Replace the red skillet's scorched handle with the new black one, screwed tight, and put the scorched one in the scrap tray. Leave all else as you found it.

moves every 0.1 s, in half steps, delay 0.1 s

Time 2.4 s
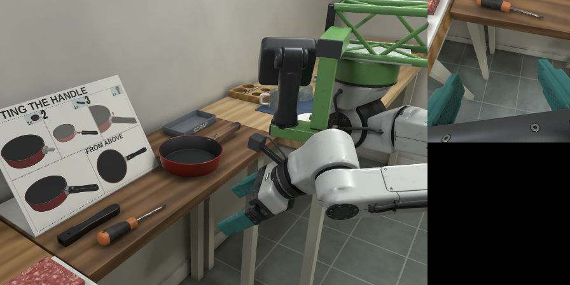C526 R509612409433567532528483594094e630566377

hold
B500498503
B501494512
B503488523
B505482534
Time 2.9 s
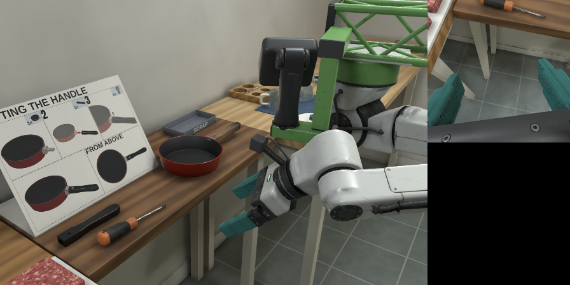C526 R510612407432567530526483595094e631566378

B506476544
B507471554
B508468562
B509464569
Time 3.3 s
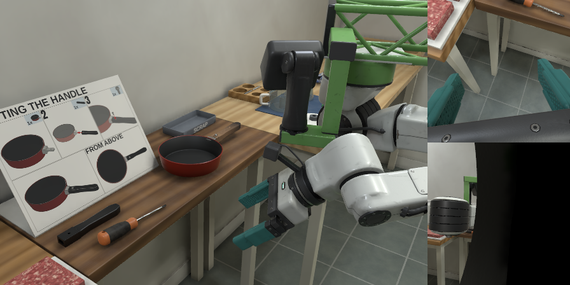C526 R515612398429567520512483598094e638566385

B510461574
B511460576
B511460577
B511460577
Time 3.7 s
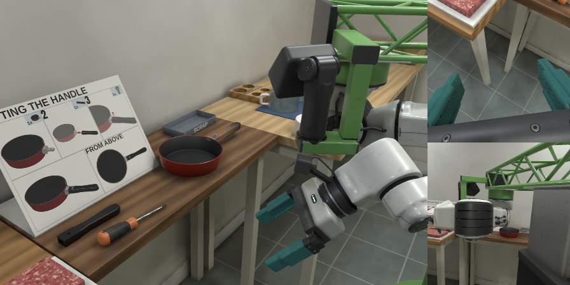C526 R525612385426567504490483598094e648566400

B511461575
B510463570
B508466563
B507471555
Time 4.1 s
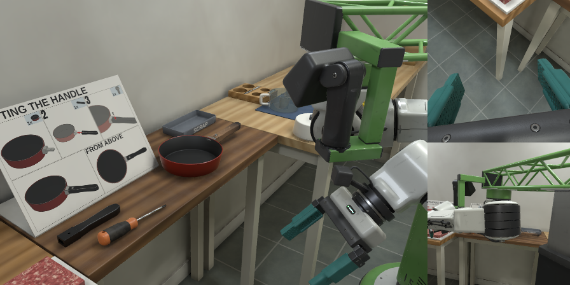C526 R538612374427567487469483593094e654566416

B506476546
B505481536
B503487524
B501493512
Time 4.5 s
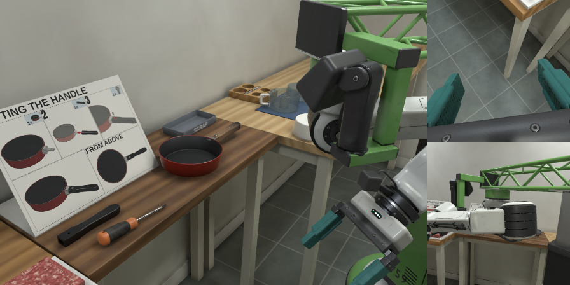C526 R546612370429567478457483589094e656566427

hold
hold
B500500500
R500496500
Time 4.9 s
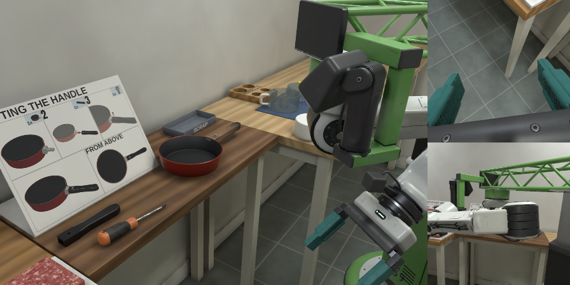C526 R547612369430567477456483588094e657566429

R500488500e500490500
R500478500e500478500
R500468500e500468500
R500460500e500462500
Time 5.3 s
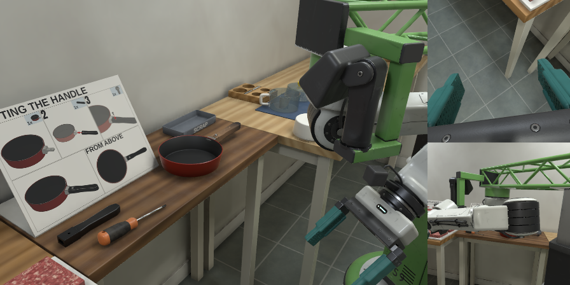C526 R547609369430567477456484588094e657564429

R500452500e501456502
R500448500e501456502
R500454500e501458502
R500462500e500460500
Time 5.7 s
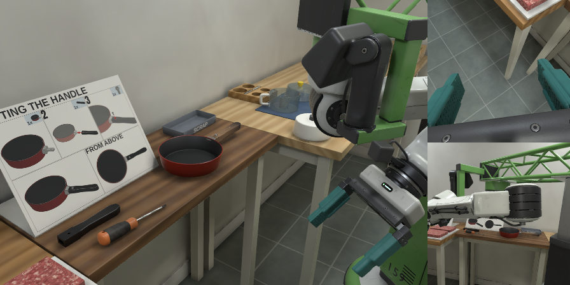C526 R547599369430567477456484588094e657555429

R500462500e500460500
R501462502e500462500
R501458502e500460500
R500456500e500456500
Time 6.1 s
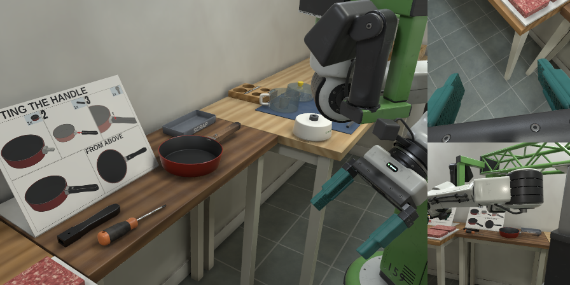C526 R547590369430567477456484588094e657546429

R500454500e500456500
R500456500e500456500
R500458500e500456500
R498458501e500458500
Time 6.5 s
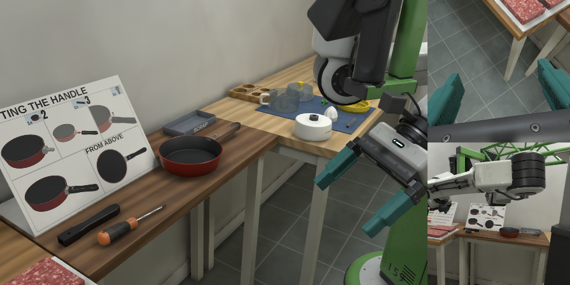C526 R547581369430567477456484588094e657537429

R498460501e500462500
R500462500e500464500
R500464500e500464500
R500466500e500466500
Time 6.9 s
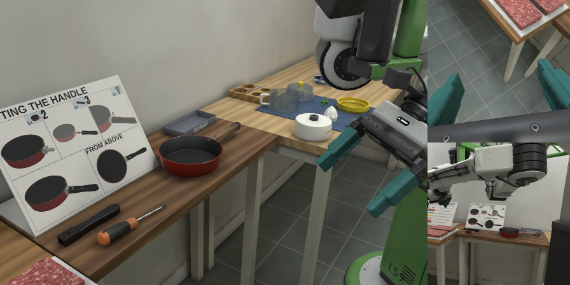C526 R547573369430567477456483588094e657528429

R500468500e500468500
R500468500e500468500
R500466500e500468500
R500468500e500468500
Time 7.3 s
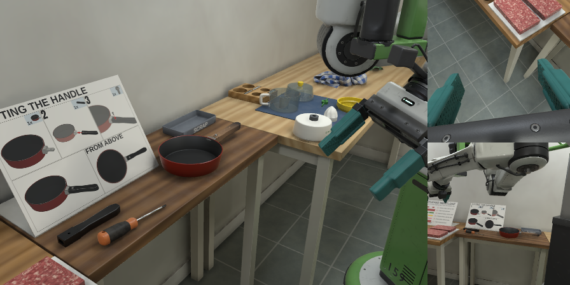C526 R547566369430567477456483588094e657521429

R500470500e500468500
R500470500e500468500
R500470500e502470499
R501478502e502472499
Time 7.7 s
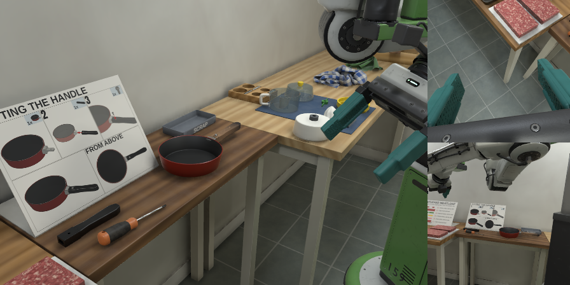C526 R547559369430567477456484588094e657515429

R501488502
R500496500
hold
hold
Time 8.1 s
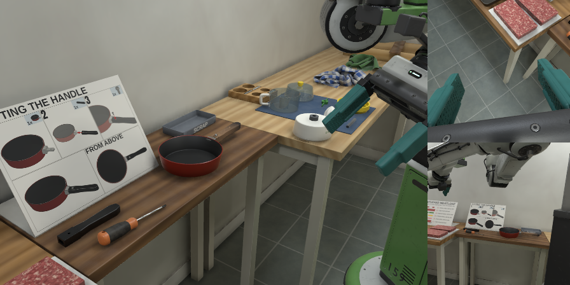C526 R547557369430567477456483588094e657511429

hold
R484504505503510501464
R466512509505522501500
R440526513507542503500
R420534518507558503500
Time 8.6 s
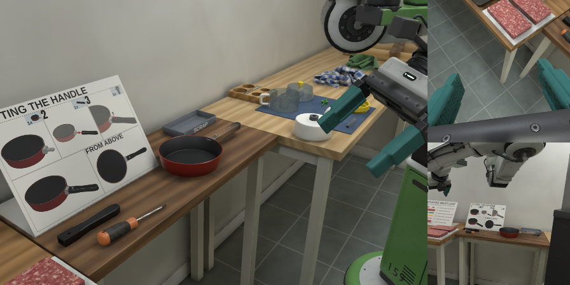C526 R544558370428567484462482591094e656514424

R408540523503570505500
R410542524499576505500e420580364
R414544524494578509500e408570375
R420542523487578510500
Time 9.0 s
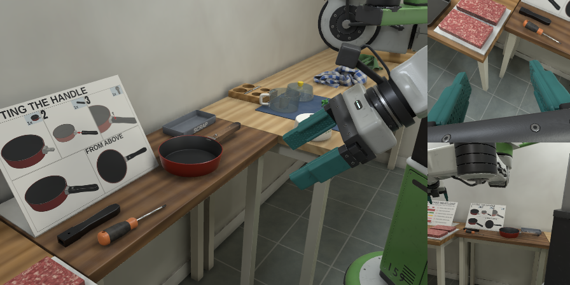C526 R526567374427565521510479597071e644532397

R425542522482580516500
R429542522479580520500
R433544524478578522500
R436544525476574526500e389540443
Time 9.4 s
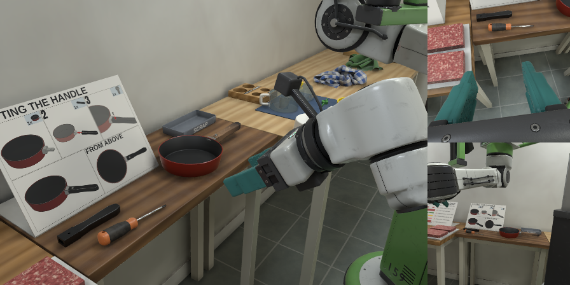C526 R511575379440562550558491581058e621545376

R434544526476570531500e393534455
R435544528479566531500
R434544530481560530500
R434544533481554530500
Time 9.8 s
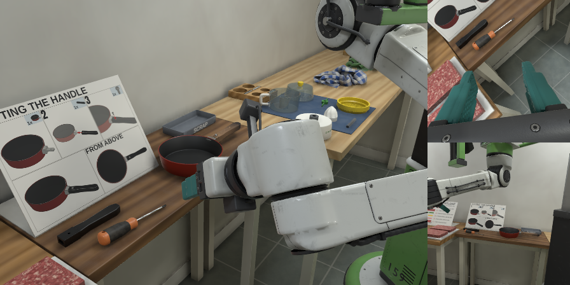C526 R496586385462562569592520533058e598554366

R432546539483548526500
R432548541484542524500e410518491
R431548544486534520500e415512495
R432546546486528515500
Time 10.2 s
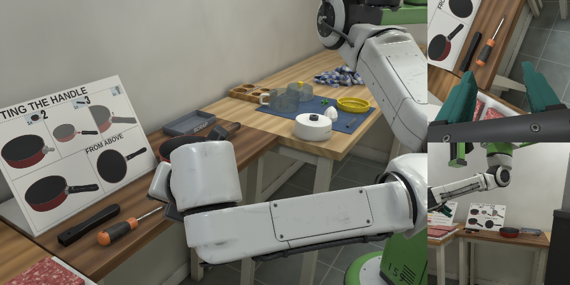C526 R481596393476564573591540495058e577560363

R431548551485524509500
R432548553487522506500
R434548556486518499500
R436548557485516495500
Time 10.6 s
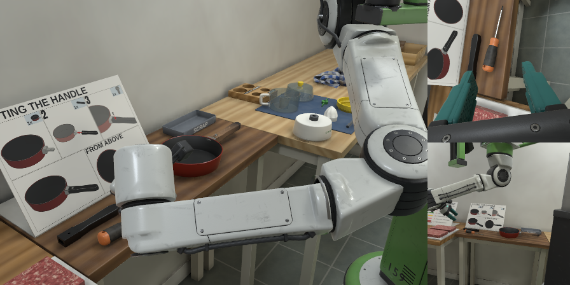C526 R467606403485569570585546473058e558562364

R440548560484516489500e395486519
R445550559483518484500e387482529
R450548561482520478500e376480542
R457548561482522471500e370482560
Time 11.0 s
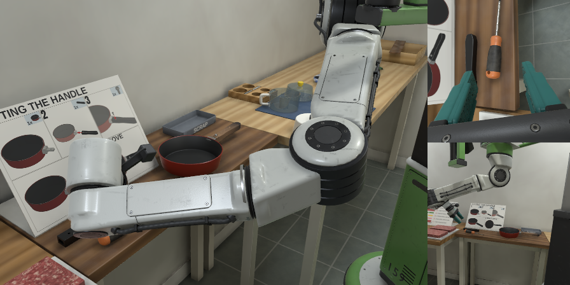C526 R455615414497576564584538460058e536561368

R462546558482524466500e367484578
R471542553482524466500
R480530540485518472500
R489518525489512481500
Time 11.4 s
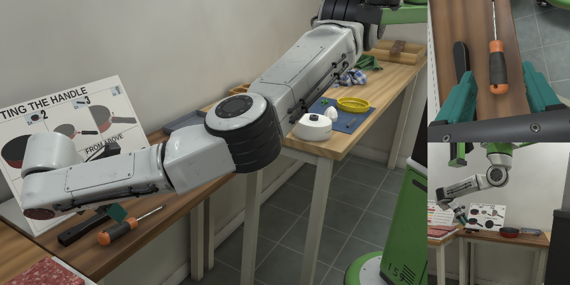C526 R446626428528581551580510441058e508558384

R496508512
hold
R500500500500500500500
hold
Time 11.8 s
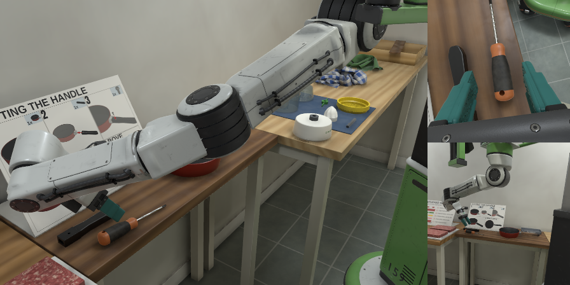C526 R444629431537581545577500436058e501558392

hold
R500510500500500500497
R500522500
R500544500
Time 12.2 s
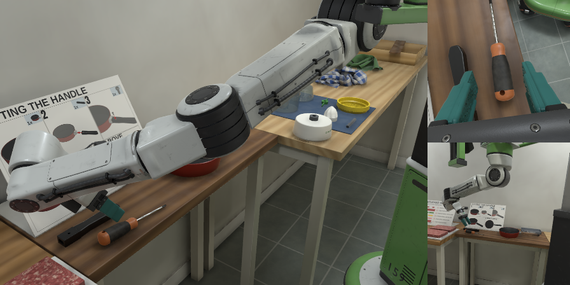C526 R444630431537581545577500436058e500558392

R497558499
R497564499
R497556499500498500497
R500538500
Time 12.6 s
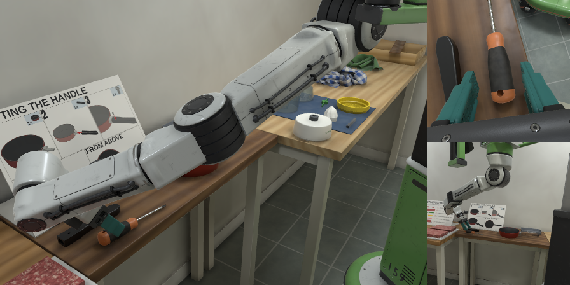C526 R444641431538581545577500436055e499564398

R500520500498500501497
R500506500
hold
hold
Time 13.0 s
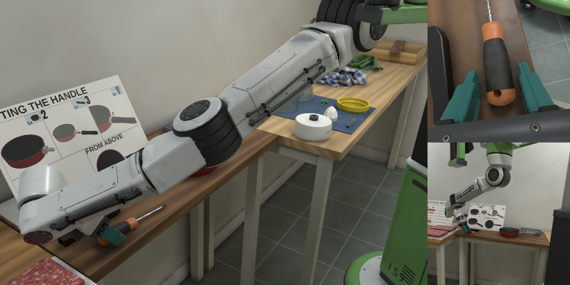C526 R444646431537581545577500436049e498567402

R500500500500500500497
hold
R500498500500500500497
R500498500
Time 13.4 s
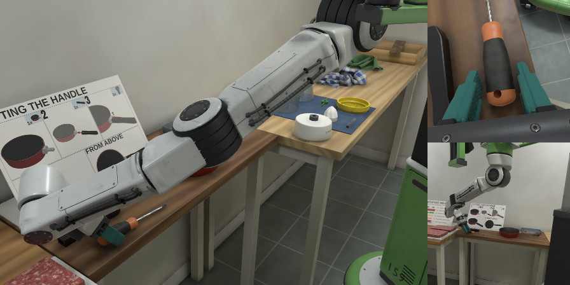C526 R444647431537581545577500436046e498567402

R500498500500500500497
hold
R500500500500500500497
hold
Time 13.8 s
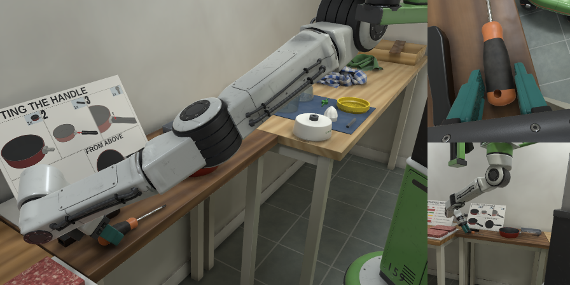C526 R444646431537581545577500436040e498567402

R501500502500500500497
R501498502
R500498500500500500497
hold
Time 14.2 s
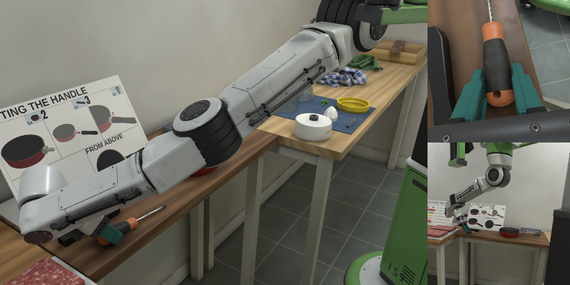C526 R444646431538581545577500436034e498567402

hold
hold
R499482498498500504500
R498464497492500507500e510466459
R493446492480500517500
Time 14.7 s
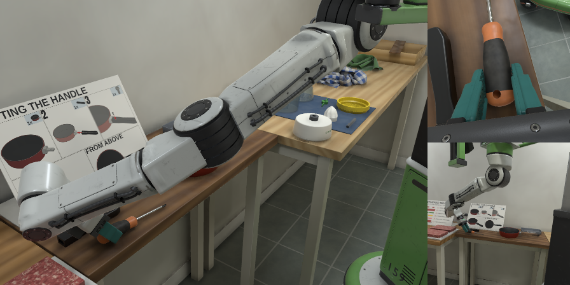C526 R443644431536582544577500436033e499566400

R492436491468500524500
R494426490463500532500
R498420497456500536500
R505416504452500541500e508384460
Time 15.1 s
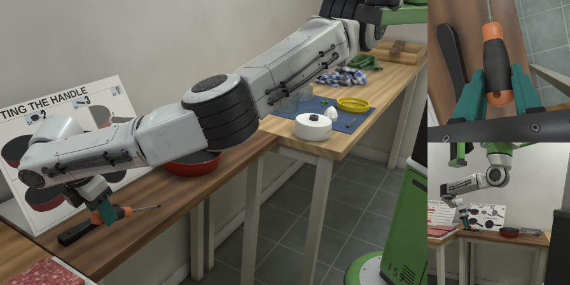C526 R442631429518596522577500436033e503552387

R511418514450500542500e496374481
R517426520449500540500
R522434529448500541500
R528442535446500542500
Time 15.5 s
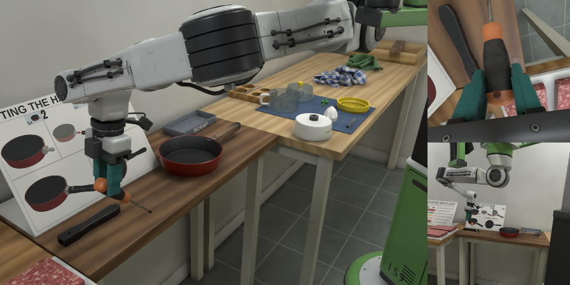C526 R444614432488598485577500436033e502527382

R534454540449500543500
R535466542449500543500
R536480544449498540500
R532492541454498537500e428528625
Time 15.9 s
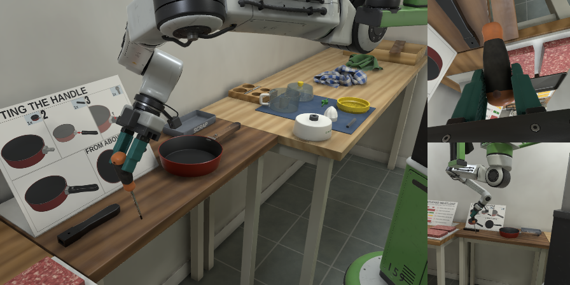C526 R451606440459577451577501436033e491514398

R525504529467498527500e450536598
R515510517480500514500e472530559
R509514506e488520526
R502510503499498498500
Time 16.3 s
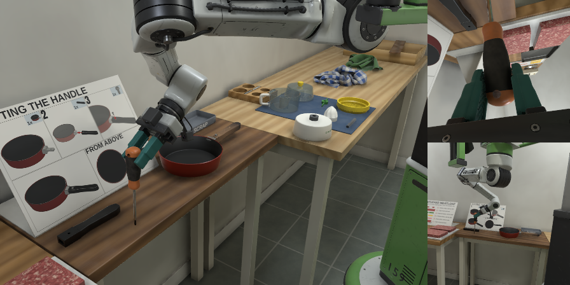C526 R455607445447558437577500436033e480519417

R501508502511500491500
R504508502522500482500
R504510500533500473500
R504510502539500467500
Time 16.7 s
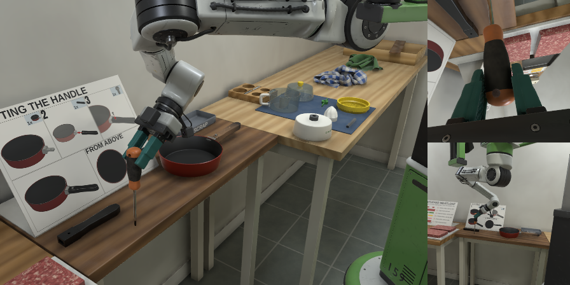C526 R455607445453567443577500436034e481519414

R501510502542500465500e549488414
R502510503544500464500e550496421
R502508503545500466500
R504508502545500466500
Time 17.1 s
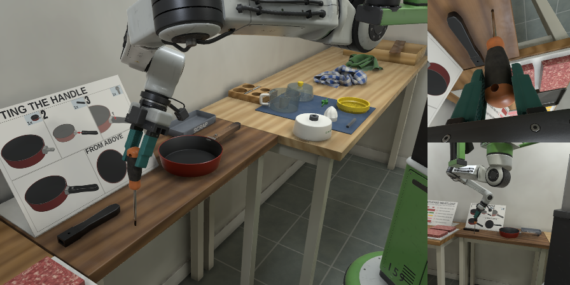C526 R456608446472589465577499437034e490516398

R502508503543500467500
R502506503538500470500
R502506503529500478500
R502504503520500486500
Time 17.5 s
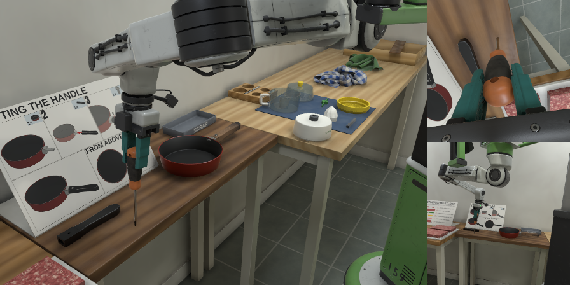C526 R456608446493599490577499437033e499522386

R499504503
hold
Re500496500
hold
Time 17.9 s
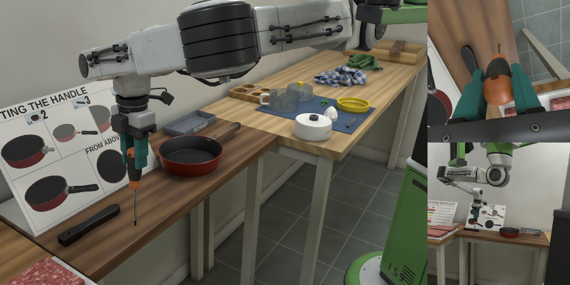C526 R456608446497600495577499437033e501525383

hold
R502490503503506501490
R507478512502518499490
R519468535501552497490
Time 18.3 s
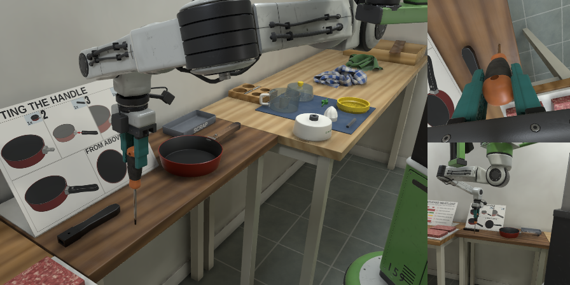C526 R457607447497600496575500434033e501524383

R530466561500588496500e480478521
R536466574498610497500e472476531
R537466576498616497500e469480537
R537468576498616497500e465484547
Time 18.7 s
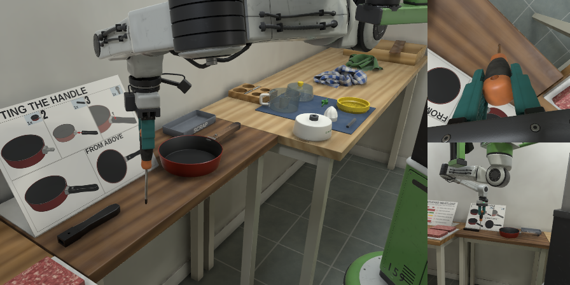C526 R463600459497600497520498402032e498520388

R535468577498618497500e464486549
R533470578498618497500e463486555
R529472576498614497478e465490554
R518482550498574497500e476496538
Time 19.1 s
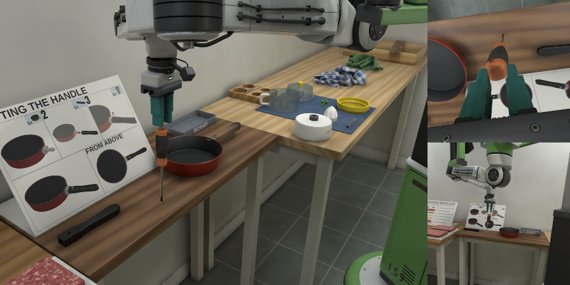C526 R470594476498600498439497421023e491516397

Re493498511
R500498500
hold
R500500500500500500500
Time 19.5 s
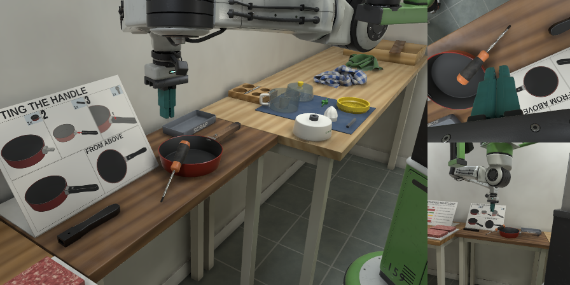C526 R472592480498600497423497436000e488515402

R500500500500500500540
R503504505496506500540
R504510511492514502540
R507520526483528503540
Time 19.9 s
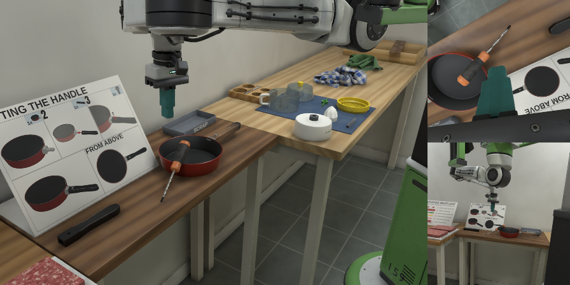C526 R472593481498600495421496439000e487515403

R512530539473540502540
R514538550466550502540
R515542552462556499537e458502640
R516542553459556494500
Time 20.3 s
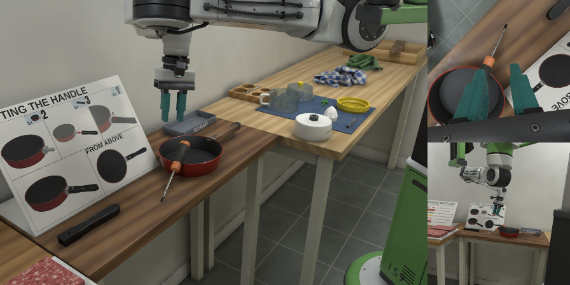C526 R474600489492597477406485468035e479516421

R517540555457556491500
R517538555458554488500
R515536552460552484500
R513528541467542485500
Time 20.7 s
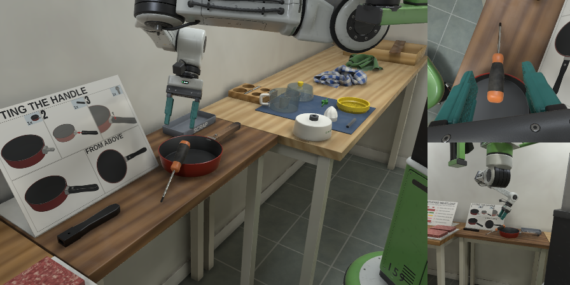C526 R478608500485587453401490512058e474520451

R509518527477528488500
R504508514490516495500e507502538
R500504504496506498500e503494512
R500500500
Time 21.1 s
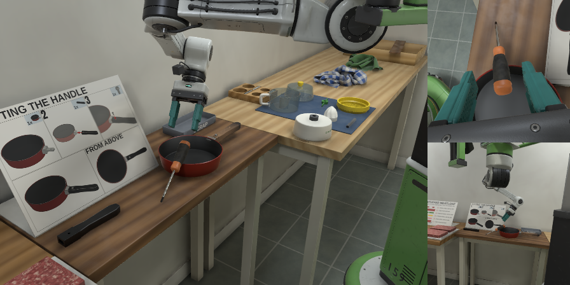C526 R479612505481581444405500531058e476525467

hold
hold
hold
R501510497502500499497
R501524497
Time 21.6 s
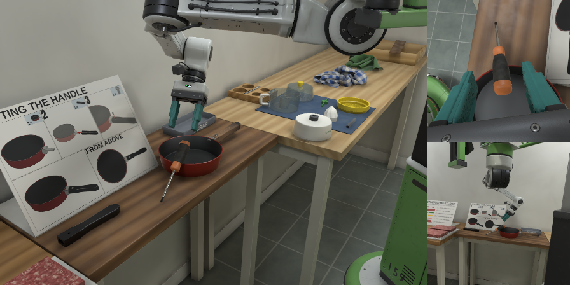C526 R479612506482581444405500531058e476524468

R499544494
R499558494
R500564493501500502500e502536508
R500558493501500502500
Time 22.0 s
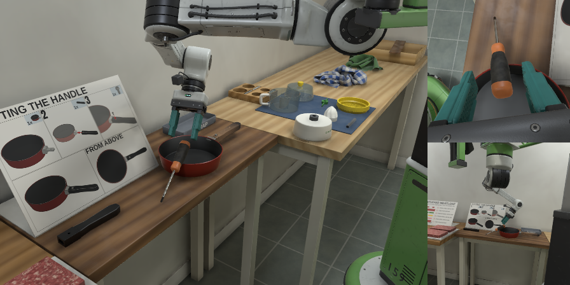C526 R479619505482581444405501531058e476530468

R500538496
R500520500
R498506501
R500502500500500500497
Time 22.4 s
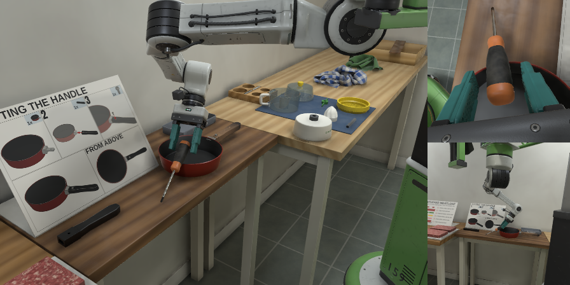C526 R479629504482581444405500531055e476536469

hold
R502500499500500500497
hold
R500498500500500500497
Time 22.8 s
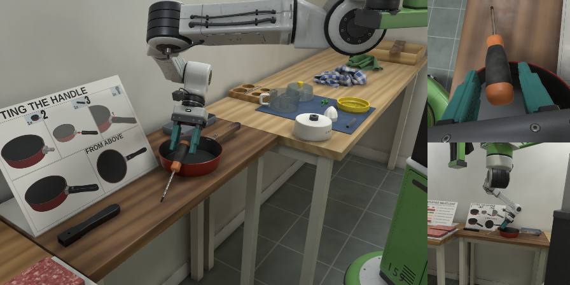C526 R479630504482581444405500531049e476536469

hold
R500498500500500500497
R500500500
R500500500500500500497
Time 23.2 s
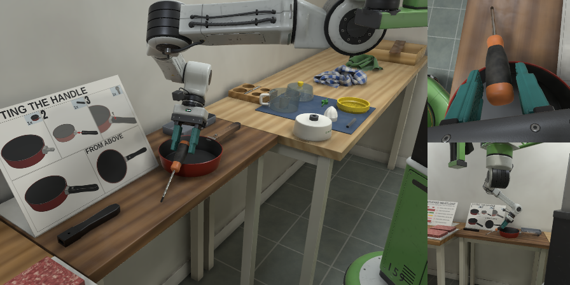C526 R479630504482581444405500531043e476536469

hold
R501500502500500500497
hold
R502498499500500500497
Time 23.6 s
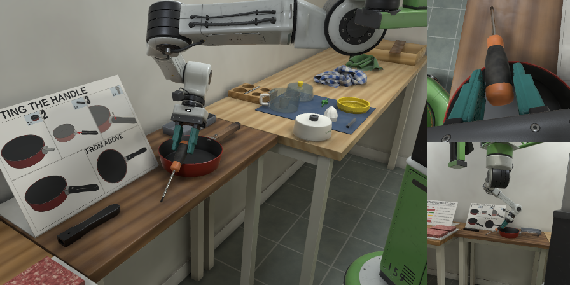C526 R479630504482581444405500531037e476536469

hold
R500500500500500500497
hold
R500500500500500500497
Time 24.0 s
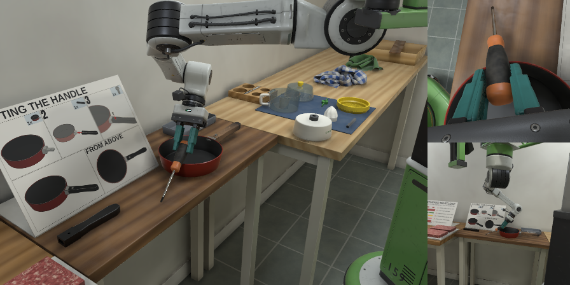C526 R479630504482581444405500531031e476536469

hold
hold
hold
R499484498502500499500
R499468494510500497500
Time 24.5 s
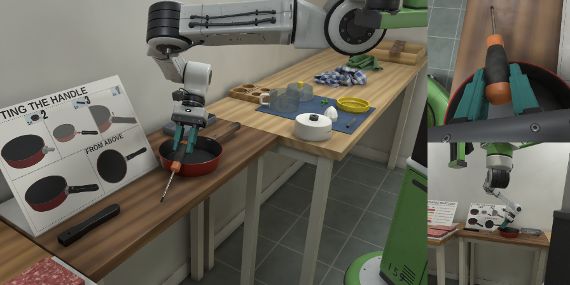C526 R479630504482581444405500531030e476536469

R494450478528500492500
R488438461546500486500
R481432446555500483500e504440309
R481438437559500481500e530458286
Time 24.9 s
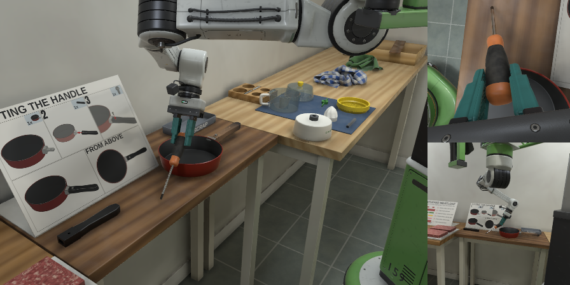C526 R477620499487591461405499531030e474528450

R478446429560500480500e558488278
R477456423561500477500e585522285
R476466421561500477500e606550308
R474476418560500480500e620572334
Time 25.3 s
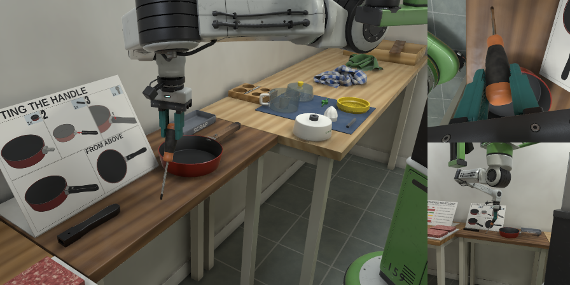C526 R473609485501600503405500531030e485524406

R473486420555500483500
R476498430549500484500
R485506455533500489500
R493514476517500497500
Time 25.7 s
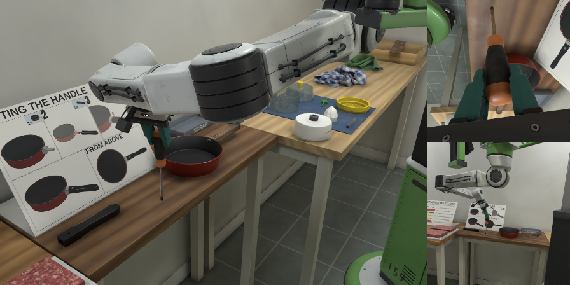C526 R467606469514590542405500531030e508541379

R499514494506500499500
R499510498500498500500
R500510500488500503500
R502510499474500507500
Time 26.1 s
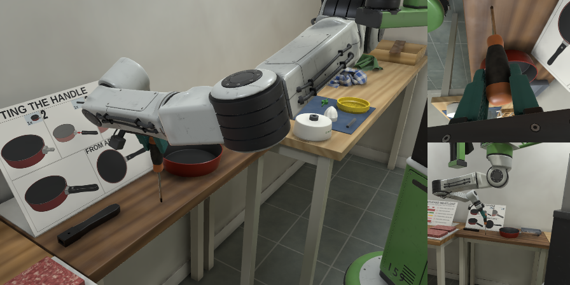C526 R466607466515586549405499531030e513547376

R502512499462500511500e451428527
R501512497455500515500
R501512497454500514500
R499510498457500514500
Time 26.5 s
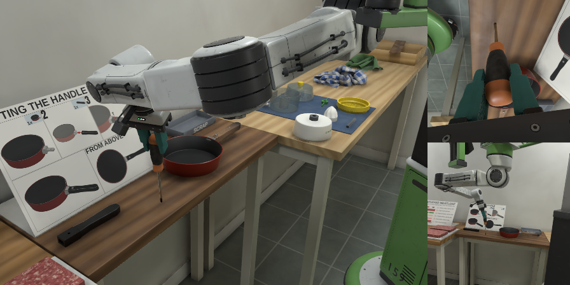C526 R466608465509595529405500531030e505534380

R499508498467500511500
R501506497478500506500
R501506497489500504500
R500506500
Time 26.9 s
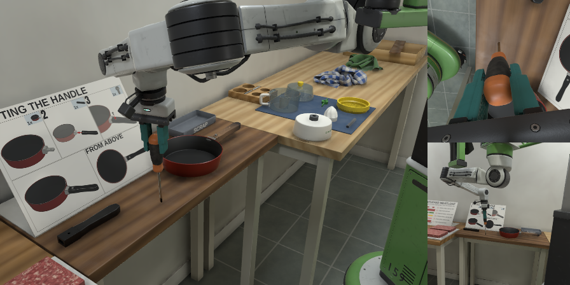C526 R466608465502600507405500531030e496524389

hold
hold
R502492503497502499490
R506476513498510501490
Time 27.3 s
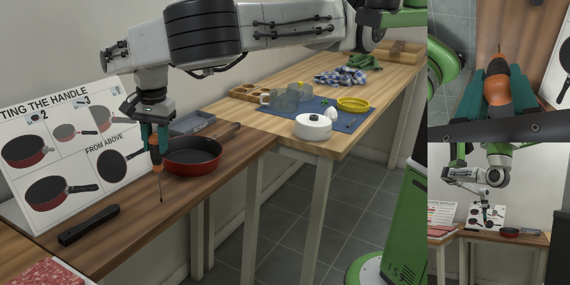C526 R466608465501600505405499531030e496524389

R513452541499532503490e482466527
R524438570499554503500e467458550
R529434590499568503500e459462564
R533438597499572503500e457474572
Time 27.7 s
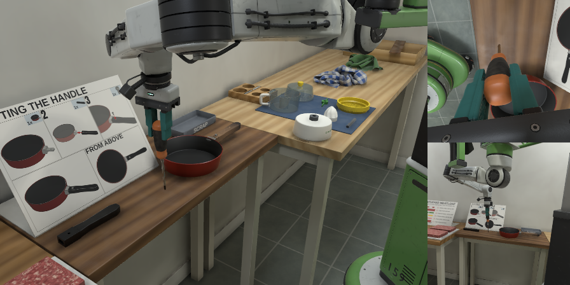C526 R469600473501600504414499551029e492518395

R533450601499576503500e456480582
R535464605499580503500e456488594
R537480608499582503500e458498600
R539490612499584503500e460506608
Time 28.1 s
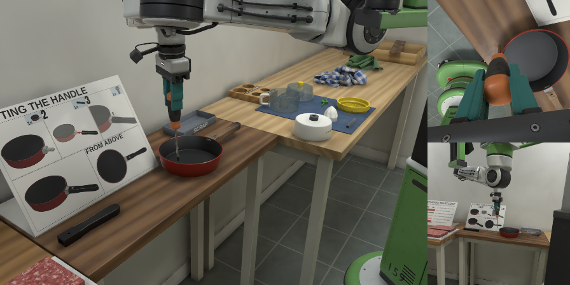C526 R476589494501600502454498589029e483514412

R540498613499586503500e466510614
R541498615501586502500e474512616
R543498614501586502500e482514618
R545498613499586503500e491512620
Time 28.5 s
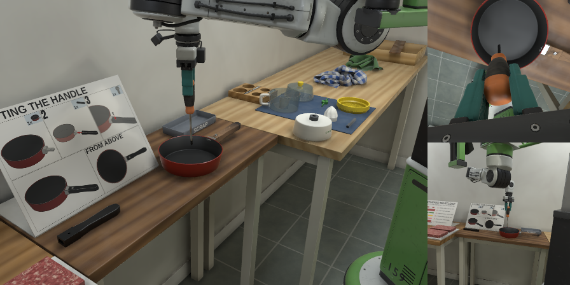C526 R484588518501600501515499599029e476515436

R545500613499586503500e500510624
R546502610500584500500e508512617
R541508599500576500500
R535516582500564500500
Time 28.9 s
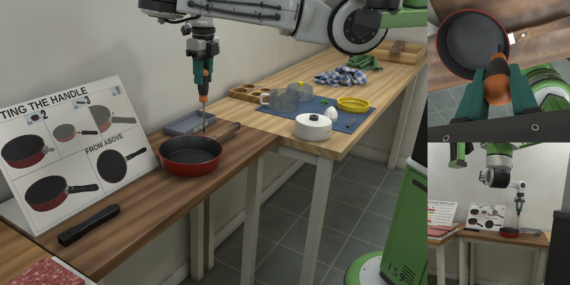C526 R494588542500600500571500571029e475518462

R520512549501538502500
R508504516
hold
hold
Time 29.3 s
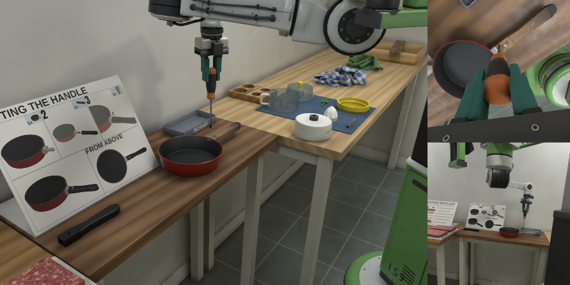C526 R498591553499600500589500546029e478521474

R511504498499500498500
R520510498
R522514498
R515516498
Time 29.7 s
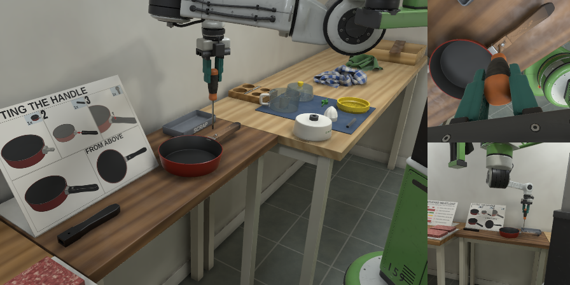C526 R500592553500600500589500546029e478522474

R509514499
R503512501
R500510500e500498500
R499510498500492500500
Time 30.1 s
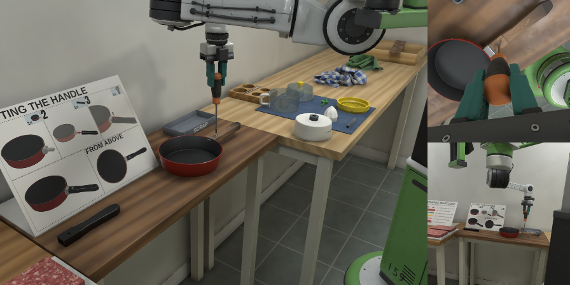C526 R503595553500600500589500546029e478524475

R498508497500450500500
R495508496500406500500e499498494
R494508494500384500500e499494494
R496506493500378500500e498500492
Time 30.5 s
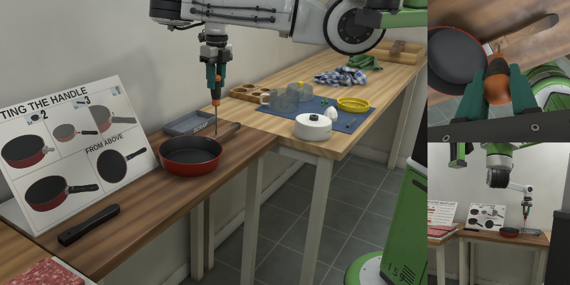C526 R502596552500600500568500574029e478523475

R498506492501376502500e498500492
R499506491501376502500e499498494
R501506490500378500500e500494496
R502506492500378500500e500492496
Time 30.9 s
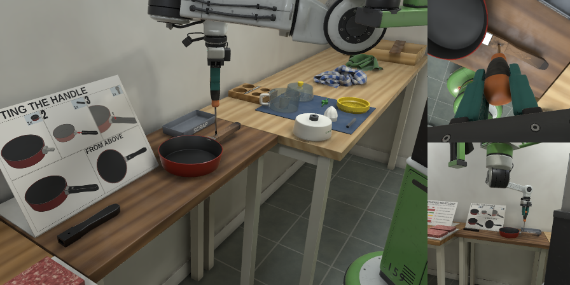C526 R502596550500600500486500599029e477522473

R505506492500376500500
R506506494500376500500e501496502
R509506495500378500500e501492502
R510506497500378500500e501492502
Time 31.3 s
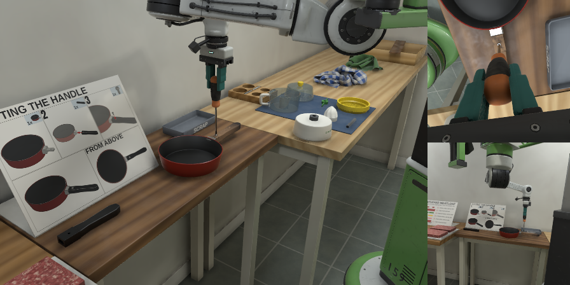C526 R502596549500600500414500551029e477520472

R508506498500376500500e501494502
R507506500499376498500e502498508
R508506502499378498500e502494508
R509506504499378498500
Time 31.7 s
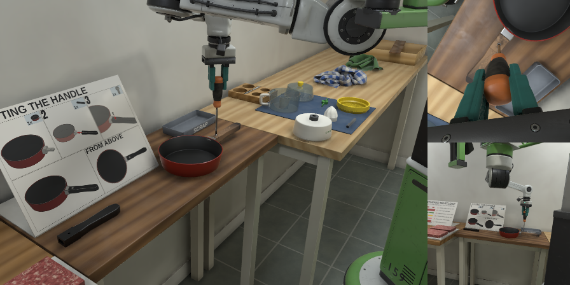C526 R504596549500600500406500465029e478518473

R508506505500378500500e503494510
R506506506499376498500e504492511
R502506508501376497500e504494511
R502506508502378499500e503496510
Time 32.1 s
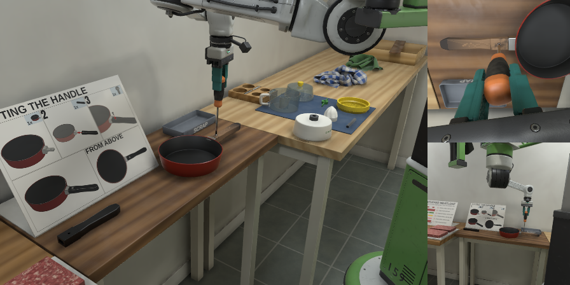C526 R505596550499600500458500409029e479516475

R500506507502378499500e503496510
R500506507502386499500
R499506505502426499500e502496503
R501506502502470499500
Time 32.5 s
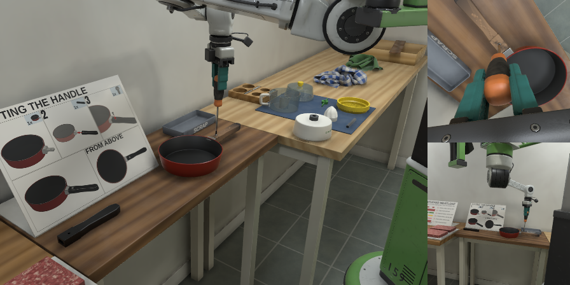C526 R505596552499600500552500415029e479514477

hold
hold
R500496500
R500488500501508497500
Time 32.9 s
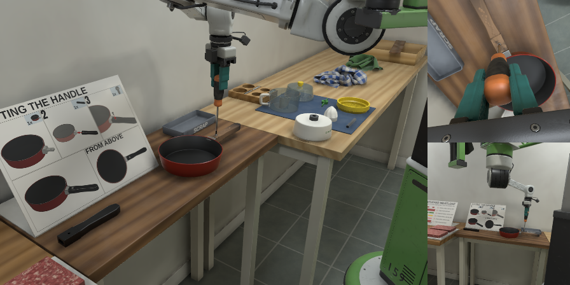C526 R505596552499600500563500422029e480513478

R503488498502550499500
R503494493500594500500e497508495
R504498491500618500500e497508495
R500498493500622500500e497506490
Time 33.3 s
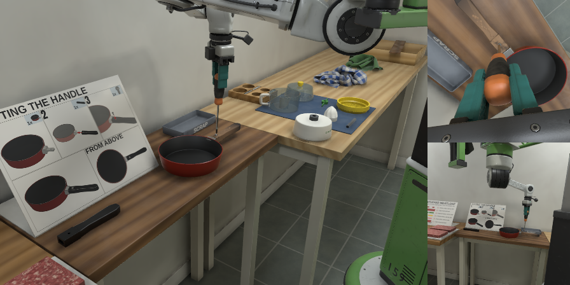C526 R505595551500600500532500405029e479514476

R498500492500622500500
R495500491498620501500e496510489
R496498493500620500500e496506489
R496498493500622500500e497512495
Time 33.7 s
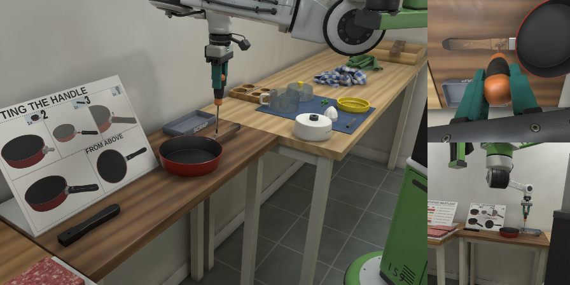C526 R505595549500600500447500415029e478516474

R492500495500622500500e497514495
R492500498500622500500e498512497
R493500500500622500500
R492500502501622502500e499508498
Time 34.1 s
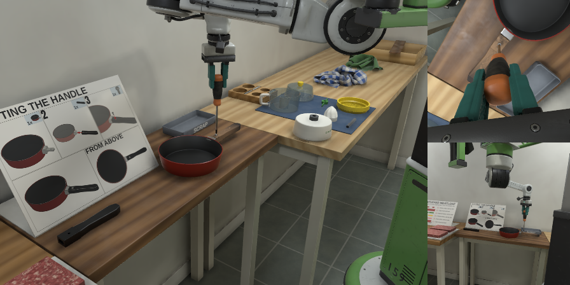C526 R504595548500600500401500488029e477518472

R490500503501622502500e500502500
R493498504500622500500e499504498
R494498506500622500500e500510504
R497498507500622500500e500510504
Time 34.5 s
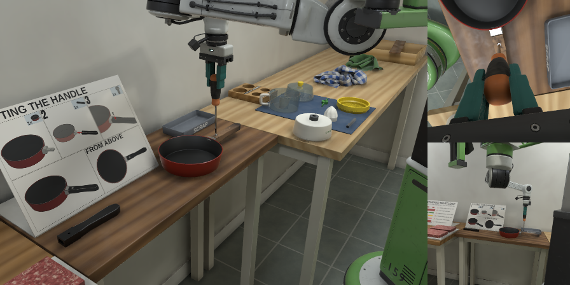C526 R502595549500600500428500570029e477520472

R501500509500622500500
R501500509500622500500e500510504
R501500509500622500500e501502506
R502498508500622500500e501502506
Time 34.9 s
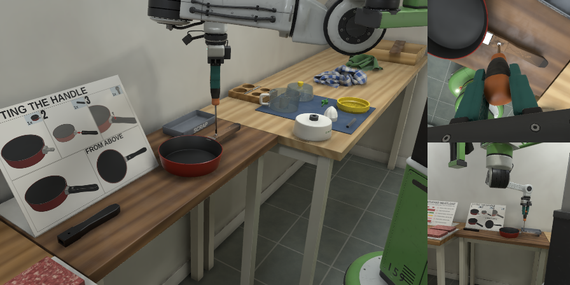C526 R502595551500600500509500600029e477523473

R506498506500622500500e501506506
R506500506502614499500e501508506
R505508504502574499500e501508506
R503512501500520500500
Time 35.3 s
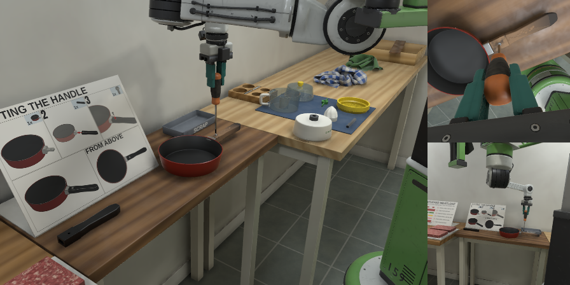C526 R502595552500600500582500557029e478524474

R499510498500454500500
R495506496500406500500e499498494
R494504494502382499500
R495504491500376500500e499500494
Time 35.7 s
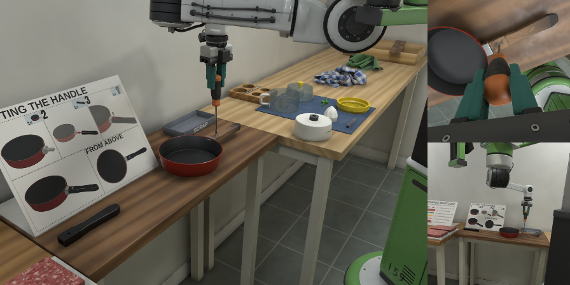C526 R502596552500600500568500573029e478524475

R498504492500376500500e499494494
R499504491500376500500e500490496
R502504492501376502500e499496494
R504504491500376500500
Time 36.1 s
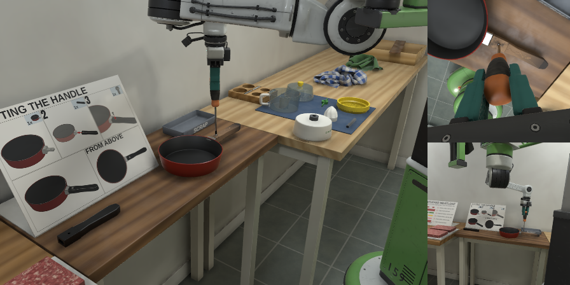C526 R501596551501600500497500600029e477523473

R505504492500376500500e499494494
R506504494500376500500e501492502
R509504495500378500500e501494502
R510504497500378500500e501494502
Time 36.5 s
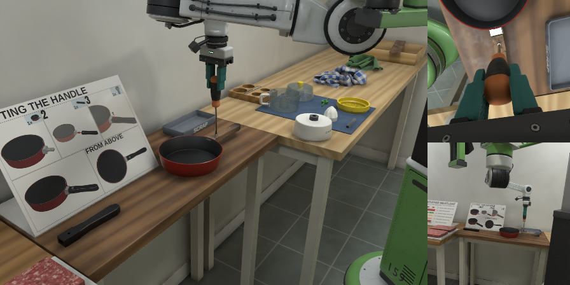C526 R502596549500600500414500551029e477521472

R508504498499376498500e501494502
R507504500499376498500e502498508
R508504502499376498500e502496508
R509504504500376500500
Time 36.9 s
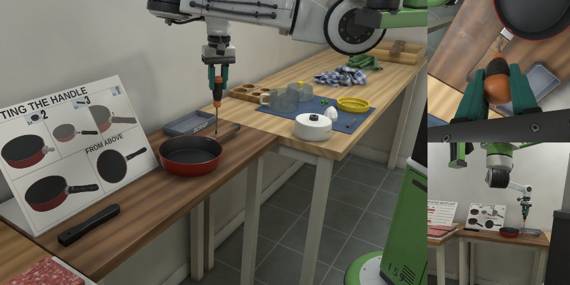C526 R504596549500600500406500465029e477520473

R508504505500376500500e502496508
R506504506501376497500e503494510
R502504508501376497500e503494510
R502504508502376499500e504494511
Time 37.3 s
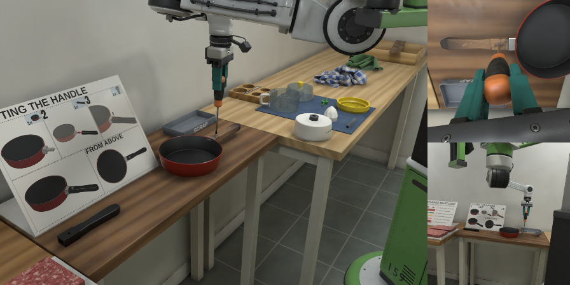C526 R505596550499600500468500405029e478518475

R500504507502376499500e503496510
R500504507502384499500
R499504505502426499500e501498502
R501504502502472499500
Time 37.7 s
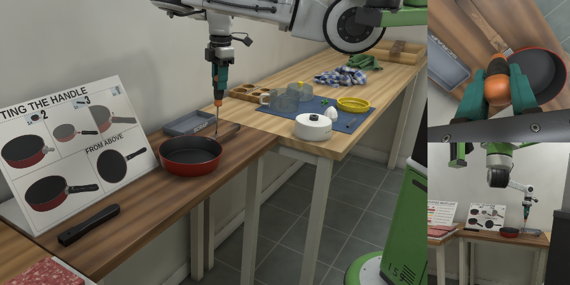C526 R505596552500600500552500415029e479516476

hold
R500504500502498499500
hold
hold
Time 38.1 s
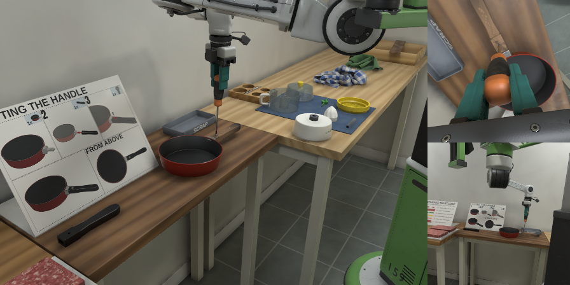C526 R505596552500600500562500422029e479516477

R500496500
R502488499502508499500
R503488498500550500500e499494494
R503494493500594500500e498502492
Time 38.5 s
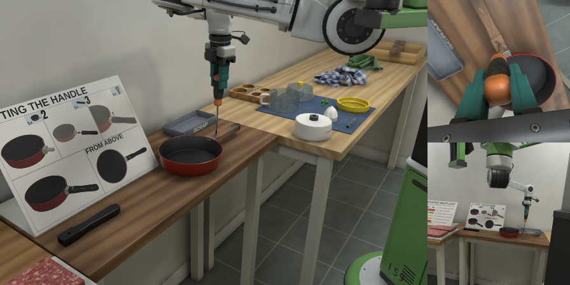C526 R505595552500600500561500421029e479516476

R502498492500616500500
R501498490500620500500e496512489
R499500491498622501500e497510495
R496500493498622501500e498506497
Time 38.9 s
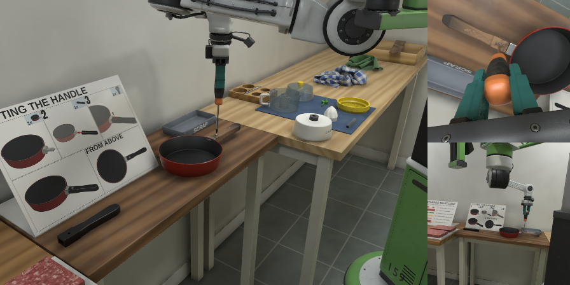C526 R506594550500600500489500401029e478517474

R494500494500622500500e497506490
R494498494500622500500e497508490
R495498496500622500500e497508490
R492500498500622500500
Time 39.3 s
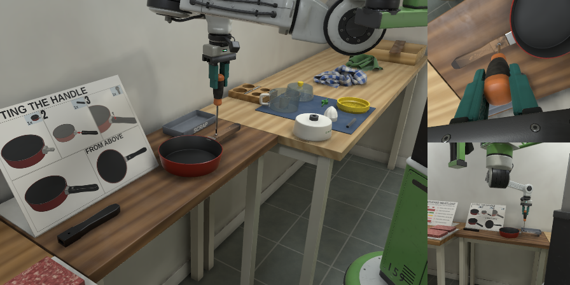C526 R504594549500600500416500446029e477519472

R490500499500622500500e499512498
R491498501500622500500e499506498
R493498504500622500500e499504498
R494500506500622500500e500508504
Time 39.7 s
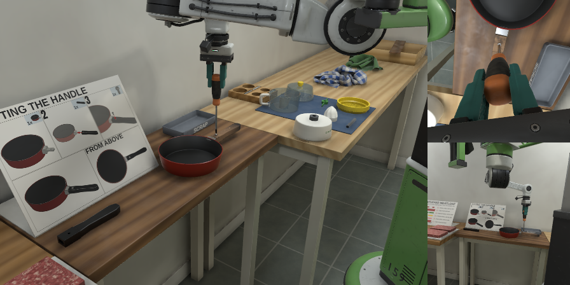C526 R503594549500600500405500532029e477521471

R497500507501622502500e501506506
R497498507501622502500
R498500508500622500500e501506506
R499498510500622500500
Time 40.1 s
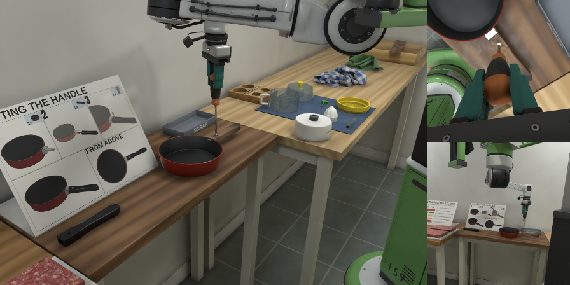C526 R502594550500600500466500594029e477523472

R501498509500622500500e501504506
R504500507500622500500e501504506
R507500508500622500500e501504506
R506500506500614500500e501506506
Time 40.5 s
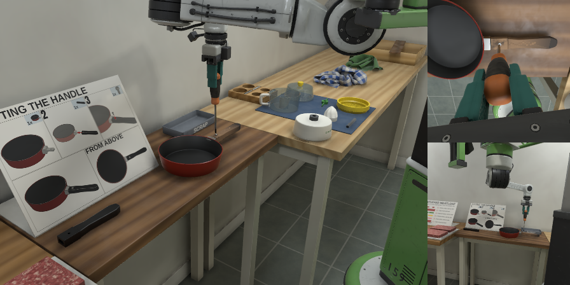C526 R502594552500600500551500586029e477524474

R504506502500572500500e501510506
R503514501500520500500
R498512497500456500500e500506500
R495506496502406499500e499498494
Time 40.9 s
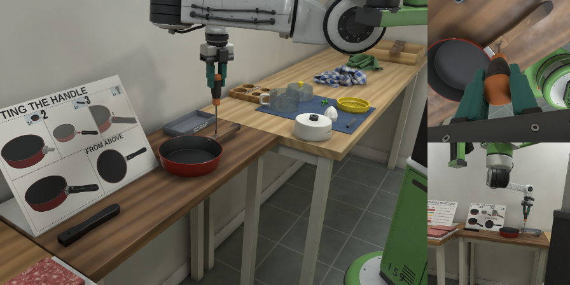C526 R503595552500600500588500548029e478525475

R493506492502382499500
R496506493500376500500e499496494
R498506492500376500500e499496494
R499506491500376500500e499496494
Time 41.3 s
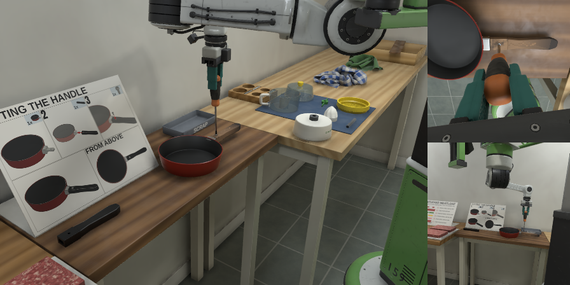C526 R502596551500600500530500595029e477525473

R502506492500376500500e499498494
R504506491500376500500
R506506491500376500500e499496494
R506506494500376500500e500498500
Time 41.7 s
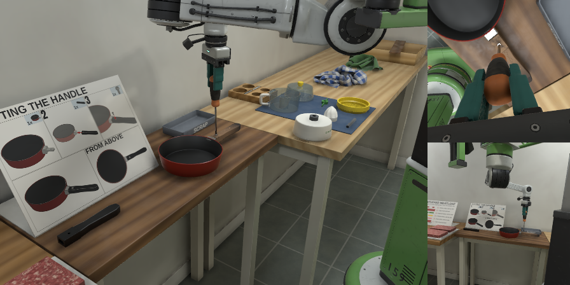C526 R502596550500600500444500583029e477524472

R509506495500378500500e500500500
R508506498500378500500e500500500
R509506499499376498500e501494502
R508506502499376498500e502494508
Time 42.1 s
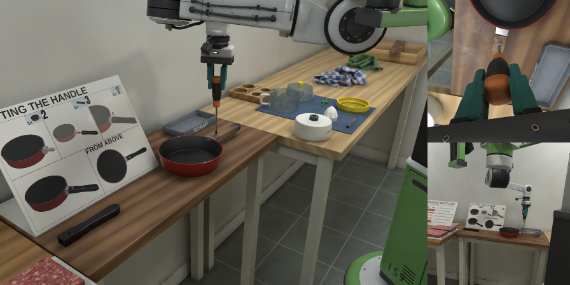C526 R503596549500600500400500509029e477522472

R508506502500376500500
R508506502500376500500e501500506
R506506506502376499500
R504506507501376497500e503494510
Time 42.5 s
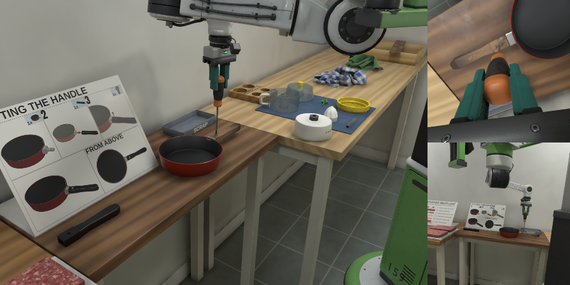C526 R505596549499600500431500428029e477521473

R502506508499376498500
R502506508500376500500
R500506507500378500500e502498508
R497506507502386499500
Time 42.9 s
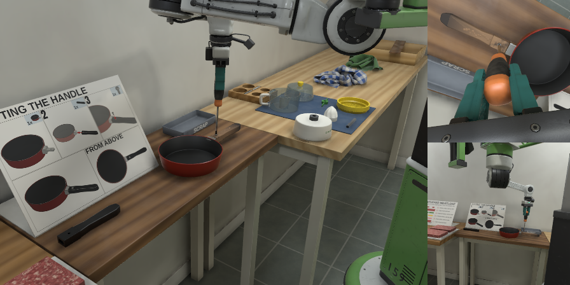C526 R505596551500600500513500401029e478520475

R500506504502426499500
R501506502502470499500
hold
hold
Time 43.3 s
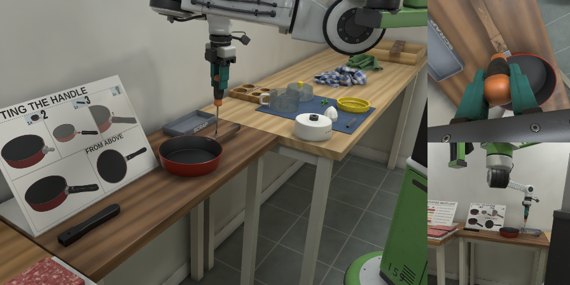C526 R505596552500600500562500422029e478519476

R500496500
R502488499502508499500
R503488498500548500500e500490496
R503492493500594500500e500494496
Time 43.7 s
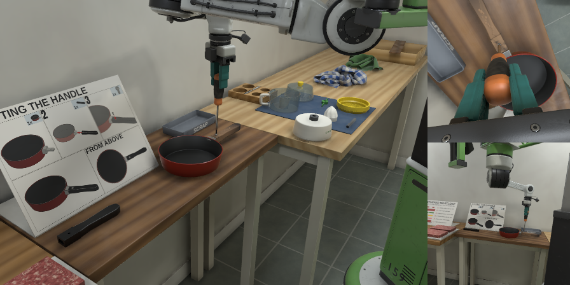C526 R505595552500600500557500418029e478519475

R502498492500618500500e498502492
R501498490500622500500
R499500491498622501500e497512495
R496500493498620501500e498508497
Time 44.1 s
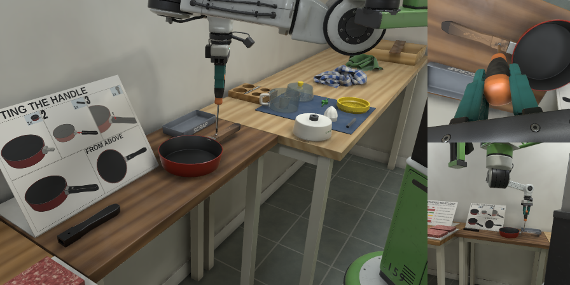C526 R506594550500600500477500403029e478519474

R494498494500620500500e498506492
R494500494500622500500e498508492
R493500497500622500500e498506492
R492498498500622500500
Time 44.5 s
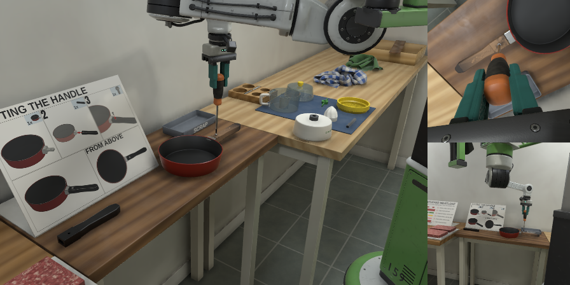C526 R504594549500600500410500456029e477521472

R492500498500622500500e499504494
R491500501500622500500
R493498504500622500500e500502500
R494498506500622500500e500506504
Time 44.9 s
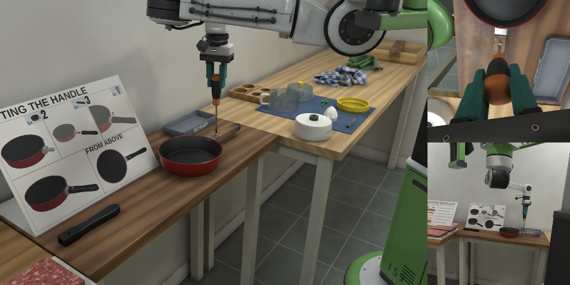C526 R502594549500600500409501542029e477523471

R495498508501622502500e500506504
R496500509501622502500e501504506
R498500508500622500500e501506506
R500498507500622500500
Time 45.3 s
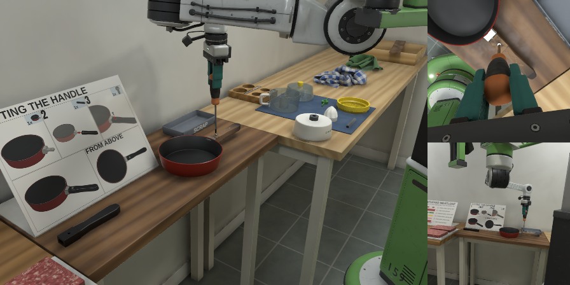C526 R501594550500600500476500597029e477524472

R502500508500622500500e501504506
R504500507500622500500e502498508
R504498507500622500500e502498508
R506500506500614500500e501504506
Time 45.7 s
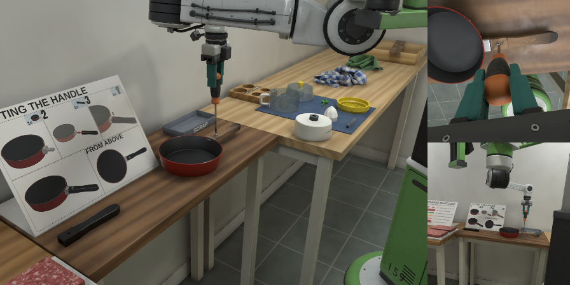C526 R502594552500600500560500580029e477524474

R507508503500574500500
R503514501500520500500
R496512498500454500500
R495506496500406500500e498502492
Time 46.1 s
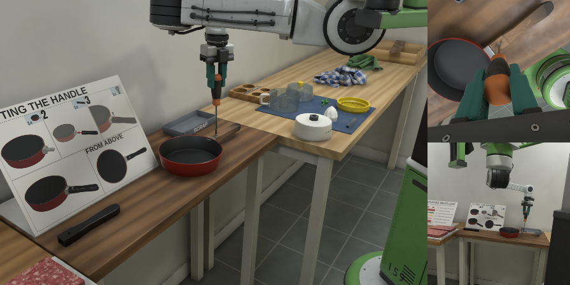C526 R503596552500600500586500552029e478526475

R493504492500382500500
R495506491500378500500e499496494
R499504491500376500500e499494494
R501504490500376500500e499498494
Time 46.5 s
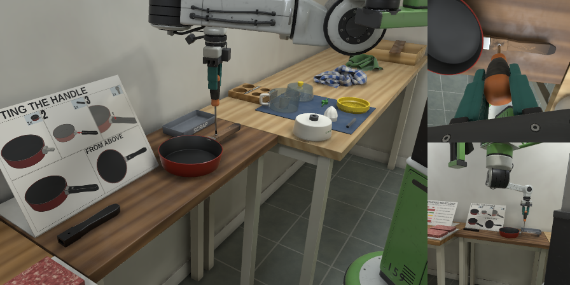C526 R501596551500600500519500598029e477526473

R502506492500376500500e499498494
R502506492500376500500
R505506492500376500500e499500494
R506504494500376500500e499498494
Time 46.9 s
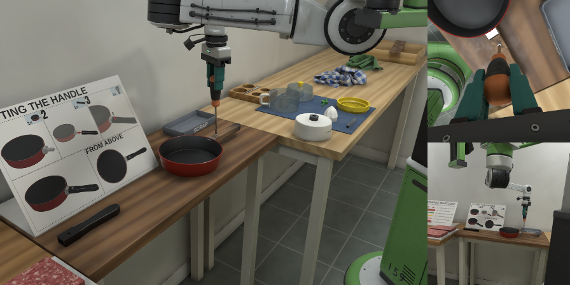C526 R502596549500600500436500576029e477525472

R509506495500376500500
R510506497500376500500e500498500
R509506499500376500500e501496506
R508504502499376498500e501496506
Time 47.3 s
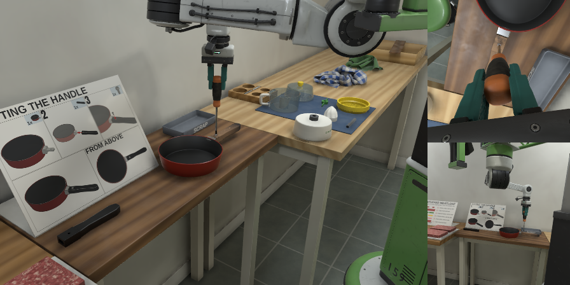C526 R503596548500600500400500498029e477524471

R508506502499376498500
R507506503502376499500e501504506
R506506506502376499500
R504504507500376500500e502496508
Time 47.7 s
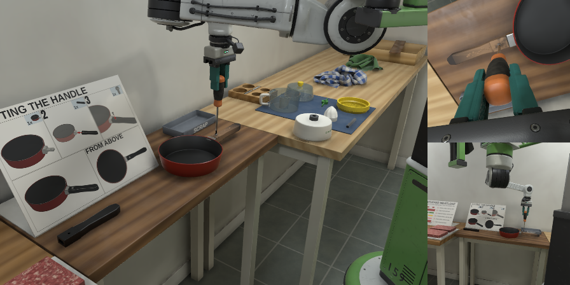C526 R505596549500600500439500421029e477523473

R502504508500376500500e503494510
R501504509502376499500e503496510
R500504507500376500500e501500506
R498504508500386500500e502496508
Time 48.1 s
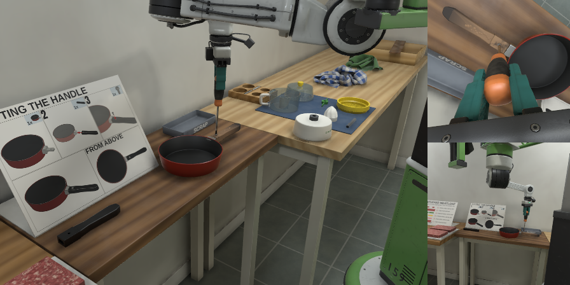C526 R505596551500600500513500401029e478522475

R498504504500426500500
hold
R500506500502494499500
hold
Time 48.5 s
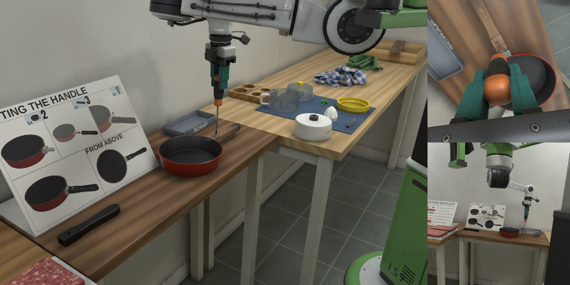C526 R505596552500600500562500422029e478521476

hold
R502496499
R502488499500508500500
R502488496500548500500
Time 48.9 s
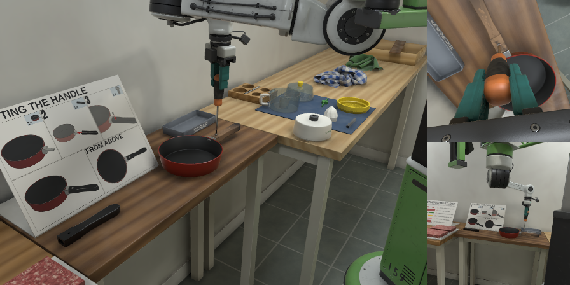C526 R505595552500600500562500421029e478521475

R503494493500594500500e498500492
R502498492500616500500
R500498493500620500500e498502492
R499500494500622500500
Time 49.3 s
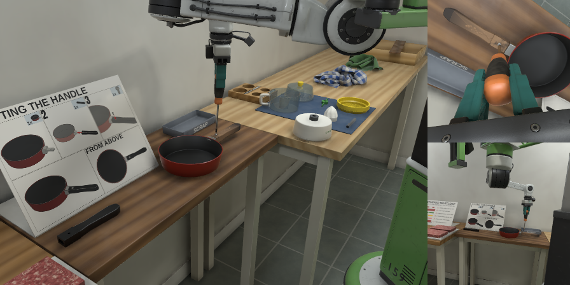C526 R506594550500600500500500400029e478521474

R496498493500622500500e498504492
R495498491498622501500e498504492
R494498494498622501500e498500492
R493500497500622500500e498506492
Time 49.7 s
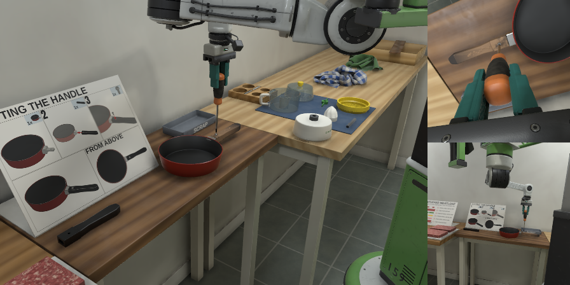C526 R505594549500600500422500437029e477523472

R492500498500622500500
R492500498500622500500e499502494
R494500501500622500500
R493498504500622500500e499504498
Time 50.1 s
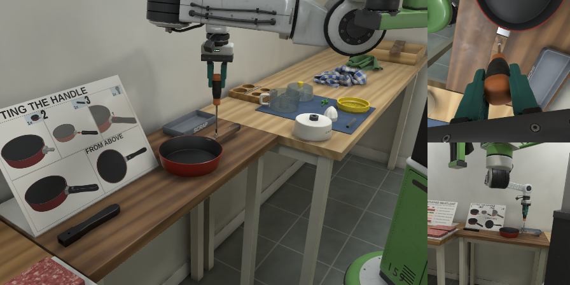C526 R503594548500600500402500521029e477524471

R494498506500622500500e500504504
R494500506500622500500e501504506
R495500508501622502500e501504506
R498498508501622502500e502500508
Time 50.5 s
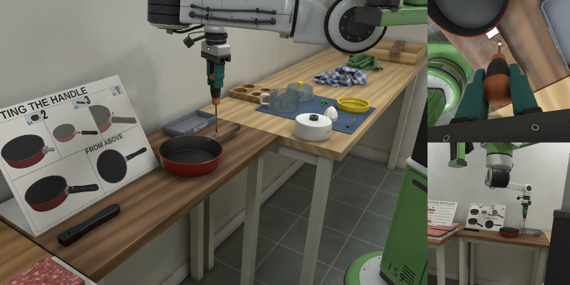C526 R502594550500600500455501589029e477525472

R501496509500622500500
R502500508500622500500e501508506
R502498508502622499500e502498508
R506500506500622500500e501502506
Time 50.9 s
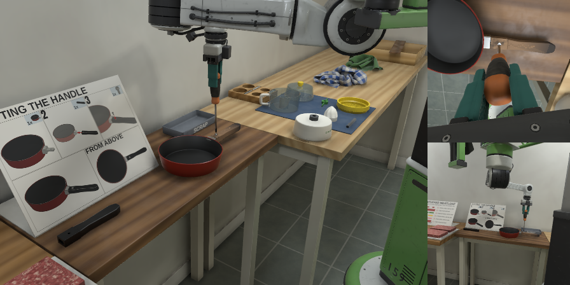C526 R502594551500600500541500591029e477526473

R506502506500614500500e501508506
R505506504500572500500e498506504
R503514501500520500500
R499510498500456500500
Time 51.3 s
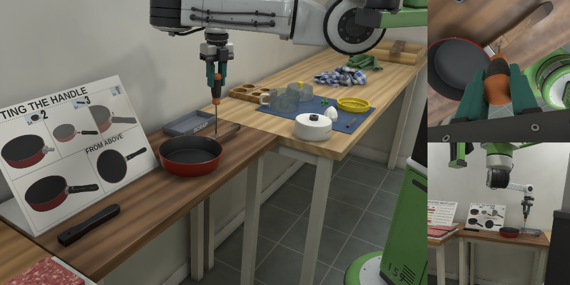C526 R503595552500600500588500548029e477526474

R495506496500406500500e498504492
R493504492500382500500e499496494
R495504491500376500500e498500492
R499504491500376500500
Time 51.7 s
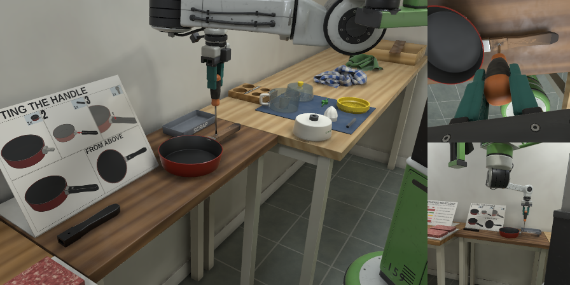C526 R502596551500600500540500591029e477527474

R499504491500376500500
R502504492500376500500
R502504492500376500500
R505504492500376500500
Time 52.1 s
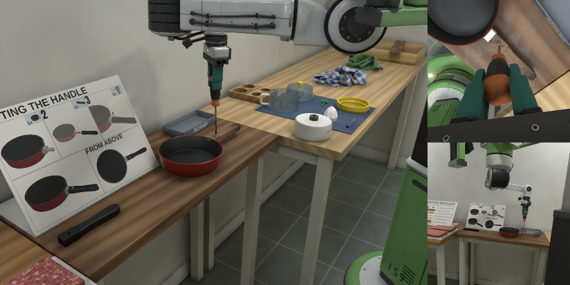C526 R502596550500600500454500589029e477528472

R506504494502376499500
R509504495500376500500
R508506498500376500500
R509506499500376500500
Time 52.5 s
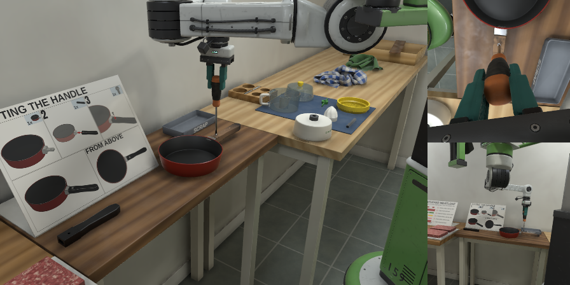C526 R503596549499600500402499520029e477532471

R507506500502376499500
R508506502502376499500
R508506505502376499500
R506506506499378498500
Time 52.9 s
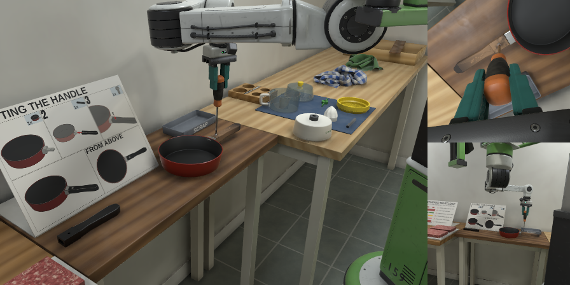C526 R505596549499600500423500436029e477535471

R504506507501376497500
R502506508502376499500
R501506509500376500500
R498506508500376500500e496410512
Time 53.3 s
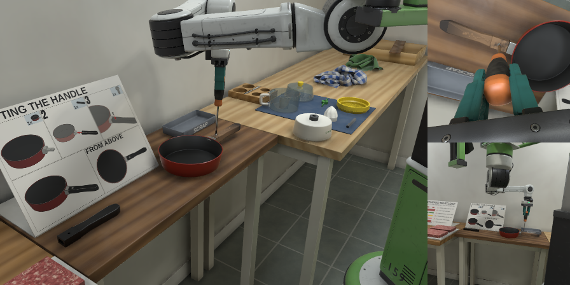C526 R506596551500600500501500400029e478540473

R497506507502384499500
R495504503500420500500
R498506501500466500500
hold
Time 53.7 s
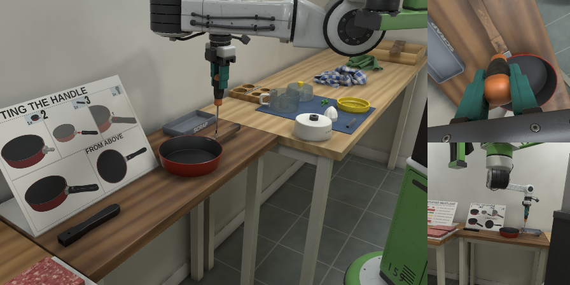C526 R505596552500600500562500421029e477529474

hold
R499496498
R499488498500508500500
R501488495500550500500
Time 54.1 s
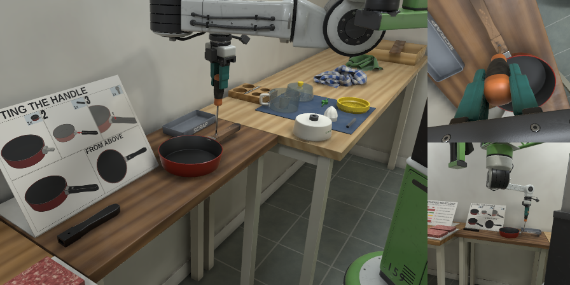C526 R505595552501600500562500422029e477529474

R503494493500594500500
R502498492498616501500
R502500492498622501500
R499500491500622500500
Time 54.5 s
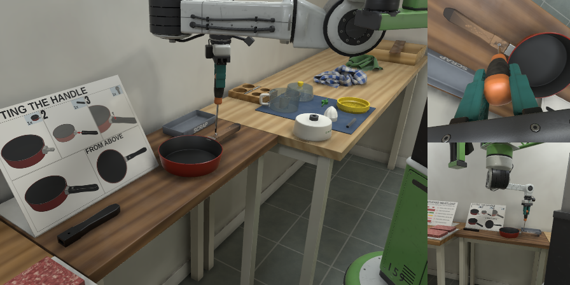C526 R505594550500600500500500400029e477530473

R496498493500622500500
R494498494500622500500
R494500494500622500500
R492500495500622500500
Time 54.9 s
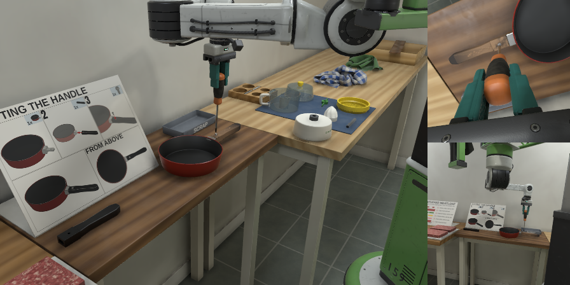C526 R505594549500600500422500437029e477532472

R493498497500622500500
R493498500500622500500
R491500501500622500500
R492500502500622500500
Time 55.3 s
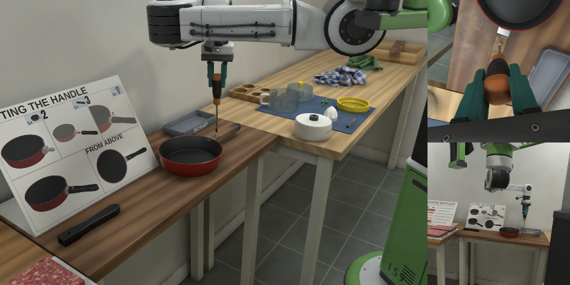C526 R503594549500600500402500522029e477533470

R494498506500622500500
R495498508500622500500
R496500509501622502500
R498500508503622501500
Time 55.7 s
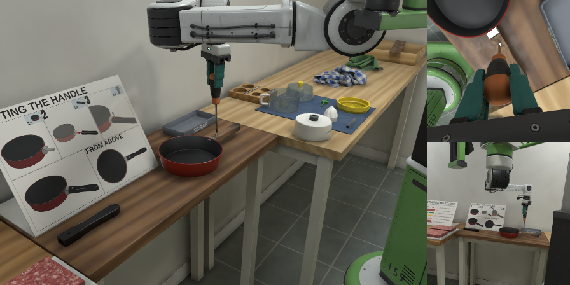C526 R502594550500600499455501589029e477534471

R501500509500622500500
R502498508500622500500
R504498507500622500500
R504498507500622500500
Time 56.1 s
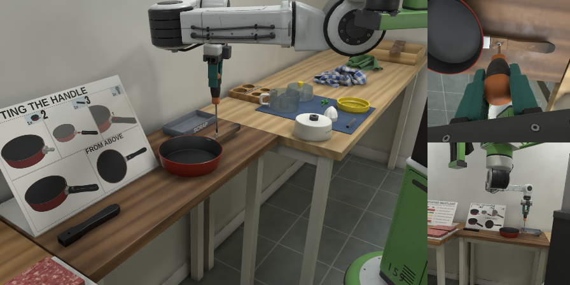C526 R502594551500600500542500591029e477535473

R506500506500614500500
R505508504500572500500e498436508
R502514499500520500500e499436505
R496510498500454500500e499474498
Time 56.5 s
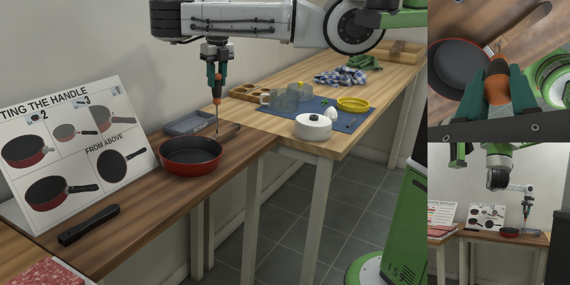C526 R502595553500600500588500547029e477531474

R494508494500406500500e498504492
R496506493499382498500e498504492
R497506490499376498500e498504492
R499506491500376500500e498504492
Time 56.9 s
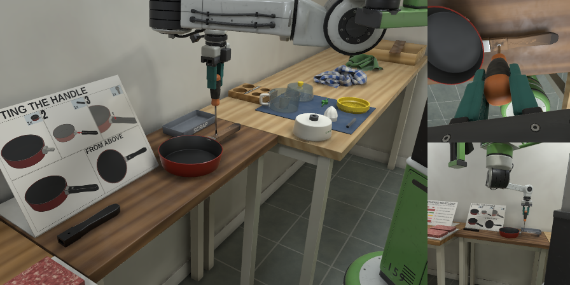C526 R502596552500600500540500591029e477528473

R501506490500376500500e498504492
R502506492499376498500e498504492
R502506492501376497500
R505506492502376499500e497506495
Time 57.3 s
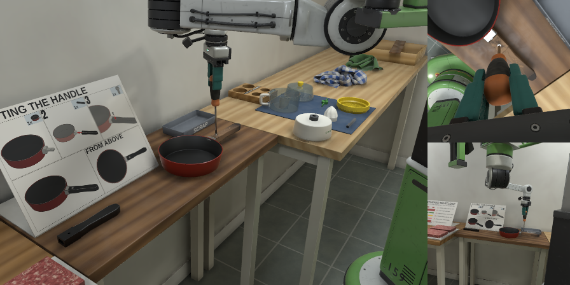C526 R502595550500600500454500589029e477527472

R508506493500376500500e498502497
R509506495500376500500e499502498
R508506498502376499500e500504500
R509506499501376497500e499504503
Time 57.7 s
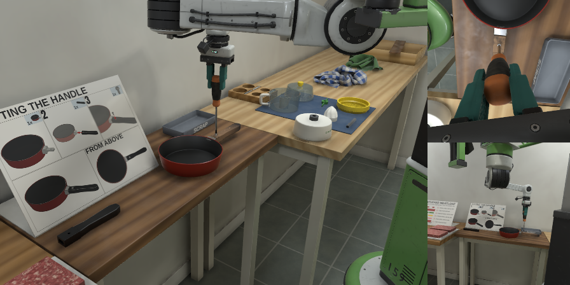C526 R503595549499600500402499520029e477527471

R508506502501376497500e499504505
R509506504500376500500
R508506505500376500500e500506504
R506506506502376499500e501504506
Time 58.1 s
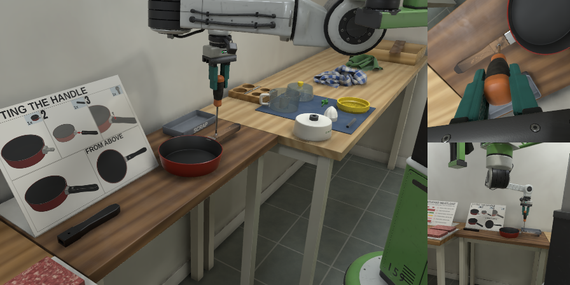C526 R505595549499600500423499437029e477527472

R504506507502376499500e502504508
R502506508502376499500e502504508
R501506509502376499500e501506506
R498506508502374499500e501506506
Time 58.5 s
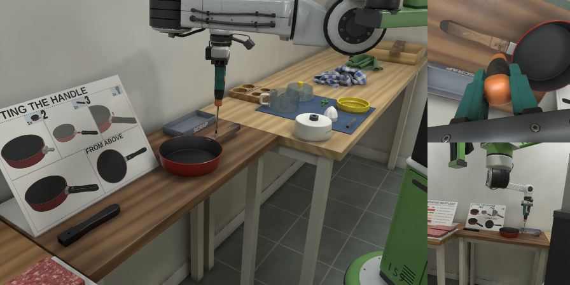C526 R506595551500600500501500400029e477527474

R498506508500384500500
R498506504500426500500
R498506501502470499500
hold
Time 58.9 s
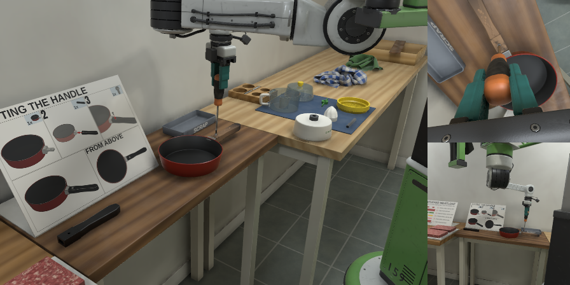C526 R505595552500600500561500421029e478528475

hold
R500500500e498494501
R499492498
R498474492
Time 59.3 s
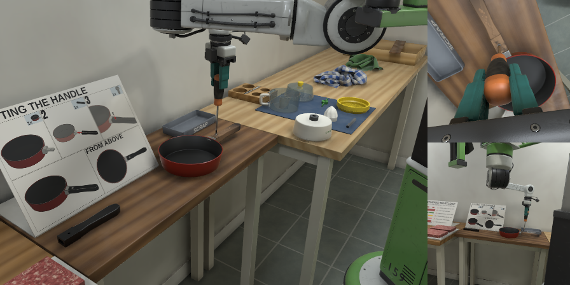C526 R505595552500600500562500422029e477528475

R491460482502498499500
R476464449506496494500
R459478413510496489500e480502379
R448492391513494487500e486514345
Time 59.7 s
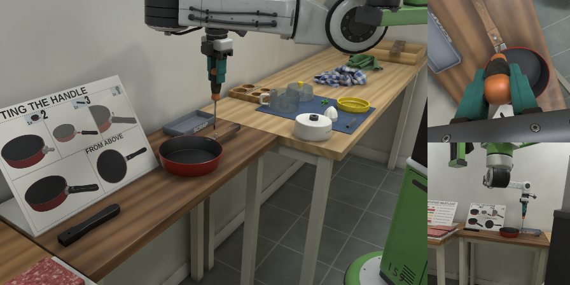C526 R502589544503600504564501423029e476525467

R449498388513494487500e497520341
R449500388513494487500e514528342
R449502388513494487500e528532345
R449504388513494487500e541536359
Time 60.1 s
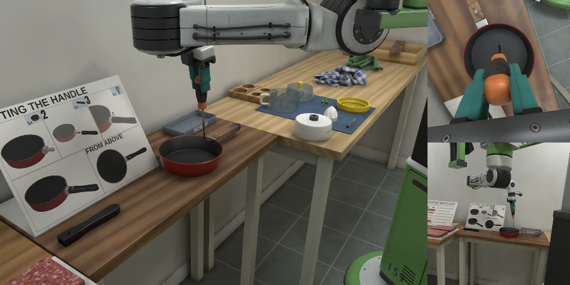C526 R490588521512598514567503426029e475529434

R447504389513494487500e551540368
R447504389512494486500e557532382
R448510387512496486500
R450512390513496487500
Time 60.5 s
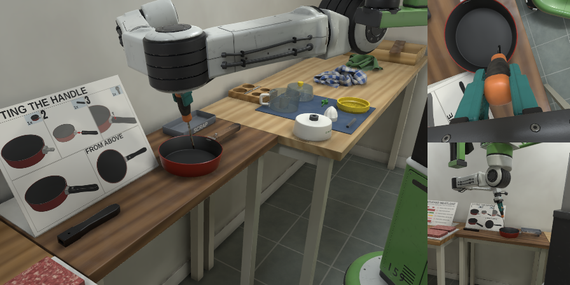C526 R479590497521595525571503429029e486537405

R451518392512494488500
R451530396511494487500
R452540398511494487500e550538456
R453550400511494487500e545536466
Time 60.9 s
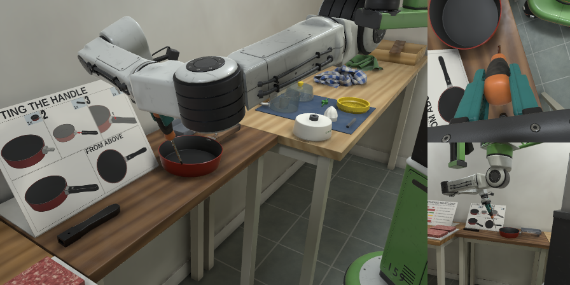C526 R469595474528589534573503432029e499546388

R454556401510494489500e537534476
R455560403509496488500e528536488
R458560406509496488500e515530498
R468558428506496491500e507522503
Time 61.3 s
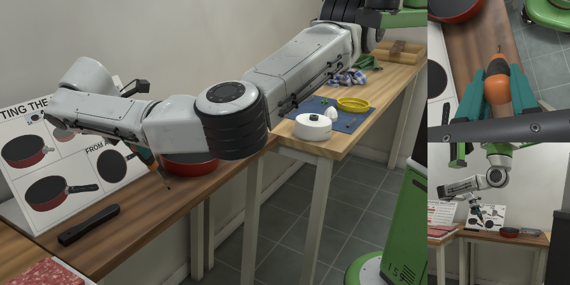C526 R459607453535583542576501435029e507554383

R476556449504498495500
R476552463
R472550465
R470560466
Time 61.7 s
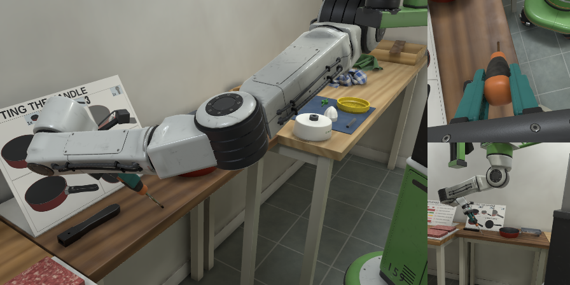C526 R454616443538580546577500436029e507558385

R470566466
R472568470
R476572472
R481570476
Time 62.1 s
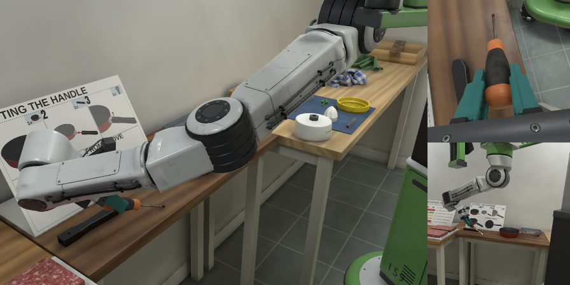C526 R447630435539579548577501437029e504563391

R484566482
R488556488
R491544494
R495534496493500504500
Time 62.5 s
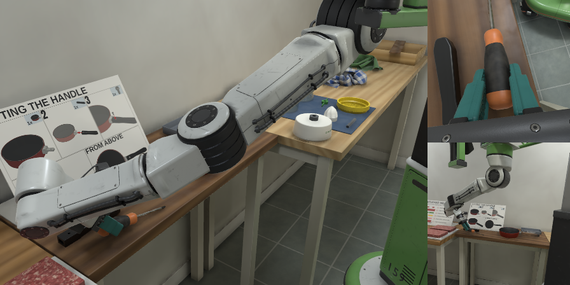C526 R444642432539579548577501437029e500568399

R495528496493500504517
R496518498
hold
R498504501493502504500
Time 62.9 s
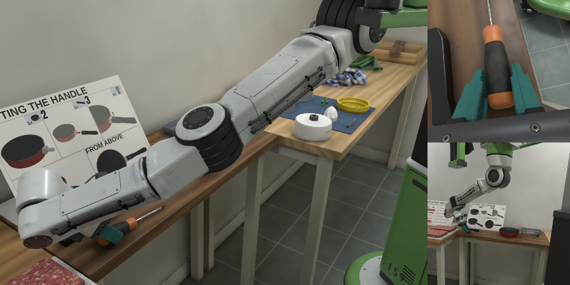C526 R444646431538579547578500437037e499570402

hold
hold
hold
hold
R500486500e499488491
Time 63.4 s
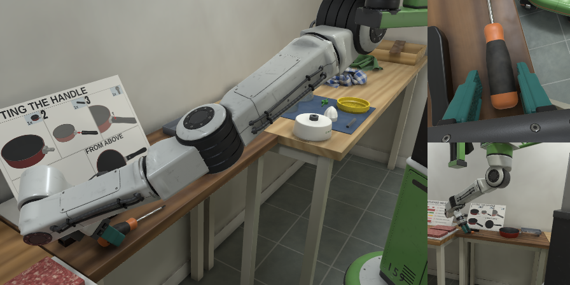C526 R444647431537581545577500436046e499570401

R500470500e502480480
R502450503500506500500
R507440512502514499500
R516444523502530499500
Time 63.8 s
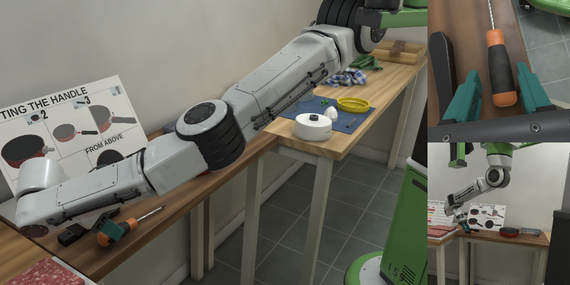C526 R444641431538581544576500435046e500566398

R527460533502546499500
R534478545502562499500
R535490551501572497500e462476542
R537494553499576498500
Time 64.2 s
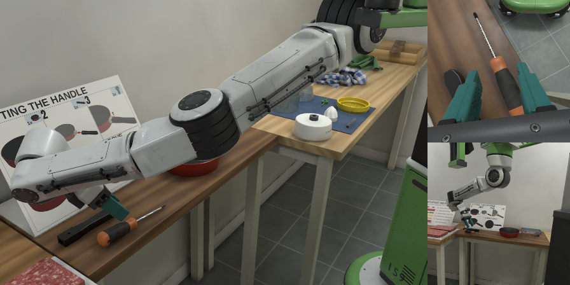C526 R449632437550581531552500415046e496562399

R537494553499578498500
R535494551501578497500
R533494550501576497500
R530492550499576498500e468476552
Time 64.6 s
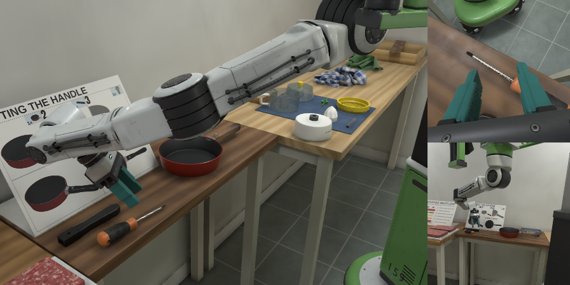C526 R457631449560580499498500400046e488558409

R531494551499576498500e469474554
R528494553499576498500e470468558
R528494553499576498500e468460564
R524492555499576498500e472460566
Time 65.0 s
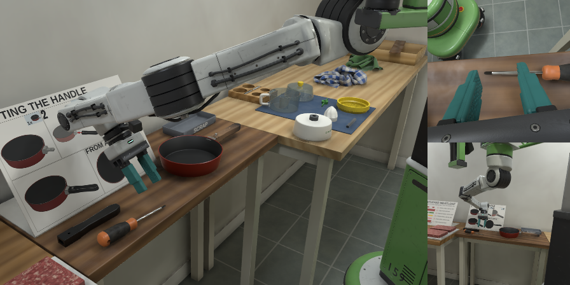C526 R463630459551579466445500416046e482552420

R524494555499576498500e478470567
R522494557499576498500e482476567
R521494558500576500500e485478568
R522494559500576500500e488476566
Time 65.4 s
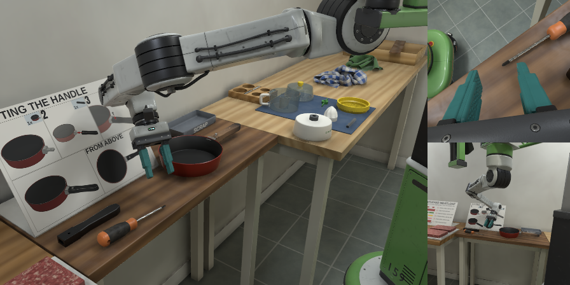C526 R468629471526578443409500459046e477545435

R521494562498576501500e491478571
R522494564498576501500e494476571
R520494565497576499500e497478569
R520494565497576499500e500476566
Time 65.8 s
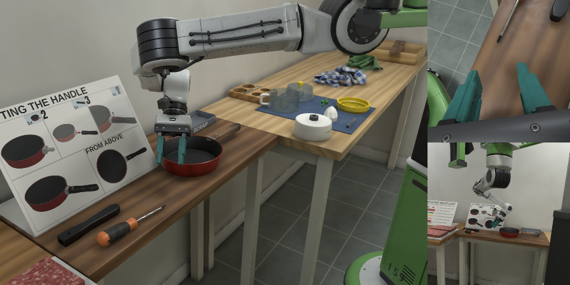C526 R473628484491578438401500514046e475540449

R521494566498576501500e503474566
R524494570500576500500e505472562
R525494572500576500500e508476560
R525494572498576501500e507486547
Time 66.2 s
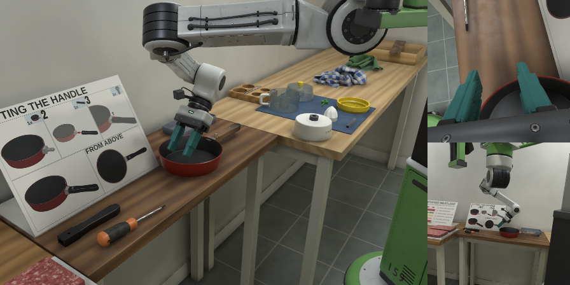C526 R477627498458577451424500565046e475535463

R526494573499576503500e509484546
R528492574501576502500
R529494576501576502500
R531494575500576500500
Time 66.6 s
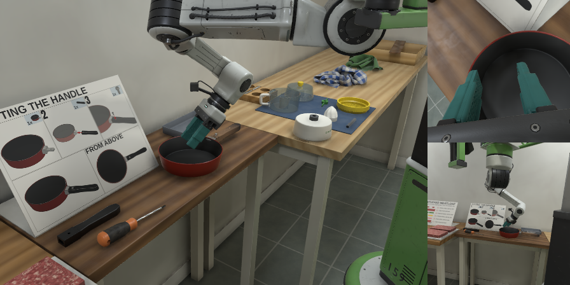C526 R483625514438576481471500596046e477531474

R534494575500576500500e511468533
R535494577501576502500e510460529
R537494576501576502500e510462524
R540494574501576502500e507460515
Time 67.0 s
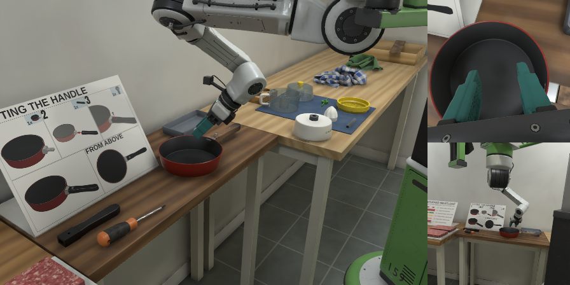C526 R489624530437575517526500597046e480524481

R539492572503576501500e507462508
R540494570502574499500e508462505
R538494563500570500500
R531494547500552500500e500484493
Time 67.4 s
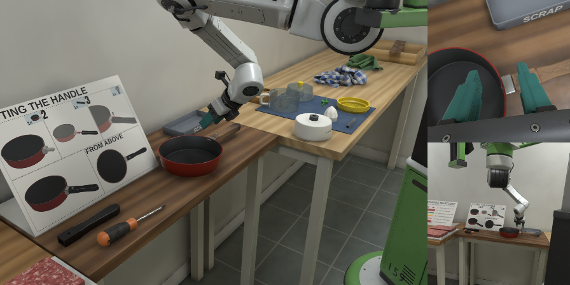C526 R498623545454575548573500568046e481516484

R519498531502534499500e496494489
R508500514502516499500
R503498505
hold
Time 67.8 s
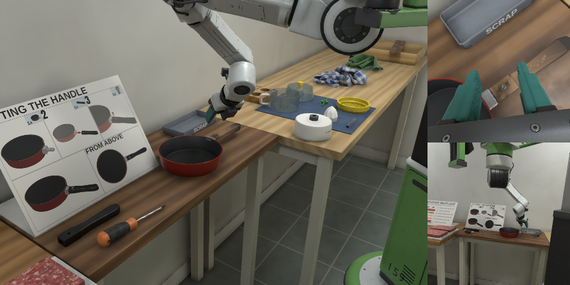C526 R502623553470574559589500545046e482513483

hold
R497512499500500500497
R497528499
R500546500
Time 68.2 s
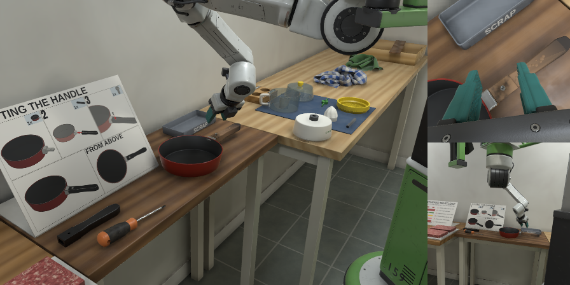C526 R502624553470574560589500545046e481514483

R502554499
R500544500502500499497
R500524500e490534487
R500510500500500500497e496518489
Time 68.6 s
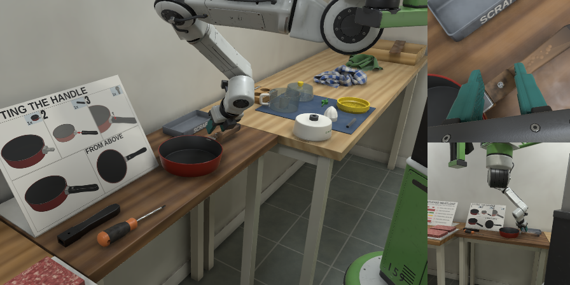C526 R502633553470574560589500545040e481524484

hold
R500500500500500500497
hold
R500500500500500500497
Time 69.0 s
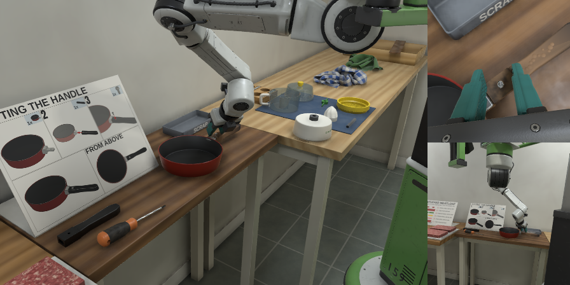C526 R502635553470574560589500545034e480526482

hold
R502500499500500500497
hold
R501500502500500500497
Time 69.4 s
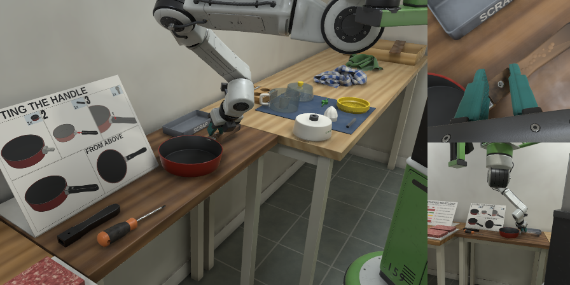C526 R502635553470574560589500545028e480526482

hold
R500500500500500500497
hold
R500498500500500500497
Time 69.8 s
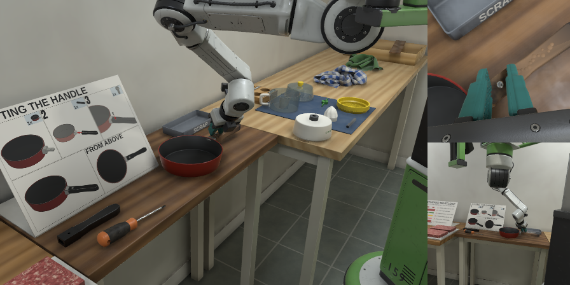C526 R502635553470574560589500545022e480527482

hold
R500498500500500500497
R500500500
R500500500500500500497
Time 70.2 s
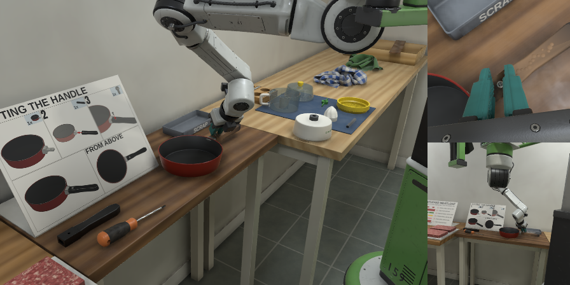C526 R502635553470574560589500545016e480526482

hold
R500500500500500500497
hold
R500500500500500500497
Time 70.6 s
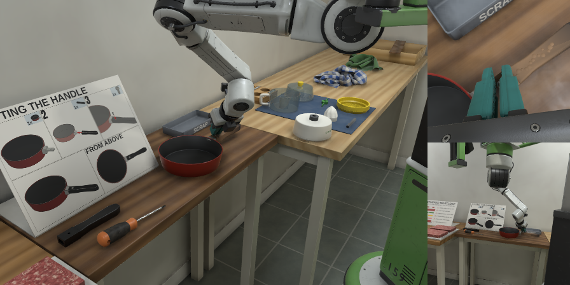C526 R502635553470574560589500545010e480527482

hold
hold
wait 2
R500498500500490500500
R499498498500478500500
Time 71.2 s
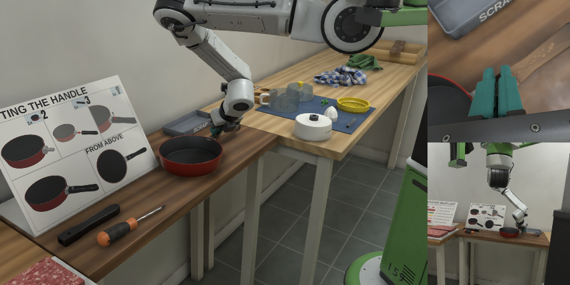C526 R502635553470574560589500545008e480527482

R499500498500462500500
R498498497500452500500
R496490498500460500500
R499480498500478500500
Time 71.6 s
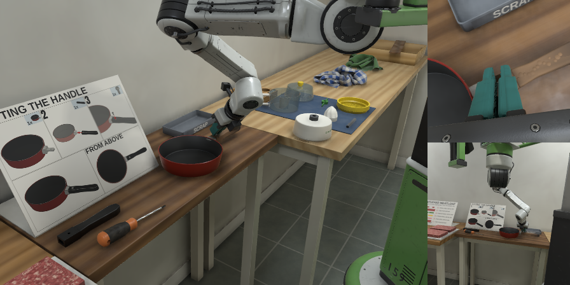C526 R502635552456574551576500566008e481532485

R500482500500492500500
R500486500
hold
hold
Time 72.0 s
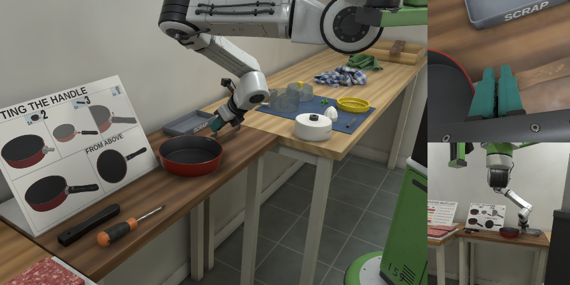C526 R502631552451574546569500573008e482532486

hold
R509500499
R521498497e504502511
R538498493e510508520
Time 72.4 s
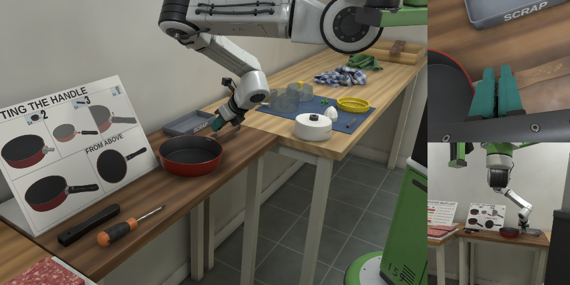C526 R503631552452574546569500573008e482532486

R550498491e515512528
R558504488e517526527
R557510489e517530527
R541526491
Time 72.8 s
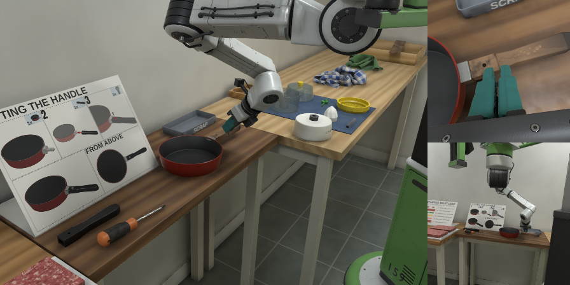C526 R513631550452574546569500573008e484534491

R526538496
R512546497
R503548498
R502536499
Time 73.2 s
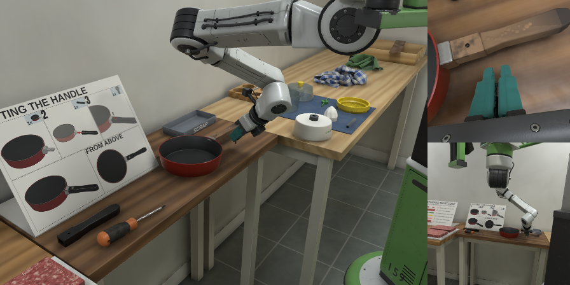C526 R518640549451574546569500573008e487543495

R500522500
R500510500
R500506500500500500516
hold
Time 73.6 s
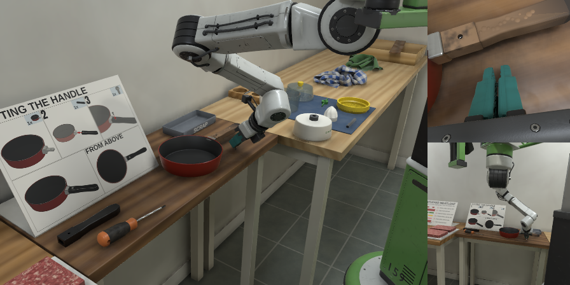C526 R518644549451574546569500573008e488547495

hold
hold
hold
hold
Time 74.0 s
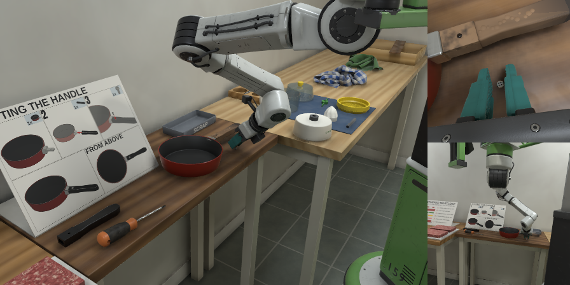C526 R518644549451574546569500573024e488547495

hold
hold
R500486500
R500472500
R498452501500504500500
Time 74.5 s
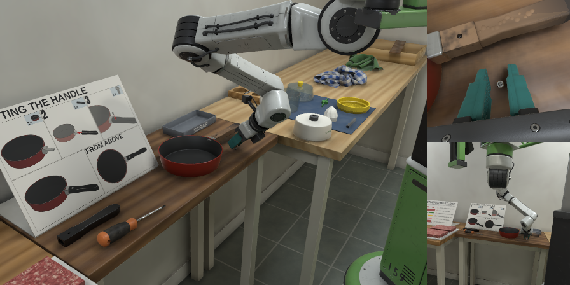C526 R518643549451574546569500573024e488547495

R495442503500514500538e486438492
R488446507501532502500
R483462510501550502500
R479474512503562501500
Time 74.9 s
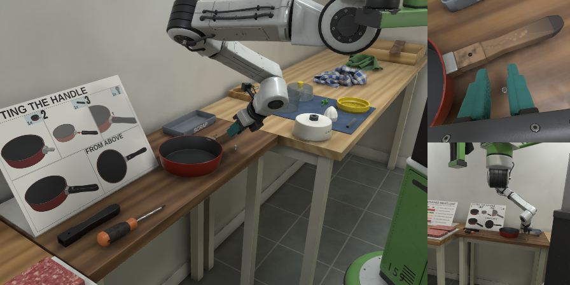C526 R517633550457574552577500564024e485535493

R478482513503570501500
R479486512503574501500
R478486511503576501500
R479486508502576499500
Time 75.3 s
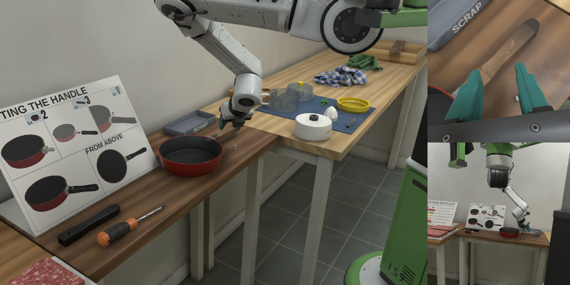C526 R513629553485573567598500521047e481519483

R478486506502576499500
R479486503502572499500
R479488501502566499500
R483492499502550499500
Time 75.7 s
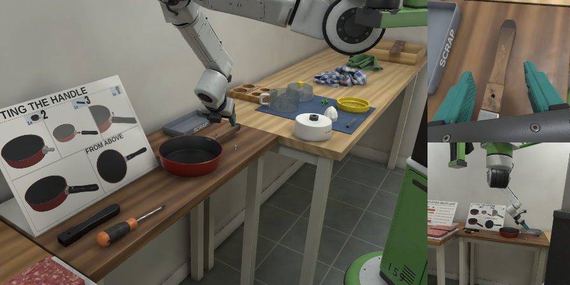C526 R508626554523571566595500468062e479512474

R487494498502534499500
hold
hold
R501500502500500500500
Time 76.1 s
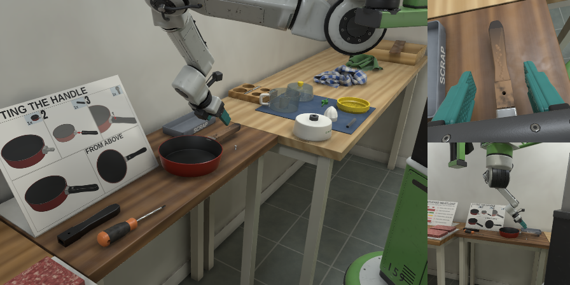C526 R506624554540571558583500444062e477515468

hold
R500500500500500500480
R500508500
R501520502
R503538501
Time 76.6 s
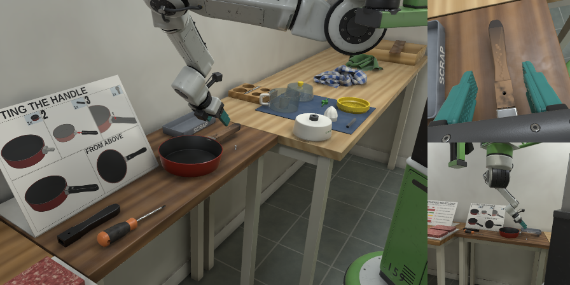C526 R506626554540571558583500444054e477516468

R503552501500502500500
R500556500
R500548500
R500532500
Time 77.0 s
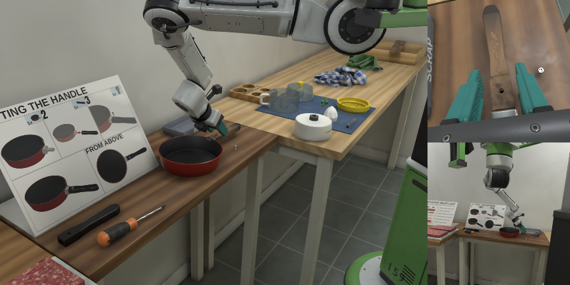C526 R506636554541571558582500443042e476525470

R500516500
R500506500
hold
hold
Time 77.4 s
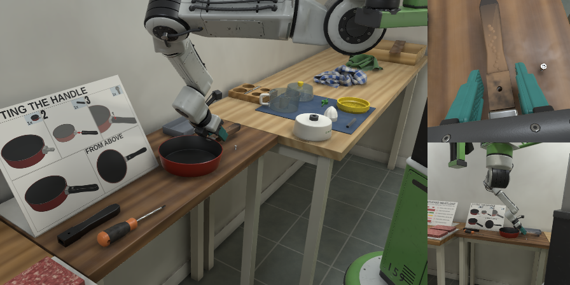C526 R506640554540571558582500443042e476529470

R500498500500500500460
R500498500500500500460
R500500500500500500460
R500500500
hold
R500498500500500500463
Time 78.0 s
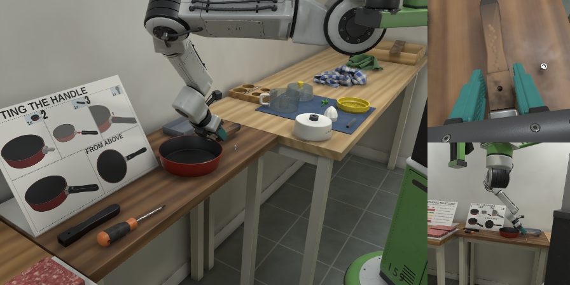C526 R506640554540571558582500443033e476529470

hold
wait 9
R503498505
R509498511
R516498523
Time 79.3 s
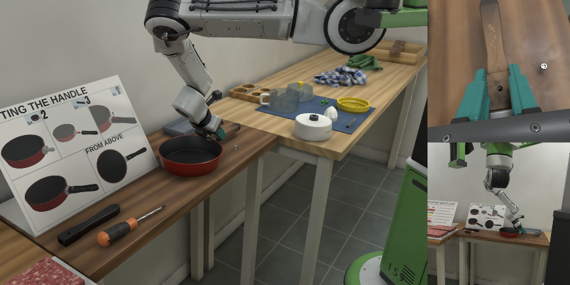C526 R506640554540571558582500443028e476529470

R520498530
R522498533
R524496532
R520496525
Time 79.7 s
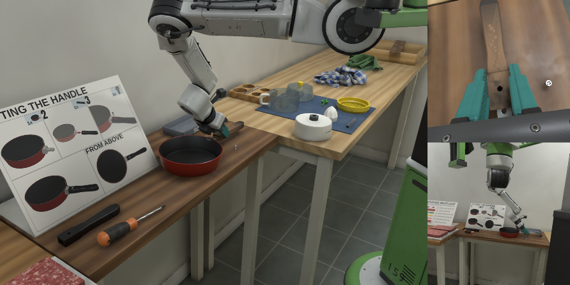C526 R510640560540571558582500443028e478529477

R512498516
R504500507
hold
hold
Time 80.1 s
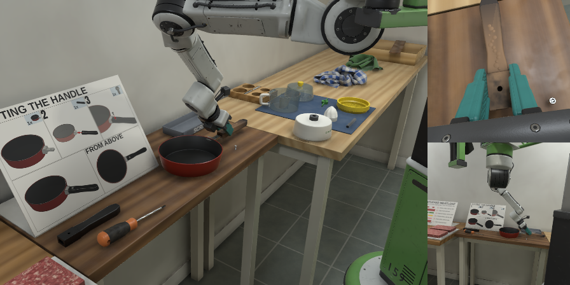C526 R513639564540571558582500443028e480529481

R501484502
R500470504
R485460514
R465458523
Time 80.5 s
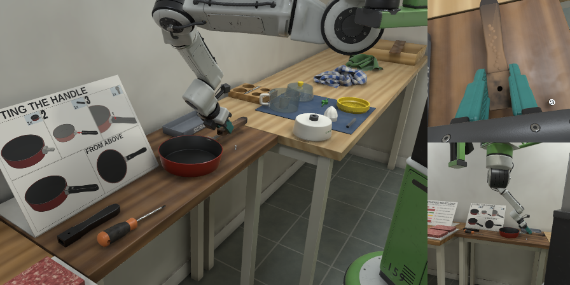C526 R513636564540571558582500443028e480526481

R432468534
R408484541
R397494546
R397496546
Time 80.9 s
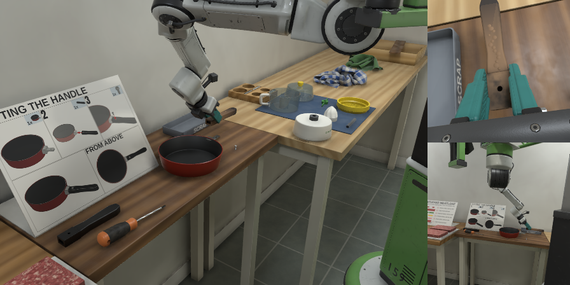C526 R500630571541571558582500443028e479526480

R400496544e510548520
R409496539e515546533
R433496529
R458498519
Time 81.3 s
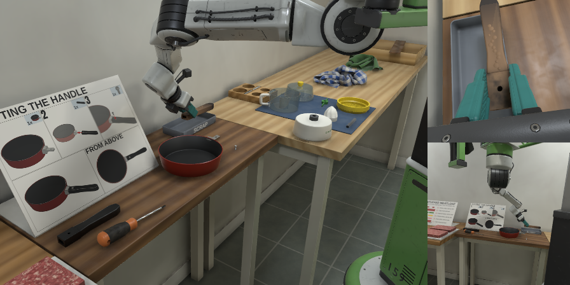C526 R479629580541571558582500442028e481536484

R479500508
hold
R500498500
hold
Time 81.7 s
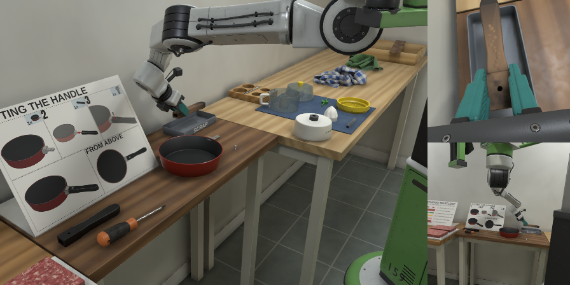C526 R473630583540571558582500443028e483540487

R500502500
R501520502
R501540502
R501558502
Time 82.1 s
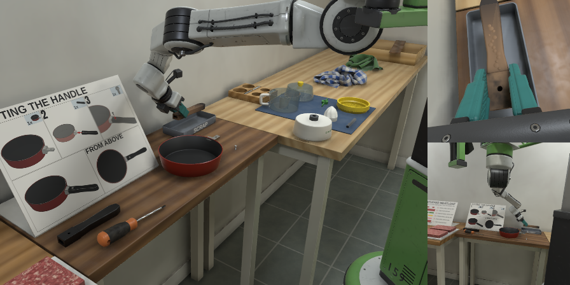C526 R473632583541571558582500443028e483541487

R500562500
R503548501
R500528500500498500510
R498510501500498500509
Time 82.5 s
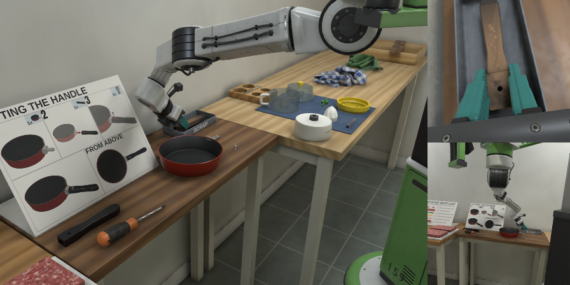C526 R473643583540571558582500443028e487552490

hold
hold
hold
hold
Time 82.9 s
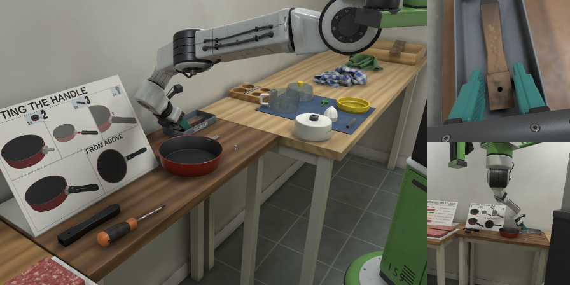C526 R473644583540571558582500443038e488553491

hold
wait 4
R500488500
R502472499501500497500
R502452492501494497500
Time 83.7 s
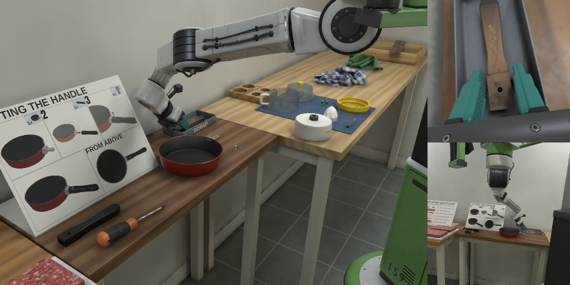C526 R473644583540571558582500443037e487552491

R505440481501488495527e464432456
R510442454501476495500e457410433
R515456428503464493500e459406413
R518468403502454492500
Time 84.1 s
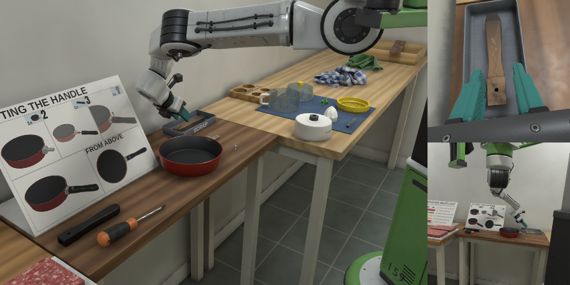C526 R474633579537569563587498451037e480539481

R521478392504448491500
R520484385505444492500
R511484386505442492500
R500486388506440494500e498492380
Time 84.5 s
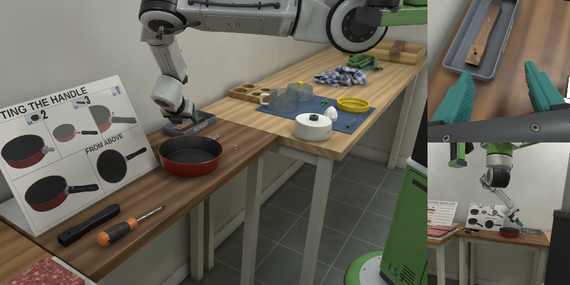C526 R478627557514566574599494487064e475523459

R492488390506438494500e504518371
R482490389505436497500e512530373
R473490393505436497500e518532382
R464496391503436498500e526534396
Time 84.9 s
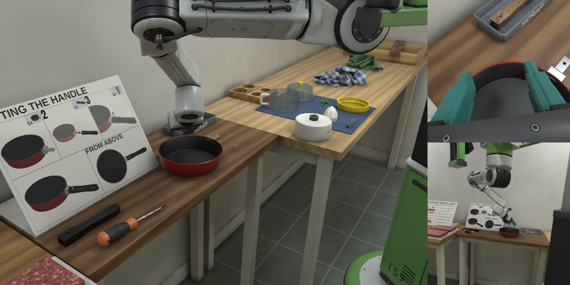C526 R476624533481563576594490532064e475524433

R455496391503434501500
R447500392501434502500
R439502392498432501500
R432504391497432499500
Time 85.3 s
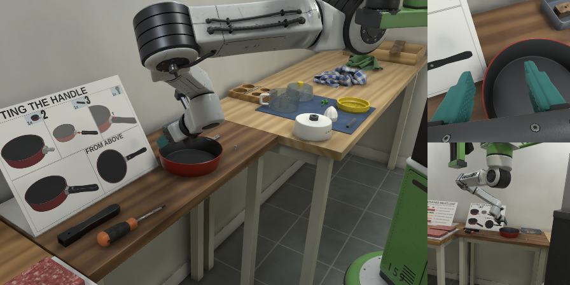C526 R467624509449562560569488571064e481532413

R428504392495432499500
R425506391495432499500
R427506390493434497500
R429506391493434497500
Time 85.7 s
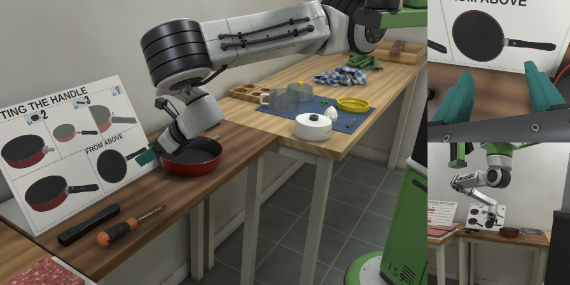C526 R452625486428564526526490596064e486536404

R432506391492434495500
R433506393494434494500
R434506390495434491500e499506503
R437506391496434493500
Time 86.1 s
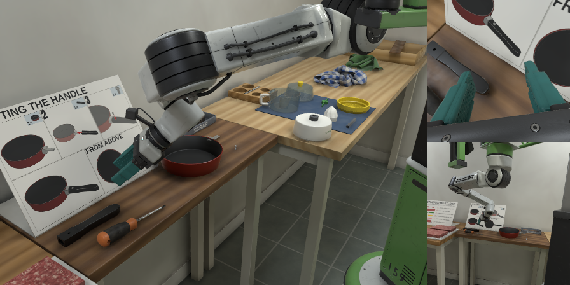C526 R438626463427567488479494598064e488539401

R439504395496434493500
R445504398499436494500
R450504406500442496500
R463502431500456496500
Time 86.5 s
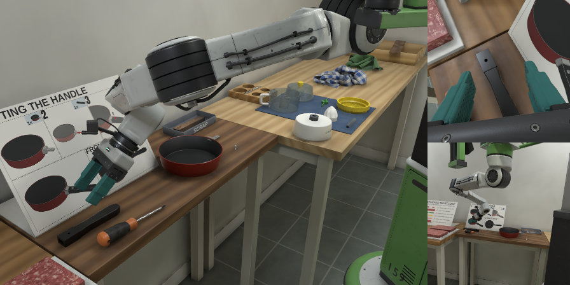C526 R425627440445570455436499576064e488542403

R477500458499472498500
R490500480500486500500
R496500493
hold
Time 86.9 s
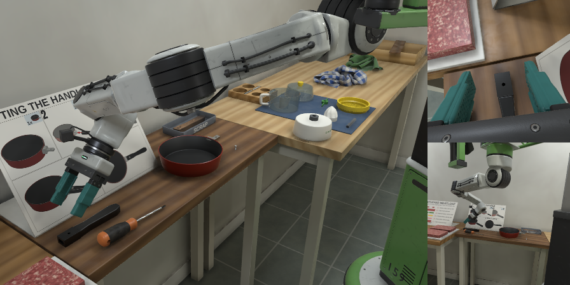C526 R420628429458571443419500559064e487545405

hold
R500510500500500500479
R500524500
R500544500
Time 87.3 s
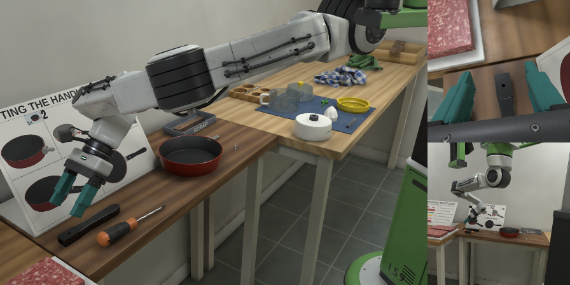C526 R419628429458571443419500559064e487545405

R500560500498500501500
R500564500e497536525
R500558500
R500538500
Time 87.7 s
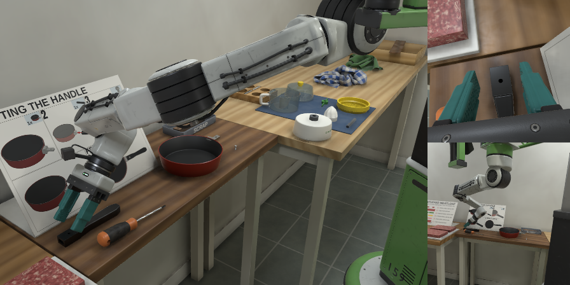C526 R419640429459571443419500559048e487552409

R501520502
R500506500
R500502500
hold
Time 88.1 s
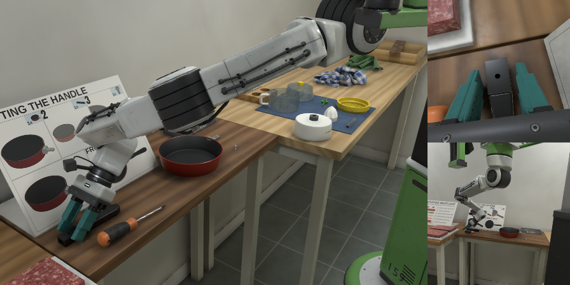C526 R419646429458571443419500559043e487556411

R500498500500500500460
R500498500500500500460
R500498500500500500460
hold
R500500500500500500460
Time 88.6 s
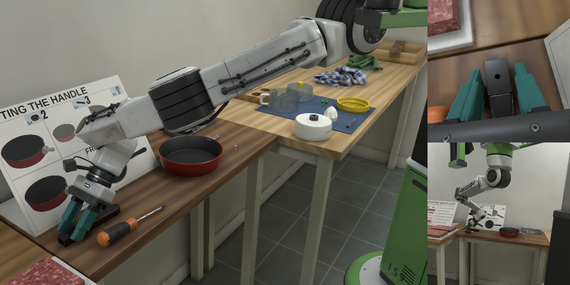C526 R419646429458571443419500559036e487556411

hold
hold
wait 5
R500488500
R501472502
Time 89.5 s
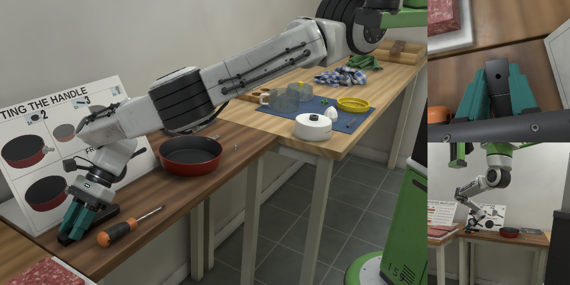C526 R419646429458571443419500559028e487556411

R505448504
R511434510
R523436526
R541448545
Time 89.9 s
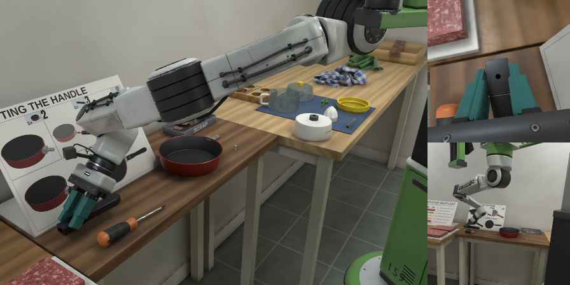C526 R420637430458571443419500559028e487550408

R559464567e487482517
R572474580e484492528
R580482590499498498500e482502539
R584486592
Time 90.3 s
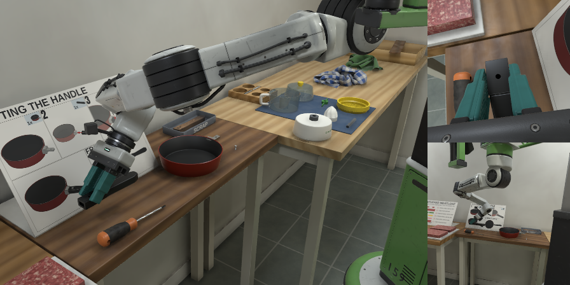C526 R431628443458570443419500559028e485546410

R582486593e478508560
R582488593e467478581
R584490592e461454605
R584490592e466454618
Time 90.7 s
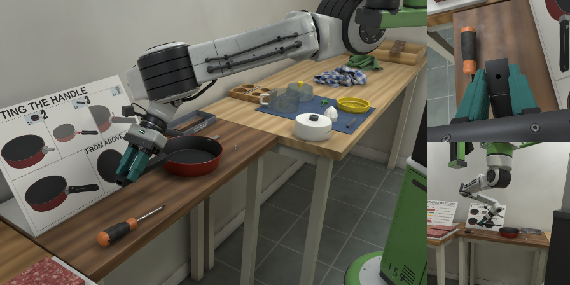C526 R449625462459571443419500559028e480546422

R584492592e476458622
R584494592e487470625
R582494593e497482623
R582496593502498499500e507486624
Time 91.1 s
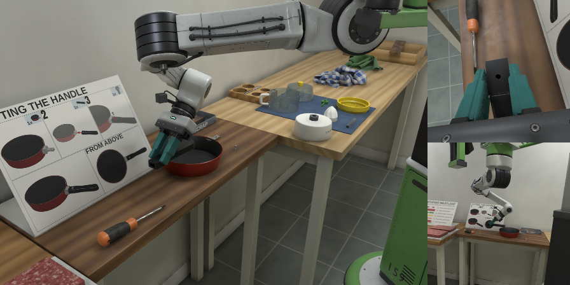C526 R466623481458570442419500559028e474537447

R582498593e516498619
R584500592500498500500e525504618
R584504592e532508614
R584502592e540506613
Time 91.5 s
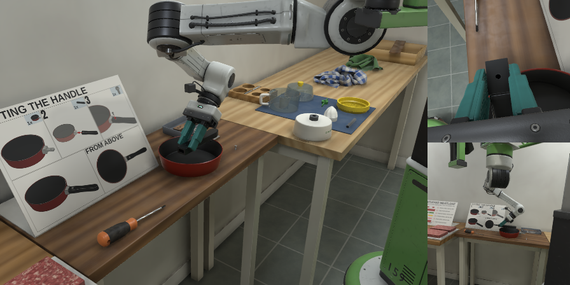C526 R484623501459570442418500558028e477536473

R584504592e548504611
R583504590e553516599
R583508590e555524588
R583508590e567518592
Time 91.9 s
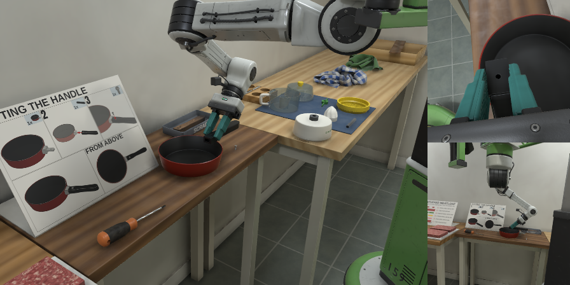C526 R502624520459570442418500557028e487538496

R580508590e574506591
R573506582e574506579
R555506560502500499500
R534504538
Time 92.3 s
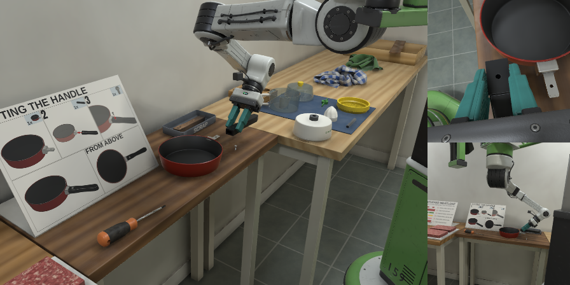C526 R518626539459570441418500557028e503541515

R515502517
hold
R500498500
hold
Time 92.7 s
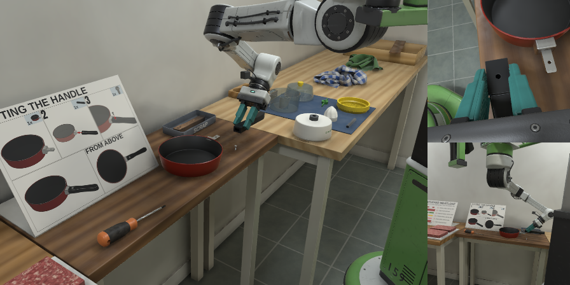C526 R523626544460571442418500557028e507543519

R499500503
R495502510
R488506519
R476512538
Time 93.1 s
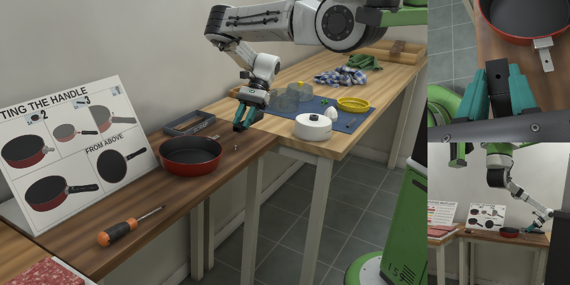C526 R522627545460571442418500557028e508543519

R465518554
R462520560503498501500
R462522558
R470530546
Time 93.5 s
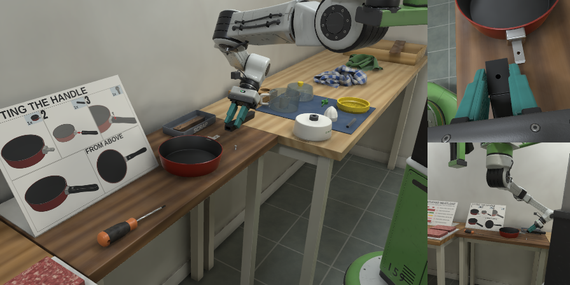C526 R515630556460571441417500556028e513547523

R478536534
R488536514500502500500
R492528498e510514505
R492516486
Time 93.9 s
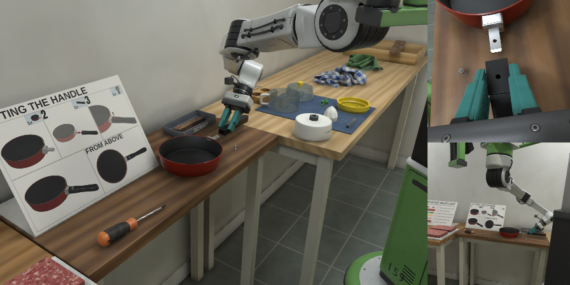C526 R511638562460571441417500556028e521553526

R488504484
R487500482
R488500479
R486500476
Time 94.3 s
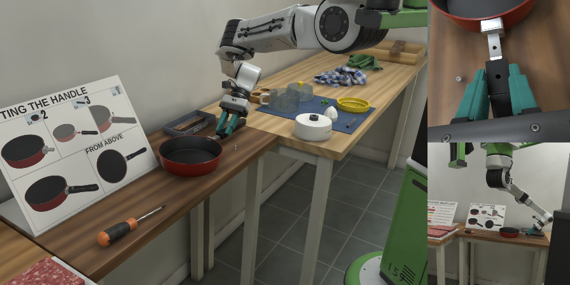C526 R509639558460571442418500557028e518553525

R482498474
R482498474
R483498475
R486500480
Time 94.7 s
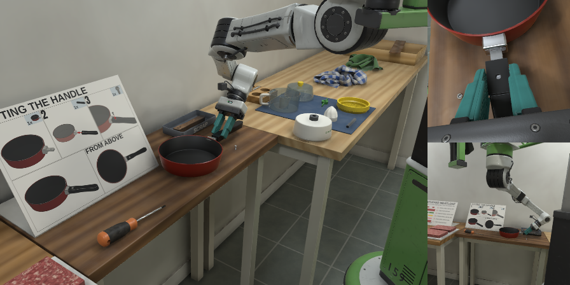C526 R505639553460571442418500557028e512552521

R491500485
R494500490
R496498493500500500517
hold
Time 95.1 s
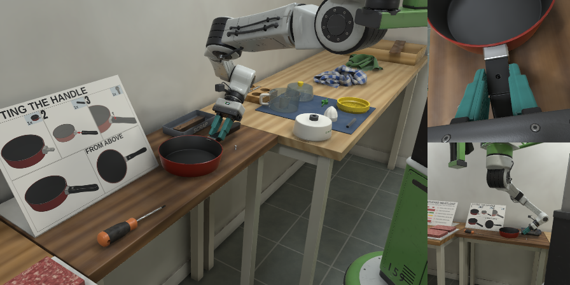C526 R503639550460571442418500557028e509551518

hold
hold
hold
hold
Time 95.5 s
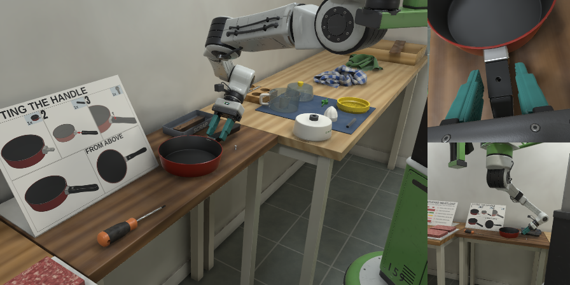C526 R503639549460571442418500557045e508551518

hold
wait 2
R500486500
R500470500499502498500e490474499
R503458501499512491500e480460494
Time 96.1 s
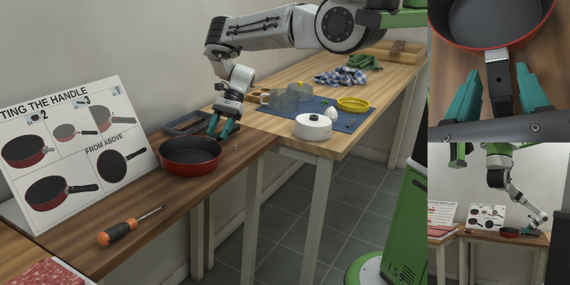C526 R503637549460571442418500557045e508550518

R506458499500526484505e472456484
R511474498502542476500e464458475
R515492498506554471500e460464468
R515500498507560473500e463468466
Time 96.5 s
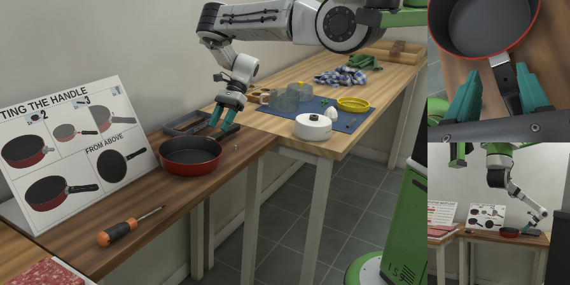C526 R504631549458577452434510574049e502541515

R514498501511562475500e465466465
R517502501514562480500e467468464
R518502499516562483500e468470463
R517498501516562488500e471468464
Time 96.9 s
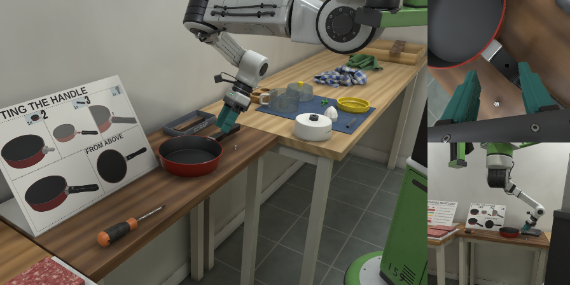C526 R508631549455587479475510596050e495534507

R517498501518564491500e471466464
R518498503519564496500e475470466
R518496503519564500500e481470469
R520496502519564505500e486476476
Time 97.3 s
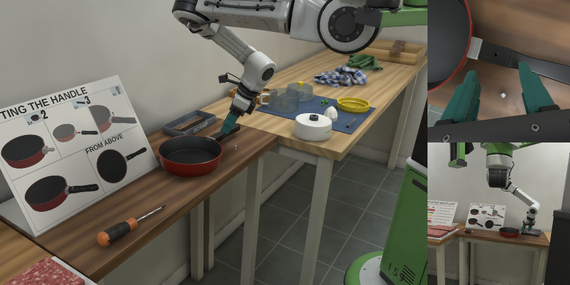C526 R511630550457590512522498597050e489527500

R521496499519564507500e489480478
R519490500517562513500e494478487
R520496498513562518500
R518492499512560523500
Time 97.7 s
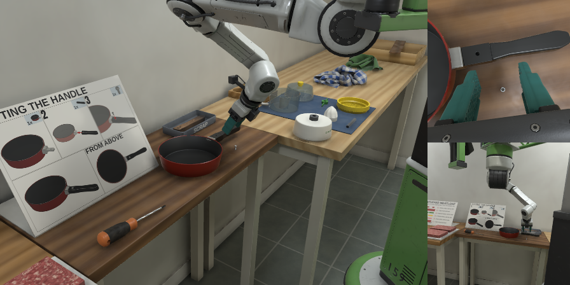C526 R515630550463584538560490580050e486523495

R518496499509554523500
R513496499507540519500e496506493
R507496500504526514500e490516483
R502498499502512508500
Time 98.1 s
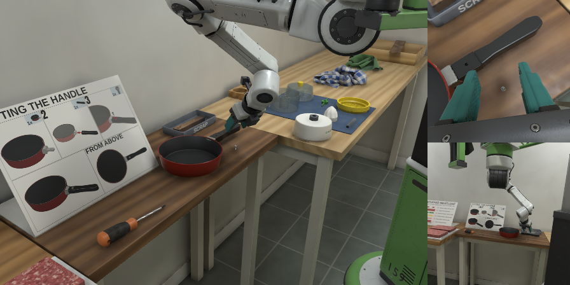C526 R519629549469575558587498548050e486521495

hold
R502500499500500500500
hold
R500500500
hold
hold
R500500500
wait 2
R500510500500500500497
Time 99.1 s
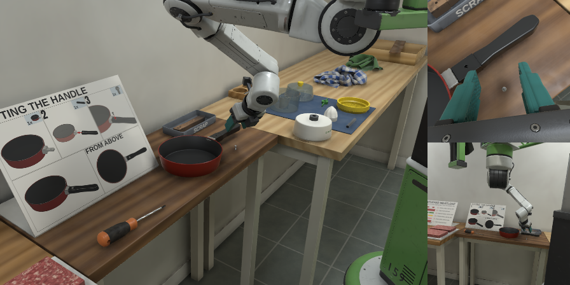C526 R519629549470574560589500545050e485523493

R500522500
R500540500
R500552500e497560490
R502556499500500500497e489572474
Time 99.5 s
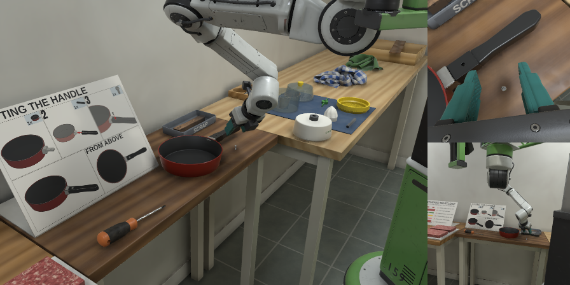C526 R519633549470574560589500546047e485527493

R502550499e495562480
R502532499500500500497
R501516502
R500506500500500500497
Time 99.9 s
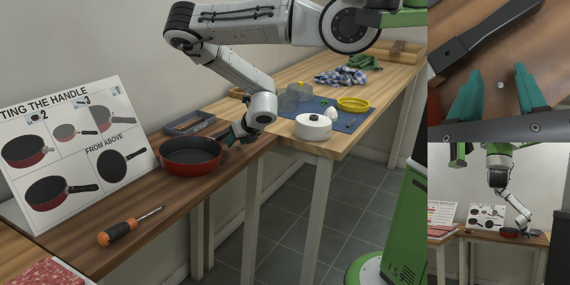C526 R519644550470574560589500546041e484539490

hold
R500500500500500500497
hold
R500498500500500500497
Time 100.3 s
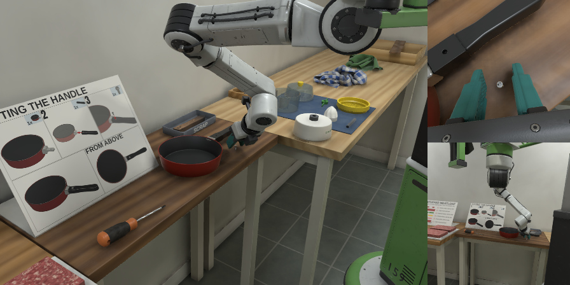C526 R519644550470574560589500545035e484540490

hold
R500500500500500500497
R500500500
R500500500500500500497
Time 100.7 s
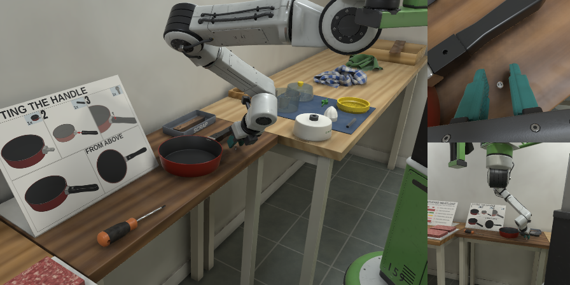C526 R519644550470574560589500545029e484540490

hold
R500500500500500500497
hold
R502498499500500500497
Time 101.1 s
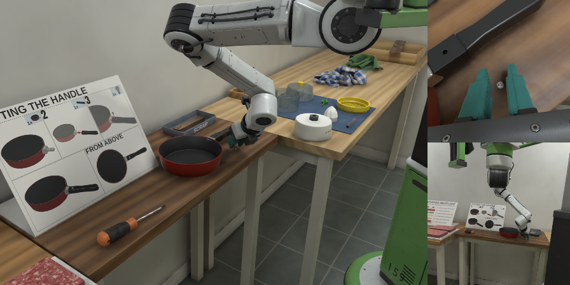C526 R519644550470574560589500545023e484540490

hold
R500500500500500500497
hold
R500500500500500500497
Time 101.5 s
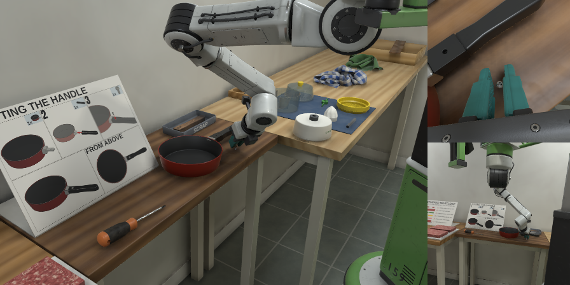C526 R519644550470574560589500545017e484540490

hold
R500498500500500500497
hold
R500500500500500500497
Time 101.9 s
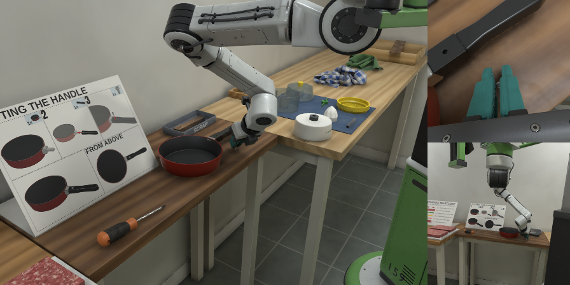C526 R519644550470574560589500545011e484540490

hold
hold
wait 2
R500492500
R500482500
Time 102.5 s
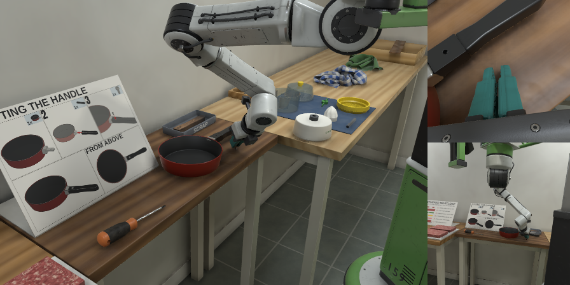C526 R519644549470574560589500545008e484540490

R500464500
R500450500
R492446502
R483452503
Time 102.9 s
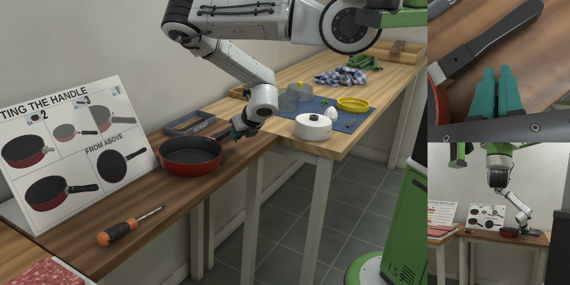C526 R519636549470574560589500545008e483534489

R477470505
R477486505
R483496503
hold
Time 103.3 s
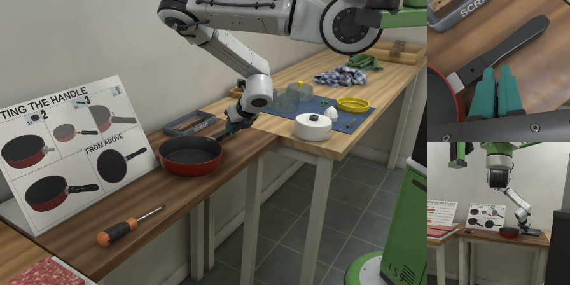C526 R514631550470574560589500545008e482527487

hold
hold
R497500502500500500497
R488502503
R474502504
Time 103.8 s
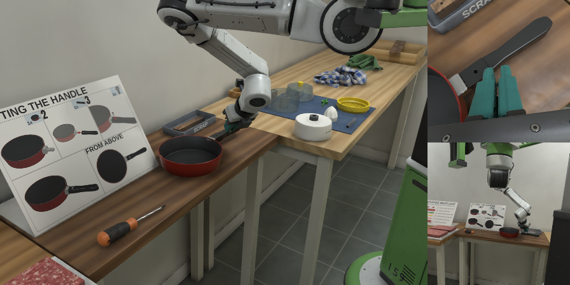C526 R514631551470574560589500545008e482526486

R464504506e497486490
R460504508e497486490
R463504508e497488490
R471502506e497494490
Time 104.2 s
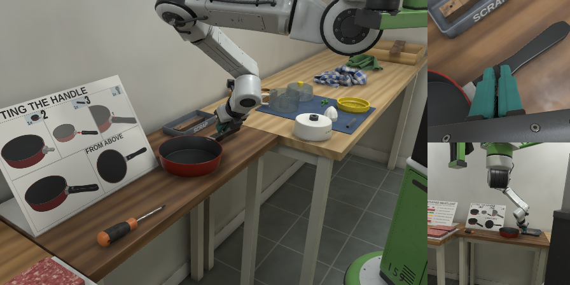C526 R506632552470574560589500545008e481524484

R480502502e498498492
R491500501e500496500
hold
hold
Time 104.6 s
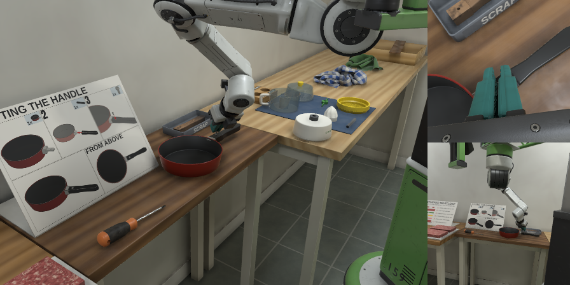C526 R502632553470574560589500545008e481523483

hold
hold
R500500500
R499504498
R499508498
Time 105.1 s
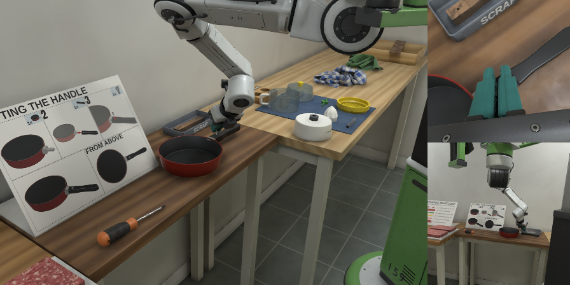C526 R502632553470574560589500545008e481523483

R500508500
R500508500
R500508500
R502506499
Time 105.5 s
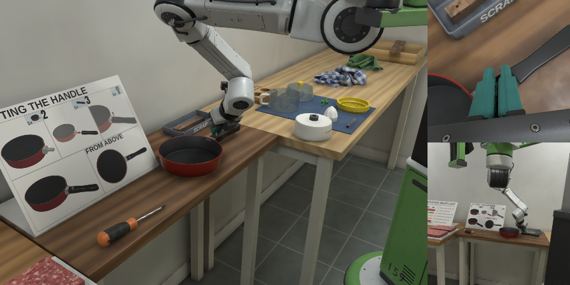C526 R502634552470574560589500546008e480525483

R502504499
hold
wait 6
R500500500500500500516
hold
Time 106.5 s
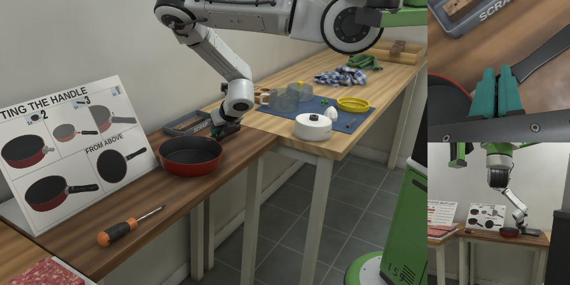C526 R502635552470574560589500545008e480526483

hold
hold
hold
hold
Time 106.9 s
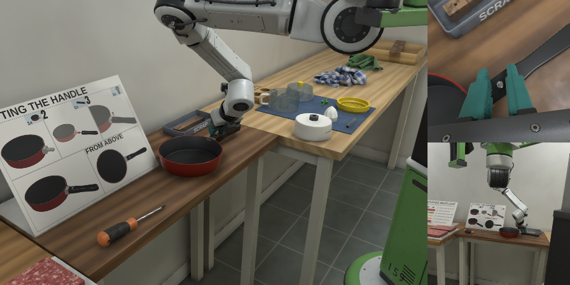C526 R502635552470574560589500545024e480526483

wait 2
R500482500
R501470497
R502476499e490498471
Re482536450
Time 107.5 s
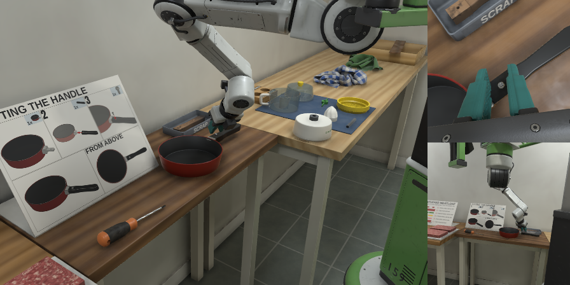C526 R502632552470574560589500545024e480523483

Re479554438
R500498500e485560437
Re490564436
Re494566440
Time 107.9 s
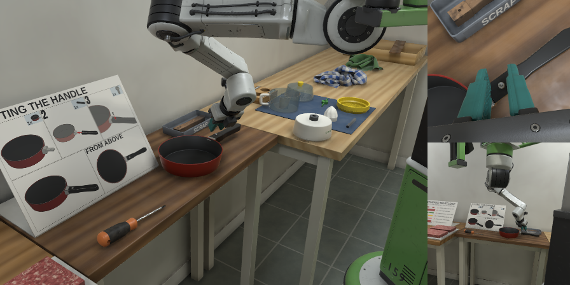C526 R502631552470574559589500546024e477532471

Re499568440
Re504570441
Re510572443
Re516574446
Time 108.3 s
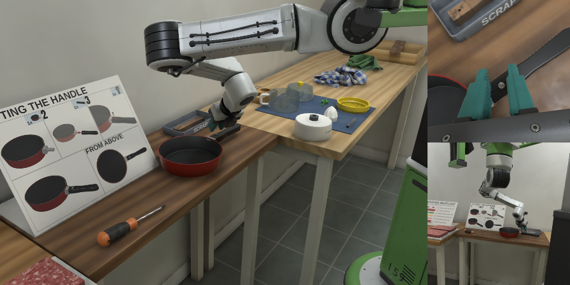C526 R502631552470574559589500545024e476546459

R500500500500500500534e522578447
R503490482505488490500e523566437
R509472453513466471500e524552416
R516466422518448452500e535550388
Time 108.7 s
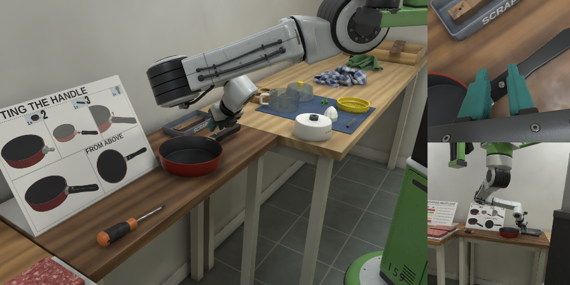C526 R503630551470575559588497548025e480561447

R523474399519436439500
R523482391514434438500
R520488390508436439500
R513490394503442442500
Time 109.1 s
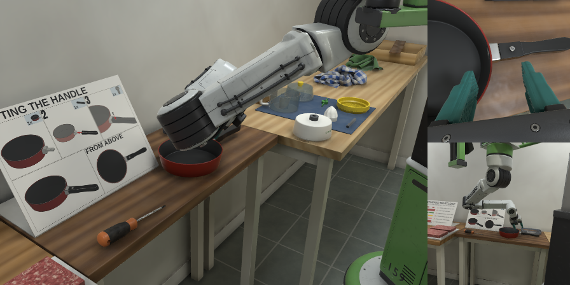C526 R506624531475579557551461576058e490572421

R508492397497444445500e564508401
R499494402495446445500e563500411
R494496408496446444500
R483496414497444441500
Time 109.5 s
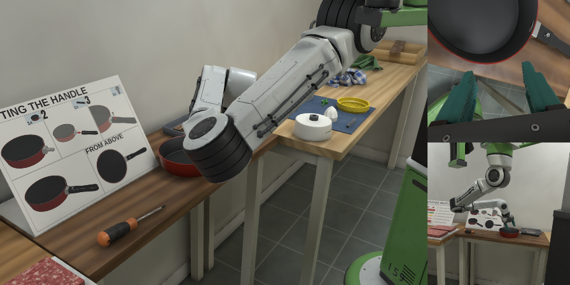C526 R508622510487586549497450587058e504574399

R477498420499442440500e576510436
R467500426501438439500e578522451
R461502432501432436500
R453502437499426433500
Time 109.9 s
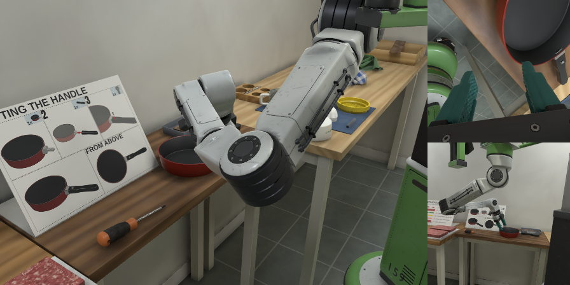C526 R503621493505588547442464573058e520576385

R449504442495420430500
R445504444492416428500
R445506444489414427500
R443506444486414431500e507496496
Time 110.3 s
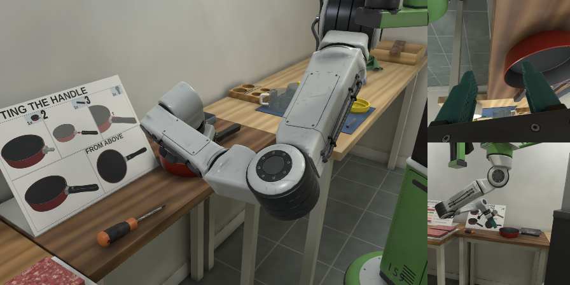C526 R493622480520583552404507527058e528579382

R443506444484418435500e499490494
R441506445483426440500e491486496
R441508445482432448500e486486497
R440508443481438453500e481478495
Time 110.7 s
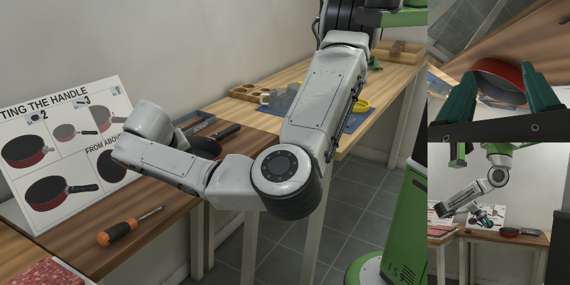C526 R481623468526577558421551468058e529578381

R439508441479442457500
R439508441475446459500
R439510441473446460500
R442510442472444458500
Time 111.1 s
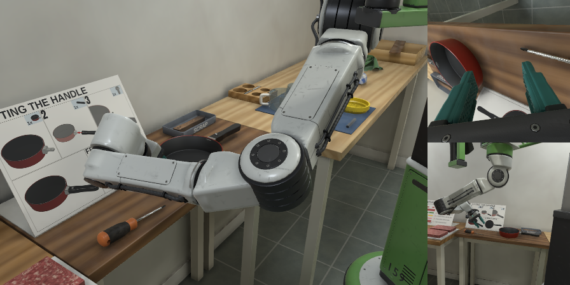C526 R467625455526577558463563432058e523573381

R442510439469442456500e452462510
R440508440466438451500e445458517
R440508440463432447500e441460526
R444508443461428447500e441464533
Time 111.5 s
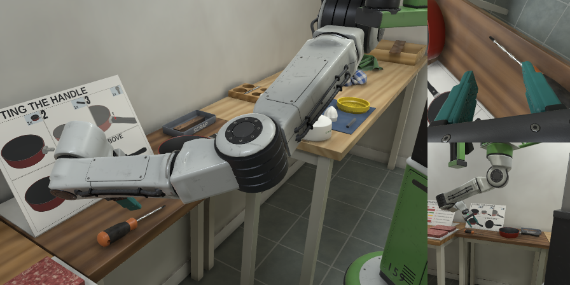C526 R455627443529580552516549414058e513565383

R448506445460428445500e440464541
R460506457466438455500e447476539
R471504471476456468500e466486532
R486502485487476482500
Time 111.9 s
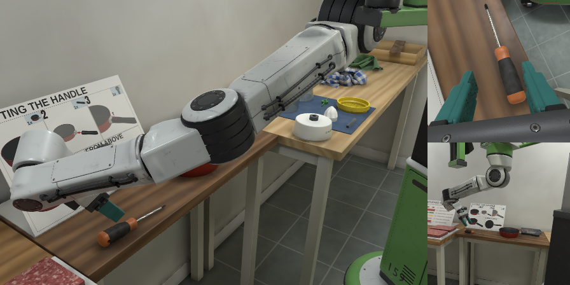C526 R444629431536581546569510428058e501559391

R494500494494492494500
hold
hold
hold
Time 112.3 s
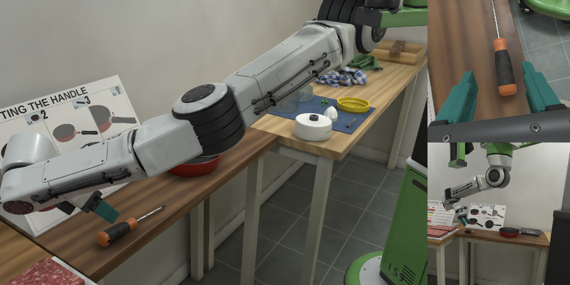C526 R442629429538581545577500436058e499558394

hold
hold
R503500501
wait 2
R500502500500500500497
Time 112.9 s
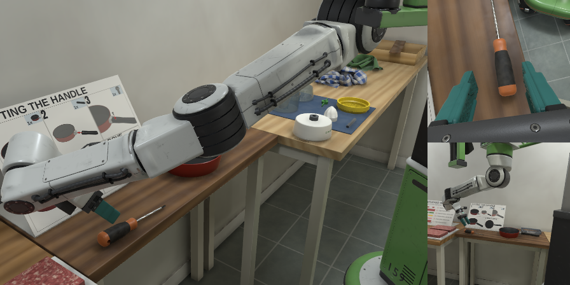C526 R442629429537581545577500436058e499558393

R503512501500498500500
R507528503
R508548502
R508562502500498500500
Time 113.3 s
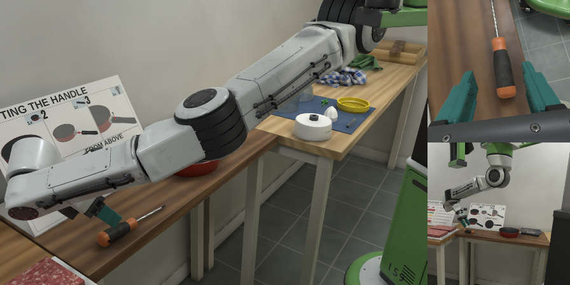C526 R443633430537581546577500437056e499560394

R505562501500498500497
R503552501
R500532500500500500497
R500516500
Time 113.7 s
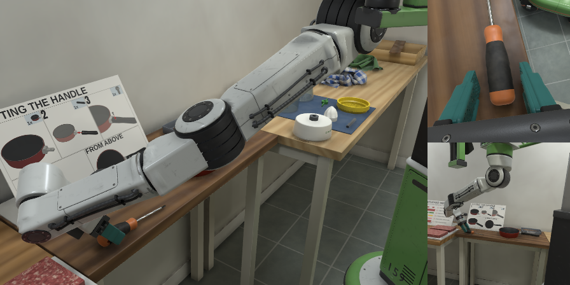C526 R444645430537581546578500437049e499567399

hold
R500502500
R500500500498500501497
hold
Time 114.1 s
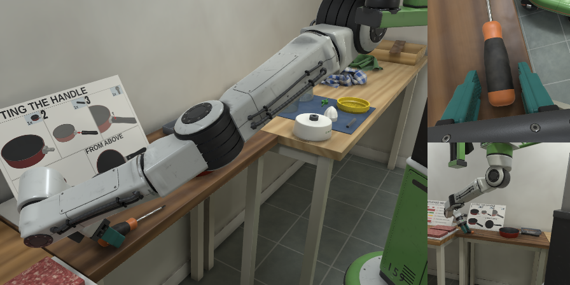C526 R444647430537581546578500437046e499568400

R500498500500500500497
hold
R500498500500500500497
hold
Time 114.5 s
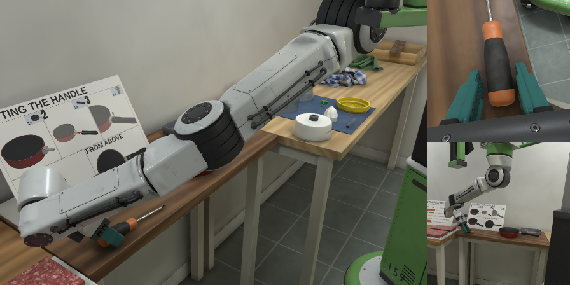C526 R444647430537581546578500437040e499568400

R500500500500500500497
R500500500
R500500500500500500497
hold
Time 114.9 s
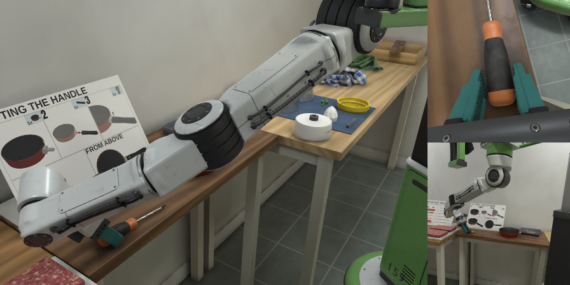C526 R444647430537581546578500437034e499568400

R500498500500500500497
hold
R500498500500500500497
hold
hold
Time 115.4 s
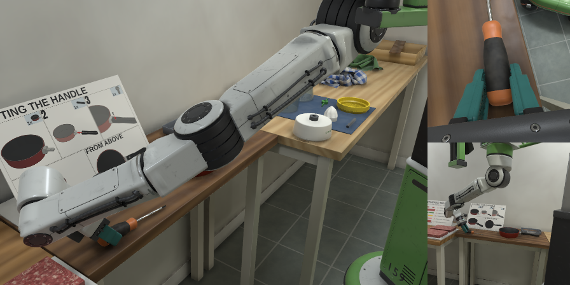C526 R444646430537581546578500437030e499568400

hold
R501484502497500502500
R501464502492500507500e513468459
R501448502482500516500
R505442504471500522500
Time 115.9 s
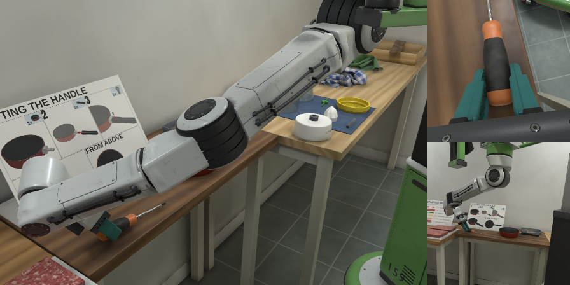C526 R444643430535583544578500437030e500565396

R507438508466500525500
R511432514464500529500
R518424522460500534500e510398459
R527422533453500538500
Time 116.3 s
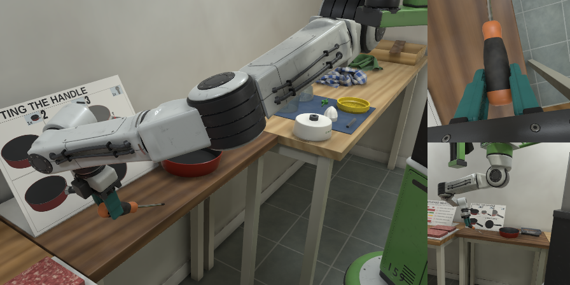C526 R445628432515597518578500437030e505550383

R535424542449502540500
R541430552449502540500
R546436556448500541500
R550448563448498541500
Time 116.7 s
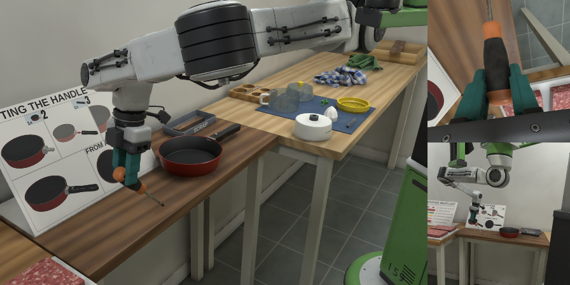C526 R453613441485597481577500437030e501526384

R555458567448498541500e409464639
R557472571448500541500e407498664
R557482571448500541500e417530683
R547496558459500532500e443548658
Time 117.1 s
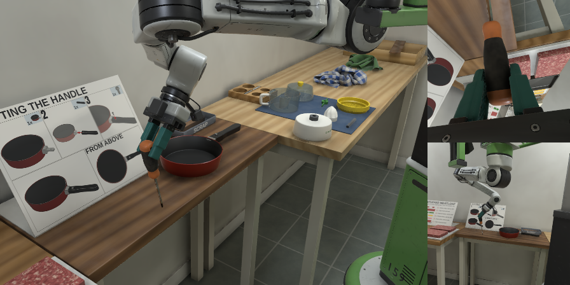C526 R464605455457574448577500437030e483517411

R530506538473498521500e471548606
R518512517485498509500e487532557
R509514506
R501510502504500495500
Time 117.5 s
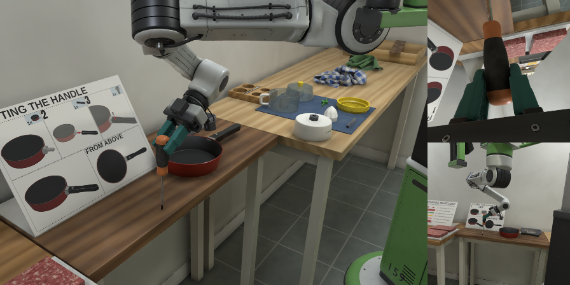C526 R469606462448557436578500437030e475526435

R501510502516500488500
R502510499526500477500
R503512501535500469500
R503512501540500466500e532482399
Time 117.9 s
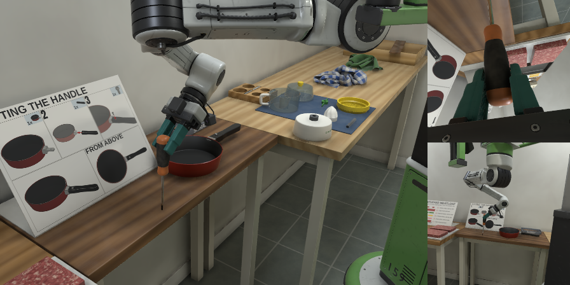C526 R470607462455569444578499437030e476524429

R501510502543500467500
R501508502545500466500
R501506502544500464500
R502506503543500467500e553522410
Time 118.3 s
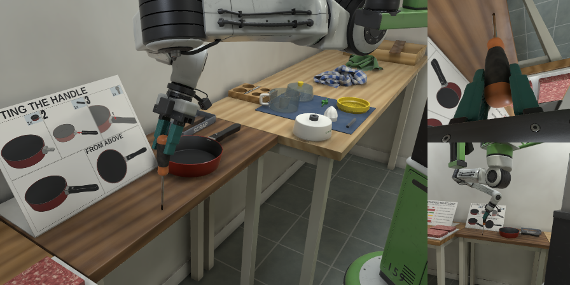C526 R470608462475591468578499437029e484522408

R503504505541500468500
R502502503534500475500
R501502502524500481500
R501502502514500489500
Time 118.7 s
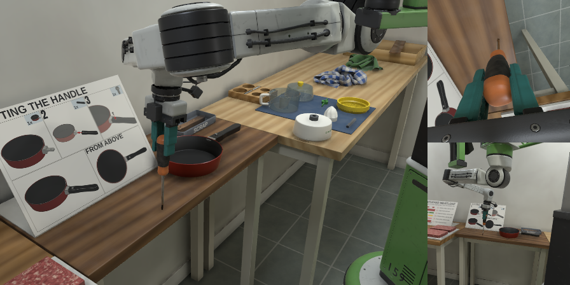C526 R470609463494599492578500437029e494527392

hold
hold
R501498502502500499490
R501486506502500499490
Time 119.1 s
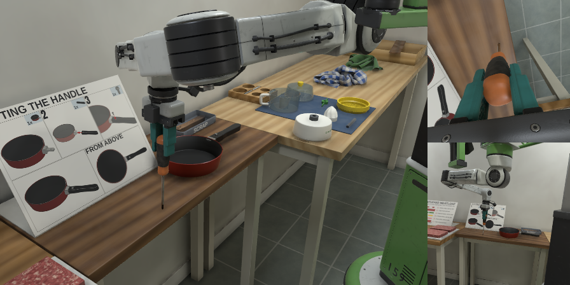C526 R471609463497600496578500437029e496529389

R505470516502502499490
R516454546500504500500
R529444576500506500500e459466555
R536440598502508499500e450464572
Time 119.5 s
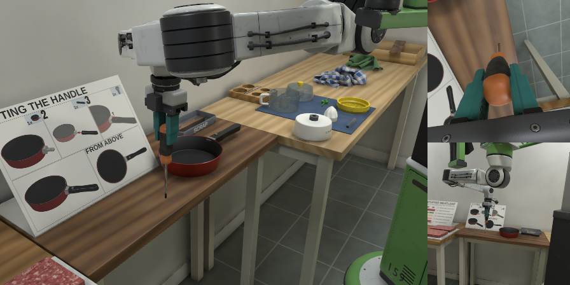C526 R473602470497600497577500436029e494527391

R538442601502508499500e451470581
R540454605502508499500e452482587
R540462609502508499500e454486598
R540478613501510497500e456494613
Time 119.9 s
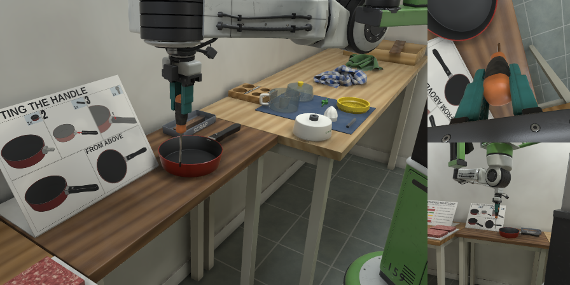C526 R481591491498600498573500431029e484521408

R543490614501510497500e463500616
R543496614502510499500
R543498614503510501500
R543500617502510499500
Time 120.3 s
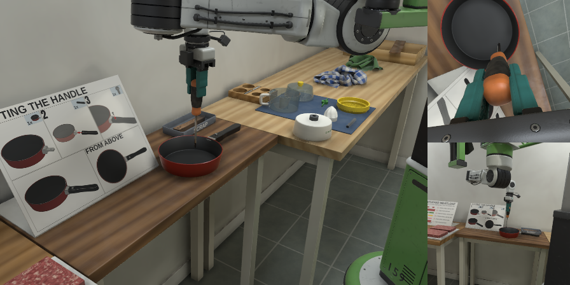C526 R490589515499600498567499426029e476520433

R543500617502508499500e497504626
R543498617502508499500e504502619
R543498614503510501500e513508618
R539506603503510501500e517510602
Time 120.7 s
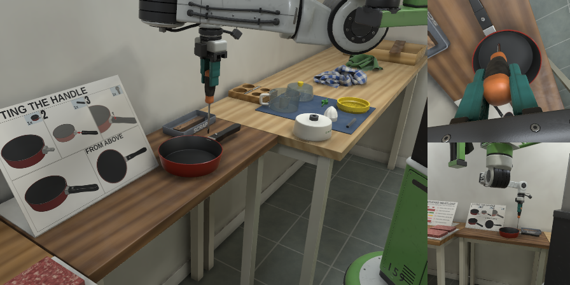C526 R499589540500600499563499422029e475522459

R533510585502508499500e519508582
R518508550502504499500
R506502517
hold
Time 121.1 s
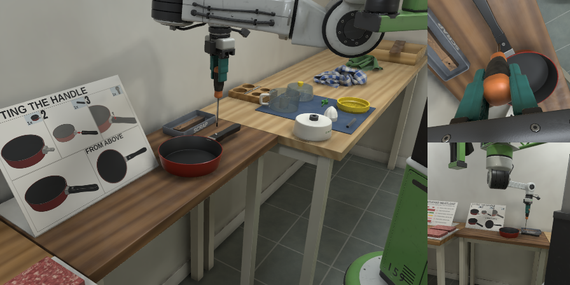C526 R505590555500600499559499419029e478524477

hold
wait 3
R499498498
hold
hold
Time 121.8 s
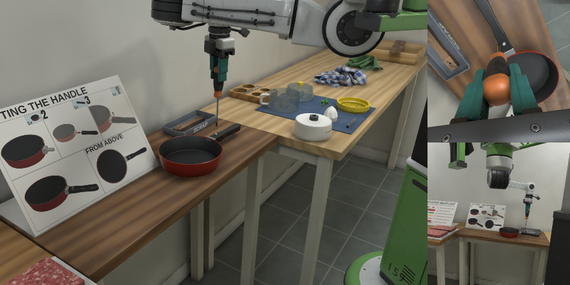C526 R504590555500600500559500419029e478524477

hold
R499506491500512500500
R501512483500520500500
R500514481500516500500
R501514486
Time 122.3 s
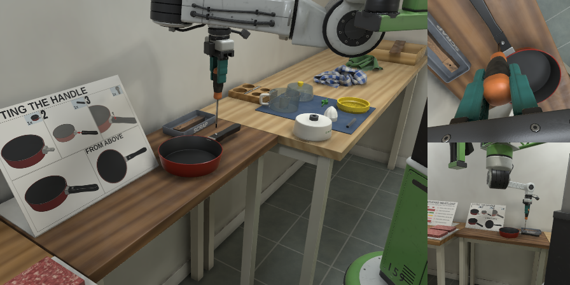C526 R504592553500600500553500415029e478525475

R500514493
R501514497
R502510499
R500510500500508500500
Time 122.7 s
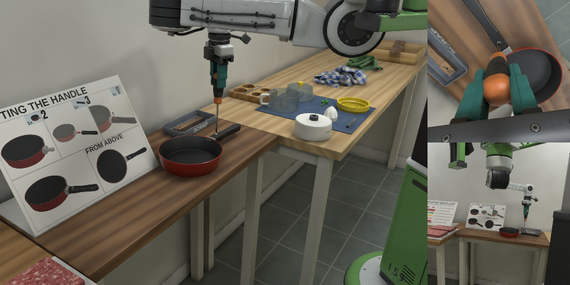C526 R504595551500600500550500414029e477526474

R502508499500548500500e500500500
R502508496500592500500e499504498
R501508495502616499500
R500508496499620498500
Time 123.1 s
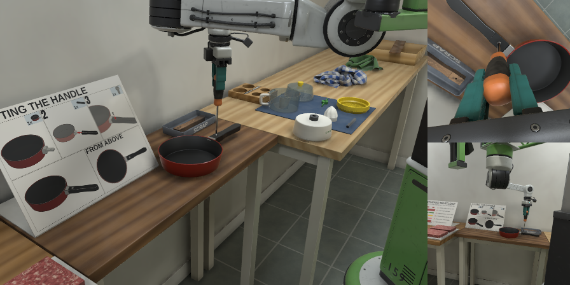C526 R504596551500600500529500404029e477527473

R500508496499620498500e498504497
R500508496500620500500e499500494
R497508495500620500500e499504494
R495508496499620498500e499502494
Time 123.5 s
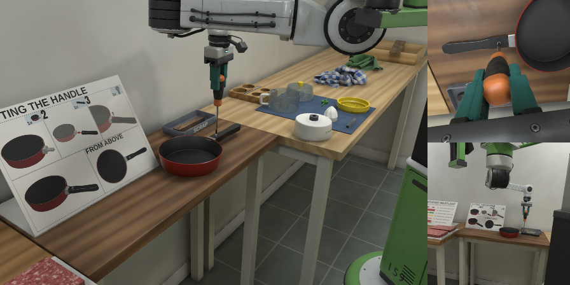C526 R504596550499600500437500422029e477527472

R496508498499622498500e498506497
R496508498500622500500
R497506499498620501500
R496506500498620501500e498502501
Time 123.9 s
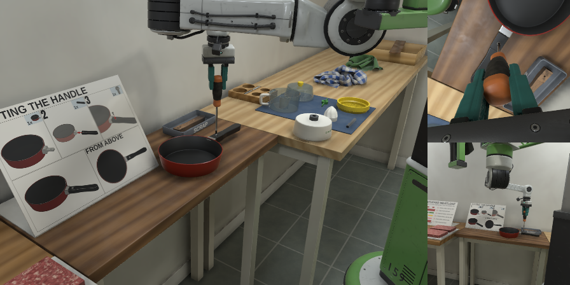C526 R503596549500600500400500499029e477528471

R496506500500620500500
R496506500500620500500e498500501
R497506502500620500500
R498506504498620501500e500500504
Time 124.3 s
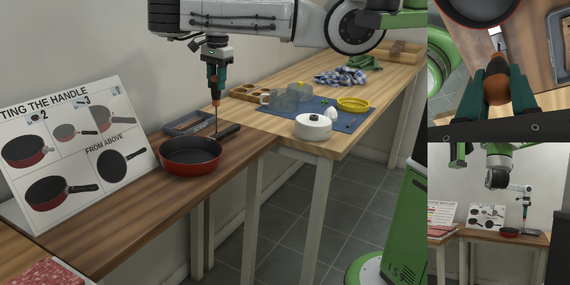C526 R503596549500600501434500575029e477528471

R498506504498620501500
R499506503501614502500e500500504
R498506501501588502500
R498506501500558500500
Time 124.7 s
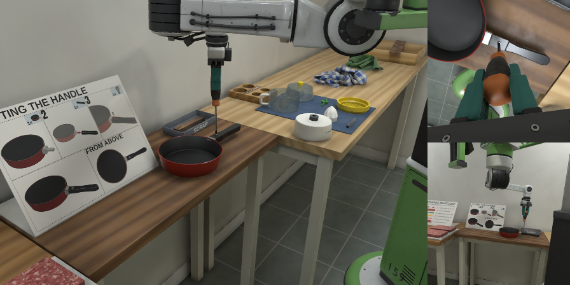C526 R502596550500600500514500599029e477528472

R498506501500544500500
R500506500501540502500
R501506502501540502500e499498503
R499506503500544500500
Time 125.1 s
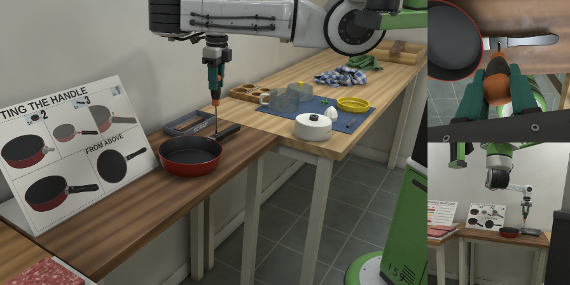C526 R503596551500600500549500587029e477529472

R499506503500572500500
R501506502501594502500e498502501
R503506501501568502500
hold
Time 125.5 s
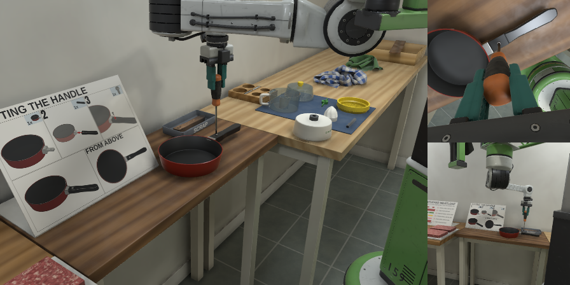C526 R503596551500600500585500553029e477529473

R498506501500506500500
hold
hold
R500496500501502502500
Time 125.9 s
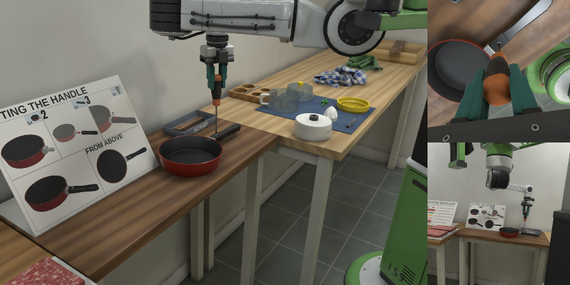C526 R503596551501600499591500542029e477529474

R500490500501498502500
R499488498501456502500e499488494
R498492497501408502500e499488494
R497498495500382500500e498498492
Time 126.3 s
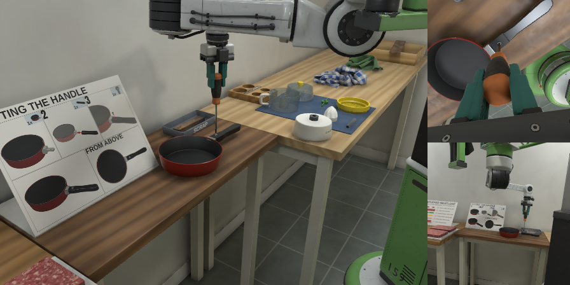C526 R503595551500600500585500552029e477527473

R498498497500378500500e499496494
R500500496500378500500
R500500496500378500500e498498497
R500496496500376500500
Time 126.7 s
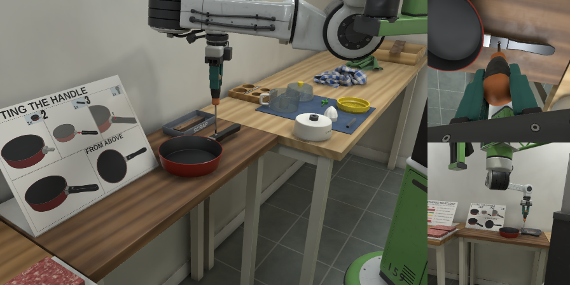C526 R502595550500600500515500599029e477527472

R502502496500376500500
R504502495500378500500e501498497
R505496497500378500500
R506498499500378500500e500492500
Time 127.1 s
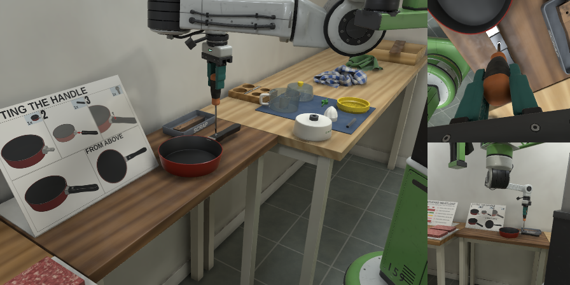C526 R502595549500600500432500573029e477527471

R504498500500376500500
R504500500500376500500e500492500
R505500501500378500500
R504498502500378500500e501494506
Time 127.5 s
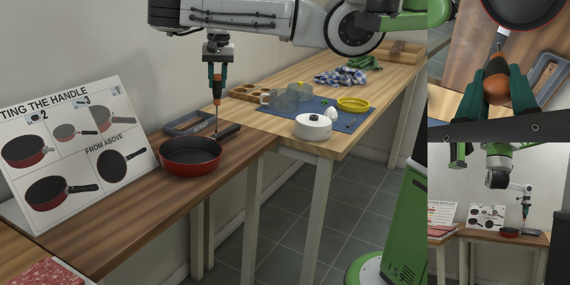C526 R504595549500600500400500492029e477526472

R504498502502378499500
R502500503502376499500e501492502
R504502502500376500500
R500498504500378500500e502496508
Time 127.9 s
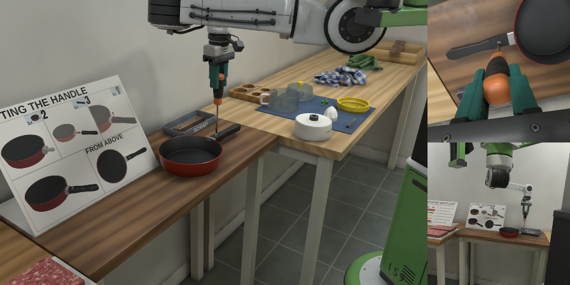C526 R504595550500600500444500417029e477525472

R501496506500378500500e501496506
R500500504500376500500e501492502
R500502504500386500500
R499504503502428499500
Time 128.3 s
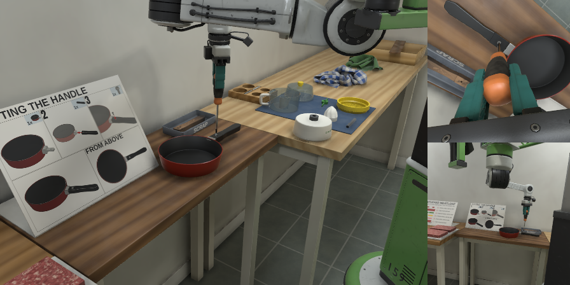C526 R504595551500600500530500405029e477524474

R500510500502480499500
R501510497500544500500e499502498
R503506498500594500500e499504498
R502504496500618500500e500504500
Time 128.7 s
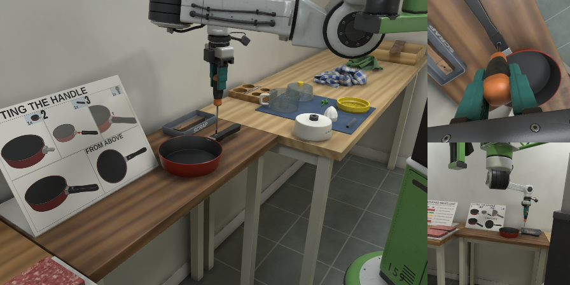C526 R504596551500600500547500412029e477524474

R501504495500622500500
R500504496500624500500e498506492
R500504496500624500500
R498504497500624500500e499504494
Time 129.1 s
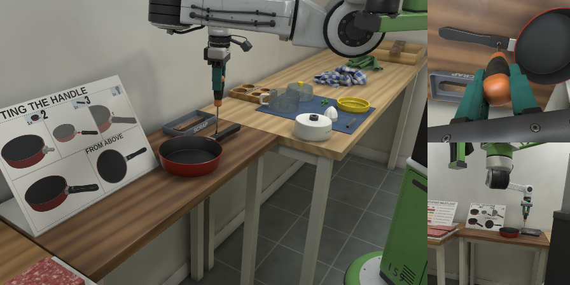C526 R504596550500600500463500407029e477525473

R495504496499622498500
R495504496499622498500e498506497
R496504498500624500500
R497504499500624500500e500502500
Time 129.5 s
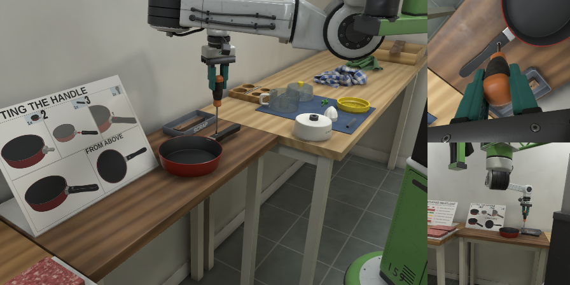C526 R504596549500600500405500470029e477526472

R496504500500622500500
R496504500500622500500e500506500
R496504500500622500500
R497504502500622500500
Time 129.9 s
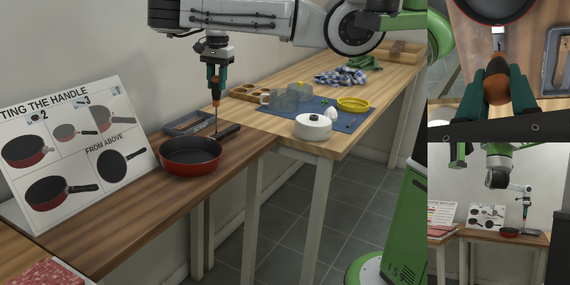C526 R503596549500600500417500556029e477527472

R498504504499622503500
R499504503499622503500
R498504504501622502500
R498504504500622500500
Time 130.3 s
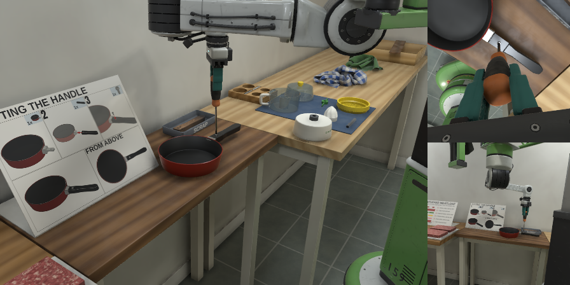C526 R503596550500600500492500600029e477529472

R500504504500622500500
R502504503501622502500
R502504503501614502500
R501504502501572502500
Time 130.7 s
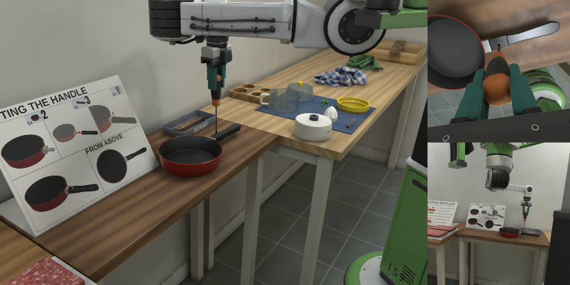C526 R503596551500600500572500569029e477531473

R500504500500528500500
hold
hold
R500496500501502502500
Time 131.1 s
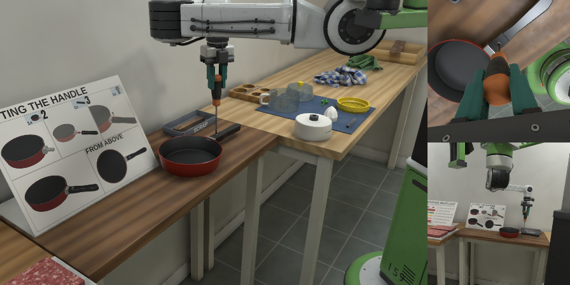C526 R503596551500600500591500542029e477532473

R500488500501498502500
R497488499500456500500
R496494498500406500500
R496498498500382500500
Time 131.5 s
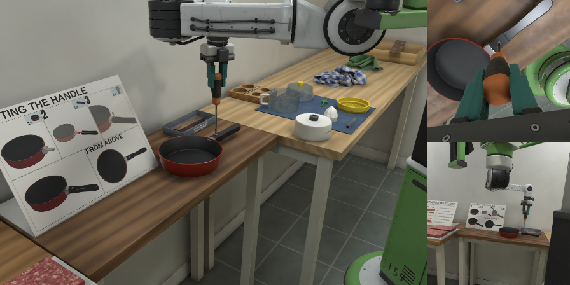C526 R503595551500600500586500552029e477532473

R500498496500378500500
R500498496500378500500
R500500496500376500500
R501500495500376500500
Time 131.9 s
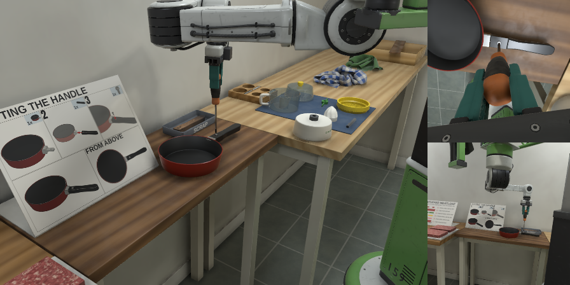C526 R502595550500600500515500599029e477535472

R502498496500378500500
R503498498500378500500
R505500497500378500500
R505500497500378500500
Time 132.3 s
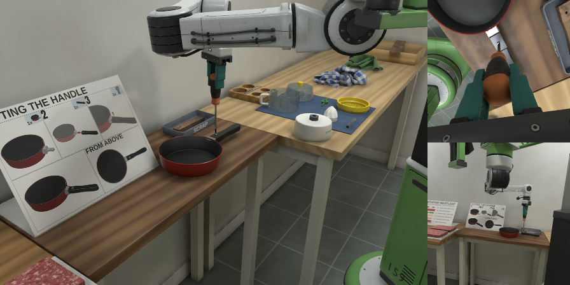C526 R503595549500600500432500573029e477539471

R503500498499376498500
R504498500499376498500
R505498501500378500500
R507500503500378500500e491386508
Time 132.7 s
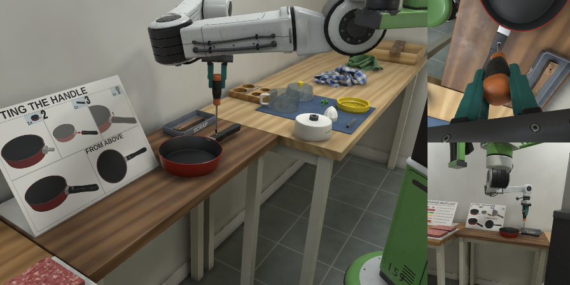C526 R503595549500600500400500492029e478544471

R505500504500378500500
R498494501500366500500
R501498502501370497500
R502500503499376498500
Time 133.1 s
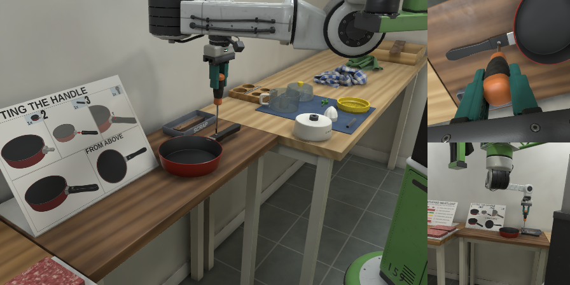C526 R504595550500600500444500417029e477530472

R500498504500376500500
R499498505501378502500
R498502504500386500500
R499506503500426500500
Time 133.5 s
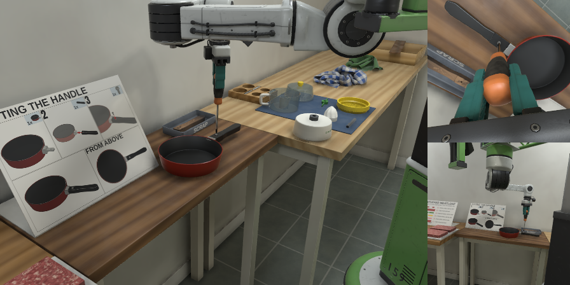C526 R504595551500600500530500405029e477533473

R500510500500480500500
R502510499500546500500
R502506496500594500500
R502504496500616500500
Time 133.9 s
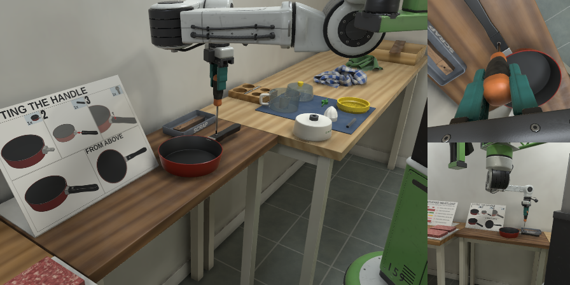C526 R504596551500600500547500412029e477535473

R501504495500622500500
R500504496500624500500
R499504494500624500500
R497504495500624500500
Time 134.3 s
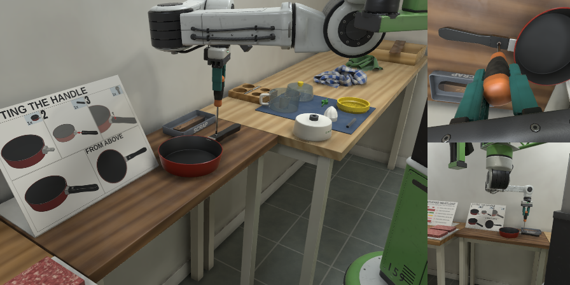C526 R504596550500600500463500407029e477536472

R496504498500622500500
R496504498500622500500
R496504498500624500500
R496504500500624500500
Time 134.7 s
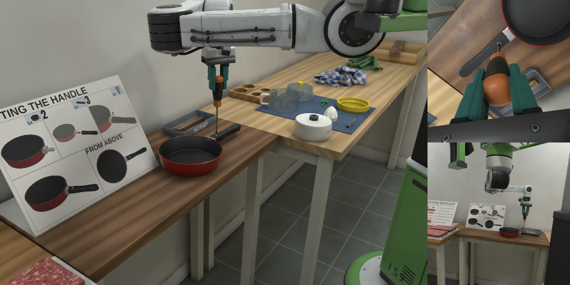C526 R504596549500600500405500470029e477537471

R496504500498624501500
R497504502498624501500
R497504502500622500500
R497504502500622500500
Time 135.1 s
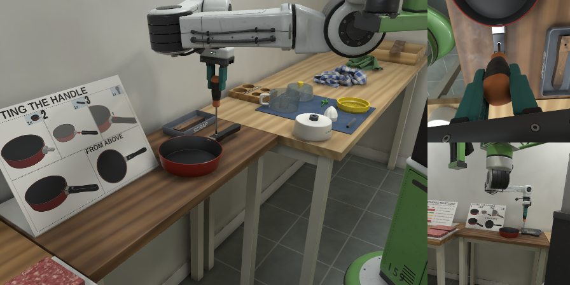C526 R503596549500600500417500556029e477538471

R498504504501624502500
R499504503501624502500
R500504504501624502500
R500504504501624502500
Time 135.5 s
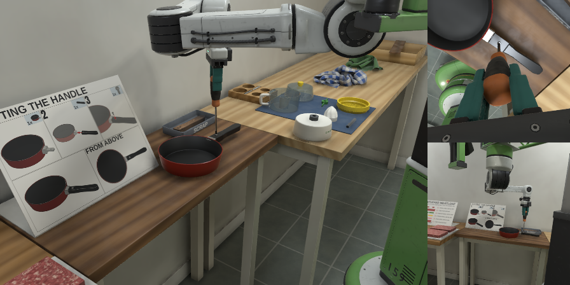C526 R502596550500600500491500600029e477538471

R501504506501622502500
R500504504500622500500
R502504503500616500500
R501504502501574502500
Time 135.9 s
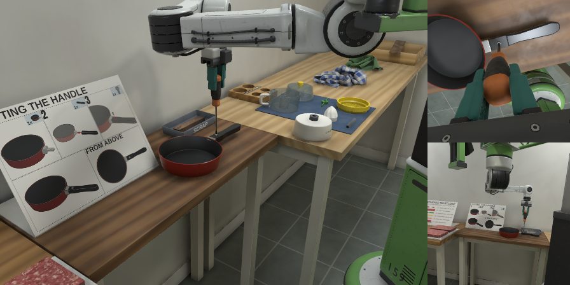C526 R503596551500600500572500570029e477538472

R501504502501528502500
hold
hold
hold
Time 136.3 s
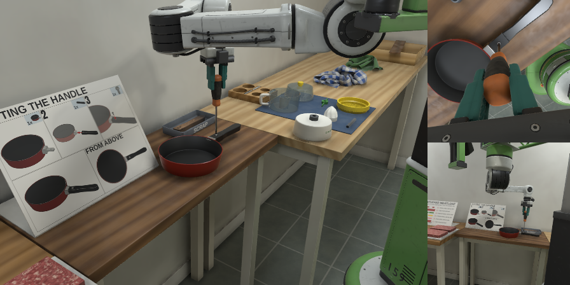C526 R503596551500600499590500543029e477538473

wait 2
R500496500503504501500
R500488500503500501500
R497488499500456500500
R496494498500408500500e500500500
R498500497500382500500
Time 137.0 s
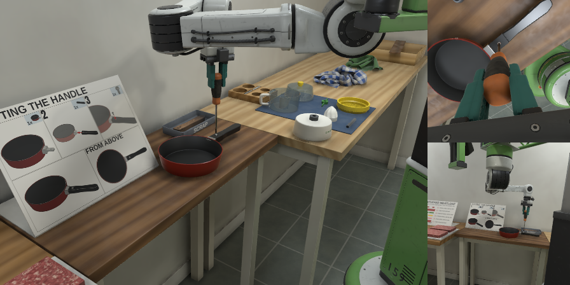C526 R503595551500600500585500552029e477538473

R500498496500378500500
R500498496500378500500e501508497
R500498496500378500500
R501500495500378500500e501508497
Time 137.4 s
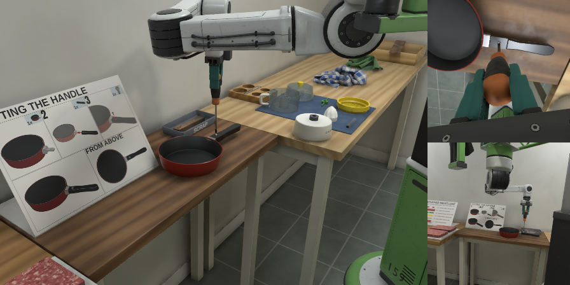C526 R502595550500600500515500599029e477540472

R501502495500378500500
R502500496500376500500e501512497
R505498497499376498500
R506498499499378498500e502508503
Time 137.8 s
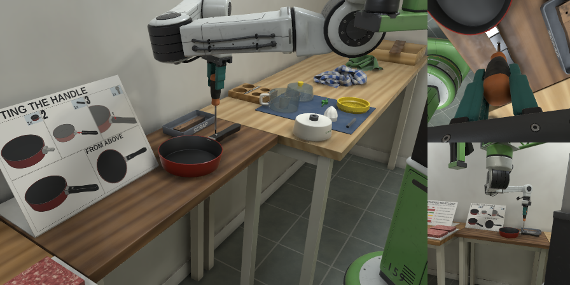C526 R503595549500600500432499573029e477542471

R506500499500378500500
R504500500500378500500
R504498500500376500500e504516502
R504498502500376500500
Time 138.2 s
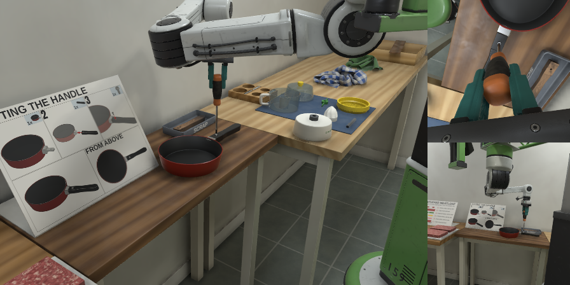C526 R504595549500600500400500493029e478545471

R505500504500378500500
R503500505500378500500e505516509
R502498503500376500500
R502498503500376500500
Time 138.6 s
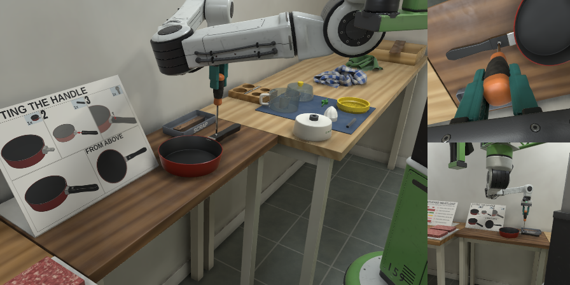C526 R504595550500600500444500417029e479549472

R500500504500378500500e506518506
R500500504500378500500
R499500505500386500500e505514504
R499506503500426500500
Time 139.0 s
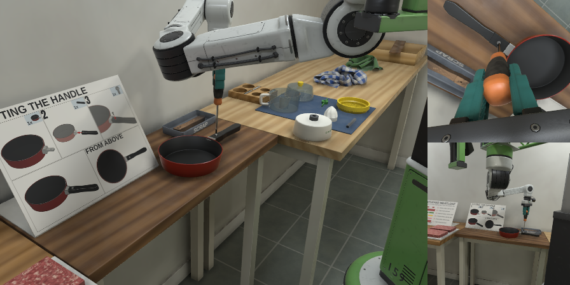C526 R504595551500600500530500405029e480553473

R500510500500480500500e497494495
R501510497501544502500e490474492
R502506496503594501500e490470492
R502504496500618500500
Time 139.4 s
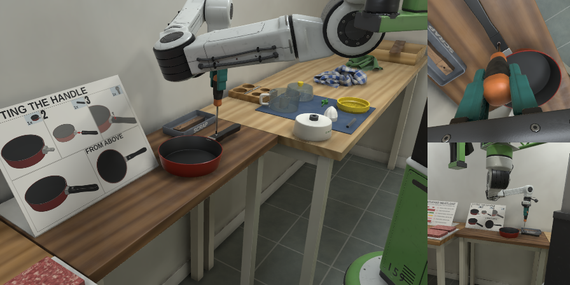C526 R504596551500600500547500412029e480552473

R501504497500624500500e495482496
R500504496500624500500
R500504496500622500500e495486491
R498504497500624500500
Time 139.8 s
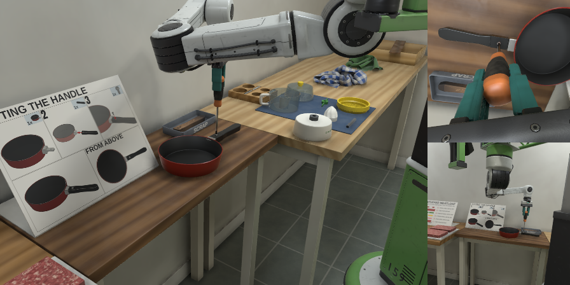C526 R504596550500600500463500407029e479547472

R498504497500624500500e496482498
R496504498500624500500
R496504498500624500500
R496504500500622500500e498484501
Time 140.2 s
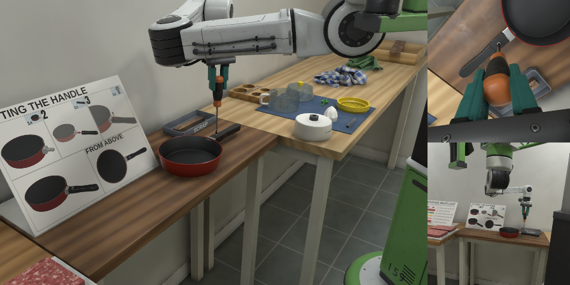C526 R504596549500600500404500471029e478544471

R496504500500622500500
R496504500500624500500
R497504502500624500500e499488503
R497504502500624500500
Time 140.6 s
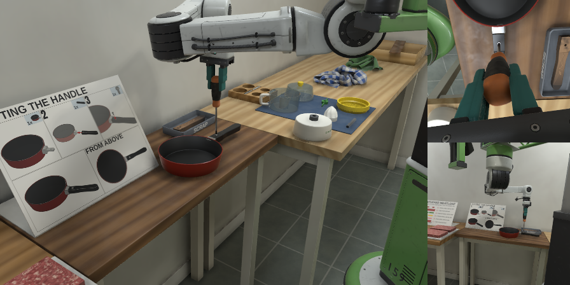C526 R503596549500600500417500556029e477541471

R499504503501624502500
R500504504501624502500e500492504
R500504504499624503500
R500504504501624502500e500488504
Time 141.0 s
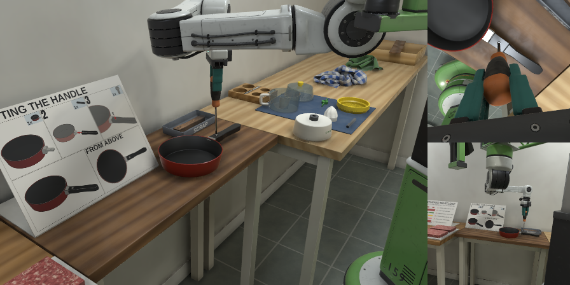C526 R502596550500600500491500600029e477539471

R500504504500622500500
R500504504500622500500
R502504503501616502500e500494504
R501504502501574502500
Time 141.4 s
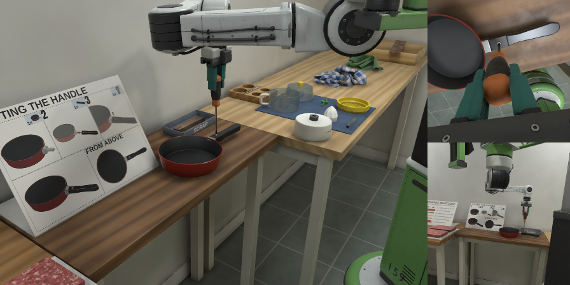C526 R503597551500600500572500570029e477537472

R501504502501530502500
R500504500
hold
hold
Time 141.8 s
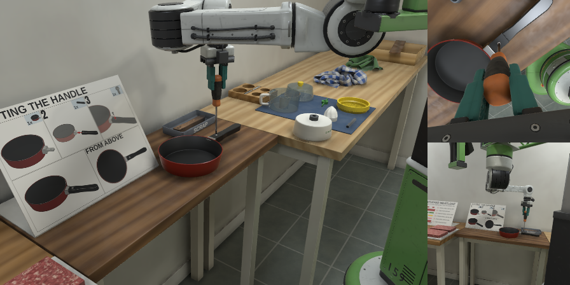C526 R503597551500600500591500542029e477536473

R498496501500504500500
R498488501500498500500
R499488498501456502500
R498494497501408502500e499502494
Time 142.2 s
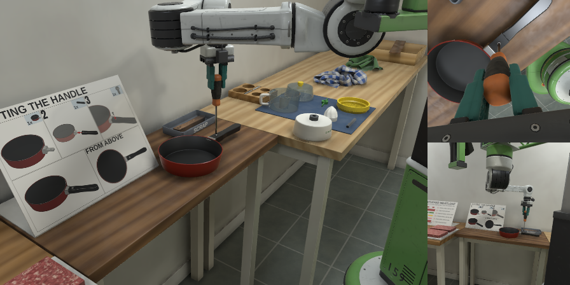C526 R503596551500600500591500542029e477536473

R498500497500382500500e499504494
R498498497499378498500
R500498496500378500500e499506494
R500498496500376500500
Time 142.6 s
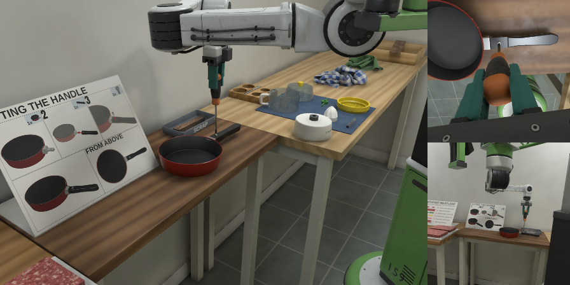C526 R502595551500600500537500593029e477537472

R501500495500376500500e499504494
R502500496500378500500
R502500496500378500500e501504502
R505500497500378500500
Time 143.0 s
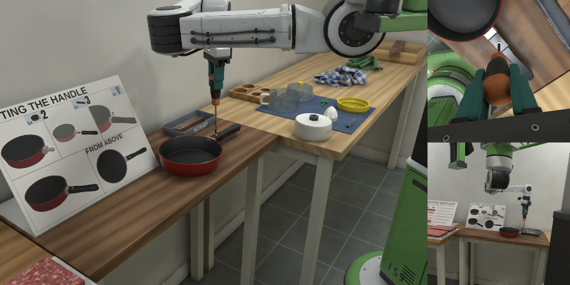C526 R502595550500600500450500586029e477538471

R505498497500378500500
R504498500500376500500e502508503
R504498500499376498500
R505500501500378500500
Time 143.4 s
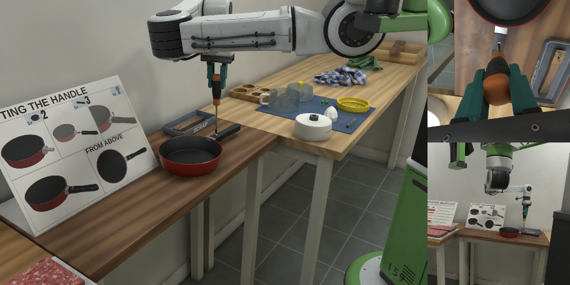C526 R503595549500600500401500515029e477540471

R505500501500378500500e502512503
R504498502500378500500
R502498503500376500500e502510503
R503500505500376500500
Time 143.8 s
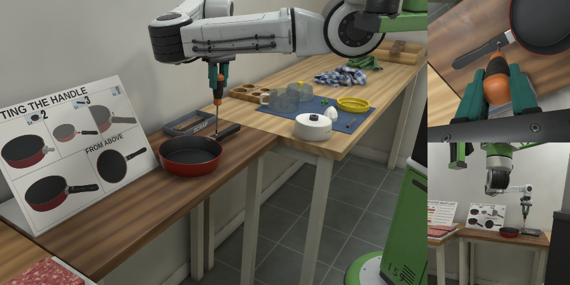C526 R504595549500600500427500432029e478543472

R503500505500378500500e504512507
R500500504500378500500
R499498505500376500500
R499500503500384500500e504516502
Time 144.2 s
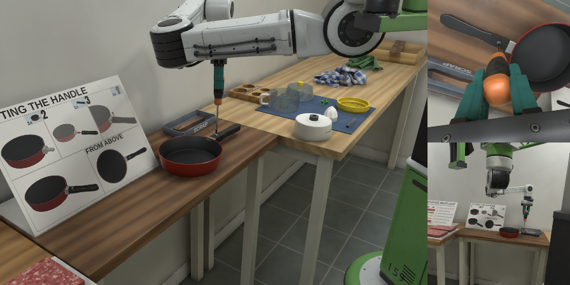C526 R504595550500600500508500400029e479546473

R499506503501428502500
R500512500501482502500
R502510499500544500500
R502506496500594500500e496490493
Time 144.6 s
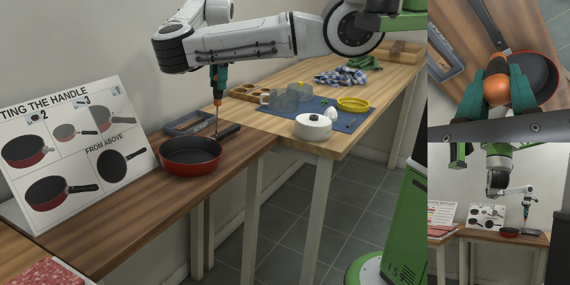C526 R504596551500600500557500418029e479549473

R502506496500618500500
R501504495500622500500e495486491
R500504496500624500500
R497504495500624500500e495484491
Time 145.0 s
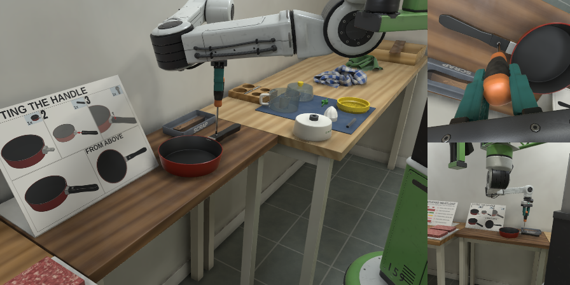C526 R505597550500600500485500401029e478546472

R498504497500624500500
R496504498500624500500e496486493
R496504498500624500500
R496504498500624500500e497488495
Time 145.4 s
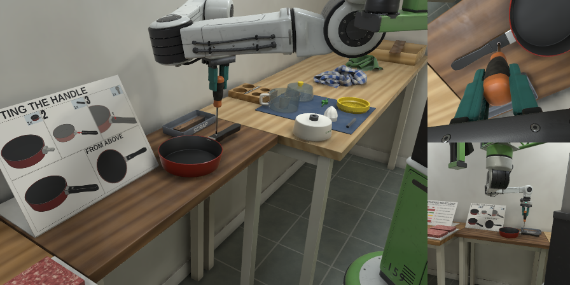C526 R504597549500600500413500450029e478543471

R497504499500624500500
R496504500498624501500e498486501
R497504502498622501500
R497504502500622500500e499488503
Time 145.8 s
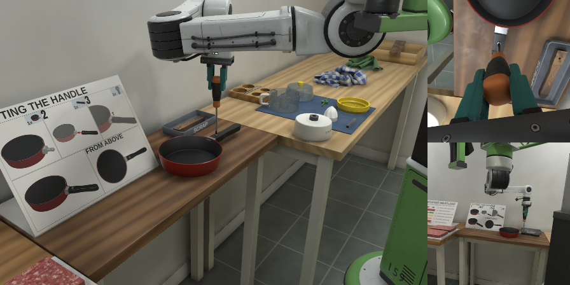C526 R503597549500600500407500536029e477540471

R497504502500624500500
R498504504500624500500
R498504504501624502500e500490504
R500504504501624502500
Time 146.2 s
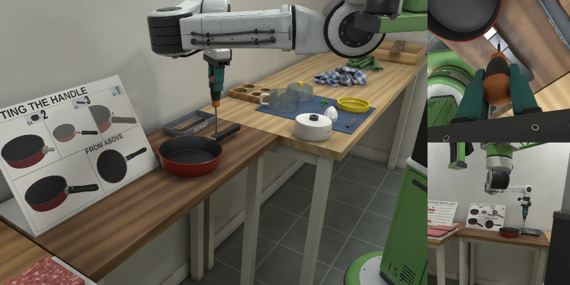C526 R502597550501600500469500595029e477538471

R500504504501624502500
R500504504501624502500e501494506
R502504503500624500500
R502504503500616500500e500490504
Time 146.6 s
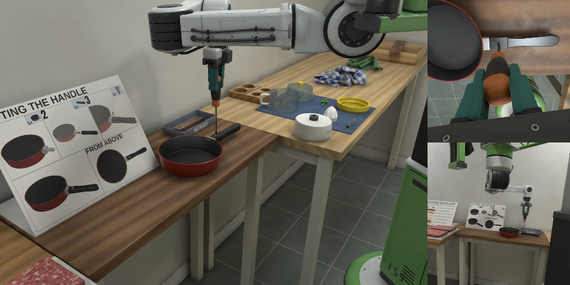C526 R503597551500600500555500584029e477537472

R501504502501574502500
R500504500500528500500
hold
hold
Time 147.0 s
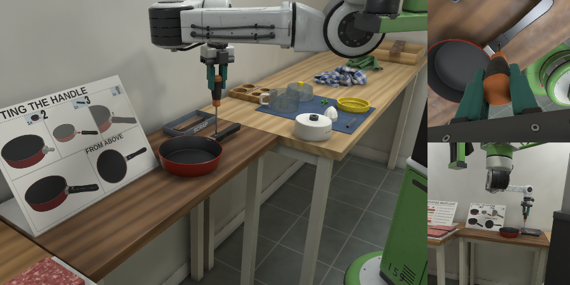C526 R503597551500600500590500543029e477535473

R500496500
R500488500501494502500
R499488498501452502500
R496494498500406500500e499502494
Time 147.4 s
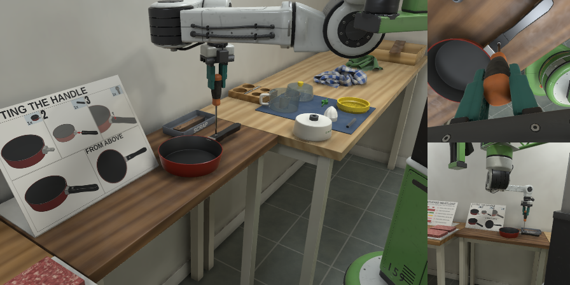C526 R503595551500600500588500548029e477535473

R495498496500382500500
R497498495500378500500e499504494
R501500495500378500500
R502500496500378500500e500502500
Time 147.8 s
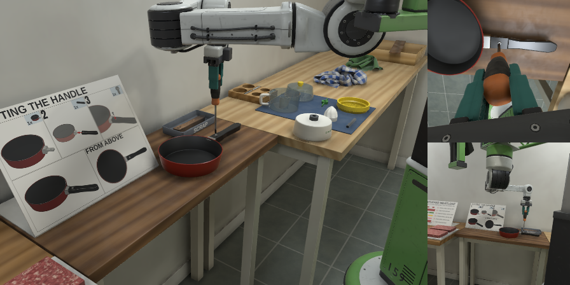C526 R502595550500600500523500597029e477536472

R502500496500378500500
R502498496500378500500e499504494
R502498496500378500500
R503498498500378500500e501504502
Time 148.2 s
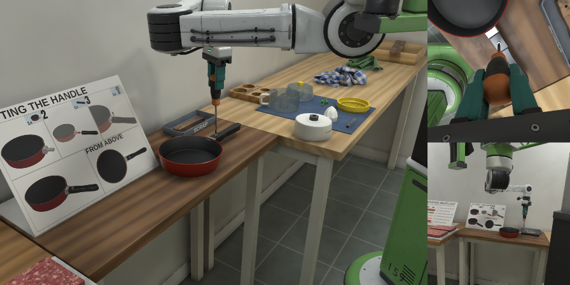C526 R503595549500600500438500579029e477537471

R505500497500378500500
R506500499500378500500
R504500500500378500500e502510503
R505498501500380500500
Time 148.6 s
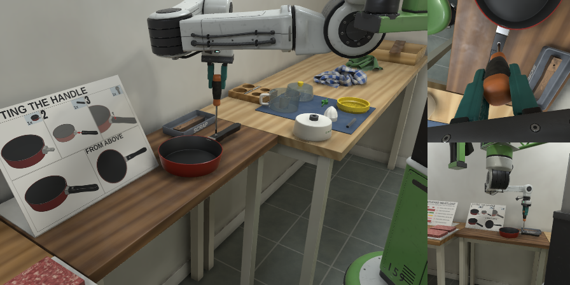C526 R504595549500600500400500502029e477539471

R504498502500378500500e501506502
R504500502502378499500
R502500503500378500500e502510503
R503500505500378500500
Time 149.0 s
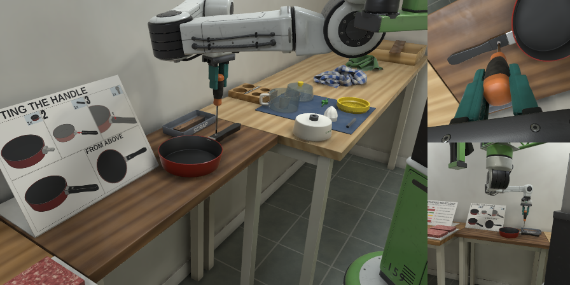C526 R504595549500600500436500423029e477541471

R503498505500378500500e502510503
R500498504500378500500
R498498504500378500500e503510505
R499500503500386500500
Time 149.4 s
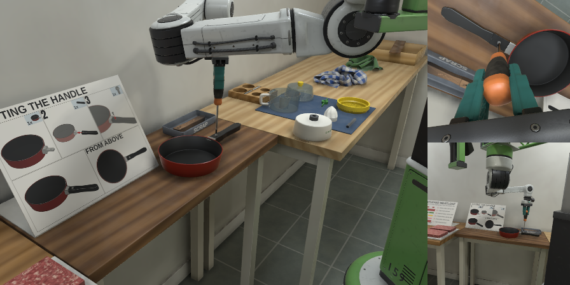C526 R504595551500600500519500402029e478543473

R499498503501428502500
R501500502500472500500
hold
hold
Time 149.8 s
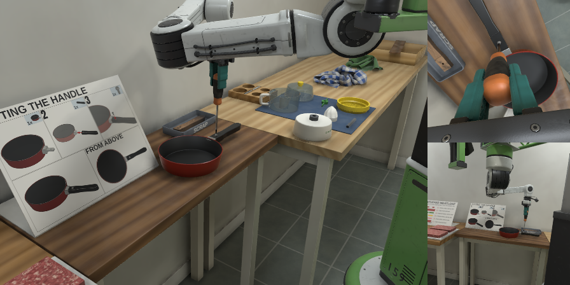C526 R504595551500600500559500419029e479546473

R502504499500518500500
R502510499503538501500
R501510497503556501500e498492497
R501504497500568500500
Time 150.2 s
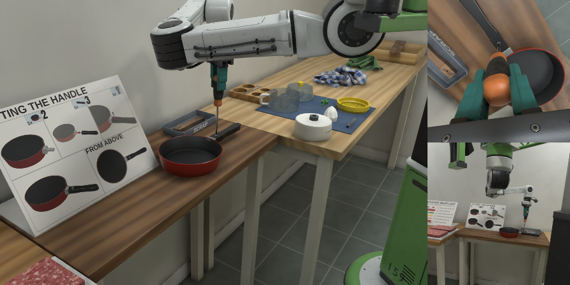C526 R504597551500600500544500410029e479546473

R501500497500574500500
R501500497500576500500
R501500497500576500500e498490497
R501500497500576500500
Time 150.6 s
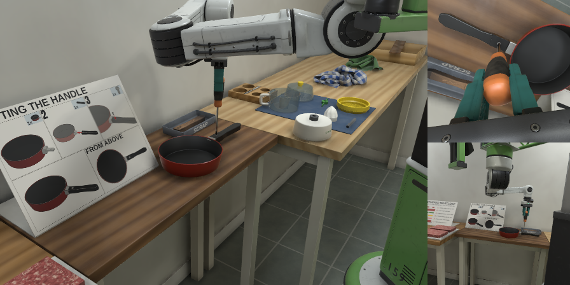C526 R505597550500600500491500400029e478544472

R499500498500576500500
R499500498500576500500e498494497
R499500498500576500500
R499500498500576500500e497490495
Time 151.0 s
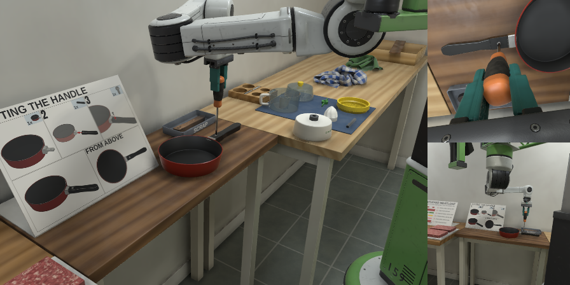C526 R504597550500600500439500420029e478542472

R499500498500576500500
R499500498500576500500
R499500498500576500500e499494498
R497500499500576500500
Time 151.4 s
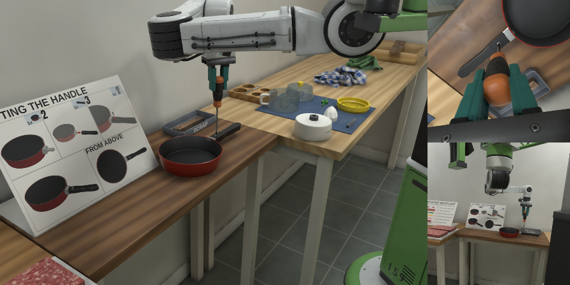C526 R504597549500600500406500465029e477541471

R497500499500576500500e498490497
R497500499500576500500
R497500499500576500500
R498500501500576500500e500490504
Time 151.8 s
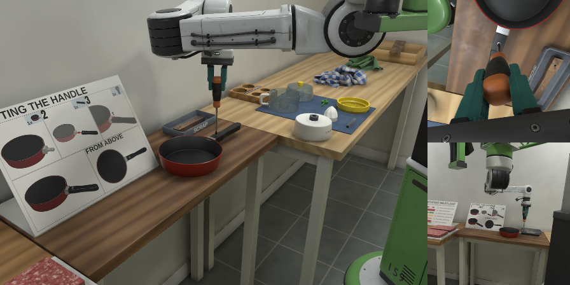C526 R503597549500600501402500520029e477539471

R498500501500576500500
R498500501500576500500
R498500501500576500500
R498500501500572500500e501494506
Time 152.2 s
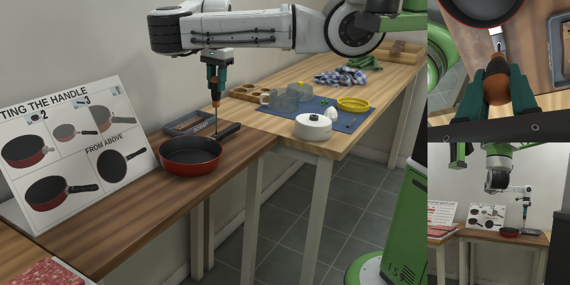C526 R503597549500600501427500568029e477538470

R499500503498556501500
R502498499500480500500
hold
hold
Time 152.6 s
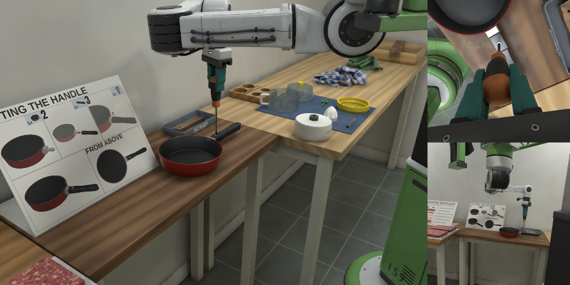C526 R503597549500600501436500577029e477538471

hold
hold
R498500501499514498500
R499500503497530499500
R499500503498538501500
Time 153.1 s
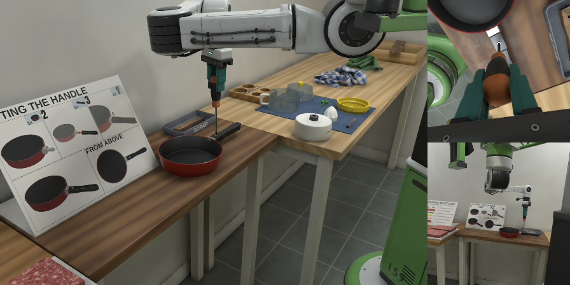C526 R502597549501600501438500578029e477538471

R500500500498538501500
R500500500500536500500
R500500500500538500500e499494498
R500500500498538501500
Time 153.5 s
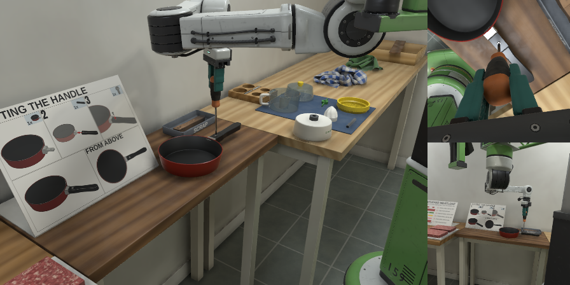C526 R502597550501600500461500592029e477538471

R498500501498538501500
R500500500500538500500
R500500500500536500500
R500500500498524501500
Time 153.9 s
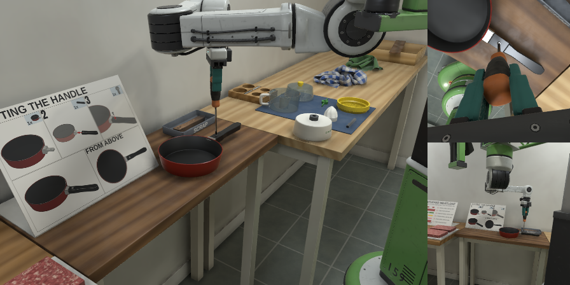C526 R502597550501600500487500599029e477537471

hold
hold
R500500500500516500500
R500500500500530500500e500490504
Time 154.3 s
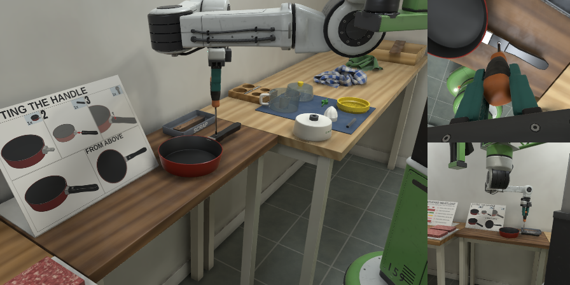C526 R502597550501600500496500600029e477537472

R501500502498536501500
R501500502499534503500
R500500500501522502500
hold
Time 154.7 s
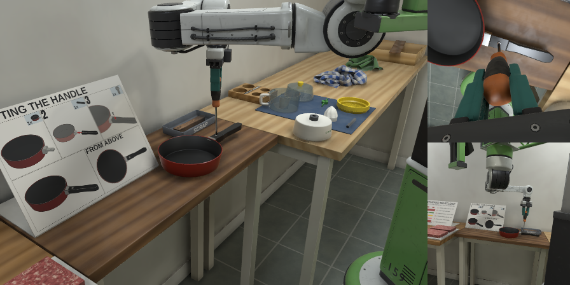C526 R503597551501600499517501598029e477536472

hold
hold
R498500501501496502500
R498500501501488502500
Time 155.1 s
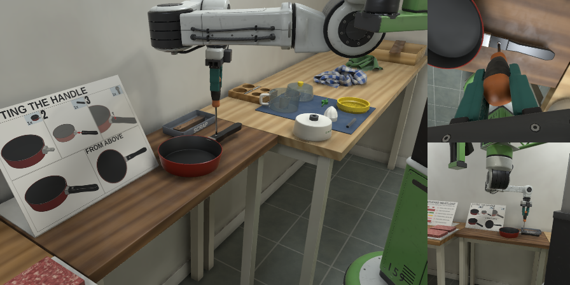C526 R502597550501600500520500598029e477536472

R498500501501486502500
R500498500501488502500
R500496500
R500494500
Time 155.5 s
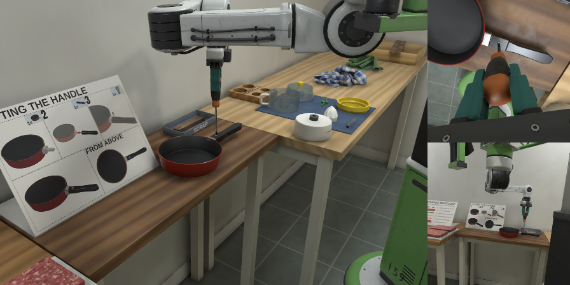C526 R502597550501600500511500599029e477537472

R498492501
R500490500
hold
hold
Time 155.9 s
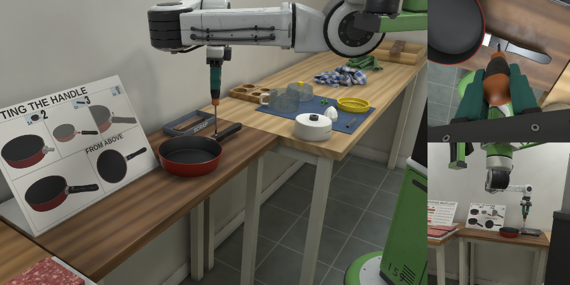C526 R502595550500600500511500599029e477536472

hold
hold
hold
R501498502
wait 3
R500494500
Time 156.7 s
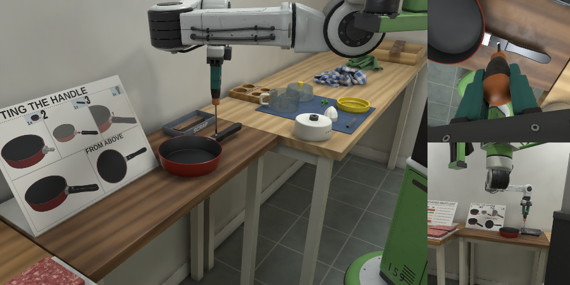C526 R502595551500600500511500599029e477536472

R502486499
R500476496500494500500
R493468485502484499500
R478474452504450495500e487494436
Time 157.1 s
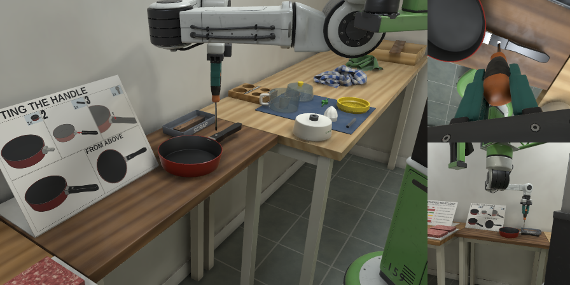C526 R502592550500600500508500600029e477535472

R465486416507414489500e484508388
R458494399507396484500e488518360
R457500398506392482500e501526362
R458502399504390479500e512528362
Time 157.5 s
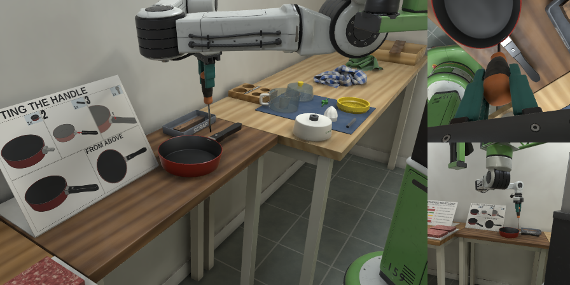C526 R495589533506600508449497586029e474536451

R460502398502390476500e524530362
R460504398498390473500e534530370
R458504399497390472500e543530381
R459506401495392468500e549528388
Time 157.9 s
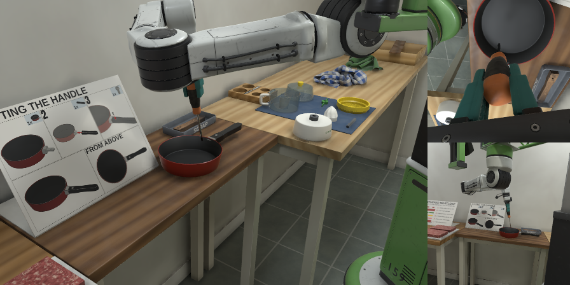C526 R486590511514598517403510522029e479542423

R460506403493394465500e553522398
R458506404490396464500
R458506404489400462500
R459510405488404461500
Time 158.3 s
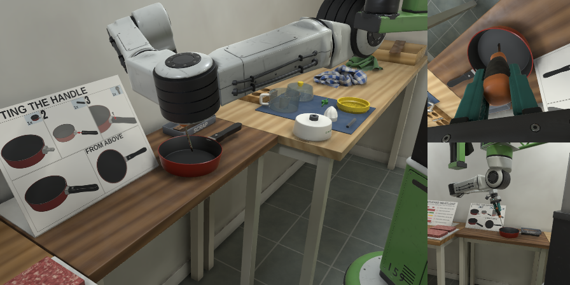C526 R477591490522594526421533448029e490547400

R459518405485408460500e551512441
R459528408485410460500e547510450
R457538409484412458500e543514460
R457550409482410455500e536520471
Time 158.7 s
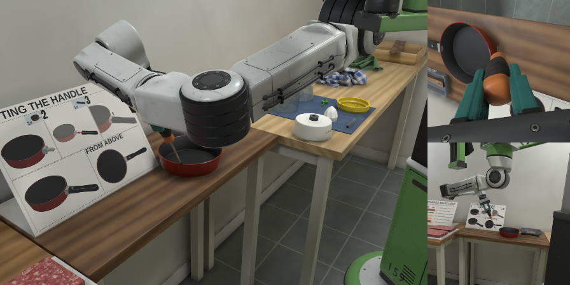C526 R468596471529589535484540410029e501551387

R457556409479410450500e529516478
R457560409475406447500e518512487
R458558415472408447500
R468556435478432460500
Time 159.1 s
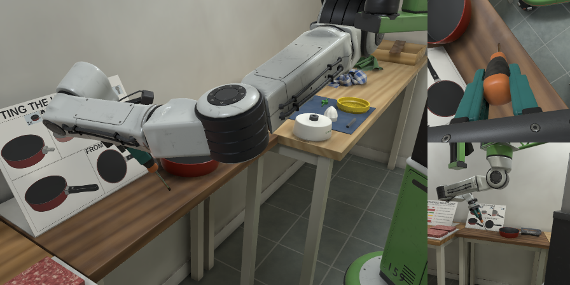C526 R459608451535583543556517419029e507554382

R477554458487460475500
R477550470494482490500
R474548469
R472558465
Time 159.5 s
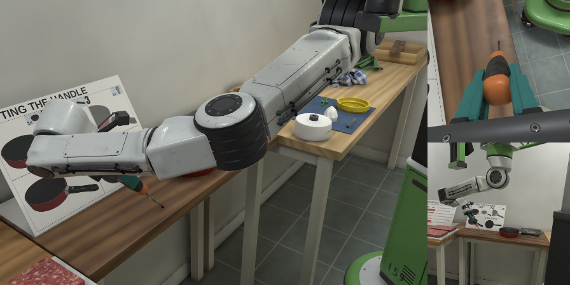C526 R453618442538579547578500437029e507559384

R473566467e483512522
R475568471
R476568472
R479568477
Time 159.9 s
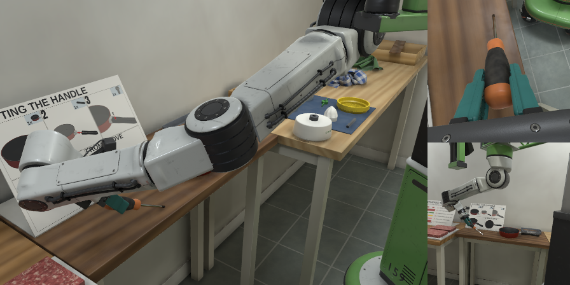C526 R447630435539579548578500437029e504562390

R482566483
R488556488
R491546494
R494536494
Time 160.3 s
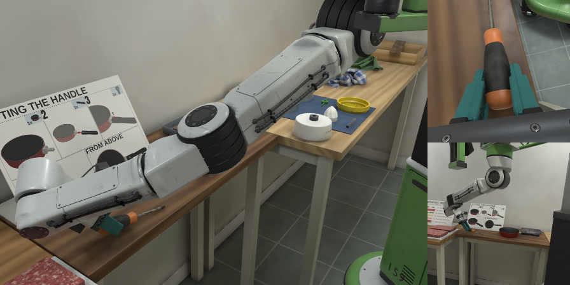C526 R445642431539579548578500437029e500568397

R495528496493504504517
R496518498
R497510499492502507500
hold
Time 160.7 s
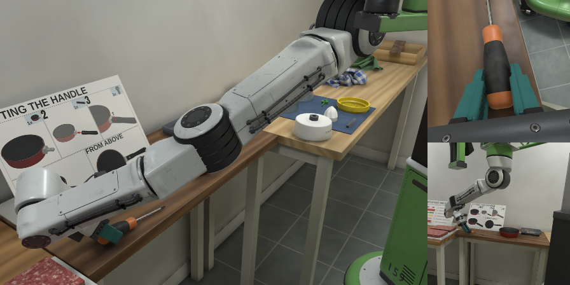C526 R444646430539579547578499437035e498570401

hold
hold
hold
hold
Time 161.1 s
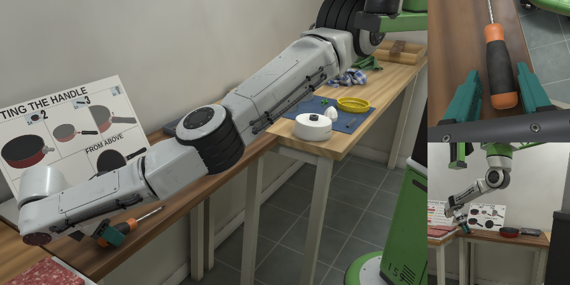C526 R444646431537581545577500437046e499570400

hold
hold
R498498501
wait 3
R500488500
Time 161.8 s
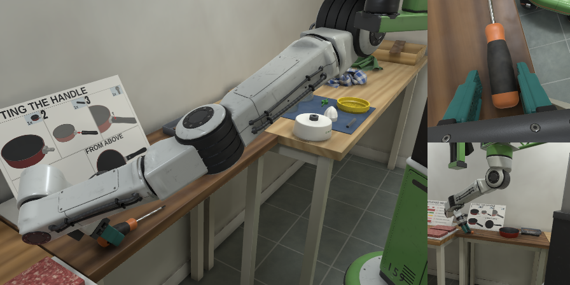C526 R444646431537581545577500436046e499569400

R502474499
R505450497e508472467
R510430494500500500534
R525416483
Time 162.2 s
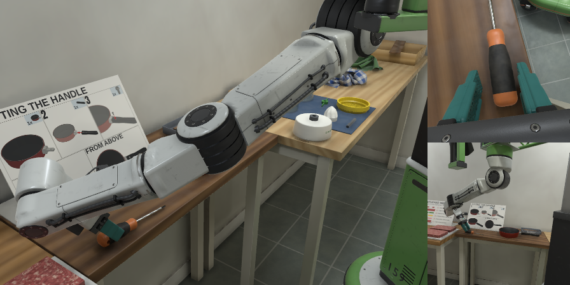C526 R444641431537581545577500436046e500567396

R540412473
R553412463e553458429
R554420462
R545440470
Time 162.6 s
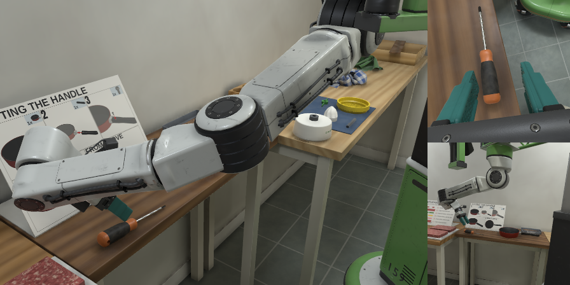C526 R451623425537582545577500437059e509558382

R528462481
R514480492
hold
hold
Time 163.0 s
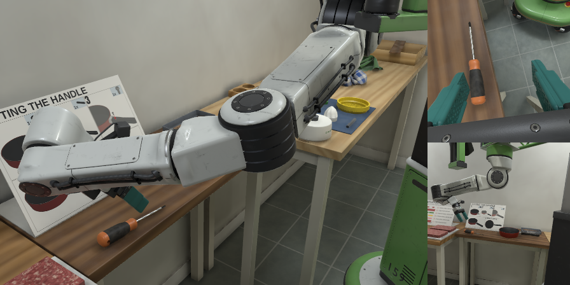C526 R458614421537581545577500437080e516554375

hold
R500500500
hold
hold
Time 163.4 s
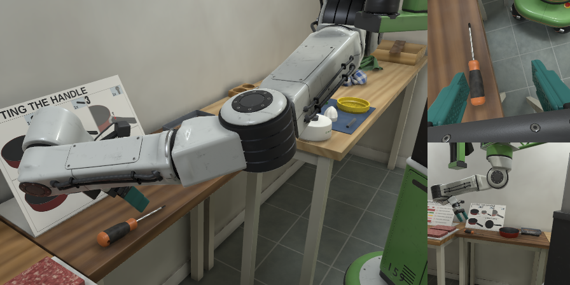C526 R458614421537581545577500437080e516554375

hold
hold
hold
hold
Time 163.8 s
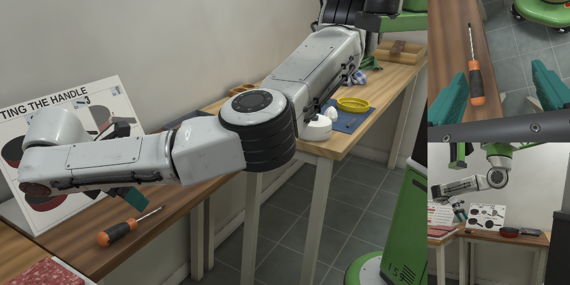C526 R458614421537581545577500436080e516554376

done
